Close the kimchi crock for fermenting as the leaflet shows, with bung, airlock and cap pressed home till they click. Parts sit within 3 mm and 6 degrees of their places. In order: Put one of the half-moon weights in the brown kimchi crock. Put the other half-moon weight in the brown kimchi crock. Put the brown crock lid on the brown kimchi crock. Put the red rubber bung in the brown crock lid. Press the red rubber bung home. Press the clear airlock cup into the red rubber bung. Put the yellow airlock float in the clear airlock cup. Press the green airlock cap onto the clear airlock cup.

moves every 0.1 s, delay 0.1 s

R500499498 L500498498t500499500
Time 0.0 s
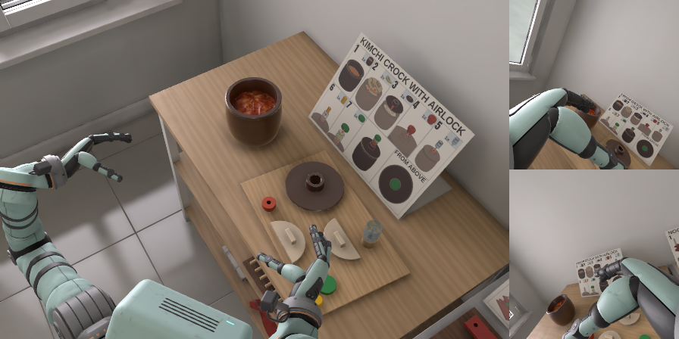C555 R514685343453530583587501549081t513490603i518589604m503590605e569689250 L433699398596529499499501400080t513510603i518411604m503411605e370759376

R504498491 L508504498500503504500t500494501i500506501m500506500
R512497479499499499500 L520512498501507510500t500489501i500511501m500512500
R521495466497498498500 L532520498502511516500t500485501i500512501m500512500
R526495456497498498500 L542527497504514521500t500487500i500511500m500512500e508487513
R529494451497498498500 L547531497505515524500t500489500i500511500m500512500e511482517
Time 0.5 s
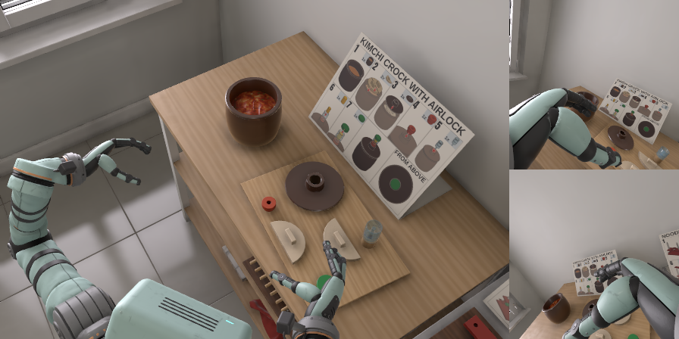C555 R522684330452533581586500551081t513490603i518589604m503590605e572694232 L446709398585550485483501402060t513496605i518424606m503423605e372755379

R530495451496498498500 L549532497506516524500t500489500i500511500m500512500
R530494450496498498500 L549533497508517524500t500494500i500509500m500505500
R530494450495497498500 L549534496510517523500t500495500i500505500m500505500
R530494450495497497500 L549533496512516522500t500495499i500503499
R529494451496498497500e451505447 L548532496513516521500t501481496i500511497m500508498e523448517
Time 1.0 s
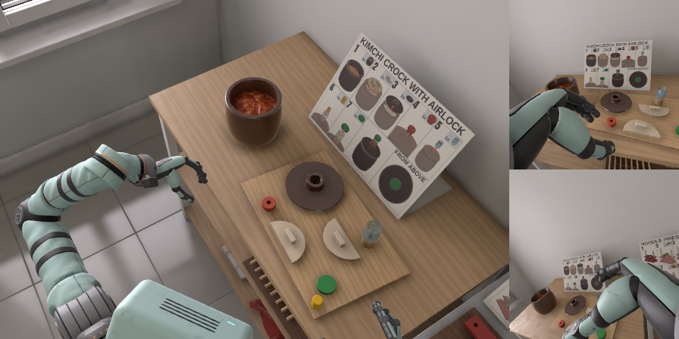C555 R540682304451541577584500554081t513490603i518589604m503590605e556701194 L473730396547584475452500412038t513486604i518436605m504435605e380736390

R524494458497498498500 L541528496511514517500t500497500i500503500m500502500e519440509
R518495470 L529520498509510511500t500503501i500498501e514445501
R513496479498499499500 L520514500507506507500e518475506
R510497481498499499500 L517512500506505506500e529510517
R510497482498499499500 L519513499507507507500e536524521
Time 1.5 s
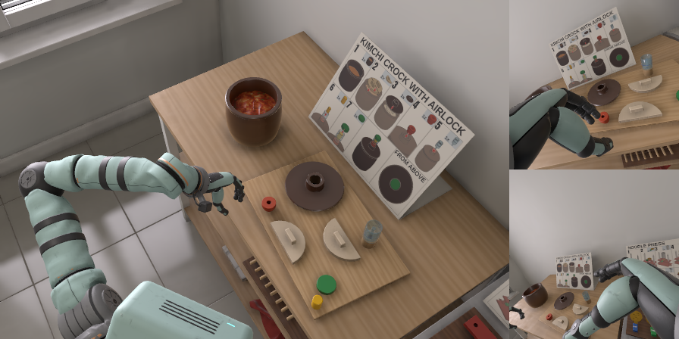C555 R550680287450545574583500556081t513490603i518589604m503590605e542704181 L488742396521596482437500422034t513484605i518437606m503437605e392718395

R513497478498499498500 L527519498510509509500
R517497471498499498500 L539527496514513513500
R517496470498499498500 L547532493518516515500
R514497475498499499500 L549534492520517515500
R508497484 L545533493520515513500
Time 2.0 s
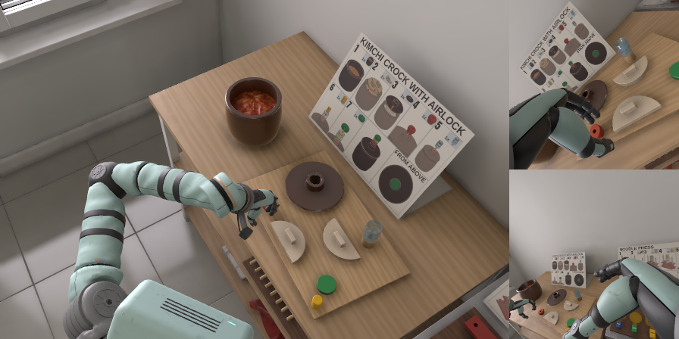C555 R559680274450549571582500558081t513490603i518589604m503590605e537707177 L509758395494600507419500441035t513485605i518436606m504437605e425734404

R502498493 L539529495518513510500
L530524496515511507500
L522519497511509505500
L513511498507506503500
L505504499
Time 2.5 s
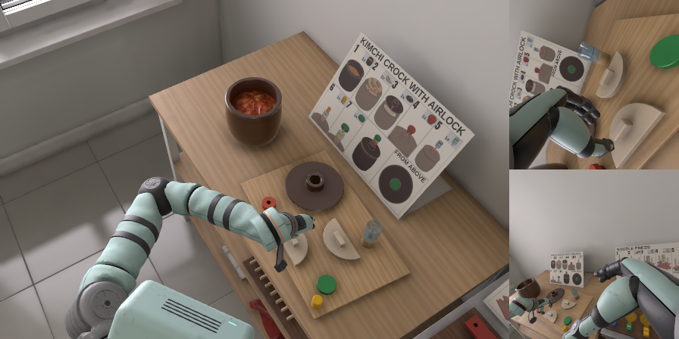C555 R560680272450549571582500558081t513490603i518589604m503590605e536707177 L525770394483593533410499457035t513485605i518436606m504437605e444743401

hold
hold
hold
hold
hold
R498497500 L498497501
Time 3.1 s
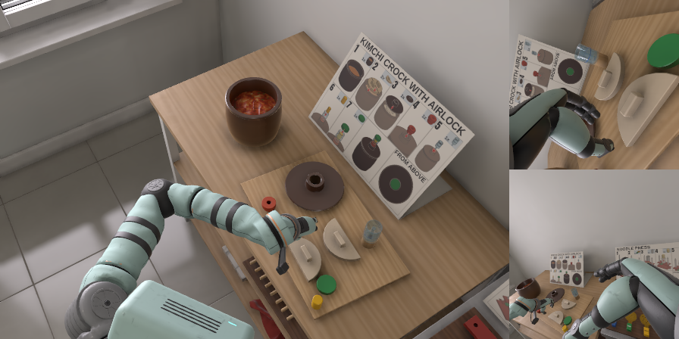C555 R560680272450549571582500558081t513490603i518589604m503590605e536707177 L525771394484593534409500457035t513485605i518436606m504437605e444743401

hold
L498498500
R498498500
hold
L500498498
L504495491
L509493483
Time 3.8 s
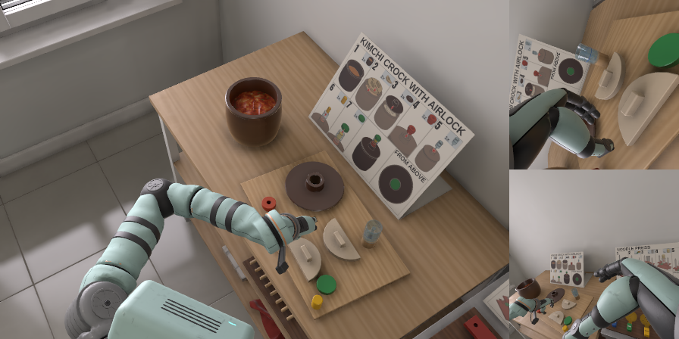C555 R560679272450549571582500558081t513490603i518589604m503590605e536707177 L525770394484593534410500457035t513485605i518436606m504437605e444743401

L512496479501500500500
L512499478
L510501481
L507502486
L503501492
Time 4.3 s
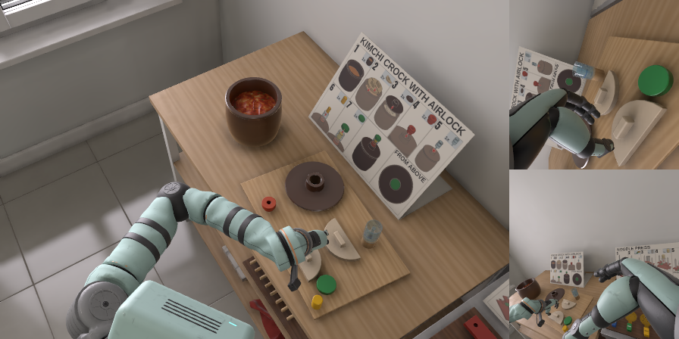C555 R560679272450549571582500558081t513490603i518589604m503590605e536707177 L532770383484592535410500457035t513485605i518436606m504437605e456742397

hold
hold
hold
L497511504
L496522507499500499500
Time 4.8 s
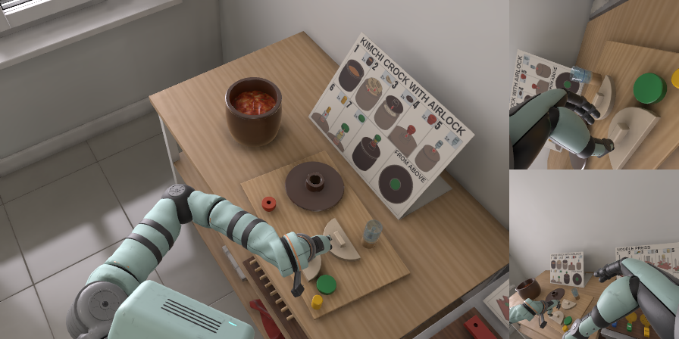C555 R560679272450549571582500558081t513490603i518589604m503590605e536707177 L532772383484592535410500457035t513485605i518436606m504437605e456744397

L496522507
L496516505
L497508502
L498502500
hold
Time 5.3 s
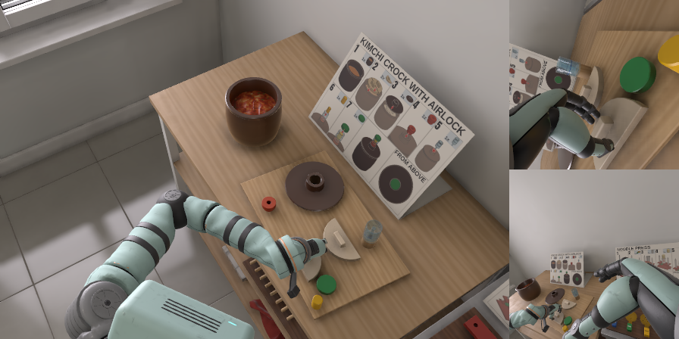C555 R560679272450549571582500558081t513490603i518589604m503590605e536707177 L531780385485593534410500457035t513485605i518436606m504437605e452749397

hold
Lt500496500i500504500m500503500
Lt500494500i500506500m500505500
Li500506500m500505500
Lt500495500i500506500m500505500
Lt500495500i500506500m500505500
Lt500495500i500506500m500505500
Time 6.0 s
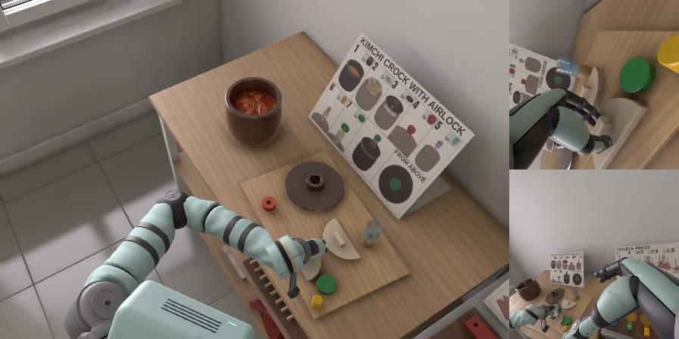C555 R560679272450549571582500558081t513490603i518589604m503590605e536707177 L531780385485593534410500457024t513479605i518443606m504442605e452749397

Lt500495500i500506500m500505500
Lt500495500i500506500m500505500
Lt500495500i500507500m500505500
Lt499498500i500501499m500505500
Lt500496498i500505498m500501499
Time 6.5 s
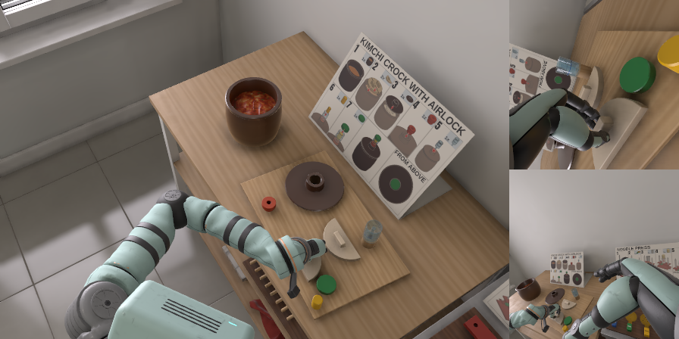C555 R560679272450549571582500558081t513490603i518589604m503590605e536707177 L531780385485593534410500457011t513473605i518450607m504449606e452749397

Lt500491497i499507497m500502498
Lt501486495i499511497m500503498
Lt501485495i499511496m500504498
L499496500
L499486500
L499474500
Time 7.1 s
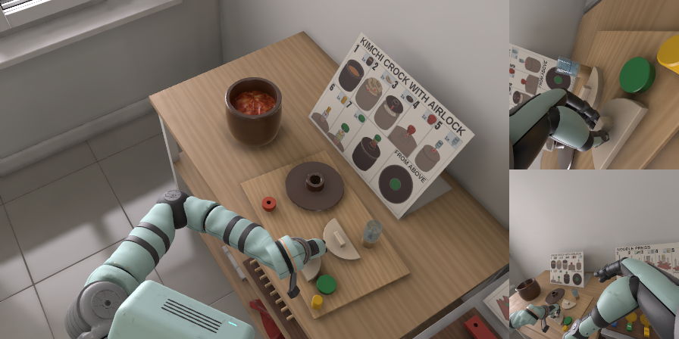C555 R560679272450549571582500558081t513490603i518589604m503590605e536707177 L531780385485593534410500457009t513472604i517451606m503450605e452749397

L498467500
L498464499
L499469499
L499477500e504492499
L499487500e502498499
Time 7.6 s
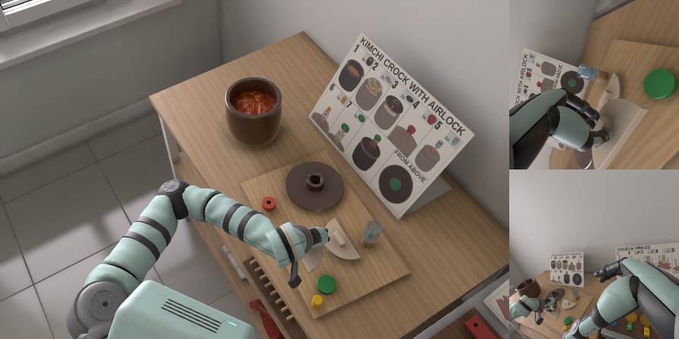C555 R560679272450549571582500558081t513490603i518589604m503590605e536707177 L531764385485593534410501457009t513472604i517451606m503450605e454739398

hold
hold
hold
B501503498
B505514492
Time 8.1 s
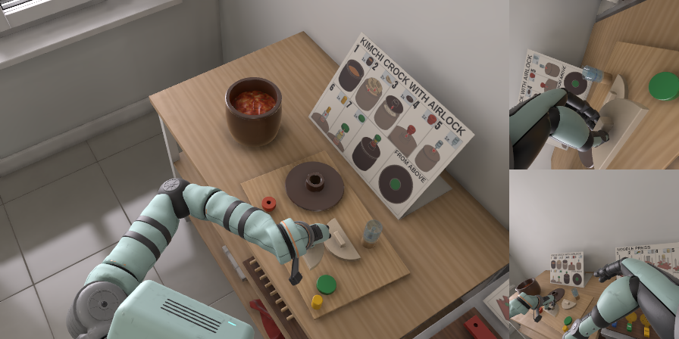C555 R560679272450549571582500558081t513490603i518589604m503590605e536706177 L531762385485593534409500457009t513472604i517451606m503450605e455738398

B510527483
B515539476
L497500505 B518548471
B520553468
B520553468
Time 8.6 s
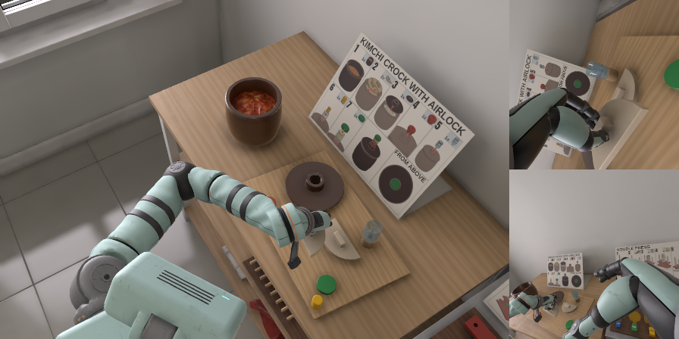C555 R552679282456550575586500551081t513490603i518589604m503590605e519706191 L533762397487593535406500465009t513472604i517451606m503450605e459739419

B518548471
B515539476
B510528483
B505514491
hold
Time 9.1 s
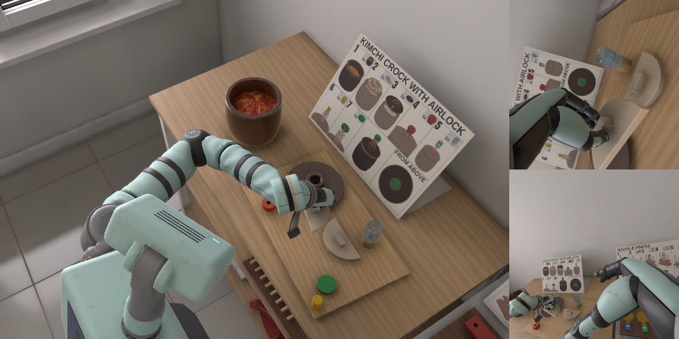C555 R545679294463550578590500543081t513490603i518589604m503590605e506707203 L537763410491593535404500474009t513472604i517451606m503450605e464738435

hold
hold
hold
hold
hold
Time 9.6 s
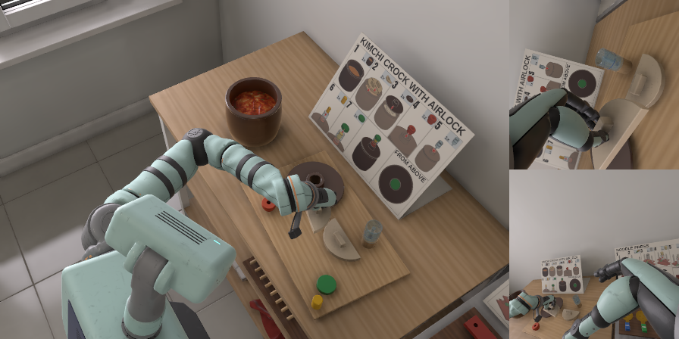C555 R546679292463549579591500543081t513490603i518589604m503590605e506706203 L537762409491593536404500474009t513472604i517451606m503450605e464738435

hold
hold
hold
L494492513500498500500
L489486527500496500500
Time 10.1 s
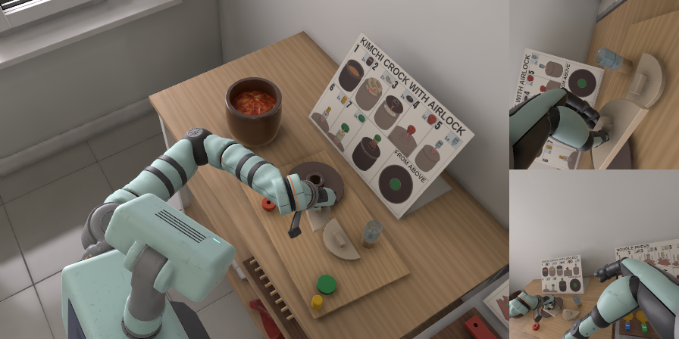C555 R546679293463549579591500543081t513490603i518589604m503590605e506706203 L537762409490593536404500473009t513472604i517451606m503450605e463738436

L485481538500495500500
L483478545500493500500
L482477549500492500500
L481476550500493500500
L481477551500493500500
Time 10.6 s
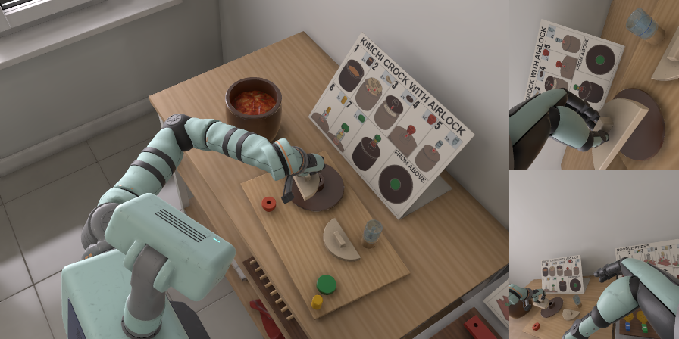C555 R546679293463549579590500543081t513490603i518589604m503590605e506706203 L530753430487593534407500463009t513472604i517451606m503450605e451733442

L481479551501492500500e479495507
L481482552501492500500
L481486553501492500500
L480491553501492500500
L480495553501492500500t503485495
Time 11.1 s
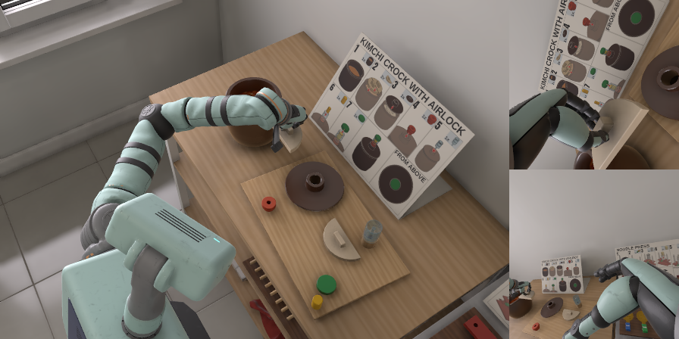C555 R546679293463549579591500543081t513490603i518589604m503590605e506707203 L519743459482593532413500450009t513472604i517451606m503450605e438729446

L480497553501492500500
L481499551501492500500
L483501546501493500500
L486501538501494500500
L489501529501495500500
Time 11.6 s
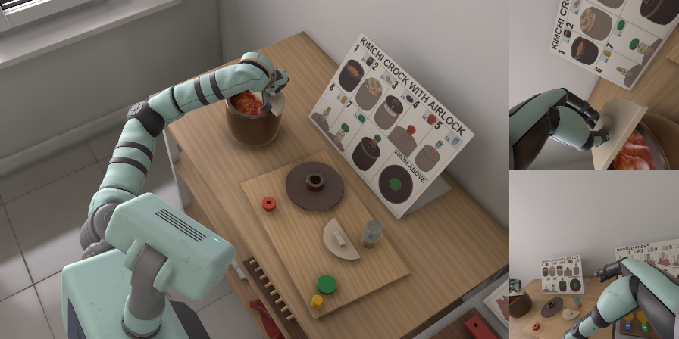C555 R546679293463549579591500543081t513490603i518589604m503590605e506707203 L508743487477593529421500438009t514472604i517451606m503450605e432729447

L492501520501497500500
L496501510
hold
hold
hold
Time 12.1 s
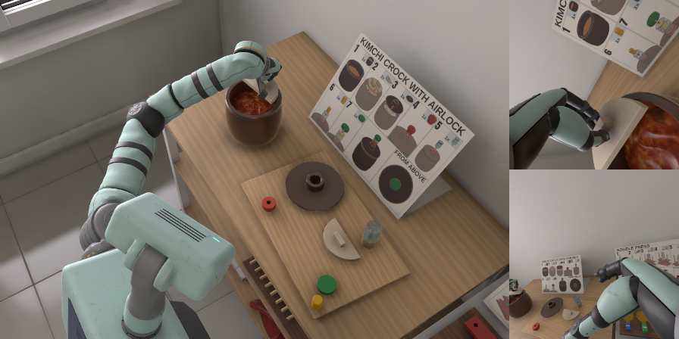C555 R546679293463549579591500543081t513490603i518589604m503590605e506707203 L505745497475593528424500434009t514472604i517451606m503450605e432729447

hold
Lt501485495
L500497498
L500497497
hold
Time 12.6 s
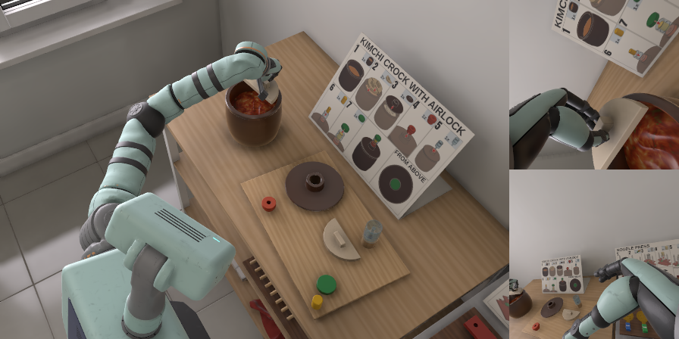C555 R546679293463549579590500543081t513490603i518589604m503590605e506707203 L505744497475593529424500435009t513472604i517451606m503450605e432729447

hold
hold
L495503498499499499500
L493510497499499498500
L494514498499500498500
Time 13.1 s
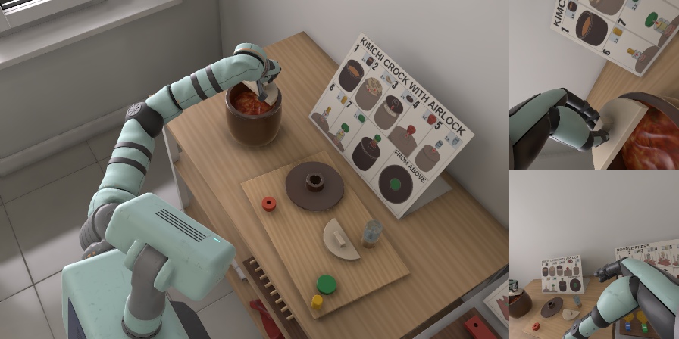C555 R546679293463549579590500543081t513490603i518589604m503590605e506707203 L504747496476593528425501434009t513472604i517451606m503450605e430730447

L497517499
L499518500
L500517499
L499512499
L499508499
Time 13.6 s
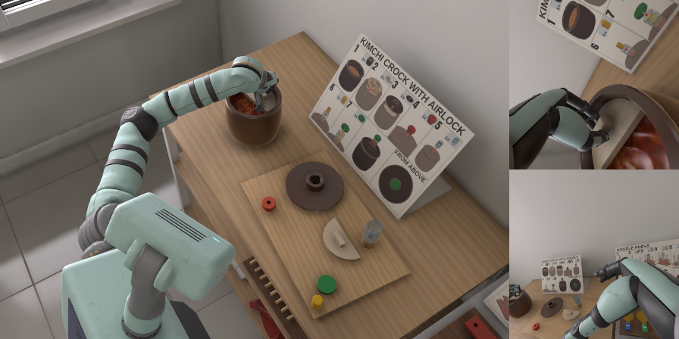C555 R546679293463549579590500543081t513490603i518589604m503590605e506707203 L503757496477594527425501434009t513472604i517451606m503450605e427734447

hold
L499499499
hold
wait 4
L498497499
hold
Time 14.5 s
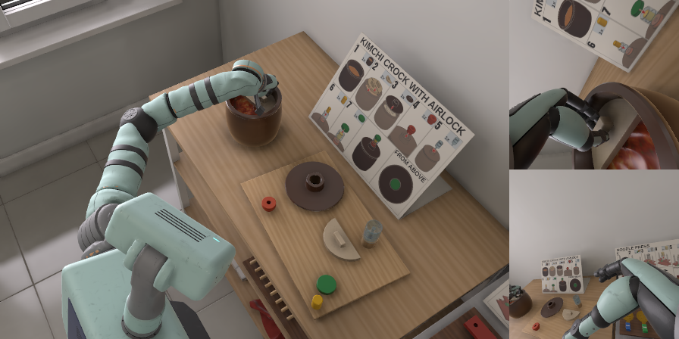C555 R546679293463549579590500543081t513490603i518589604m503590605e506706203 L503758496477594527425501434009t513472604i517451606m503450605e427734447

hold
hold
L499498500t500493498i500505499m500502500
Lt501500500i500501500m500501500
L499498499t500501500i500499500m500499500
Lt500502500i500499500m500498500
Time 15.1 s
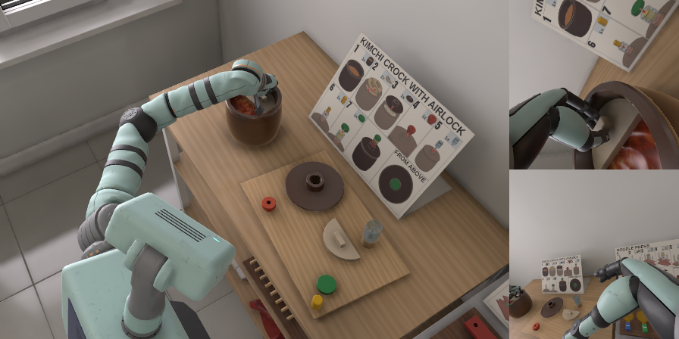C555 R546679293463549579590500543081t513490603i518589604m503590605e506706203 L503758496477594527425501434012t513474605i518450606m503449605e427734447

Lt500502500i500498500m500497500
Lt500502500i500497500m500497500
Lt500507500i500491499m500492500
Lt500508500i500490499m500492500
hold
Li500496500m500494500
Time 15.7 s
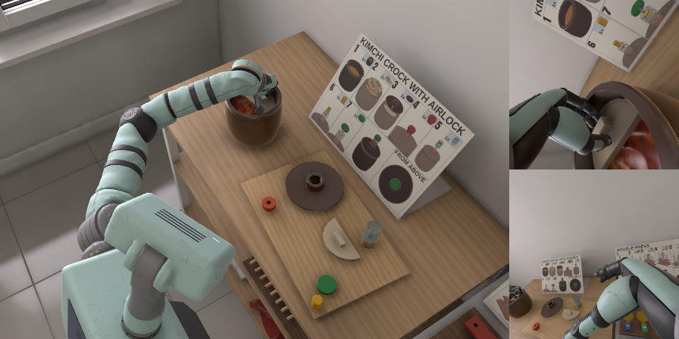C555 R546679293463549579590500543081t513490603i518589604m503590605e506706203 L503758496477594527425501434026t513481605i518440605m503443605e427734447

Li500499500m500494500
L500499500m500494501
Lm500493501
hold
L500490500m500492501
L500474500
L505468489498501498500m500493501
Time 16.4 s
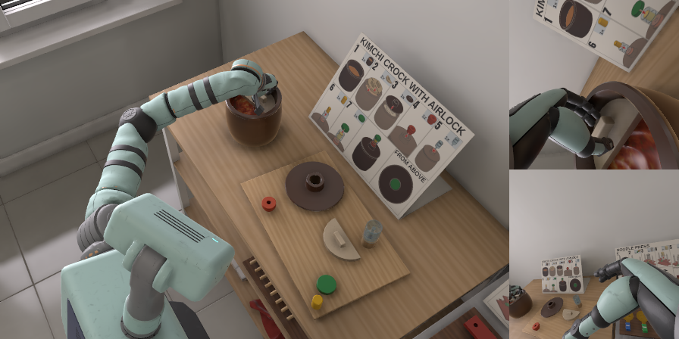C555 R546679293463549579591500543081t513490603i518589604m503590605e506706203 L503755496477594527425501434033t513483605i518438605m503437605e428732447

L513473470495503495500m500501500
L519484455492504493500m500504500
L522497448489504492500
L524507445488504492500
L525512444488505492500
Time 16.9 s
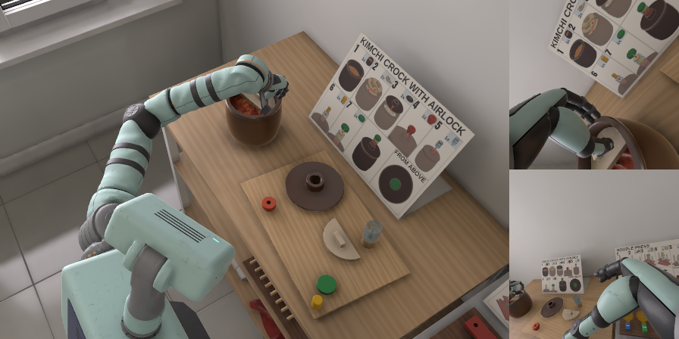C555 R546679293463549579590500543081t513490603i518589604m503590605e506706203 L512747479488598518422501438033t513483605i518438605m503437605e430731447

L526514444487505492500
L525514445487505492500
L525515444488505492500
L525516444488505493500
L525516444487505493500
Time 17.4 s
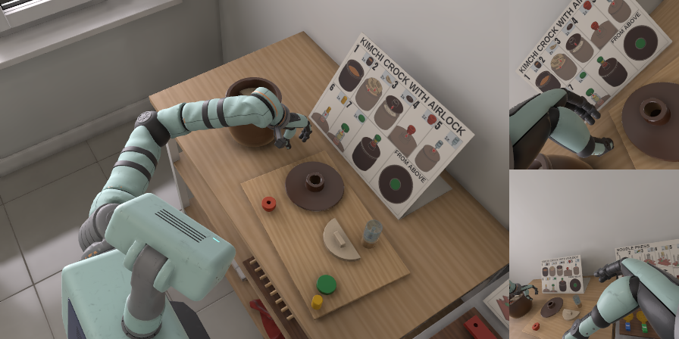C555 R546679293463549579590500543081t513490603i518589604m503590605e506706203 L528756445504600495416501446032t513483605i518438605m503438605e439739445

L525516445486505493500
L524516446487505493500e523527487
L524516445487505493500
L523514449488504493500
L521513455489504494500
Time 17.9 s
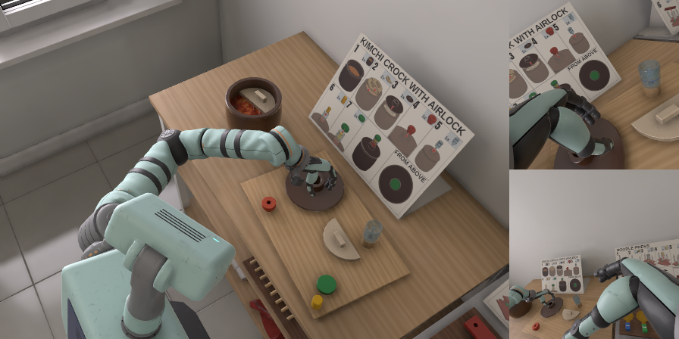C555 R546679293463549579590500543081t513490603i518589604m503590605e506706203 L543765415515594471411500453032t513483605i518438605m503438605e451751439

L517511462491503495500
L512508471493502496500
L507504482495502497500
hold
hold
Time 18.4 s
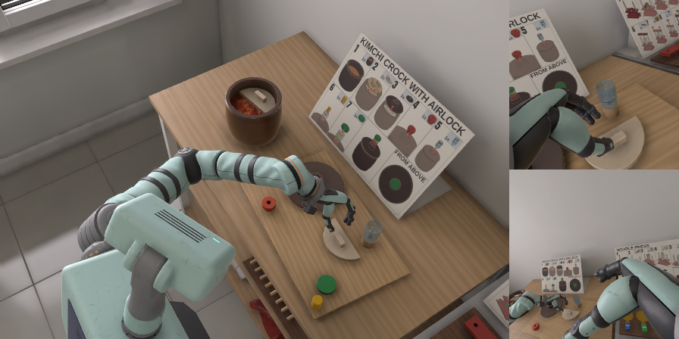C555 R546679293463549579590500543081t513490603i518589604m503590605e506706203 L551770399520589458409500458032t513483605i518438605m503438605e457758434

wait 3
L499499501
hold
hold
L499510497t500502500i500498500m500498500
L501521494500499500500
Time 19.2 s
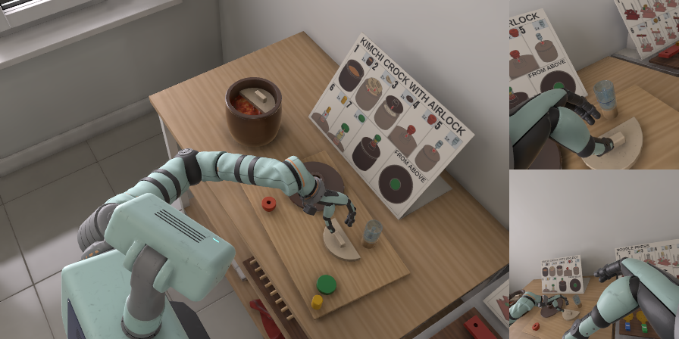C555 R546679293463549579590500543081t513490603i518589604m503590605e506706203 L552770399520588458409500458032t513483605i518438605m503438605e456759433

L501521493
L500517494
L500509497
hold
hold
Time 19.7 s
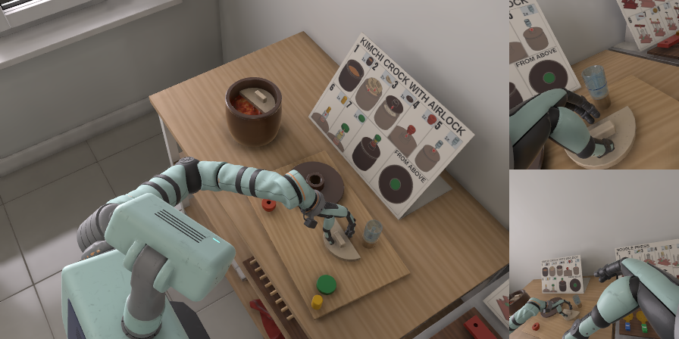C555 R546679293463549579590500543081t513490603i518589604m503590605e506706203 L553780396520588458410500457036t513485605i518436605m503436605e456764431

hold
Lt500494500i500505500m500505500
hold
Li500505500m500505500
Lt500495500i500505500m500505500
Lt500495500i500505500m500505500
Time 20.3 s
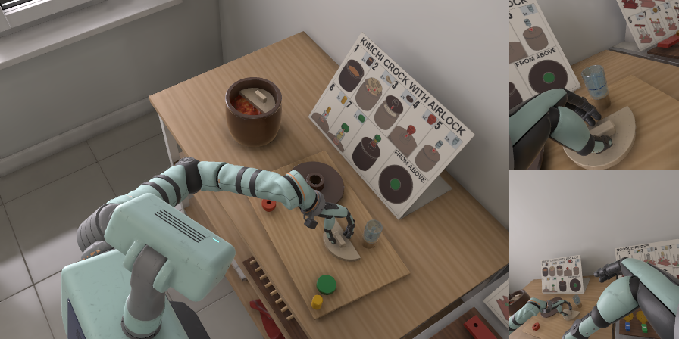C555 R546679293463549579590500543081t513490603i518589604m503590605e506706203 L553780396520588458410500457026t513480605i518441605m503441605e456764431

Li500505500m500505500
Lt500495500i500505500m500505500
Lt500495500i500505500m500505500
Lt499500500i500505500m500505500
Li500505500m500506500
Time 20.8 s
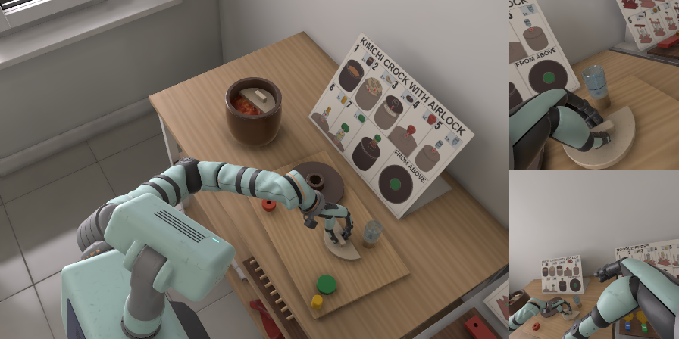C555 R546679293463549579590500543081t513490603i518589604m503590605e506706203 L552780396520588458410500457012t513474605i518449606m503449606e456764431

Lt500499500i500501500m500501500
Lt501491498i500503499m500501499
Lt501485496i500505498m500501498
Lt501483494i499508497m500504498
L498490501t501485495
L496474503500499500500i499509496m500506498
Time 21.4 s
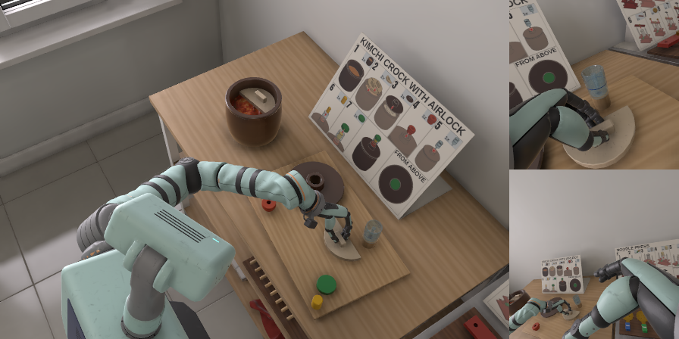C555 R546679293463549579591500543081t513490603i518589604m503590605e506706203 L552778396520588458410500457009t513472604i517450606m503450606e456763431

L490464514500498500500
L479464531500497500500
L471468544499497500500
L467472549499496500500e466484520
L467474550500496500500e465485517
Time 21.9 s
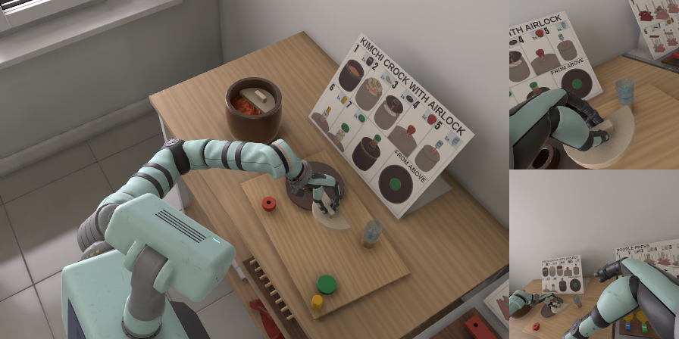C555 R546679293463549579590500543081t513490603i518589604m503590605e506706203 L541762413523588459413500452009t513472604i517450605m503450606e445753441

L467474551500496501500e464482514
L467474551500496501500e465481511
L467474550500496500500
L466476550500495500500
L466477551500495500500
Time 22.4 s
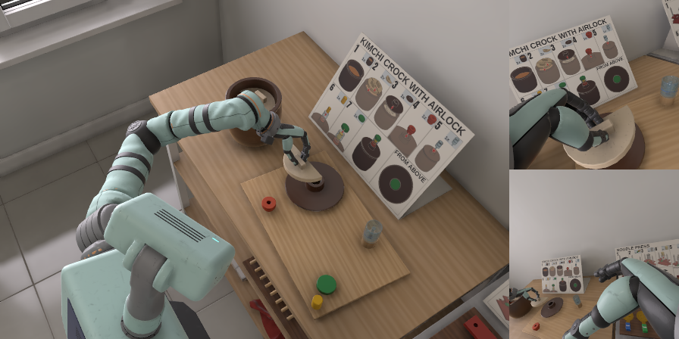C555 R546679293463549579590500543081t513490603i518589604m503590605e506706203 L525750438526588460416500446009t513472604i517450605m503450606e428745446

L466481552500496501500
L465486553500495501500e478492500
L465492554501495500500
L465497554501495500500
L467499550500495500500
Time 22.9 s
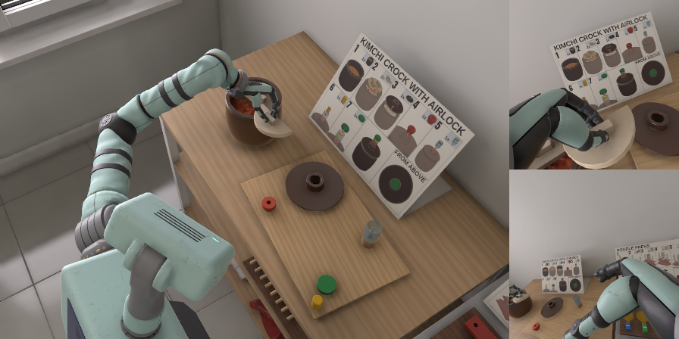C555 R546679293463549579590500543081t513490603i518589604m503590605e506706203 L504743470529588463422500438009t513472604i517450605m503450606e411737446

L470500544500496500500
L475500536501497501500
L481500527501497501500
L488499517
L494498507
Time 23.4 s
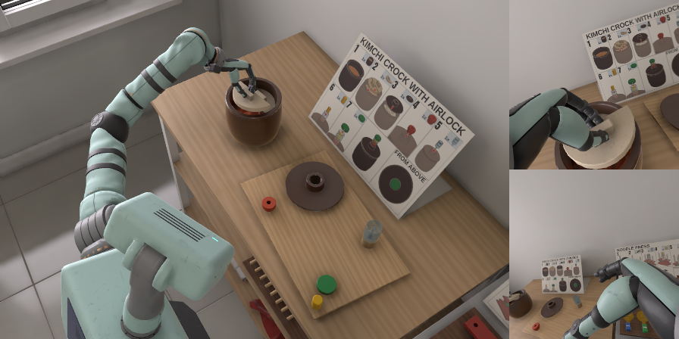C555 R546679293463549579590500543081t513490603i518589604m503590605e506706203 L493744487531588464425499434009t513472604i517450605m503450606e409736446

L498498501
hold
hold
hold
hold
L500497497
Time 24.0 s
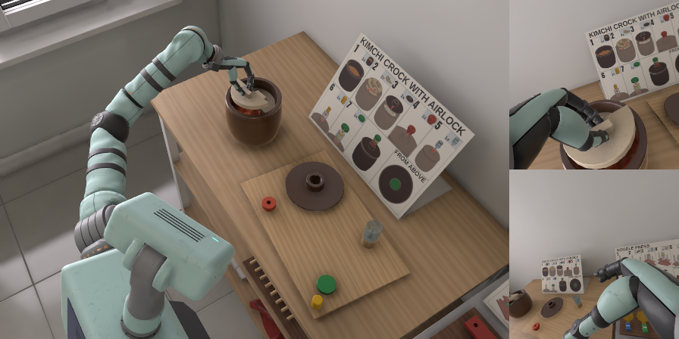C555 R546679293463549579590500543081t513490603i518589604m503590605e506706203 L492744488531588464425499434009t513472604i517450605m503450606e409736446

hold
hold
hold
L497504499502501500500
L496511499504501500500
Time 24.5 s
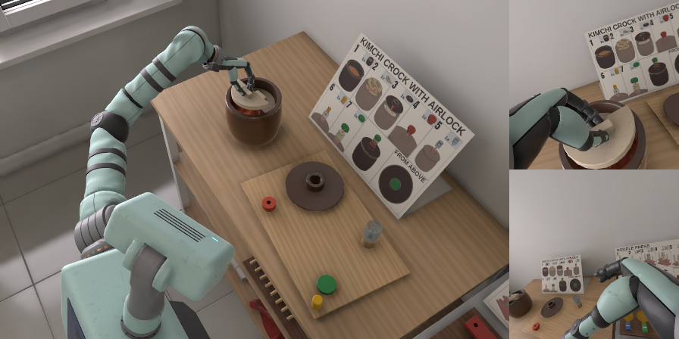C555 R546679293463549579590500543081t513490603i518589604m503590605e506706203 L492745487531589465425500434009t513472604i517450605m503450606e408736446

L497516499
L499518499
L499517499
L499515499e501514498
L499512498
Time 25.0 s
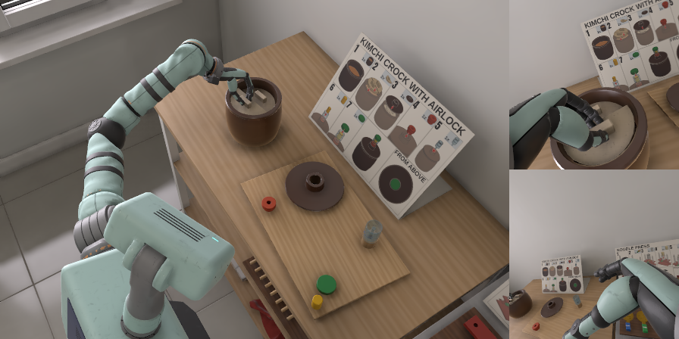C555 R546679293463549579590500543081t513490603i518589604m503590605e506706203 L492755487531589467425502434009t513472604i517450605m503450606e406743445

L499508499
L499503499
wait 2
L499498499t501493498i500504499m501503499
Lt500499500i500501500m500501500
Lt500501500i500499500m500499500
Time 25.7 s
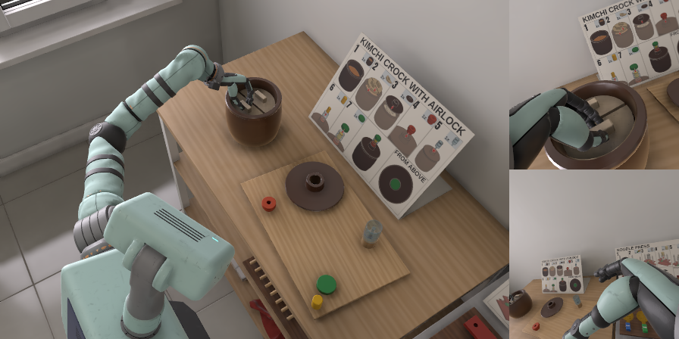C555 R546679293463549579590500543081t513490603i518589604m503590605e506706203 L492758487531589467425502434011t513473605i517450605m503450606e406745444

Lt500502500i500498500m500498500
Lt500502500i500498500m500497500
Lt500502500i500497500m500497500
Lt500507500i500492500m500491500
Lt500508500i500491500m500491500
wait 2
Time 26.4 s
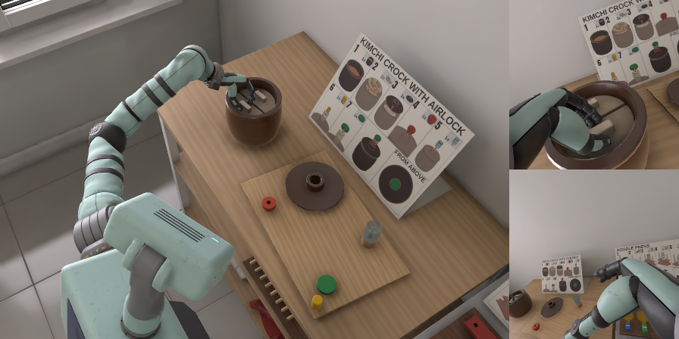C555 R546679293463549579590500543081t513490603i518589604m503590605e506706203 L492758487530589467425502434025t512479605i517442605m503441606e406745444

hold
Lm500500499
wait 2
L500490499
L500474499
L507467490499501499500
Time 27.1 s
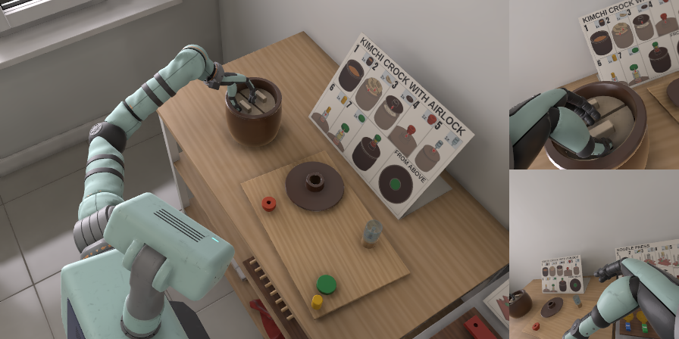C555 R546679293463549579590500543081t513490603i518589604m503590605e506706203 L492755487530589467425502434032t512483605i517439605m503439605e407742445

L521472476497500497500
L533487465496500496500
L540502460495500496500
L542514458494500495500
L541521458494500495500
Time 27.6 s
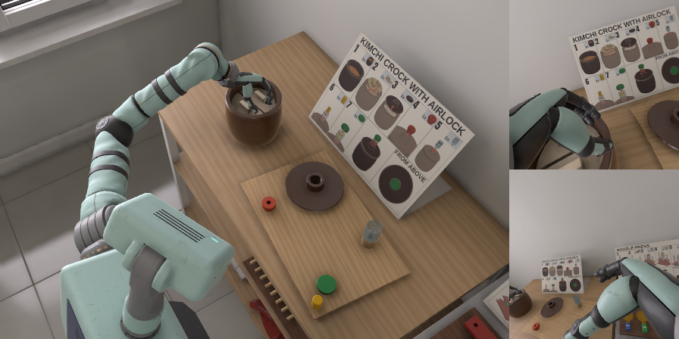C555 R546679293463549579591500543081t513490603i518589604m503590605e506706203 L508748472535585461425501434032t512483605i517439605m503438605e414743446

L539525459494500495500e524528496
L538528460494500495500
L536527463494500495500
L532524467495500496500
L526520472497500497500
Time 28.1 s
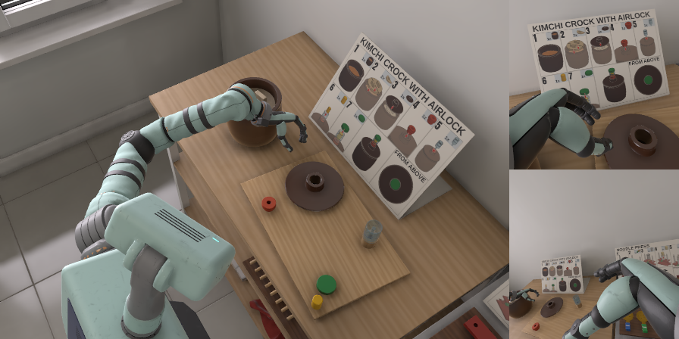C555 R546679293463549579591500543081t513490603i518589604m503590605e506706203 L528761453541578453425500434032t512483605i517438605m503438605e424754444

L519514479498500497500
L511508487498500498500
L504503495
hold
hold
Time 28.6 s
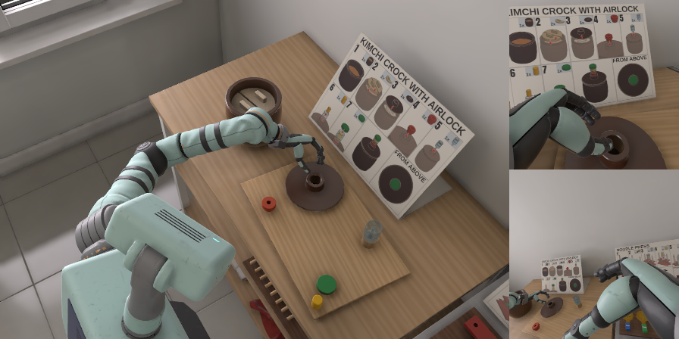C555 R546679293463549579590500543081t513490603i518589604m503590605e506706203 L538769443544575450425500434032t512483605i517438605m503438605e431761441

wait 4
L498498501
hold
L499499500
hold
L499500498t500505500i500495500m500495500
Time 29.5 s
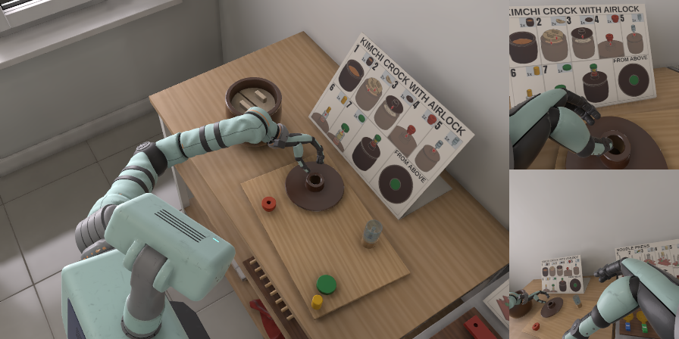C555 R546679293463549579590500543081t513490603i518589604m503590605e506706203 L538769444544575450425500434032t512483605i517438605m503438605e431761441

L498502496t500511500i500489500m500489500
L497504494t500516500i500484500m500484500
L498505494499500500500t500515500i500485500m500485500
L499506495
L500506496
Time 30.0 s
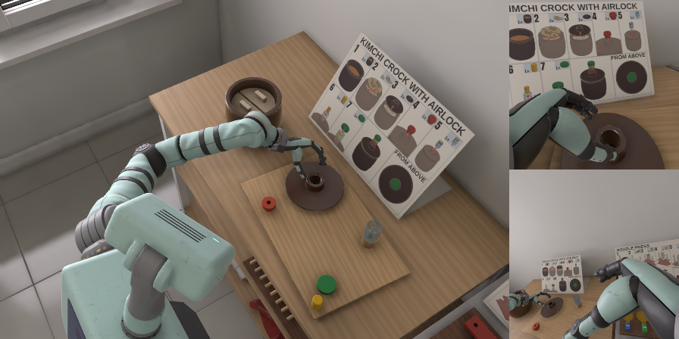C555 R546679293463549579590500543081t513490603i518589604m503590605e506706203 L537771441544574450425500434060t512497605i517424606m503424605e430762440

L501506496
L501506496
L501507497
L501507497
L502506497
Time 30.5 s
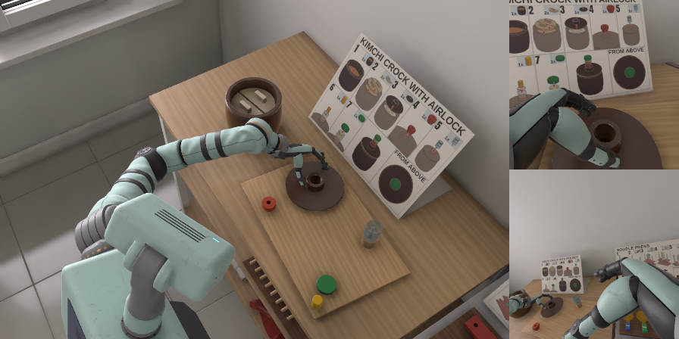C555 R546679293463549579590500543081t513490603i518589604m503590605e506706203 L538776439544574449425500434070t512502605i517419606m503419605e430765439

L502506497
L501504497
hold
hold
hold
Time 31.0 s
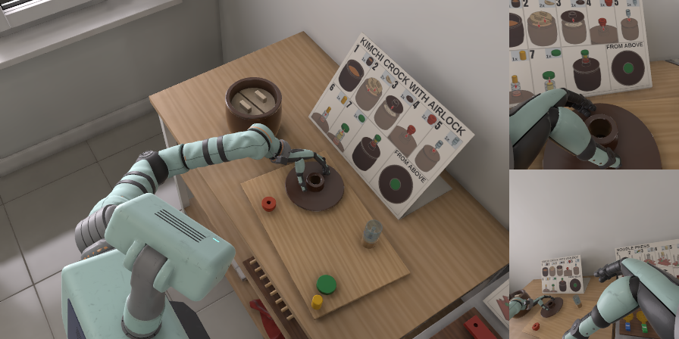C555 R546679293463549579590500543081t513490603i518589604m503590605e506706203 L539778438544574449425500434070t512502605i517420606m503419605e431766438

Lt501497500i500504500m501505500
L499499500
Lt500497500i500504500m500505500
Lt500497500i500504500m500505500
Lt500497500i500504500m500505500
Lt500497500i500504500m500505500
Lt500497500i500504500m500505500
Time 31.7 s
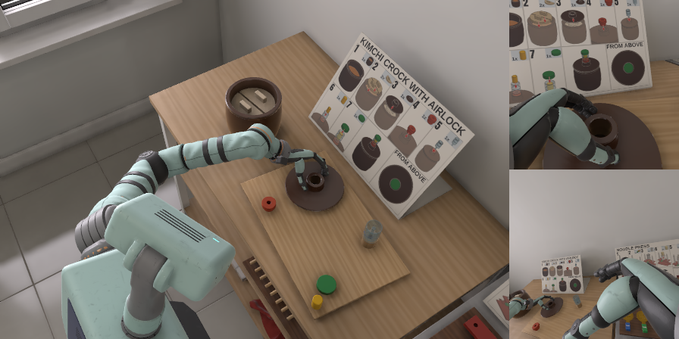C555 R546679293463549579590500543081t513490603i518589604m503590605e506706203 L539779438544574449425500434058t513497605i517426606m504427605e431766438

Lt500497500i500504500m500505500
Lt500497500i500504500m500505500
Lt500497500i500504500m500505500
Lt500497500i500504500m500505500
Lt500497500i500505500m499500500
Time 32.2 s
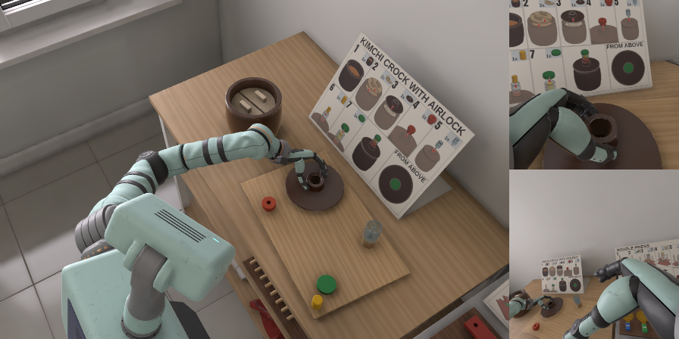C555 R546679293463549579590500543081t513490603i518589604m503590605e506706203 L539779438544574449425500434046t513492605i517433606m504434605e431766438

Lt500496500i500505500m500499500
Lt500501500i500505500
Lt500496500i500503500m500503500
Lt501488499i500508499m500506499
Lt501480497i500512497m500508498
Lt501480497i500513497
L498490500t501478496i500515497m500509498
L498475501
L494460506500499499500t503479496e502483507
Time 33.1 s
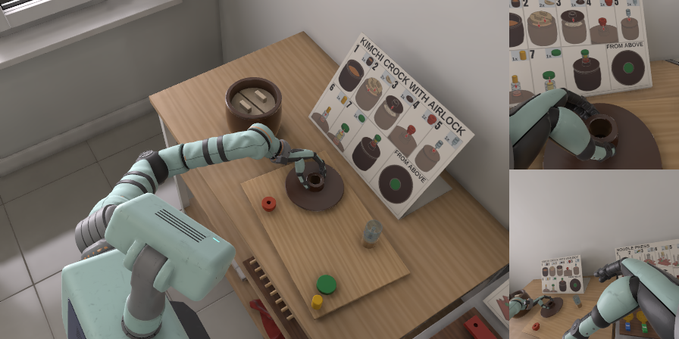C555 R546679293463549579591500543081t513490603i518589604m503590605e506706203 L539777439544574449425499434041t511490605i518436605m503435605e431764439

L485449515500498499500m501509498e496477510
L479446522500497500500
L476448526500497500500
L473454531500497500500
L469462536500496500500
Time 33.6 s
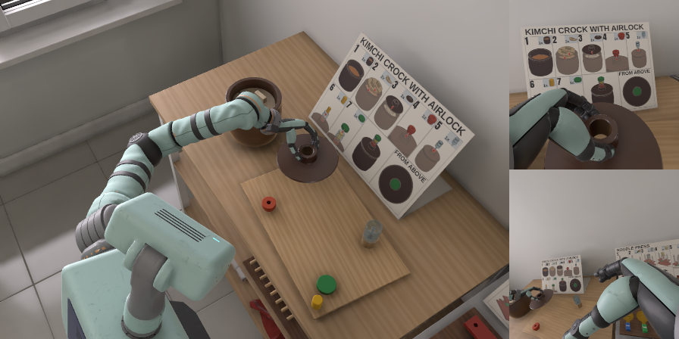C555 R546679293463549579590500543081t513490603i518589604m503590605e506706203 L531754447546574451427500431041t511490604i518437605m503436605e427752444

L465471540500495500500t505478496
L462482542500495500500
L461490544500494500500e478496499
L461495545501494500500
L461498545501494500500
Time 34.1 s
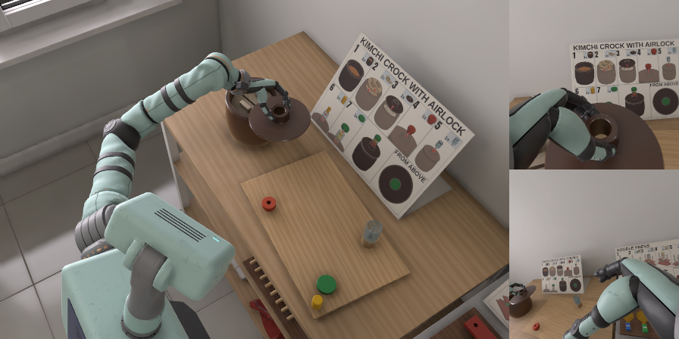C555 R546679293463549579590500543081t513490603i518589604m503590605e506706203 L510741472551574456435500424041t513490605i518437605m503436605e411743445

L461498544500494500500
L463498540500495500500
L468498535501495501500
L474498529501496501500
L480498522500497500500
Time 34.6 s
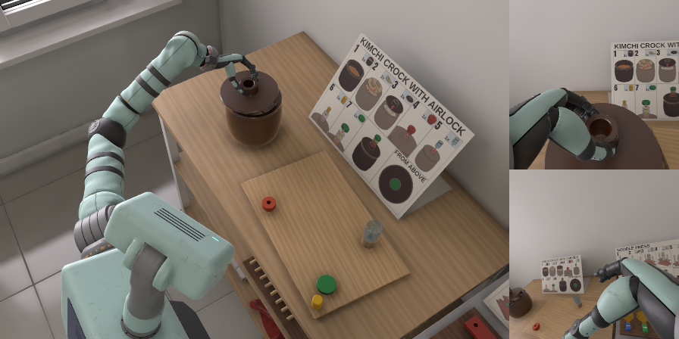C555 R545679293463549579590500543081t513490603i518589604m503590605e506706203 L493741493555574461442500419041t513490605i518436605m503436605e406741445

L487498513500498500500
L494498504
hold
hold
hold
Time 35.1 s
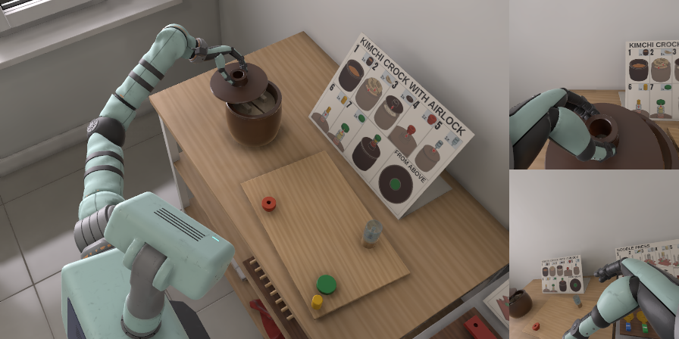C555 R546679293463549579590500543081t513490603i518589604m503590605e506706203 L487742500556574462444500417041t513490605i518436605m503436605e406740445

hold
hold
L499496497
hold
hold
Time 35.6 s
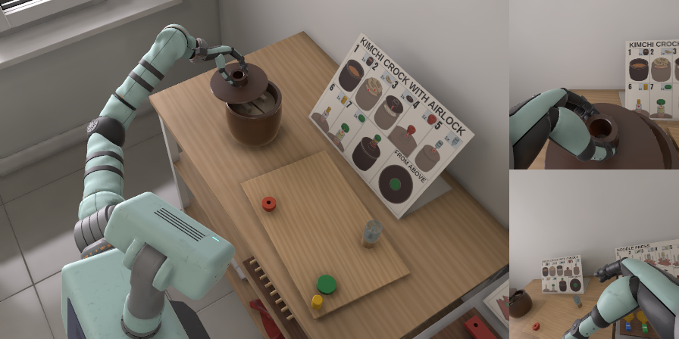C555 R546679293463549579590500543081t513490603i518589604m503590605e506706203 L487742499556574463444500417041t513490605i518436605m503436605e406740445

hold
L506497493501499501500
L513497488501499502500
L517498486501500503500
L518498486501501502500
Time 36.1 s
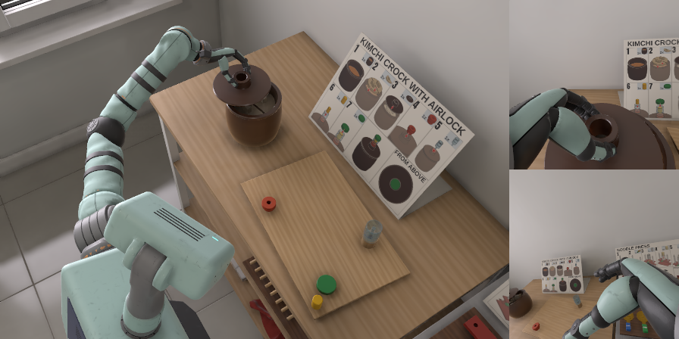C555 R545679293463549579591500543081t513490603i518589604m503590605e506706203 L490742497555575464445500417041t513490605i518436605m503436605e406740445

L515503488502500502500
L510508491
L504509494
L500507497
L498503499
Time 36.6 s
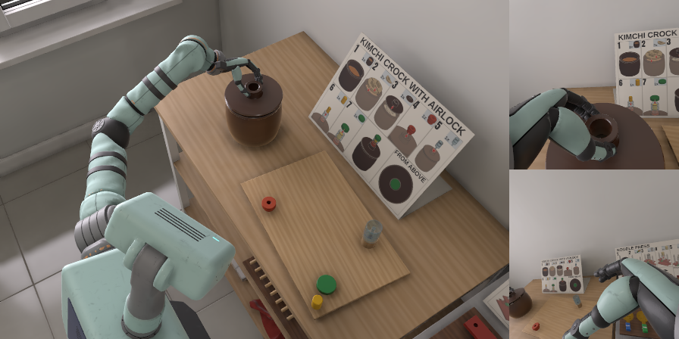C555 R546679293463549579590500543081t513490603i518589604m503590605e506706203 L497746492552578465445500417041t513490605i518436605m503436605e408742445

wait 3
L499498498t502483498i499511498m500506499
Lt501494500i500504500m500502500
Lt500501500i500499500m500499500
Lt500501500i500499500m500499500
Lt500502500i500498500m500498500
Lt500502500i500498500m500498500
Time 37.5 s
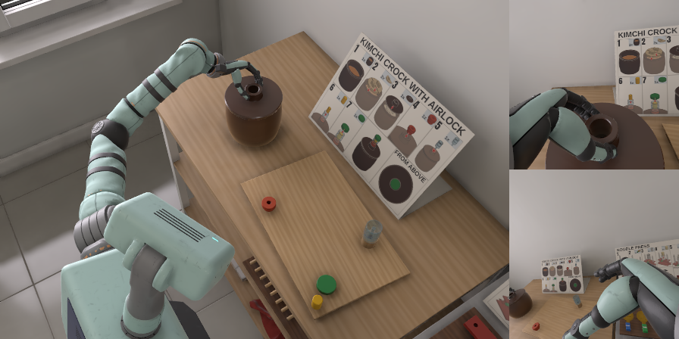C555 R546679293463549579590500543081t513490603i518589604m503590605e506706203 L497748492552578465445500417046t513493605i518434606m503434606e408743445

Lt500505500i500493500m500493500
Lt500509500i500488500m500488500
Lt500507500
hold
L500496499
L500483499t500499500
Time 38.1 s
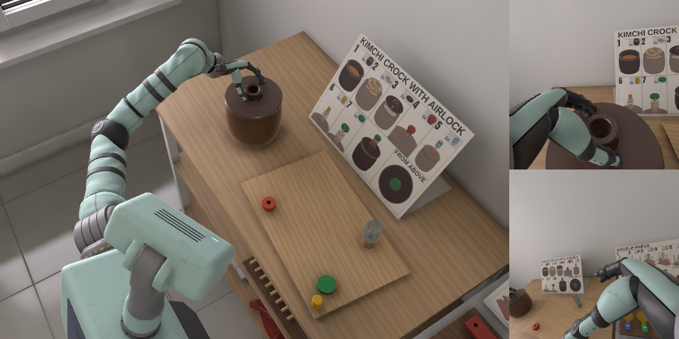C555 R546679293463549579590500543081t513490603i518589604m503590605e506706203 L497748492552578465445500417066t513501605i518422606m503422606e408742445

L500469494501501501500t500499500
L502468476503503504500e501484502
L505475457504505506500
L507492447505506507500
L507508443506506508500
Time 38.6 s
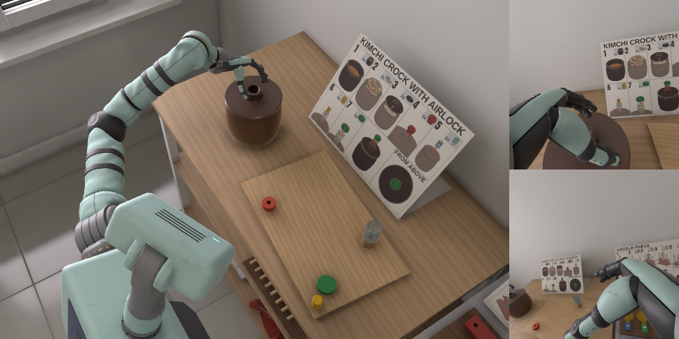C555 R546679293463549579591500543081t513490603i518589604m503590605e506707203 L499736480545583467441500420066t513500605i518422606m503422606e407735446

L506521444506506508500
L506528446506507507500e497504499
L507531448505507507500e502509500
L506533449505506507500e507508501
L506534449506506506500e512512502
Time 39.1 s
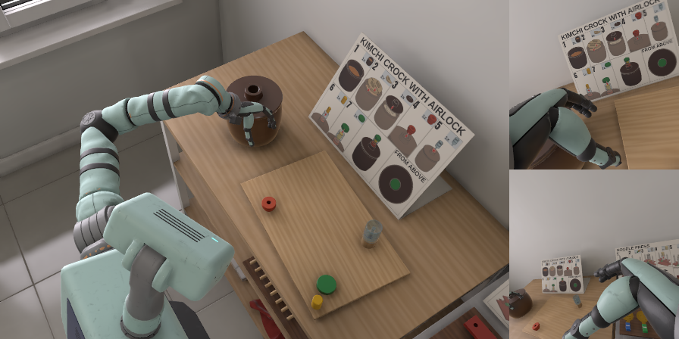C555 R546679293463549579590500543081t513490603i518589604m503590605e506706203 L504750451529592473432500426066t513500605i518422606m503422606e403734445

L506533451505506506500e517516503
L505530457505505505500
L504525464504505504500
L503519471503504503500
L501513479502503503500
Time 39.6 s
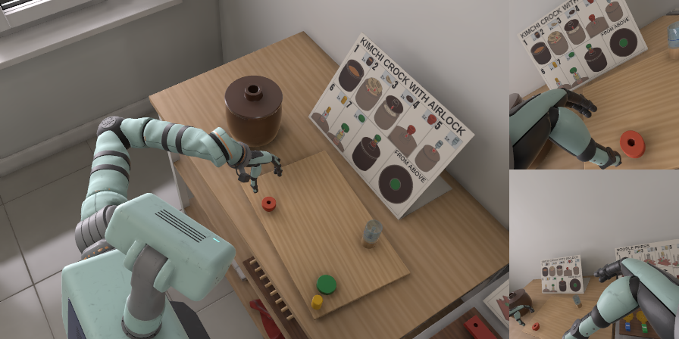C555 R546679293463549579591500543081t513490603i518589604m503590605e506706203 L507767428518596480426500433066t513500605i518422606m503422606e411741446

L500506488
L500501496500500500500
hold
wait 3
L499499501
L499499502
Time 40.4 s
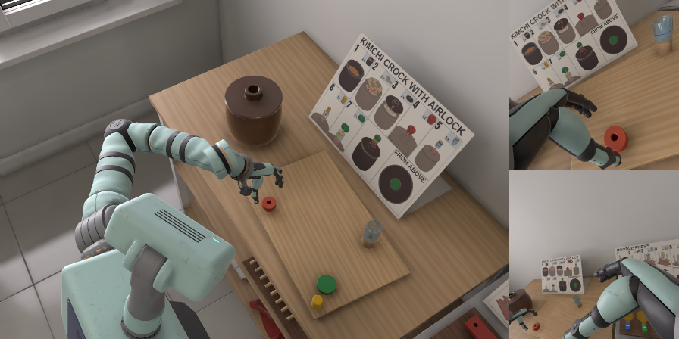C555 R546679293463549579591500543081t513490603i518589604m503590605e506706203 L507770423516597482425500434066t513500605i518422606m503422606e415744446

hold
hold
hold
L500510496t500496500i500503500m500504500
L500521493
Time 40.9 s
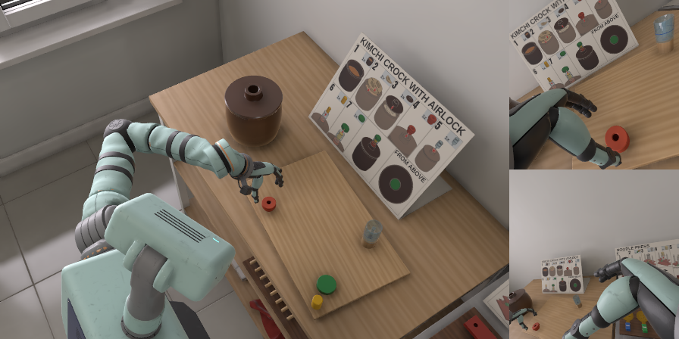C555 R546679293463549579590500543081t513490603i518589604m503590605e506706203 L507773423516597482425500434065t513499605i518422606m503422606e415745446

L501522494t500496500m500504500
L501517496t499500500i500499500m500500499
L500509498t500495500i500502500m500502499
L499502499t500499500i500500499m500501500
Lt500497500i500501500
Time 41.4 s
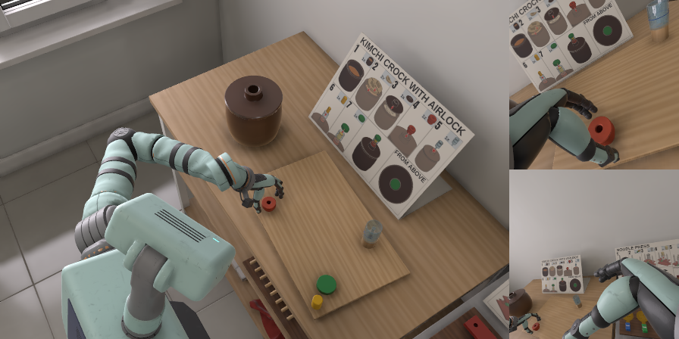C555 R546679293463549579590500543081t513490603i518589604m503590605e506706203 L508781422516597482425500434056t513494605i518425606m503426605e416751444

Lt500489500i500506500m500504500
Lt500498500i500503500m500503500
Lt500497500i500504500m500505500
Lt500497500i500504500m500505500
Lt500497500i500504500m500505500
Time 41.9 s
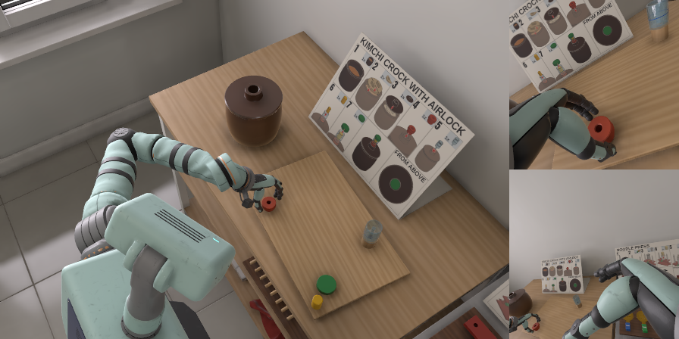C555 R546679293463549579590500543081t513490603i518589604m503590605e506706203 L508781422516597481425500434047t513490605i518429605m503430605e416751444

Lt500497500i500505500m500505500
Lt500497500i500505500m500505500
Lt500496500i500505500m500505500
Li500506500m500505500
Lt500496500i500506500m500505500
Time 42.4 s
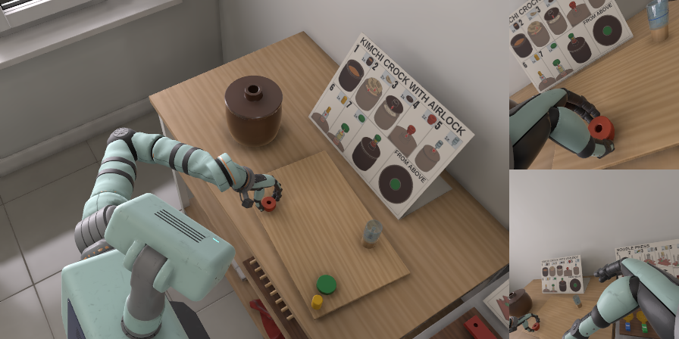C555 R546679293463549579590500543081t513490603i518589604m503590605e506706203 L508781422516597482425500434034t513485605i518437606m503438605e416751444

Lt500500499i500506500m500500499
Lt500495499i500502499m500501499
Lt500488498i500505499m500503499
Lt501483497i500508498m500505499
Lt501487498i500507499m500504500
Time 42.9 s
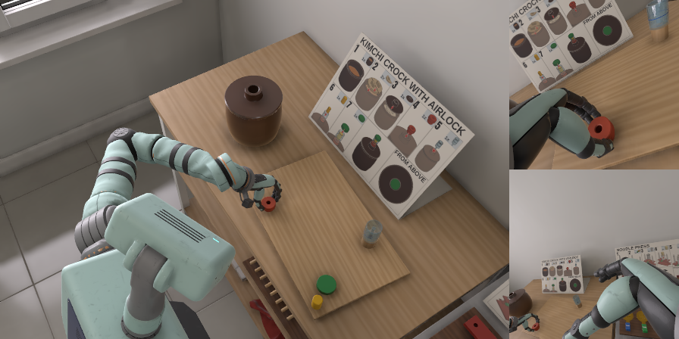C555 R546679293463549579590500543081t513490603i518589604m503590605e506706203 L508781422516597482425500434031t513483604i518439605m503439605e416751444

L499496500i499508498m500505499
L499483502
L499468507
L496460522e494476504
L494459537e487475502
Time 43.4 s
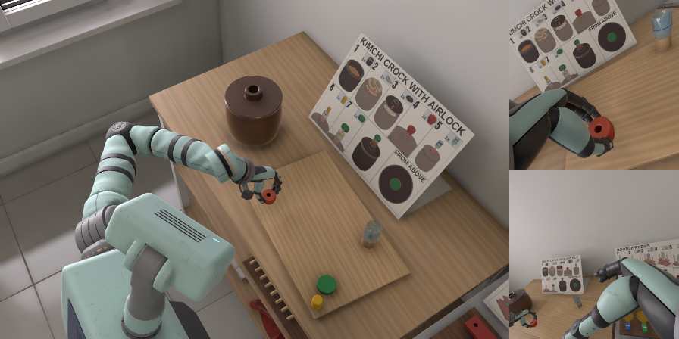C555 R546679293463549579590500543081t513490603i518589604m503590605e506706203 L508772424516597482425500434030t513483605i518440605m503440605e416746446

L492459546t501488498e485476501
L492460549t501486497i500509498m501505498
L492462550t501484496m501506498
L493462550t501483496i500510498
L492462549
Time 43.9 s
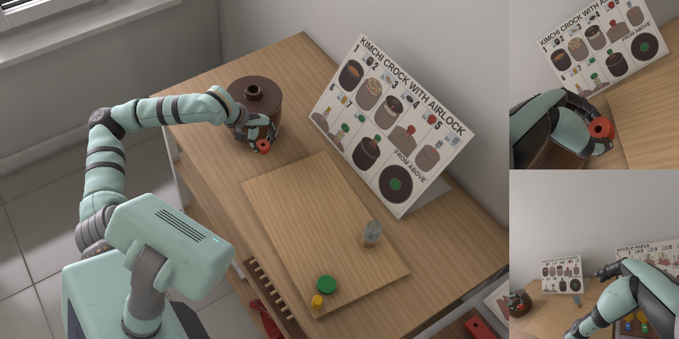C555 R546679293463549579591500543081t513490603i518589604m503590605e506707203 L504748453516597481424499435029t513482604i518440605m504440605e409731446

L492462549t501484496
L492466550
L492472551
L493486549502499500500
L494502543
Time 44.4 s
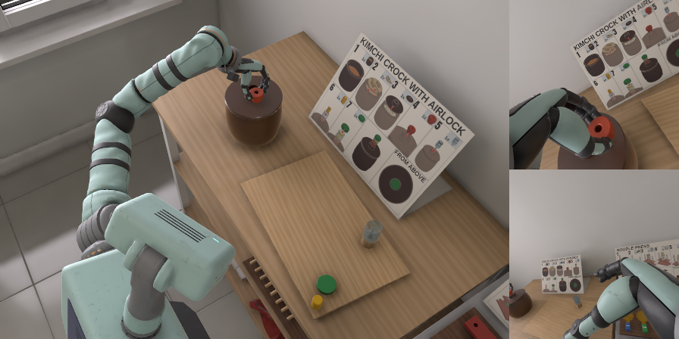C555 R546679293463549579591500543081t513490603i518589604m503590605e506707203 L499733481516597481424499435029t513482604i518440605m504440605e416727447

L495509533
L496510523
L498506511
hold
L499499499
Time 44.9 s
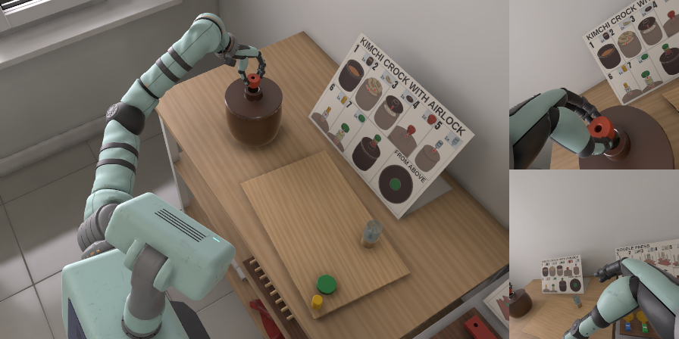C555 R546679293463549579591500543081t513490603i518589604m503590605e506707203 L497737492516597482425500434029t513482604i518440605m504440605e420729447

hold
hold
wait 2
L500498498
hold
L499498499
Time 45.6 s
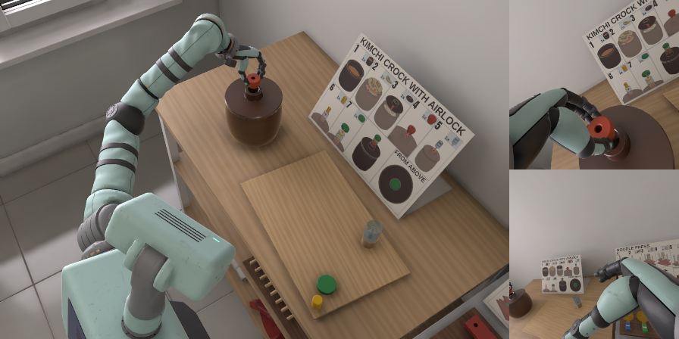C555 R546679293463549579590500543081t513490603i518589604m503590605e506707203 L498737492516597482425500434030t513483604i518440605m504440605e420729447

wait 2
L499505498e502507500
L499512497501500501500
L499514498
L499511499
L499505499t503483496m500507498
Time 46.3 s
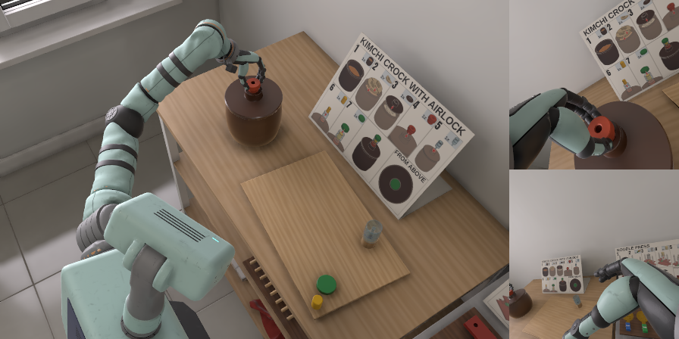C555 R546679293463549579590500543081t513490603i518589604m503590605e506706203 L497742491515597483425500434030t513483604i518440605m503439605e418733447

hold
hold
L499498499
Lt501487497i499508498m500505498
Lt500496500i500503500m500502500
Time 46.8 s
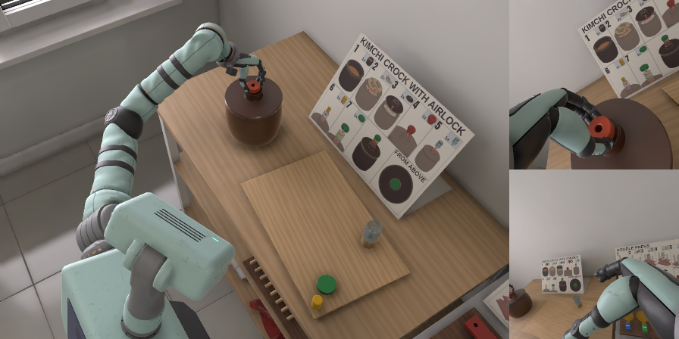C555 R546679293463549579590500543081t513490603i518589604m503590605e506706203 L497743492515597483425500434030t514483604i518440605m503440605e418733447

Lt500501500i500499500m500499500
Lt500501500i500499500m500498500
Lt500502500i500498500m500498500
Lt500502500i500498500m500498500
Lt500505500i500494500m500495500
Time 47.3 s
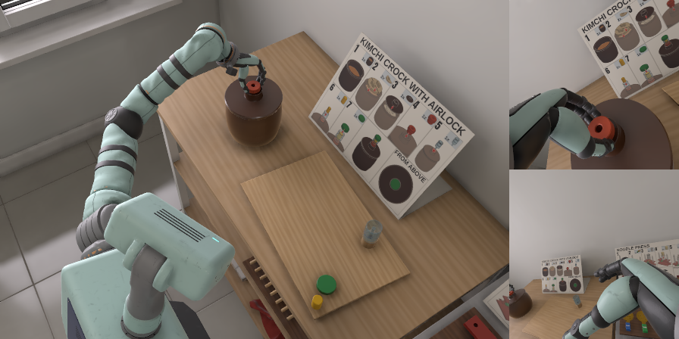C555 R546679293463549579590500543081t513490603i518589604m503590605e506706203 L497743491515597483425500434035t514485605i518438606m503438605e418733447

Li500494500m500494500
Lt499503500m501495500
Li499498500
L499498499501500501500
L499494498506500505500
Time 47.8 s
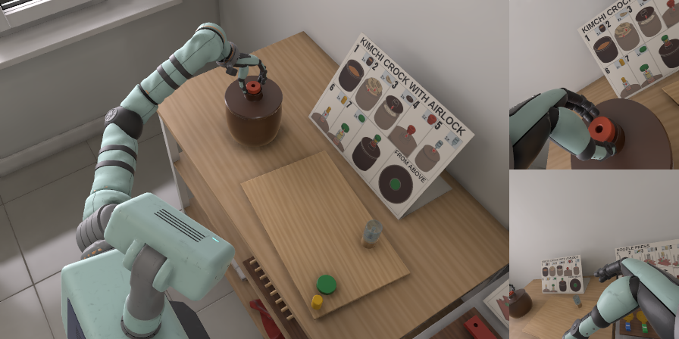C555 R546679293463549579590500543081t513490603i518589604m503590605e506706203 L497743491515598483425500434045t513490605i518431606m504432605e418733447

L500489498510500508500
L500489497511500509500
L500491497510500508500
L499494499506500505500
hold
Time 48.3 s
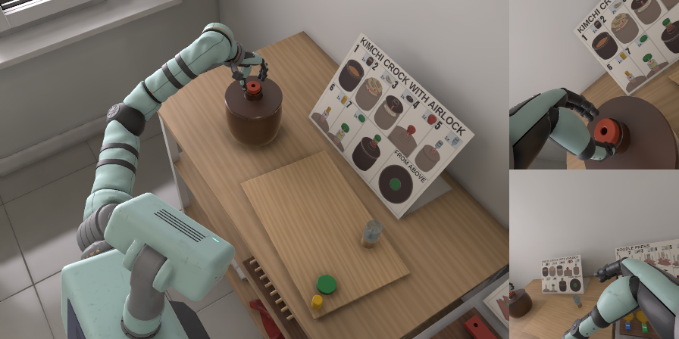C555 R546679293463549579590500543081t513490603i518589604m503590605e506706203 L497739491501600500425500434046t513490605i518431606m504431605e421729447

hold
hold
Lt500497500i500503500m500503500
Lt500491500i500508500m500508500
Lt500488500i500512500m500512500
Lt500488500i500513500m500512500
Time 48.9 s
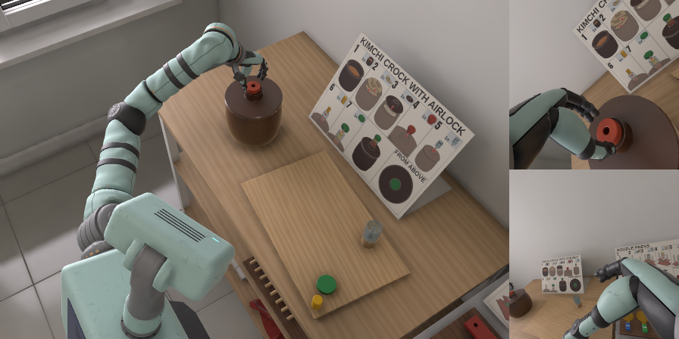C555 R546679293463549579590500543081t513490603i518589604m503590605e506706203 L497739491500600500425500434041t513487605i518434606m504434605e421729447

Lt500497500i500503499m500503500
Lt500495499i500506499m500502500
Lt500499500m500502500
Lt500496500i500504500m500505500
Lt500499500i501500500m500501500
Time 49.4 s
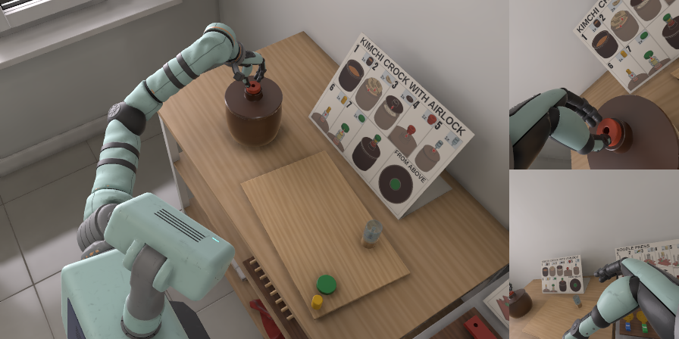C555 R546679293463549579590500543081t513490603i518589604m503590605e506706203 L497739491500600500425500434018t513477604i518447605m504444605e421729447

Lt500492498i500504499m500503499
L499499499t500498500i500501500m500501500
L499501499t500496499i500502500m500502500
L499503499t501492498i500505499m500503499
L499504499t500501500i500499500m500501500
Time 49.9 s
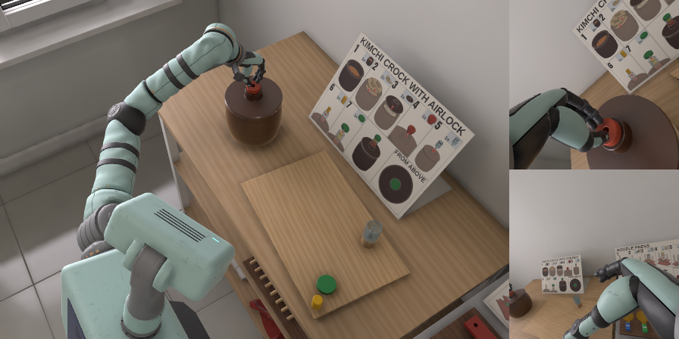C555 R546679293463549579590500543081t513490603i518589604m503590605e506706203 L497740491500600500425500434011t513472604i518449605m504448605e420730447

L499504499
L499504499i500496501m500499501
L500505499t499505502i500496502
L500507500t499506502m500498501
L500509500i500496501
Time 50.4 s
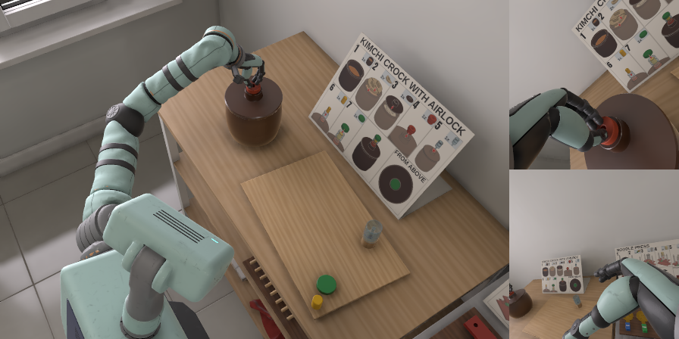C555 R545679293463549579590500543081t513490603i518589604m503590605e506706203 L497741491500600501425501434007t513470603i518450604m504449605e420730447

L500511500t499507502i500495501m499498501
L500512501t499508502i500494501
L500500502500500500500t499510502
L500500501i501494502
R499498502 L499501500499500500500t500509502i501497501m500499501
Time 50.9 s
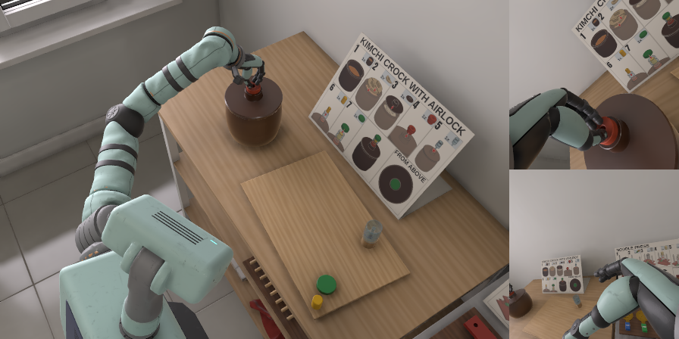C555 R546679293463549579591500543081t513490603i518589604m503590605e506706203 L497741491501600501425501434013t512473604i517446606m503447605e420730447

Li500501500m501500500
hold
Lt500501500i500503499m501501499
L499500500t500498499i500502499m500499500
L500488498t500502499i500496499m500493500
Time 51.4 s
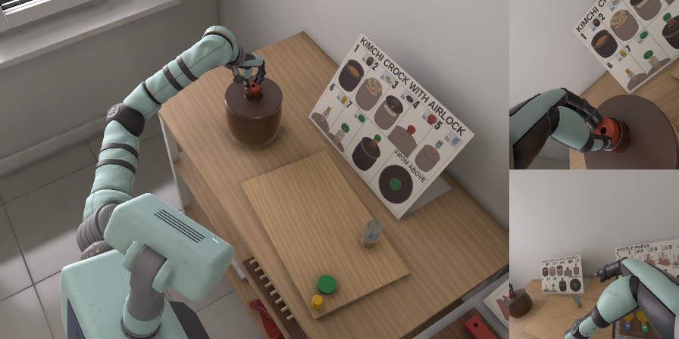C555 R546679293463549579591500543081t513490603i518589604m503590605e506706203 L497741491501600500425501434021t512479606i518444606m504447605e420730447

L503475494499501500500t500509499i500488499m500487500
L513480479497501498500t500514500i500483500m500483500
L525495464495500496500t500517500i500483500m500483500
L532506457494500495500
L533511455493500494500
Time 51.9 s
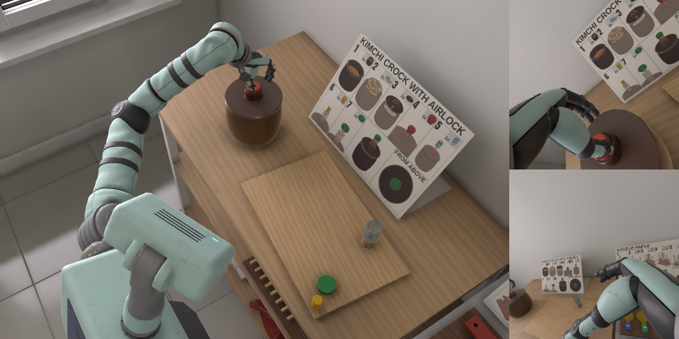C555 R545679293463549579591500543081t513490603i518589604m503590605e506706203 L506735480505600495425500434051t512492605i518428605m504428606e426729447

L533513454492500494500
L532514454492501494500
L532514455493501493500
L533514455493500494500
L533513455493500494500e527519493
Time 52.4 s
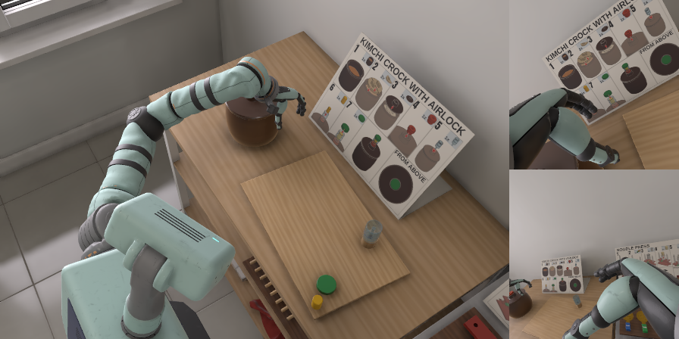C555 R546679293463549579591500543081t513490603i518589604m503590605e506706203 L525743455516597482425500434060t512497605i518425605m504425605e435735446

L533513455493500493500
L533514455493500494500
L532514454493501494500
L532514454493501493500
L532514455493500494500
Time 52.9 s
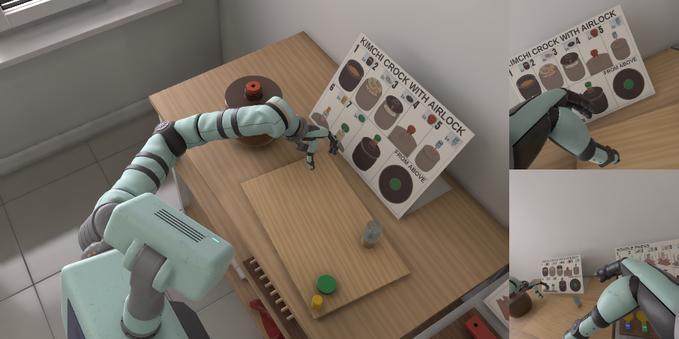C555 R546679293463549579591500543081t513490603i518589604m503590605e506706203 L543751433525592471424500435060t512497605i518425605m504425605e447742442

L532513456493500494500
L532513457493500494500
L528512461494500494500
L523510467495500495500
L518508474496500496500
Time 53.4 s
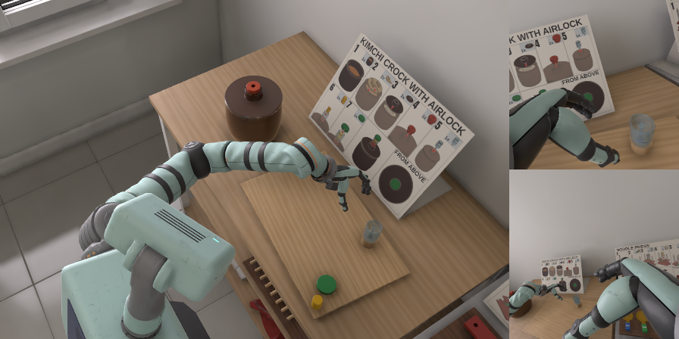C555 R546679293463549579591500543081t513490603i518589604m503590605e506706203 L563759407535584459424500435060t512497605i518425605m504425605e465752430

L513505482497500497500
L506502490498500498500
hold
hold
hold
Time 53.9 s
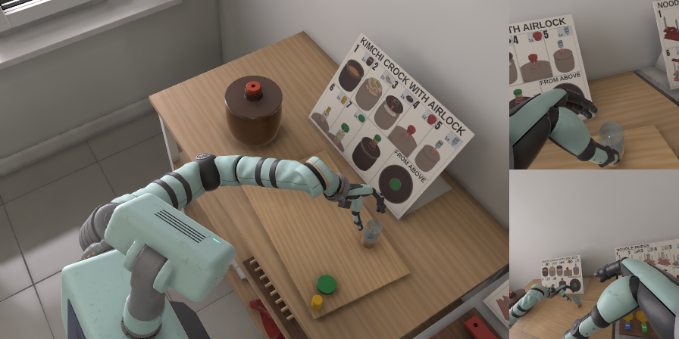C555 R546679293463549579591500543081t513490603i518589604m503590605e506706203 L568761400538581456424500435060t512497605i518425605m504425605e468754427

hold
hold
L498499501
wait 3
L501507498
L503516496
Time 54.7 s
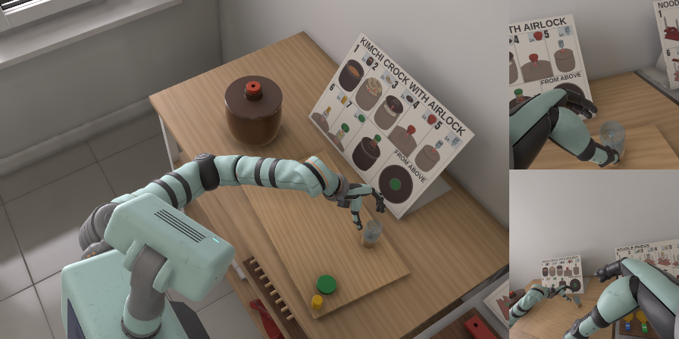C555 R546679293463549579590500543081t513490603i518589604m503590605e506706203 L568762400538581456424500435060t512497605i518425605m504425605e468755427

L504519495500499499500
L504518494
L503515495
L502511496
L500505499
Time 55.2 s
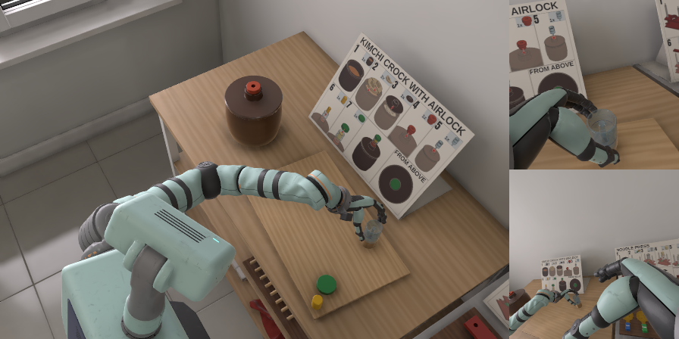C555 R546679293463549579591500543081t513490603i518589604m503590605e506706203 L571771397538581456425500434060t512497605i518425605m504425605e469760424

hold
hold
hold
Lt500497500i500506500m500505500
hold
Li500506500m500505500
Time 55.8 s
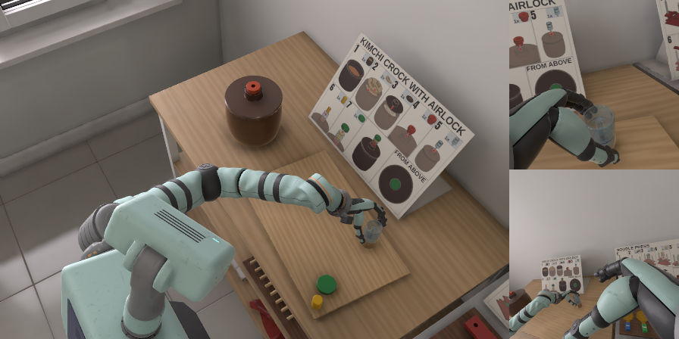C555 R546679293463549579590500543081t513490603i518589604m503590605e506706203 L571773397539581456425500434055t512496605i518429605m504428605e469761424

Lt500497500i500505500m500505500
Li500505500m500505500
Lt500497500i500505500m500505500
Lt500497500i500505500m500505500
Lt500497500i500505500m500505500
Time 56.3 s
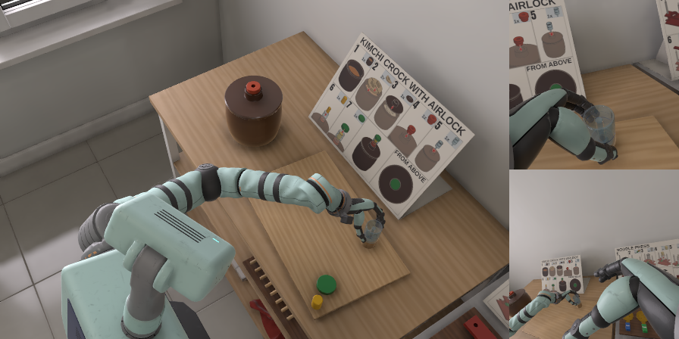C555 R546679293463549579590500543081t513490603i518589604m503590605e506706203 L571773397539581456425500434045t512493605i518435605m504434605e469761424

Lt500497500i500505500m500505500
Lt500496500i500504500m500505500
Lt500496500i500505500m500505500
Lt500499500i500499500m500505500
Lt501494499i500503499m500502499
Lt501482497i499511497m500505498
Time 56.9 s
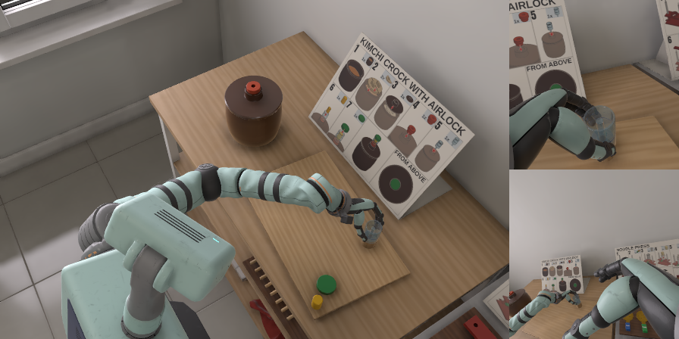C555 R546679293463549579590500543081t513490603i518589604m503590605e506706203 L571773397539581456425500434036t512490605i518440605m504441606e469761424

Lt502470492i499519494m500509496
Lt503468490i499520493m500511495
L499490500t503467490i500522493m500513496
L499476500
L494465505499499499500
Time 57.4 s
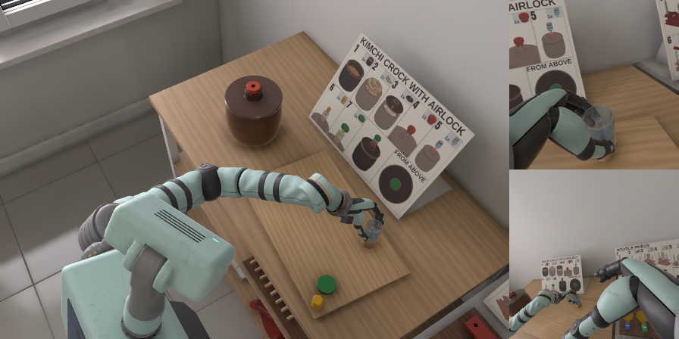C555 R546679293463549579591500543081t513490603i518589604m503590605e506706203 L571772397539581456425500434032t512486604i517441605m503441605e469760424

L486459515
L478462528500498500500
L470472539500497501500
L466479544500497500500
L465482545500497500500
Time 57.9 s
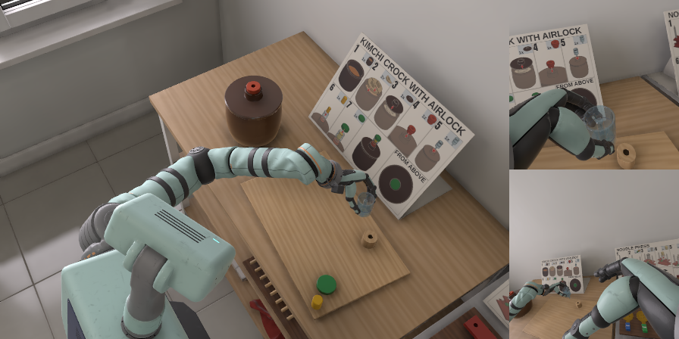C555 R546679293463549579590500543081t513490603i518589604m503590605e506706203 L561753410541581457427500431032t512487605i520442605m503442605e459751435

L464482545500496501500
L464481545500496501500
L465481546500497500500
L465482546500497500500t505466489
L465482545500496501500e470491510
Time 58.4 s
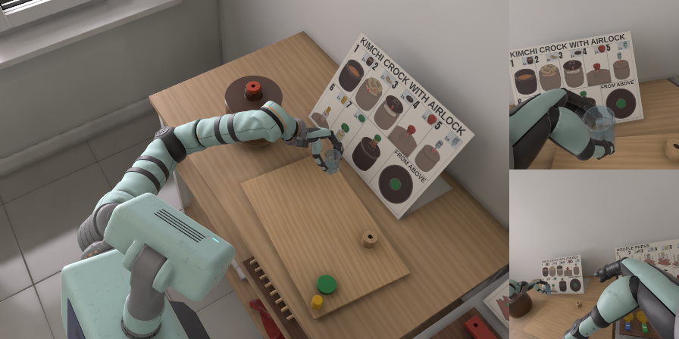C555 R546679293463549579590500543081t513490603i518589604m503590605e506706203 L544744432544580460432501427032t512487605i520442605m503442605e443746443

L464481545500496501500e472491507
L465482545500496500500
L465481544500496500500
L465482544500497500500
L465481544500497500500
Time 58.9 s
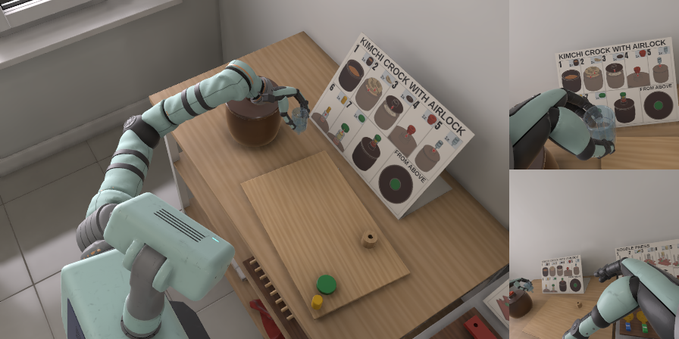C555 R546679293463549579590500543081t513490603i518589604m503590605e506706203 L522734460547580463437500422032t513487605i520442605m503442605e424738447

L466484544500496501500
L466486544500496501500e489492500
L467490541500496500500e492496500
L471495536501497500500
L477498529501497501500
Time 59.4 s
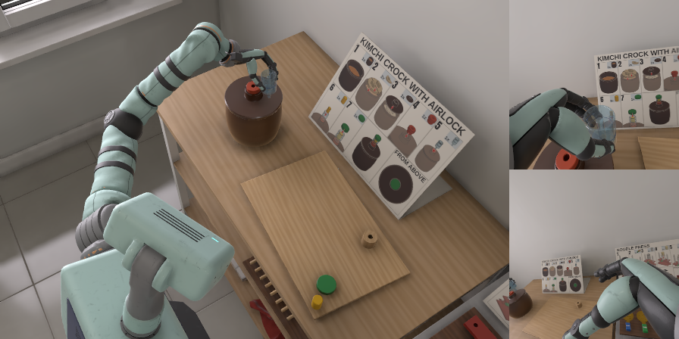C555 R546679293463549579590500543081t513490603i518589604m503590605e506706203 L506727481549580465442500419032t513487605i520442605m503442605e417734447

L482500522
L488501513
L495500505500499500500
Lt504467489
Li497522491
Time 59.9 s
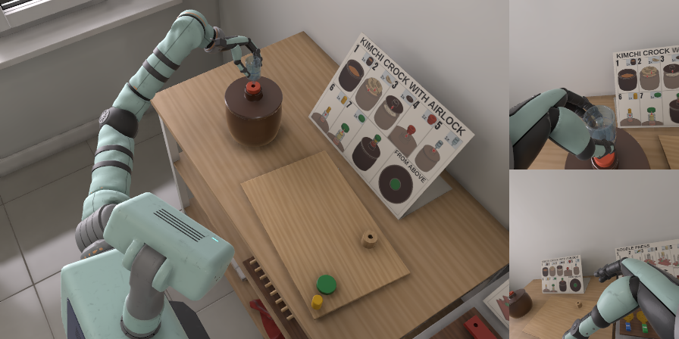C555 R546679293463549579590500543081t513490603i518589604m503590605e506706203 L497728492549580467444500417032t513487605i520442605m503442605e415733447

hold
hold
Li500521492
L499498498
hold
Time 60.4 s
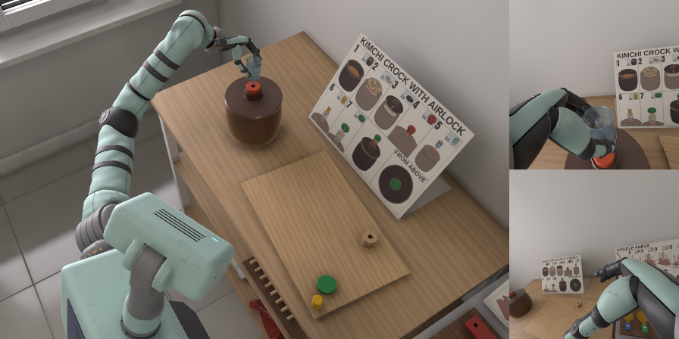C555 R546679293463549579590500543081t513490603i518589604m503590605e506706203 L497728492549580467445500417032t514487605i516442605m503443605e415733447

L500498498
hold
Lt501467489
L499499499501500500500
L498500500502500500500
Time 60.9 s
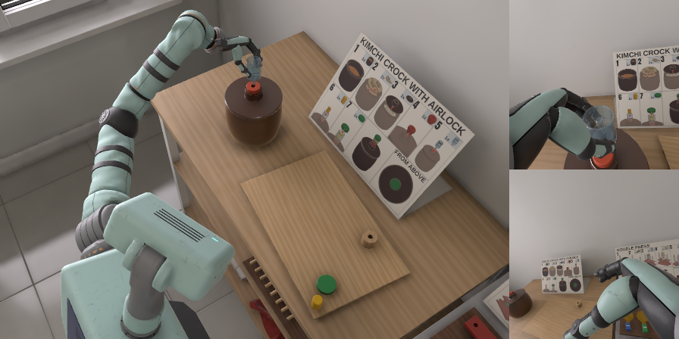C555 R546679293463549579590500543081t513490603i518589604m503590605e506706203 L498727492549580467445500417032t514487605i518442605m503443605e415733447

L498500501503500501500
L499501501504500502500
L499502500503500502500
L499503500502500501500
L499503500t501467490
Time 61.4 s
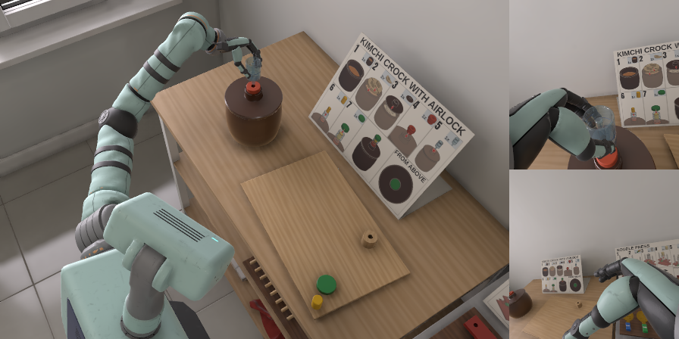C555 R546679293463549579591500543081t513490603i518589604m503590605e506706203 L497729492547583471444503417032t513487604i518442605m503443605e415733447

L499504499
L499504499
L499504499
L499504499
L499504499
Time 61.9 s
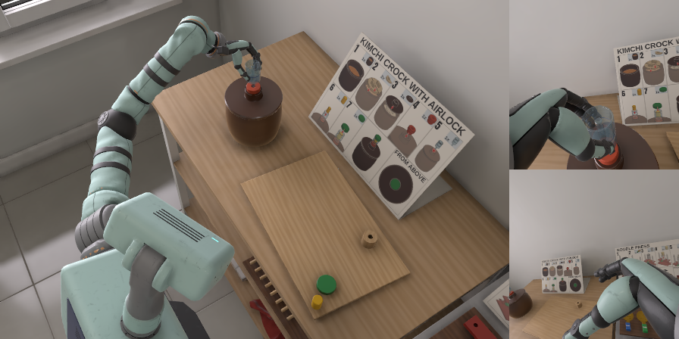C555 R546679293463549579590500543081t513490603i518589604m503590605e506706203 L497732493547584472444503417032t512487604i518442605m503443605e414735447

L499504499
L499504500
L499504500
L499504499
L499504499
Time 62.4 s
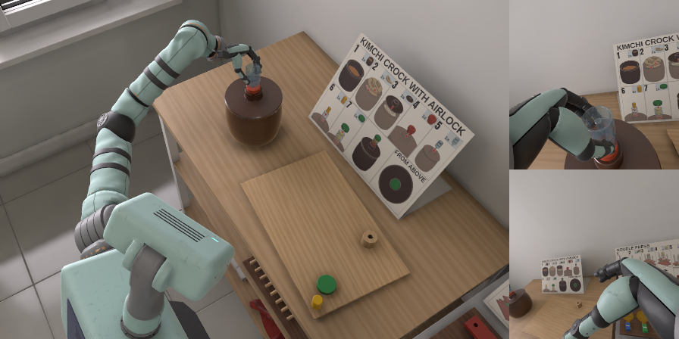C555 R546679293463549579590500543081t513490603i518589604m503590605e506706203 L497735493547584472444503417032t512487604i518442605m503443605e413737446

L499504499
L499504499
L499503499
L499502500
L499504500
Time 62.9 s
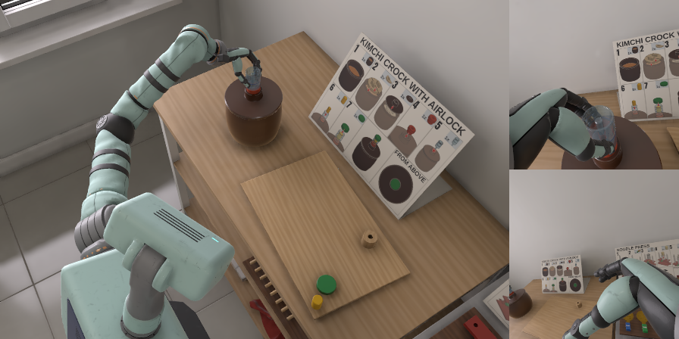C555 R546679293463549579590500543081t513490603i518589604m503590605e506706203 L497737493547583472444503417032t512487604i518442605m503443605e412738446

L499505500
L499506500
L499507500
L500508500
L500509500
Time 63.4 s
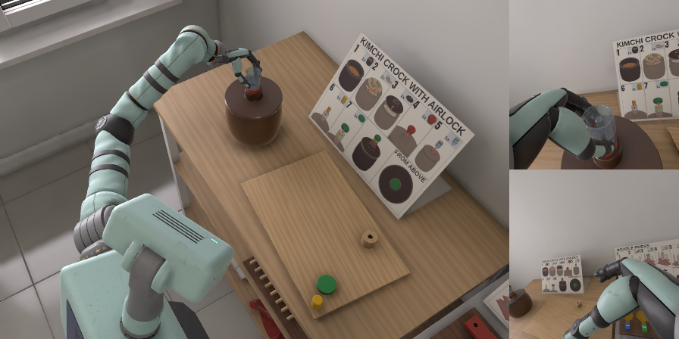C555 R546679293463549579590500543081t513490603i518589604m503590605e506706203 L497738493548583472444504417032t514487604i518442605m503443605e412739446

L499499500500500500500t499467490i499522492m501512495
Lt502467490i499521493m501511496
L499500500
hold
hold
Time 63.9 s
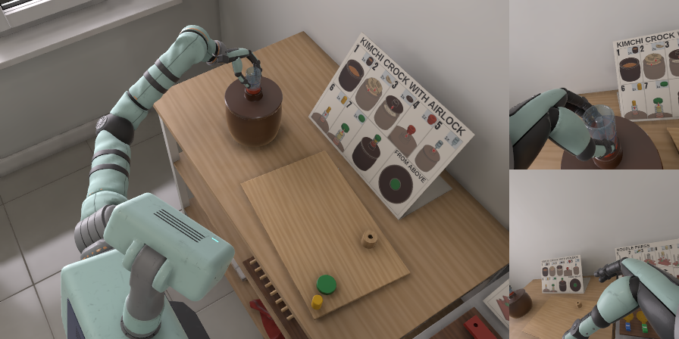C555 R546679293463549579590500543081t513490603i518589604m503590605e506706203 L497738493548583472444503417032t514487604i518442605m504443605e412738446

hold
Lt501482497i499511497m500506498
Lt500499500i500500501m500501500
Lt500501500i500499500m500499500
Lt500501500i500498500m500498500
Lt500501500m500498500
Lt500502500i500497500m500497500
Lt499506500i500492500m500490500
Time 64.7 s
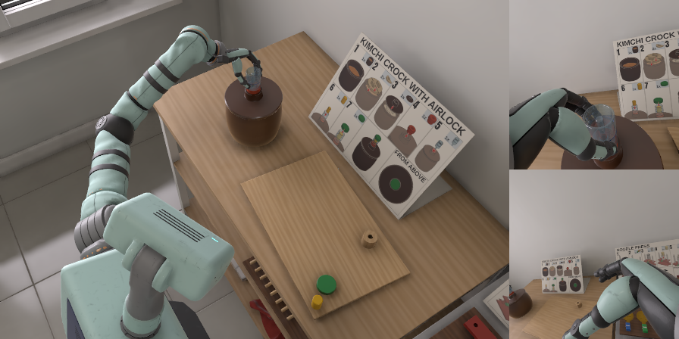C555 R546679293463549579590500543081t513490603i518589604m503590605e506706203 L497738493548583472444504417037t515490605i518439605m504440606e412739446

Lt498511500i500487500m500486500
Lt499507500i499488500m500487500
Lt499503500
hold
hold
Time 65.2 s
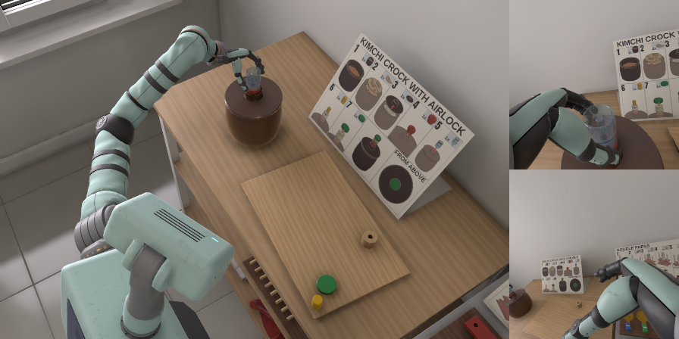C555 R546679293463549579590500543081t513490603i518589604m503590605e506706203 L497738493548583472444504417060t513498605i518426606m504425606e412739446

L499490499t500499500
L499474499
L502464489500502501500
L507463473501505503500
L511474458503509504500
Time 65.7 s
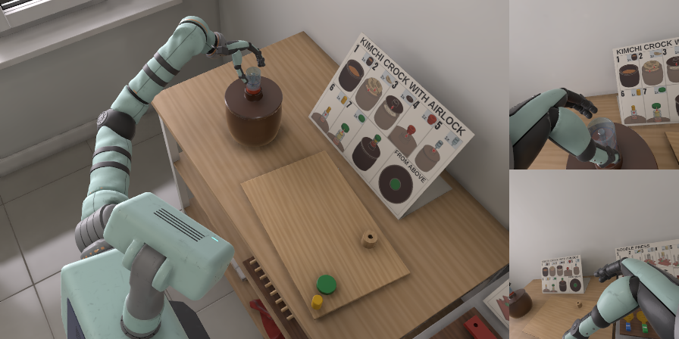C555 R546679293463549579591500543081t513490603i518589604m503590605e506706203 L498727490546584471443503418060t513497605i518425606m504424606e414731447

L514492446504512505500
L515507441504513505500
L515515440504513505500e502508500
L515519440504513505500e508510501
L516520441504513505500e512509501
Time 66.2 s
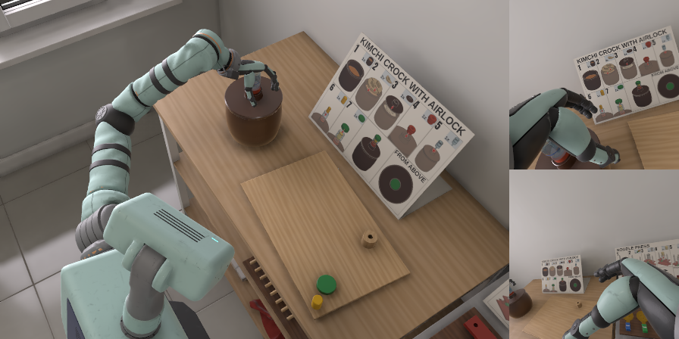C555 R546679293463549579590500543081t513490603i518589604m503590605e506706203 L506728460531590470426503433060t513497605i518425606m504424606e415731447

L516521441504513504500e516509501
L515520441505513504500e520510500
L515521441505513504500e525511500
L515520441505513503500e531511498
L515522440505514503500e534513497
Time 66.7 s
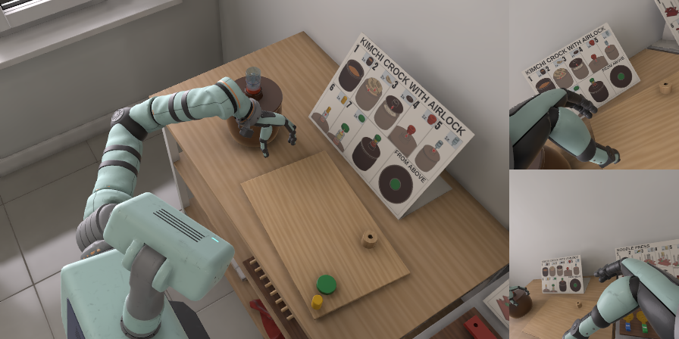C555 R546679293463549579590500543081t513490603i518589604m503590605e506706203 L514739431517595474414502450060t513497605i518425606m504424606e423734447

L515520440505513503500e539511494
L515521441505513503500e543512491
L515520441506513502500e545512487
L514520441506513501500e546512483
L514520441506513501500e546512478
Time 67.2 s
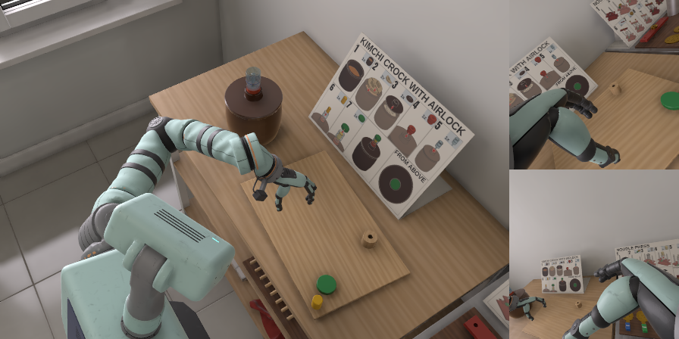C555 R546679293463549579591500543081t513490603i518589604m503590605e506706203 L524753396505598483403501475060t513497605i518425606m504424606e450741441

L514521441506513501500e546513474
L514520441506513501500e545512470
L513519445505511501500e540513468
L511517452505510500500
L508514461504509499500
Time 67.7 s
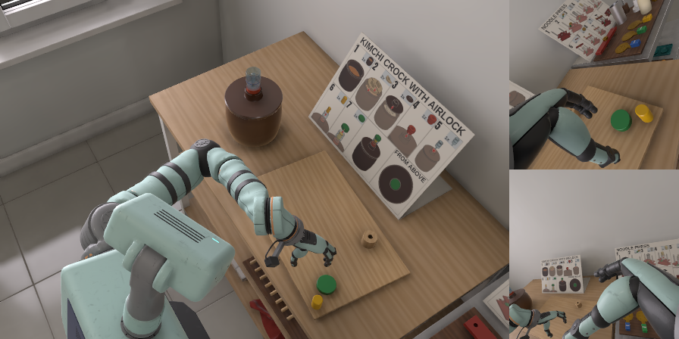C555 R546679293463549579591500543081t513490603i518589604m503590605e506706203 L532763368500600494400499496060t513497605i518425606m504424606e470745429

L506510470502507499500
L503506481501504500500
L501502493
L499499499
hold
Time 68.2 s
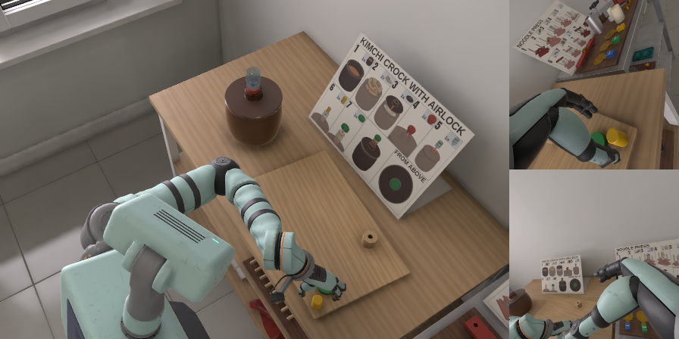C555 R546679293463549579590500543081t513490603i518589604m503590605e506706203 L536769354499600499400499506060t513497605i518425606m504424606e479747419

hold
hold
hold
L499499502
hold
hold
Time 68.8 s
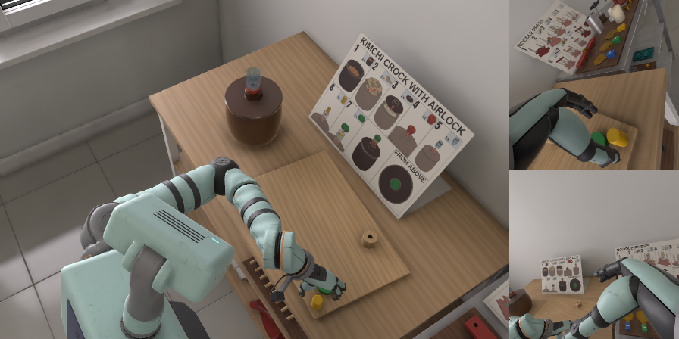C555 R546679293463549579591500543081t513490603i518589604m503590605e506706203 L536769355499600498400499506060t513497605i518425606m504424606e479747420

hold
L499509499t500495500i500504500m499505500
L498520499500501499500
L498521499
L499516500t500496500i500504500m500505500
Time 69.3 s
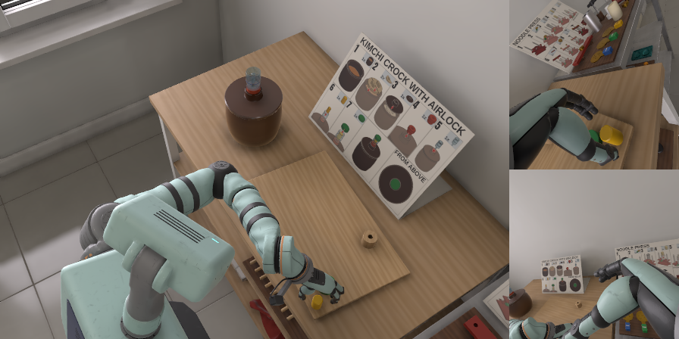C555 R546679293463549579590500543081t513490603i518589604m503590605e506706203 L536776354500600499400500507052t513493605i518428606m503429606e477753419

L499508500t500496500i500504500
Li500504500
L498499500i500502500m500502499
Lt500487499i500508499m500506499
Lt500498500i500502500m500502500
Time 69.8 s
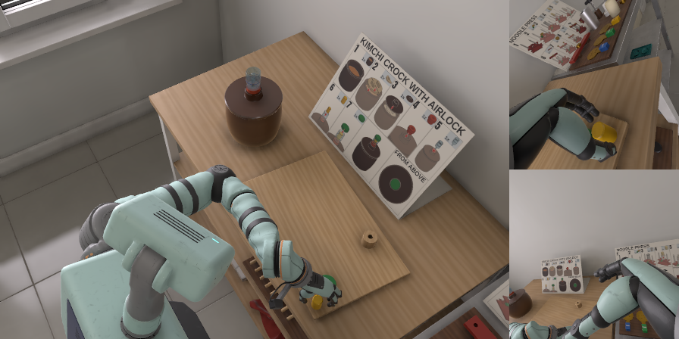C555 R546679293463549579591500543081t513490603i518589604m503590605e506706203 L536779354500600499400500507041t513488605i517434605m503434605e476755419

Li500499500m500499500
Lt499499500i500503500m500504500
L499498500t500496500i500505500m500505500
hold
Lt500495500i500505500m500505500
Lt500496500i500505500m500505500
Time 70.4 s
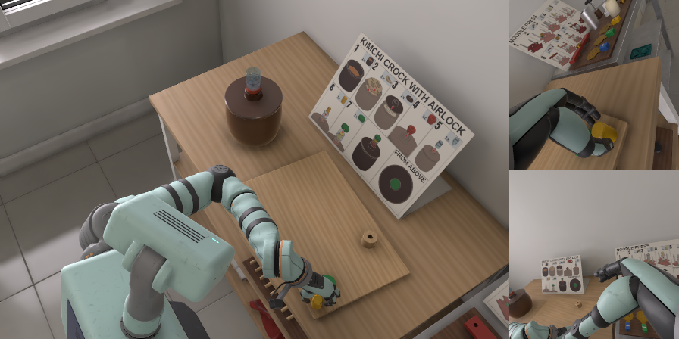C555 R546679293463549579590500543081t513490603i518589604m503590605e506706203 L536779354500600499400500507030t513482605i517439605m503439605e476755419

Lt500496500i500505500m500505500
Lt500496500i500505500m500505500
Lt500496500i500505500m500505500
Lt500496500i500505500m500505500
Lt499500500i500506500m500500499
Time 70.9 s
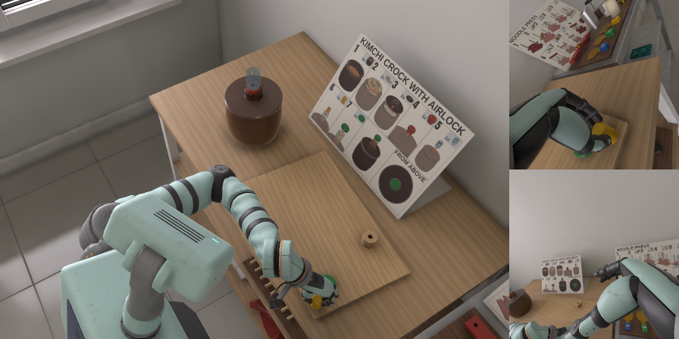C555 R546679293463549579590500543081t513490603i518589604m503590605e506706203 L536779354500600499400500507019t513478605i517446605m503446606e476755419

Lt500495499i500502499m500501499
Lt500491497i500504498m500502498
Lt501488497m500504499
Lt501491498m500503499
L498490502m501504499
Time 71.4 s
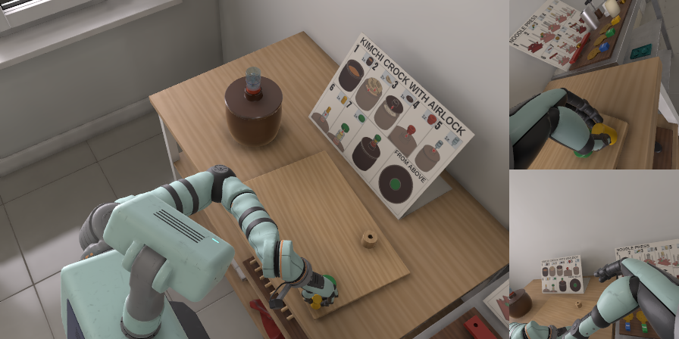C555 R546679293463549579590500543081t513490603i518589604m503590605e506706203 L536779354500600499400500507016t513476604i518448605m503446605e476755419

L498475504500499500500i500504499
L495467516500497500500t500493498e499480511
L490467535500495500500e486480523
L486470549500492500500e475480531
L484472554500491500500t500491498i499505499m500505499e469480532
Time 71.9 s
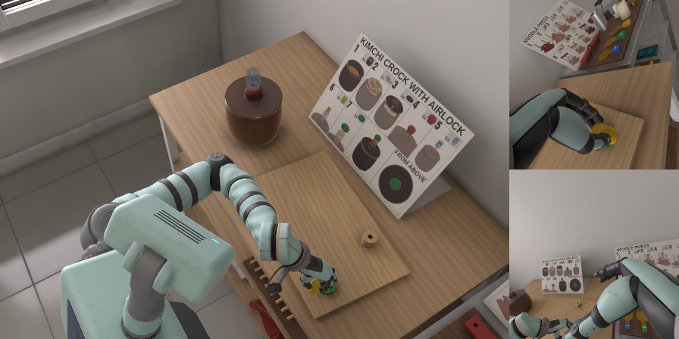C555 R546679293463549579590500543081t513490603i518589604m503590605e506706203 L533765365500600498400501501016t513476604i518448605m504446605e471744428

L484473555500491500500t500490497i499506498m500505498e465482530
L485474556500491501500t500489497e463483526
L485474556500491501500m500505498e462483523
L484475556501490500500e462484519
L484475556501490500500e463485516
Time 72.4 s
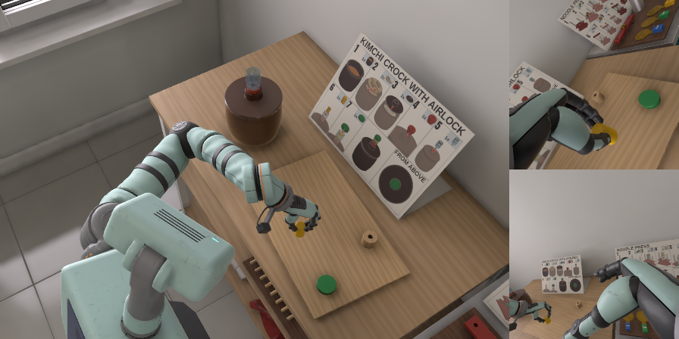C555 R546679293463549579590500543081t513490603i518589604m503590605e506706203 L524751395501600498401501484016t513476604i518449605m503446605e450735442

L484474556500491501500e465486512
L484475556500491501500
L485474556501490500500
L485475556501490500500
L484474556501491500500e478491503
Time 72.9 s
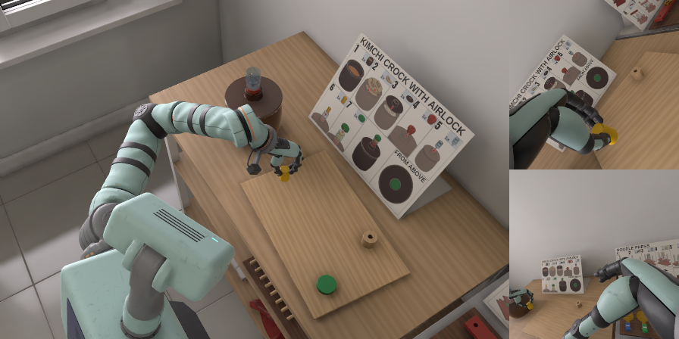C555 R546679293463549579590500543081t513490603i518589604m503590605e506706203 L517739422501600498405500468016t513476604i518449605m503446605e434728446

R499499500 L484474555501491500500
L485475555500490500500
L485474555500490500500
L484475555501491500500
L484477556502491500500
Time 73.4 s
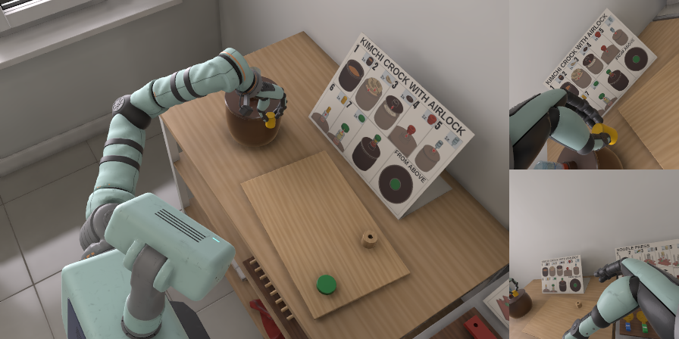C555 R546679293463549579591500543081t513490603i518589604m503590605e506706203 L507724456501600497413500451016t513476604i518449605m503446605e424721447

L485482556501490500500
L486488553501490501500
L487495548501492501500
L489499539501493500500
L491502529502494500500
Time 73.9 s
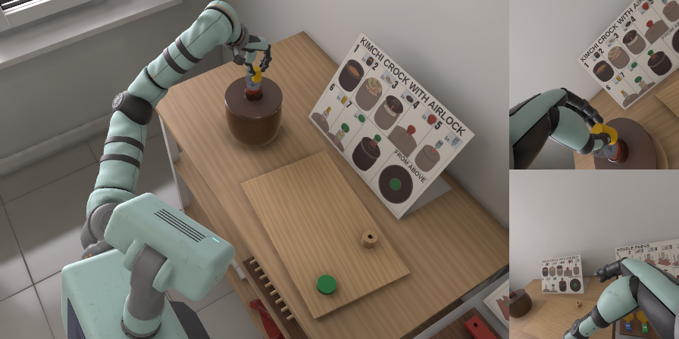C555 R546679293463549579591500543081t513490603i518589604m503590605e506706203 L500718482501600497421499439016t513476604i518449605m503446605e427718446

L495502518
L498500507
L499499501501499500500t500491498i500504499
Lt500493498i500503499
hold
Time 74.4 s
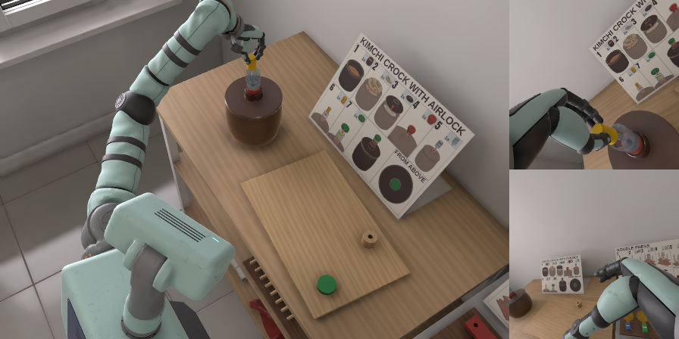C555 R546679293463549579591500543081t513490603i518589604m503590605e506706203 L497719492501600498425500434016t513476604i518449605m503446605e428718446

hold
hold
L500498498
hold
hold
hold
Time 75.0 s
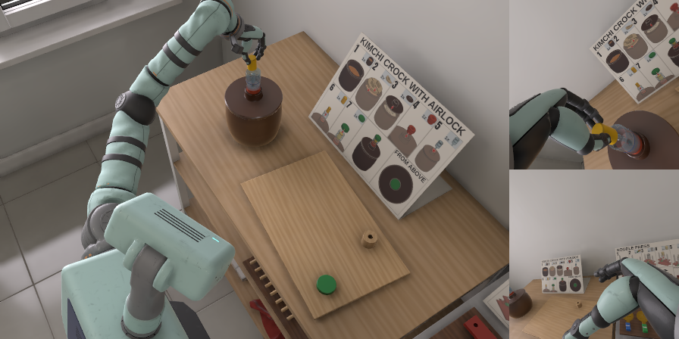C555 R546679293463549579590500543081t513490603i518589604m503590605e506706203 L497719491501600499425500434016t513477604i518449605m503447605e428718446

L502505498501500501500e507506501
L504511498501500503500
L502514499501500502500
L500515499
L498512499
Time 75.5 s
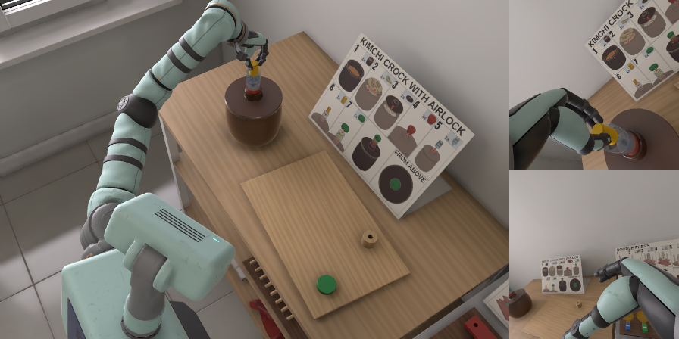C555 R546679293463549579590500543081t513490603i518589604m503590605e506706203 L499724491499600500425499434016t513477604i518449605m503447605e429721447

L498508499
L499504499
hold
hold
hold
L498498500
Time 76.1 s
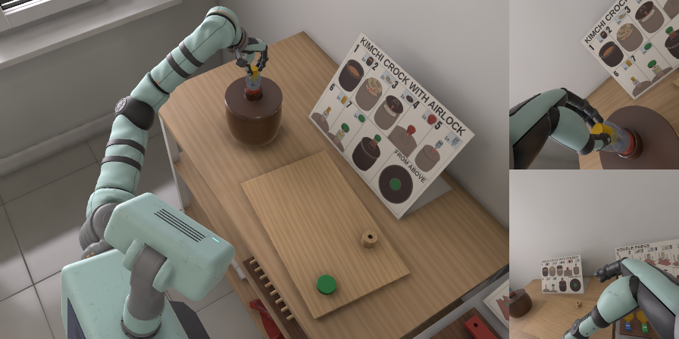C555 R546679293463549579590500543081t513490603i518589604m503590605e506706203 L499728491499600500425499434016t513477604i518449605m503447605e427723447

hold
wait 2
Lt500496499i500502499m500502499
Lt499500500i500501500m500501500
Lt500501500i500499500m500499500
Lt500502500i500498500m500498500
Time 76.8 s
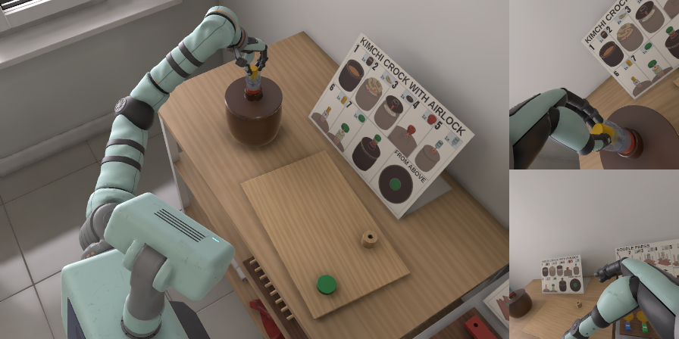C555 R546679293463549579590500543081t513490603i518589604m503590605e506706203 L498728491499600500425499434017t513477604i518449605m503446605e427723447

Lt500502500i500497500m500497500
Lt500503500i500497500m500497500
Lt500507500i500490500m500492500
Lt500505500
hold
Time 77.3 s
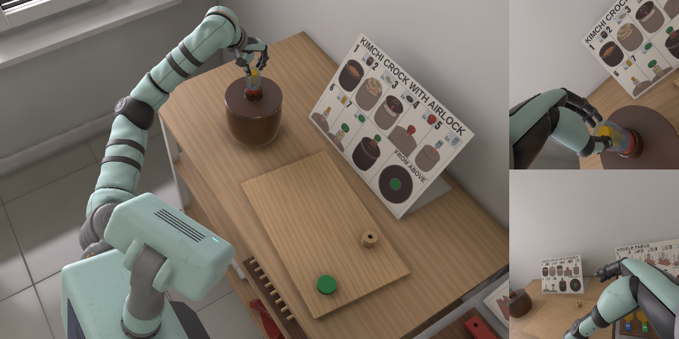C555 R546679293463549579590500543081t513490603i518589604m503590605e506706203 L498728491499600500425499434029t513483604i518442605m503440606e427723447

hold
hold
hold
L499495499
L499490499
L499489499
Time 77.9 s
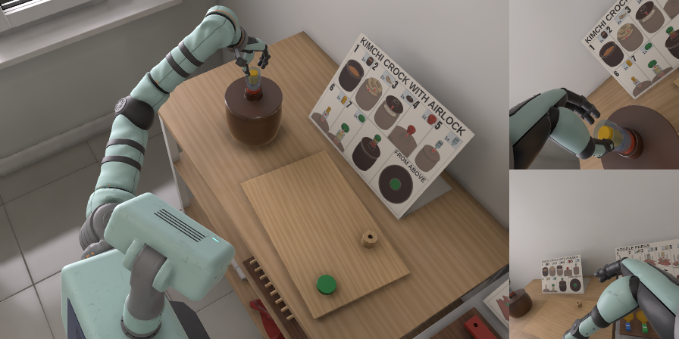C555 R546679293463549579590500543081t513490603i518589604m503590605e506706203 L498727491499600500425499434035t513485604i518437605m503437605e427722447

hold
hold
hold
hold
L502492489500501500500t500503500i500497500m500497500
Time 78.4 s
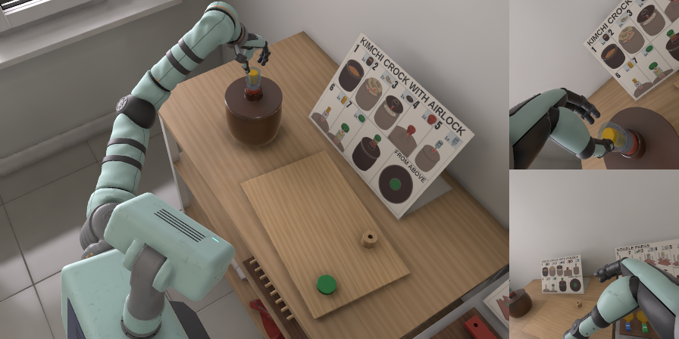C555 R546679293463549579590500543081t513490603i518589604m503590605e506706203 L498725491499600500425499434035t513485604i518437605m503437605e428722447

L507487476500503500500t500508500i500491500m500492500
L512494461500505500500t500514500i500486500m500487499
L516505450499506499500t500514500i500486500m500486500
L517514446498506499500
L517520445498507499500
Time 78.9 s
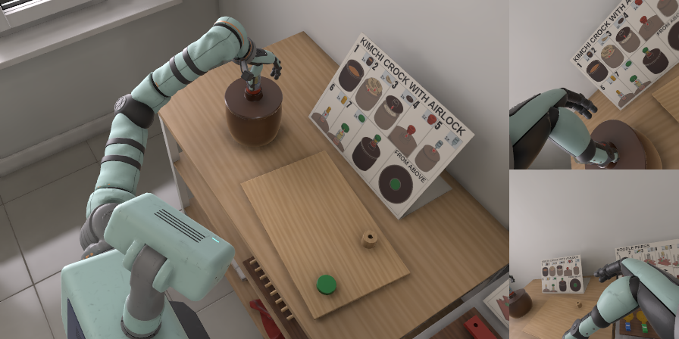C555 R546679293463549579590500543081t513490603i518589604m503590605e506706203 L505725473499600500420500440062t513498605i518423605m503423605e427722447

L518523446498507499500
L517524446498507499500
L517524446498507499500e514515499
L517524446498507499500e520516498
L517524446498507499500e523515497
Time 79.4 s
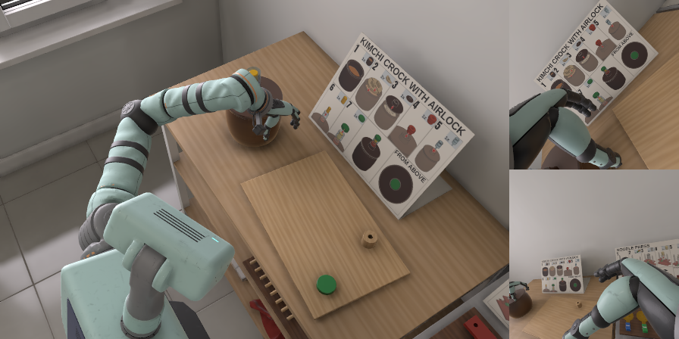C555 R546679293463549579590500543081t513490603i518589604m503590605e506706203 L516738443501600499413500450068t513501604i518420605m503420606e429727447

L517524446498507500500e526516496
L518523447498507499500
L517524447498507499500
L516524447498506499500
L517523447498506499500
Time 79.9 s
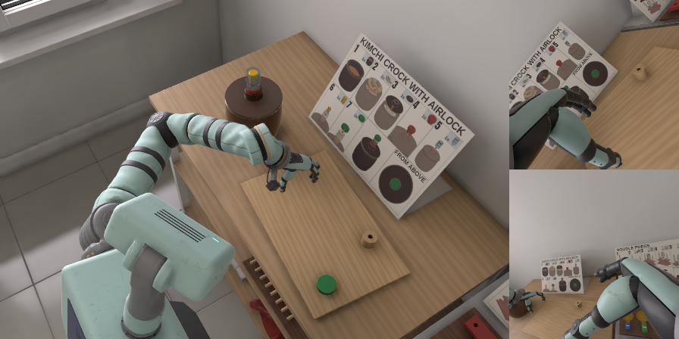C555 R546679293463549579591500543081t513490603i518589604m503590605e506706203 L527753411501600496407500462068t513501604i518420605m503420606e447736443

L517523447498507499500e536521482
L517523448499507499500e535523478
L517523448499507499500e534521476
L516523449498506499500e532520474
L514521454498505499500e527519475
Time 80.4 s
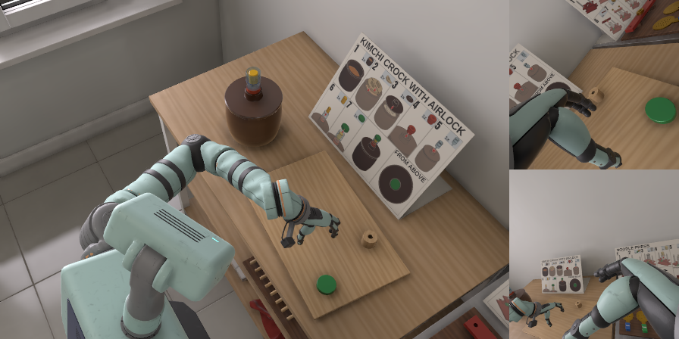C555 R546679293463549579590500543081t513490603i518589604m503590605e506706203 L537766385501600494404500473068t513501604i518420605m503420606e463744434

L512517461499505499500e522516476
L508513470499504499500
L505509479499503500500
L502504489
hold
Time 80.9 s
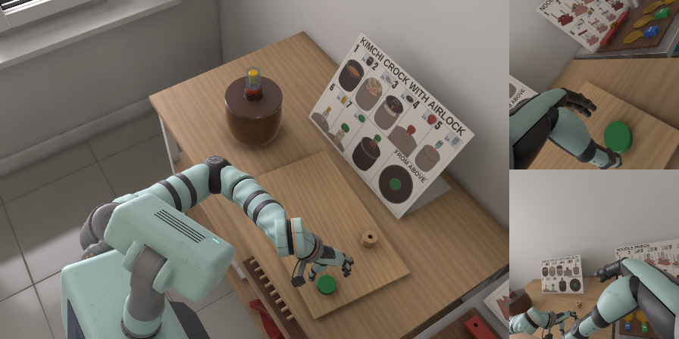C555 R546679293463549579591500543081t513490603i518589604m503590605e506706203 L543774367501600492402499480068t513501604i518420605m503420606e474751423

hold
L499498501
L499500501
L499510500
L499520499499500499500
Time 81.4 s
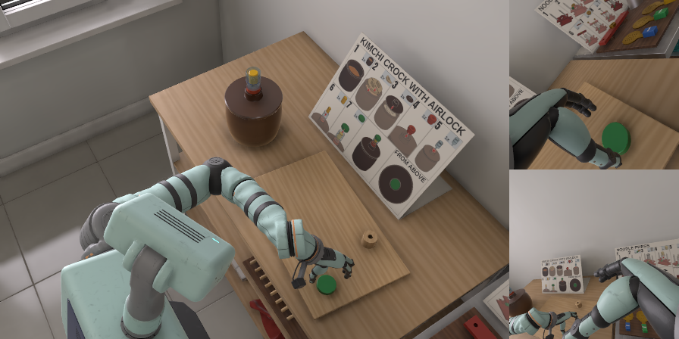C555 R546679293463549579590500543081t513490603i518589604m503590605e506706203 L543775367501600492402500480068t513501604i518420605m503420606e475752422

L500520499
L500516500
L499509500
hold
hold
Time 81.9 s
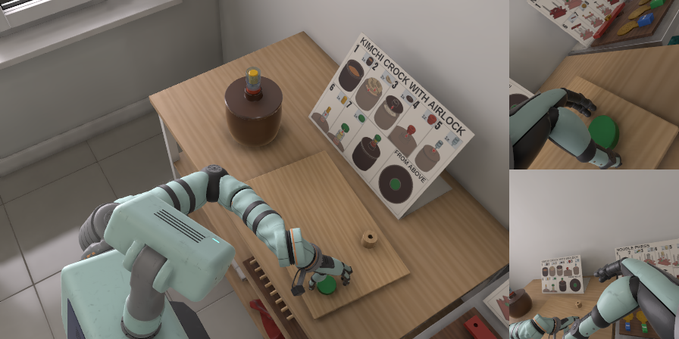C555 R546679293463549579590500543081t513490603i518589604m503590605e506706203 L543784367502600491402500480068t513501604i518420605m503420606e472759421

hold
hold
hold
L498498502
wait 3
Lt500494500i500507500m500504500
hold
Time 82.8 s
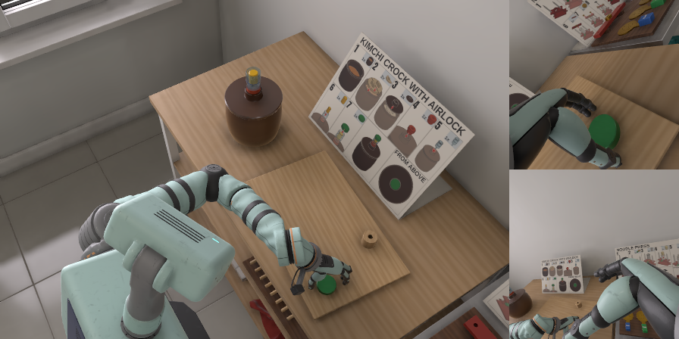C555 R546679293463549579590500543081t513490603i518589604m503590605e506706203 L543784367502600491402500480068t513501604i518420605m503420606e472758422

Lm500504500
Lt500495500i500506500m500505500
Lt500495500i500506500m500505500
Lt500495500i500506500m500505500
Lt500495500i500505500m500505500
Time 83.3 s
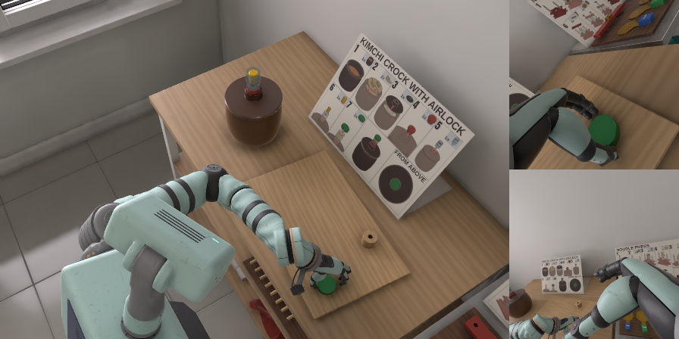C555 R546679293463549579590500543081t513490603i518589604m503590605e506706203 L543784367502600491402500480051t513493604i518431605m503427606e472758422

Lt500495500i500505500m500505500
Lt500495500i500505500m500505499
Lt500501500i500499500m500505500
Lt500501500m500505500
Lm500505500
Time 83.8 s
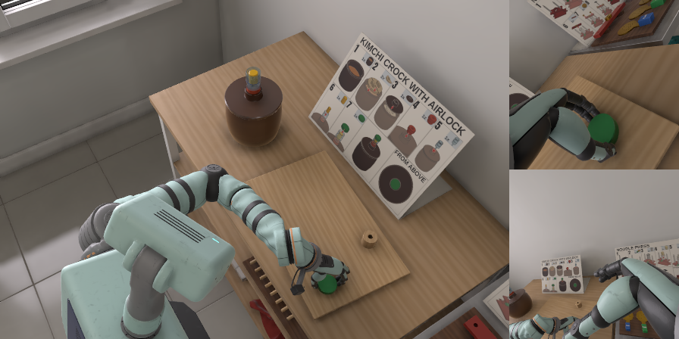C555 R546679293463549579590500543081t513490603i518589604m503590605e506706203 L543784367502600491402500480043t513490604i518434605m503434605e472758422

Lt500498500i500501500m501500500
Lt501486499i499508499m500502499
Lt502474495i499515497m500506498
Lt502469492i499519496m500510497
L498490502m501511497
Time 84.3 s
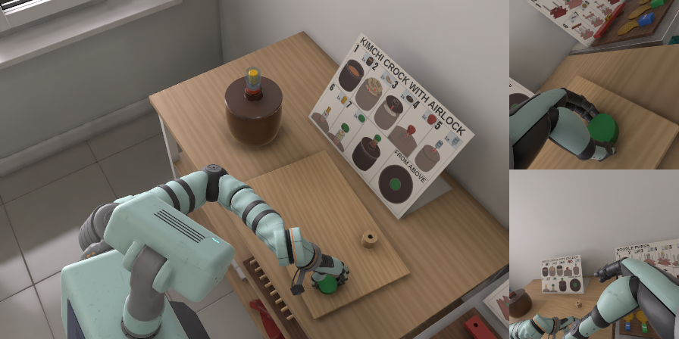C555 R546679293463549579590500543081t513490603i518589604m503590605e506706203 L543784367502600491402500480040t513488604i518435605m503435605e472758422

L497475505t501473493m501512497
L493466516500498500500t501480496i499515497m501510498
L487465535500496500500
L482467549500495500500t501477495i499516497
L480470554500494500500t501474493i499518496m501511497e468483528
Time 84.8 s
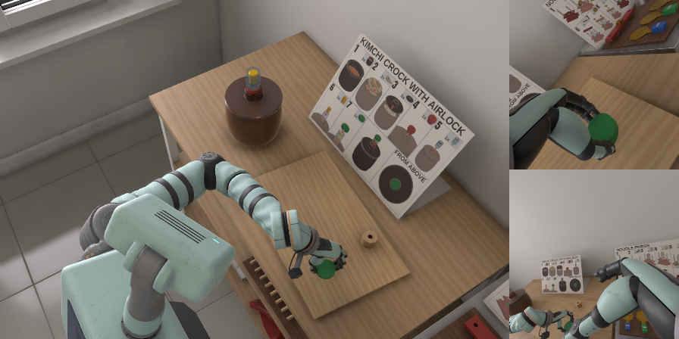C555 R546679293463549579590500543081t513490603i518589604m503590605e506706203 L539770378503600491403501476040t513488604i518435605m503436605e466748431

L480472555500493500500t502471492i499519496e466484525
L480473555500493501500t502469491i499520495m501512496e465482523
L480472556501493501500e465482520
L480472556501493500500
L480472556500493500500
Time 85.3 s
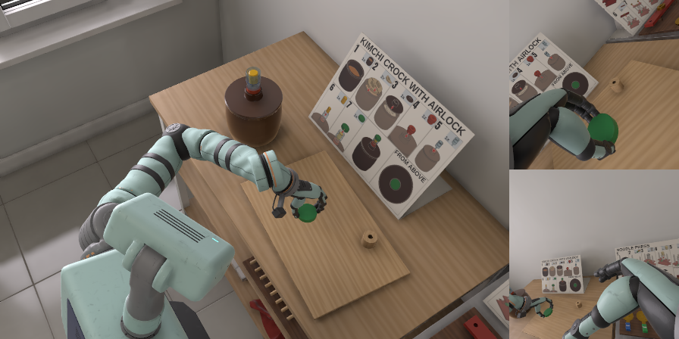C555 R546679293463549579590500543081t513490603i518589604m503590605e506706203 L530757405504600491406500466039t513488604i518436605m503436605e450741442

L480472556500493501500
L480472555501493501500
L480472555501494500500e475488505
L480472555501494500500e479490503
L480473554500493500500e483489502
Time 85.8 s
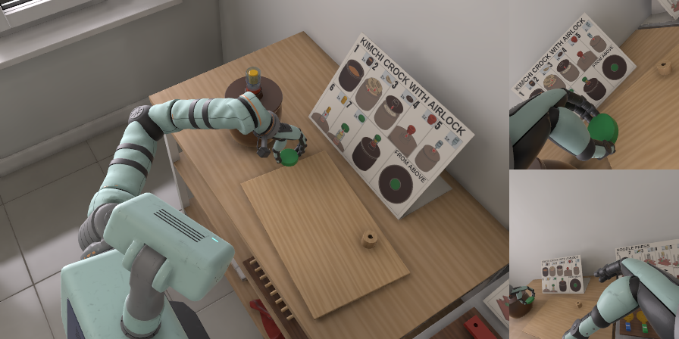C555 R546679293463549579590500543081t513490603i518589604m503590605e506706203 L518741438505600492411500453039t513488604i518436605m503436605e429730447

L480473554500493500500e488488501
L480473554501493500500e494489500
L480474555501493500500
L480477556501493500500
L481485553501493501500
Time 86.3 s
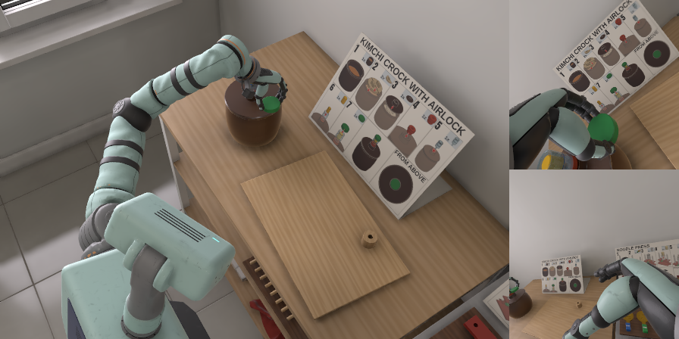C555 R546679293463549579590500543081t513490603i518589604m503590605e506706203 L506726469506599492418500443039t513488604i518436605m503436605e425723447

L483492548501493501500
L486498540502495500500
L489501530502496500500
L492501518
L497500506
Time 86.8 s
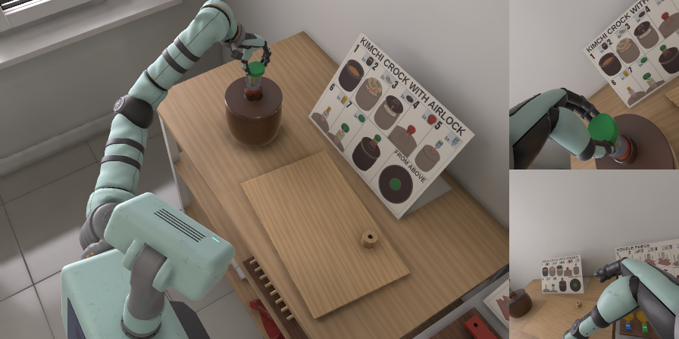C555 R546679293463549579591500543081t513490603i518589604m503590605e506706203 L499724490506600492424500435039t513488604i518436605m503436605e427722447

L500499500501499500500t501473493i500518496m500511497
L500499499t500478496i500514498m500509498
hold
Li499514497
Lt502478495
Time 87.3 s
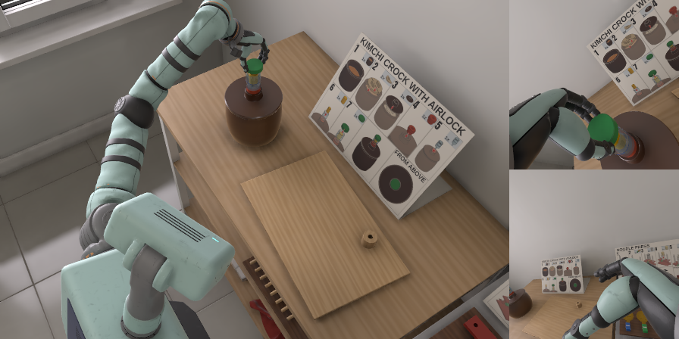C555 R546679293463549579591500543081t513490603i518589604m503590605e506706203 L498724492506600493424500435040t512488605i519436605m503436605e427722447

L499498498
hold
hold
hold
L499499499
L499501498501500500500
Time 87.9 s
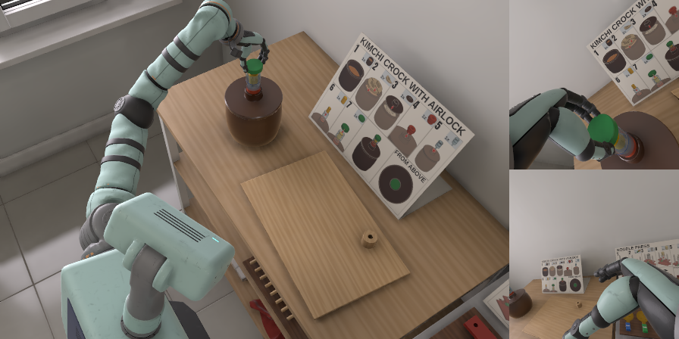C555 R546679293463549579590500543081t513490603i518589604m503590605e506706203 L498724492506600494424500435040t512489604i519436605m503436605e427722447

L498502498
L498503499
L499504499
L500504499t503477496m501508498
L499504499
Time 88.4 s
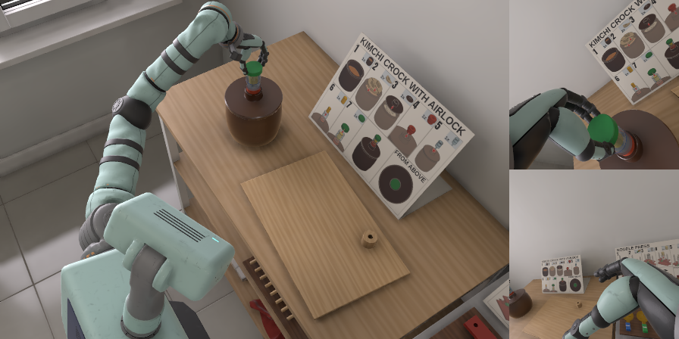C555 R546679293463549579590500543081t513490603i518589604m503590605e506706203 L498727491506600494424501434040t512489604i519436605m503436605e425724447

L499504499
L499504499
L499505499
L499504499
L500503499t503475495i499514497
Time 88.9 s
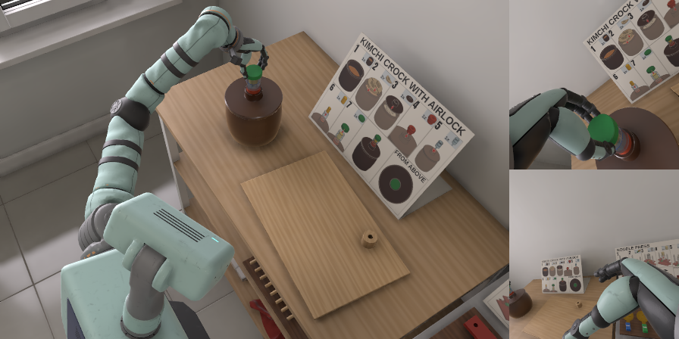C555 R546679293463549579590500543081t513490603i518589604m503590605e506706203 L498730491506600494424501434040t512489605i519436605m503436605e424725447

L500504499t503473493i499516496m501510497
L500506500t504470492i498518496m501511497
L500507500t504469491i498519495
L500507500500500501500
L500508500
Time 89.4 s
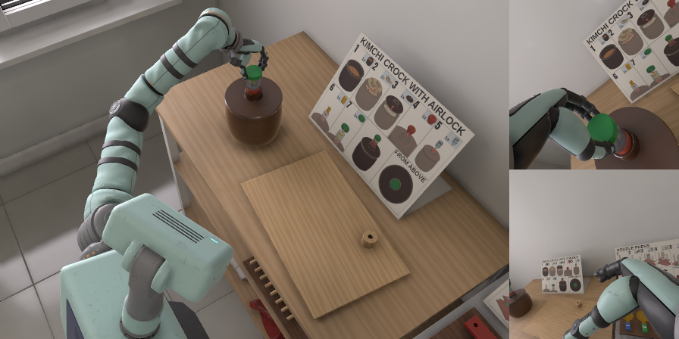C555 R545679293463549579590500543081t513490603i518589604m503590605e506706203 L498730491506600495425501434039t512488604i518436605m503436605e423725447

L500500501500500500500
L500499500
hold
hold
hold
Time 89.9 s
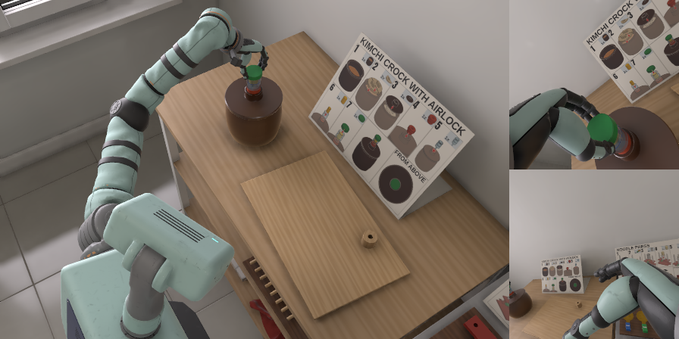C555 R546679293463549579590500543081t513490603i518589604m503590605e506706203 L498730491506600495424501435039t513488604i518436605m503436605e423725447

hold
L499499500
Lt502469491
hold
L499499499
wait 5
Lt501484498i500510499m500506499
Lt499500500i500501500m500501500
Lt500501500i500499500m500499500
Lt500501500i500498500m500498500
Lt500501500i500498500m500498500
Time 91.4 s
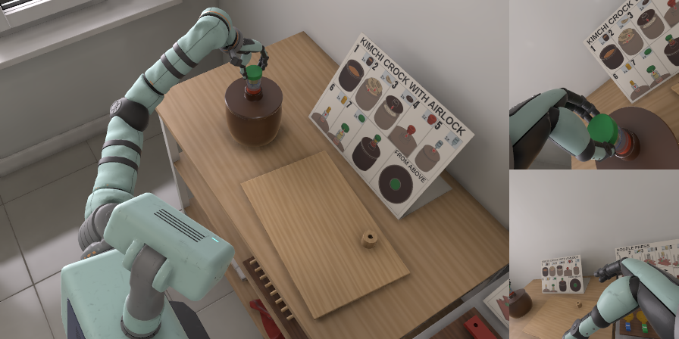C555 R546679293463549579590500543081t513490603i518589604m503590605e506706203 L498730491506600495425501434044t512491604i518434605m503434605e423725447

Lt500502500i500497500m500497500
Lt500508500i500492500m501492500
Lt501511500i500487500m501487500
Lt501511500i500487500m500487500
Li500492500
Lt500503500m500496500
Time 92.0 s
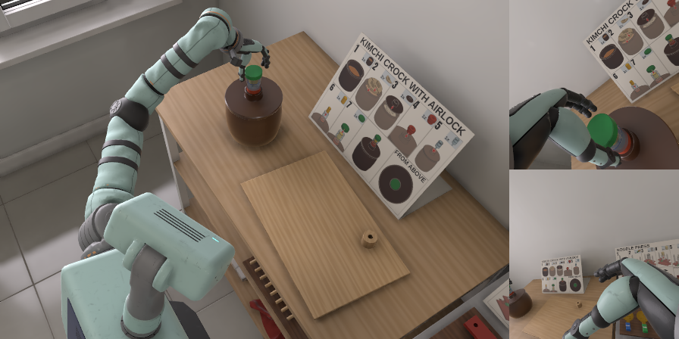C555 R546679293463549579590500543081t513490603i518589604m503590605e506706203 L498730491506600495425501434070t513503604i518419605m503420605e423725447

hold
L499491499
L499480499
L494473492496498497500
L485472479491494492500
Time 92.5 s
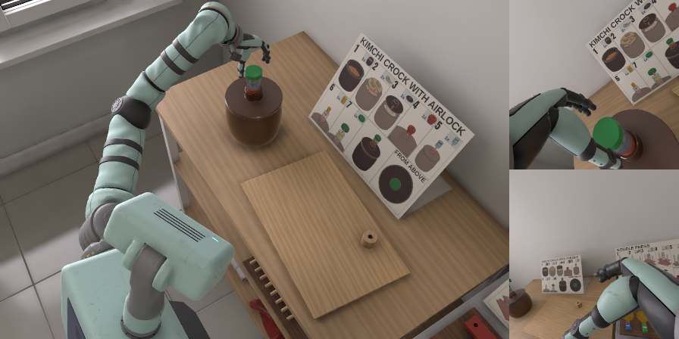C555 R546679293463549579591500543081t513490603i518589604m503590605e506706203 L498725491507600494425501434072t513503605i518418605m503418606e425723447

L476477471487490488500
L471486466484488485500
L473492467484490485500
L480495473488493488500e454488485
L486496477491494490500e473505492
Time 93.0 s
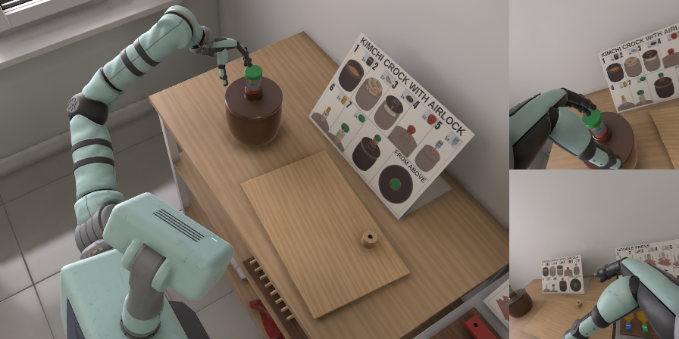C555 R545679293463549579590500543081t513490603i518589604m503590605e506706203 L487716475533591475438501421072t513503605i518418605m503418606e402716443

L488497480492495492500
L488497483493495493500
L490497489495497495500
L494498495
hold
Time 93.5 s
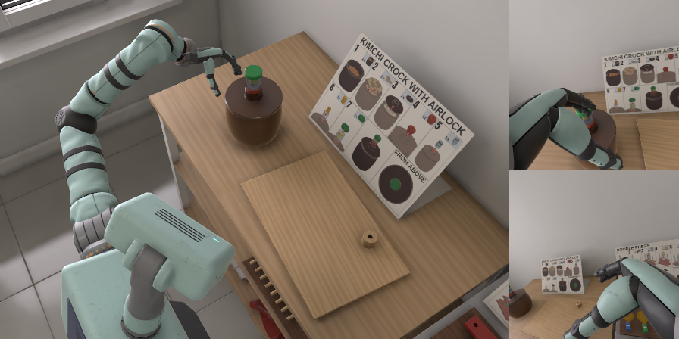C555 R546679293463549579590500543081t513490603i518589604m503590605e506706203 L482715466547582469445500416072t513503605i518418605m503418606e393725441

L499499499500500500500
hold
hold
hold
R499499499
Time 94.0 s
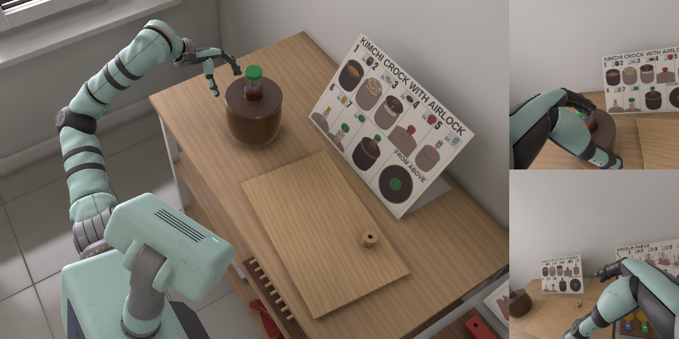C555 R546679293463549579590500543081t513490603i518589604m503590605e506706203 L482715466547582469445500416072t513503605i518418605m503418606e393725441

hold
hold
hold
hold
hold
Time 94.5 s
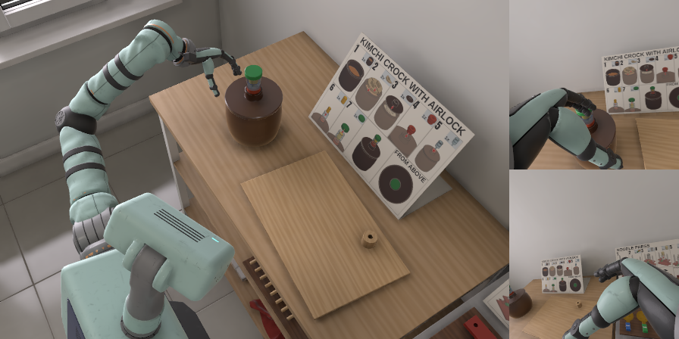C555 R546679293463549579590500543081t513490603i518589604m503590605e506706203 L482715466547583469445500416072t513503605i518418605m503418606e393725441

done
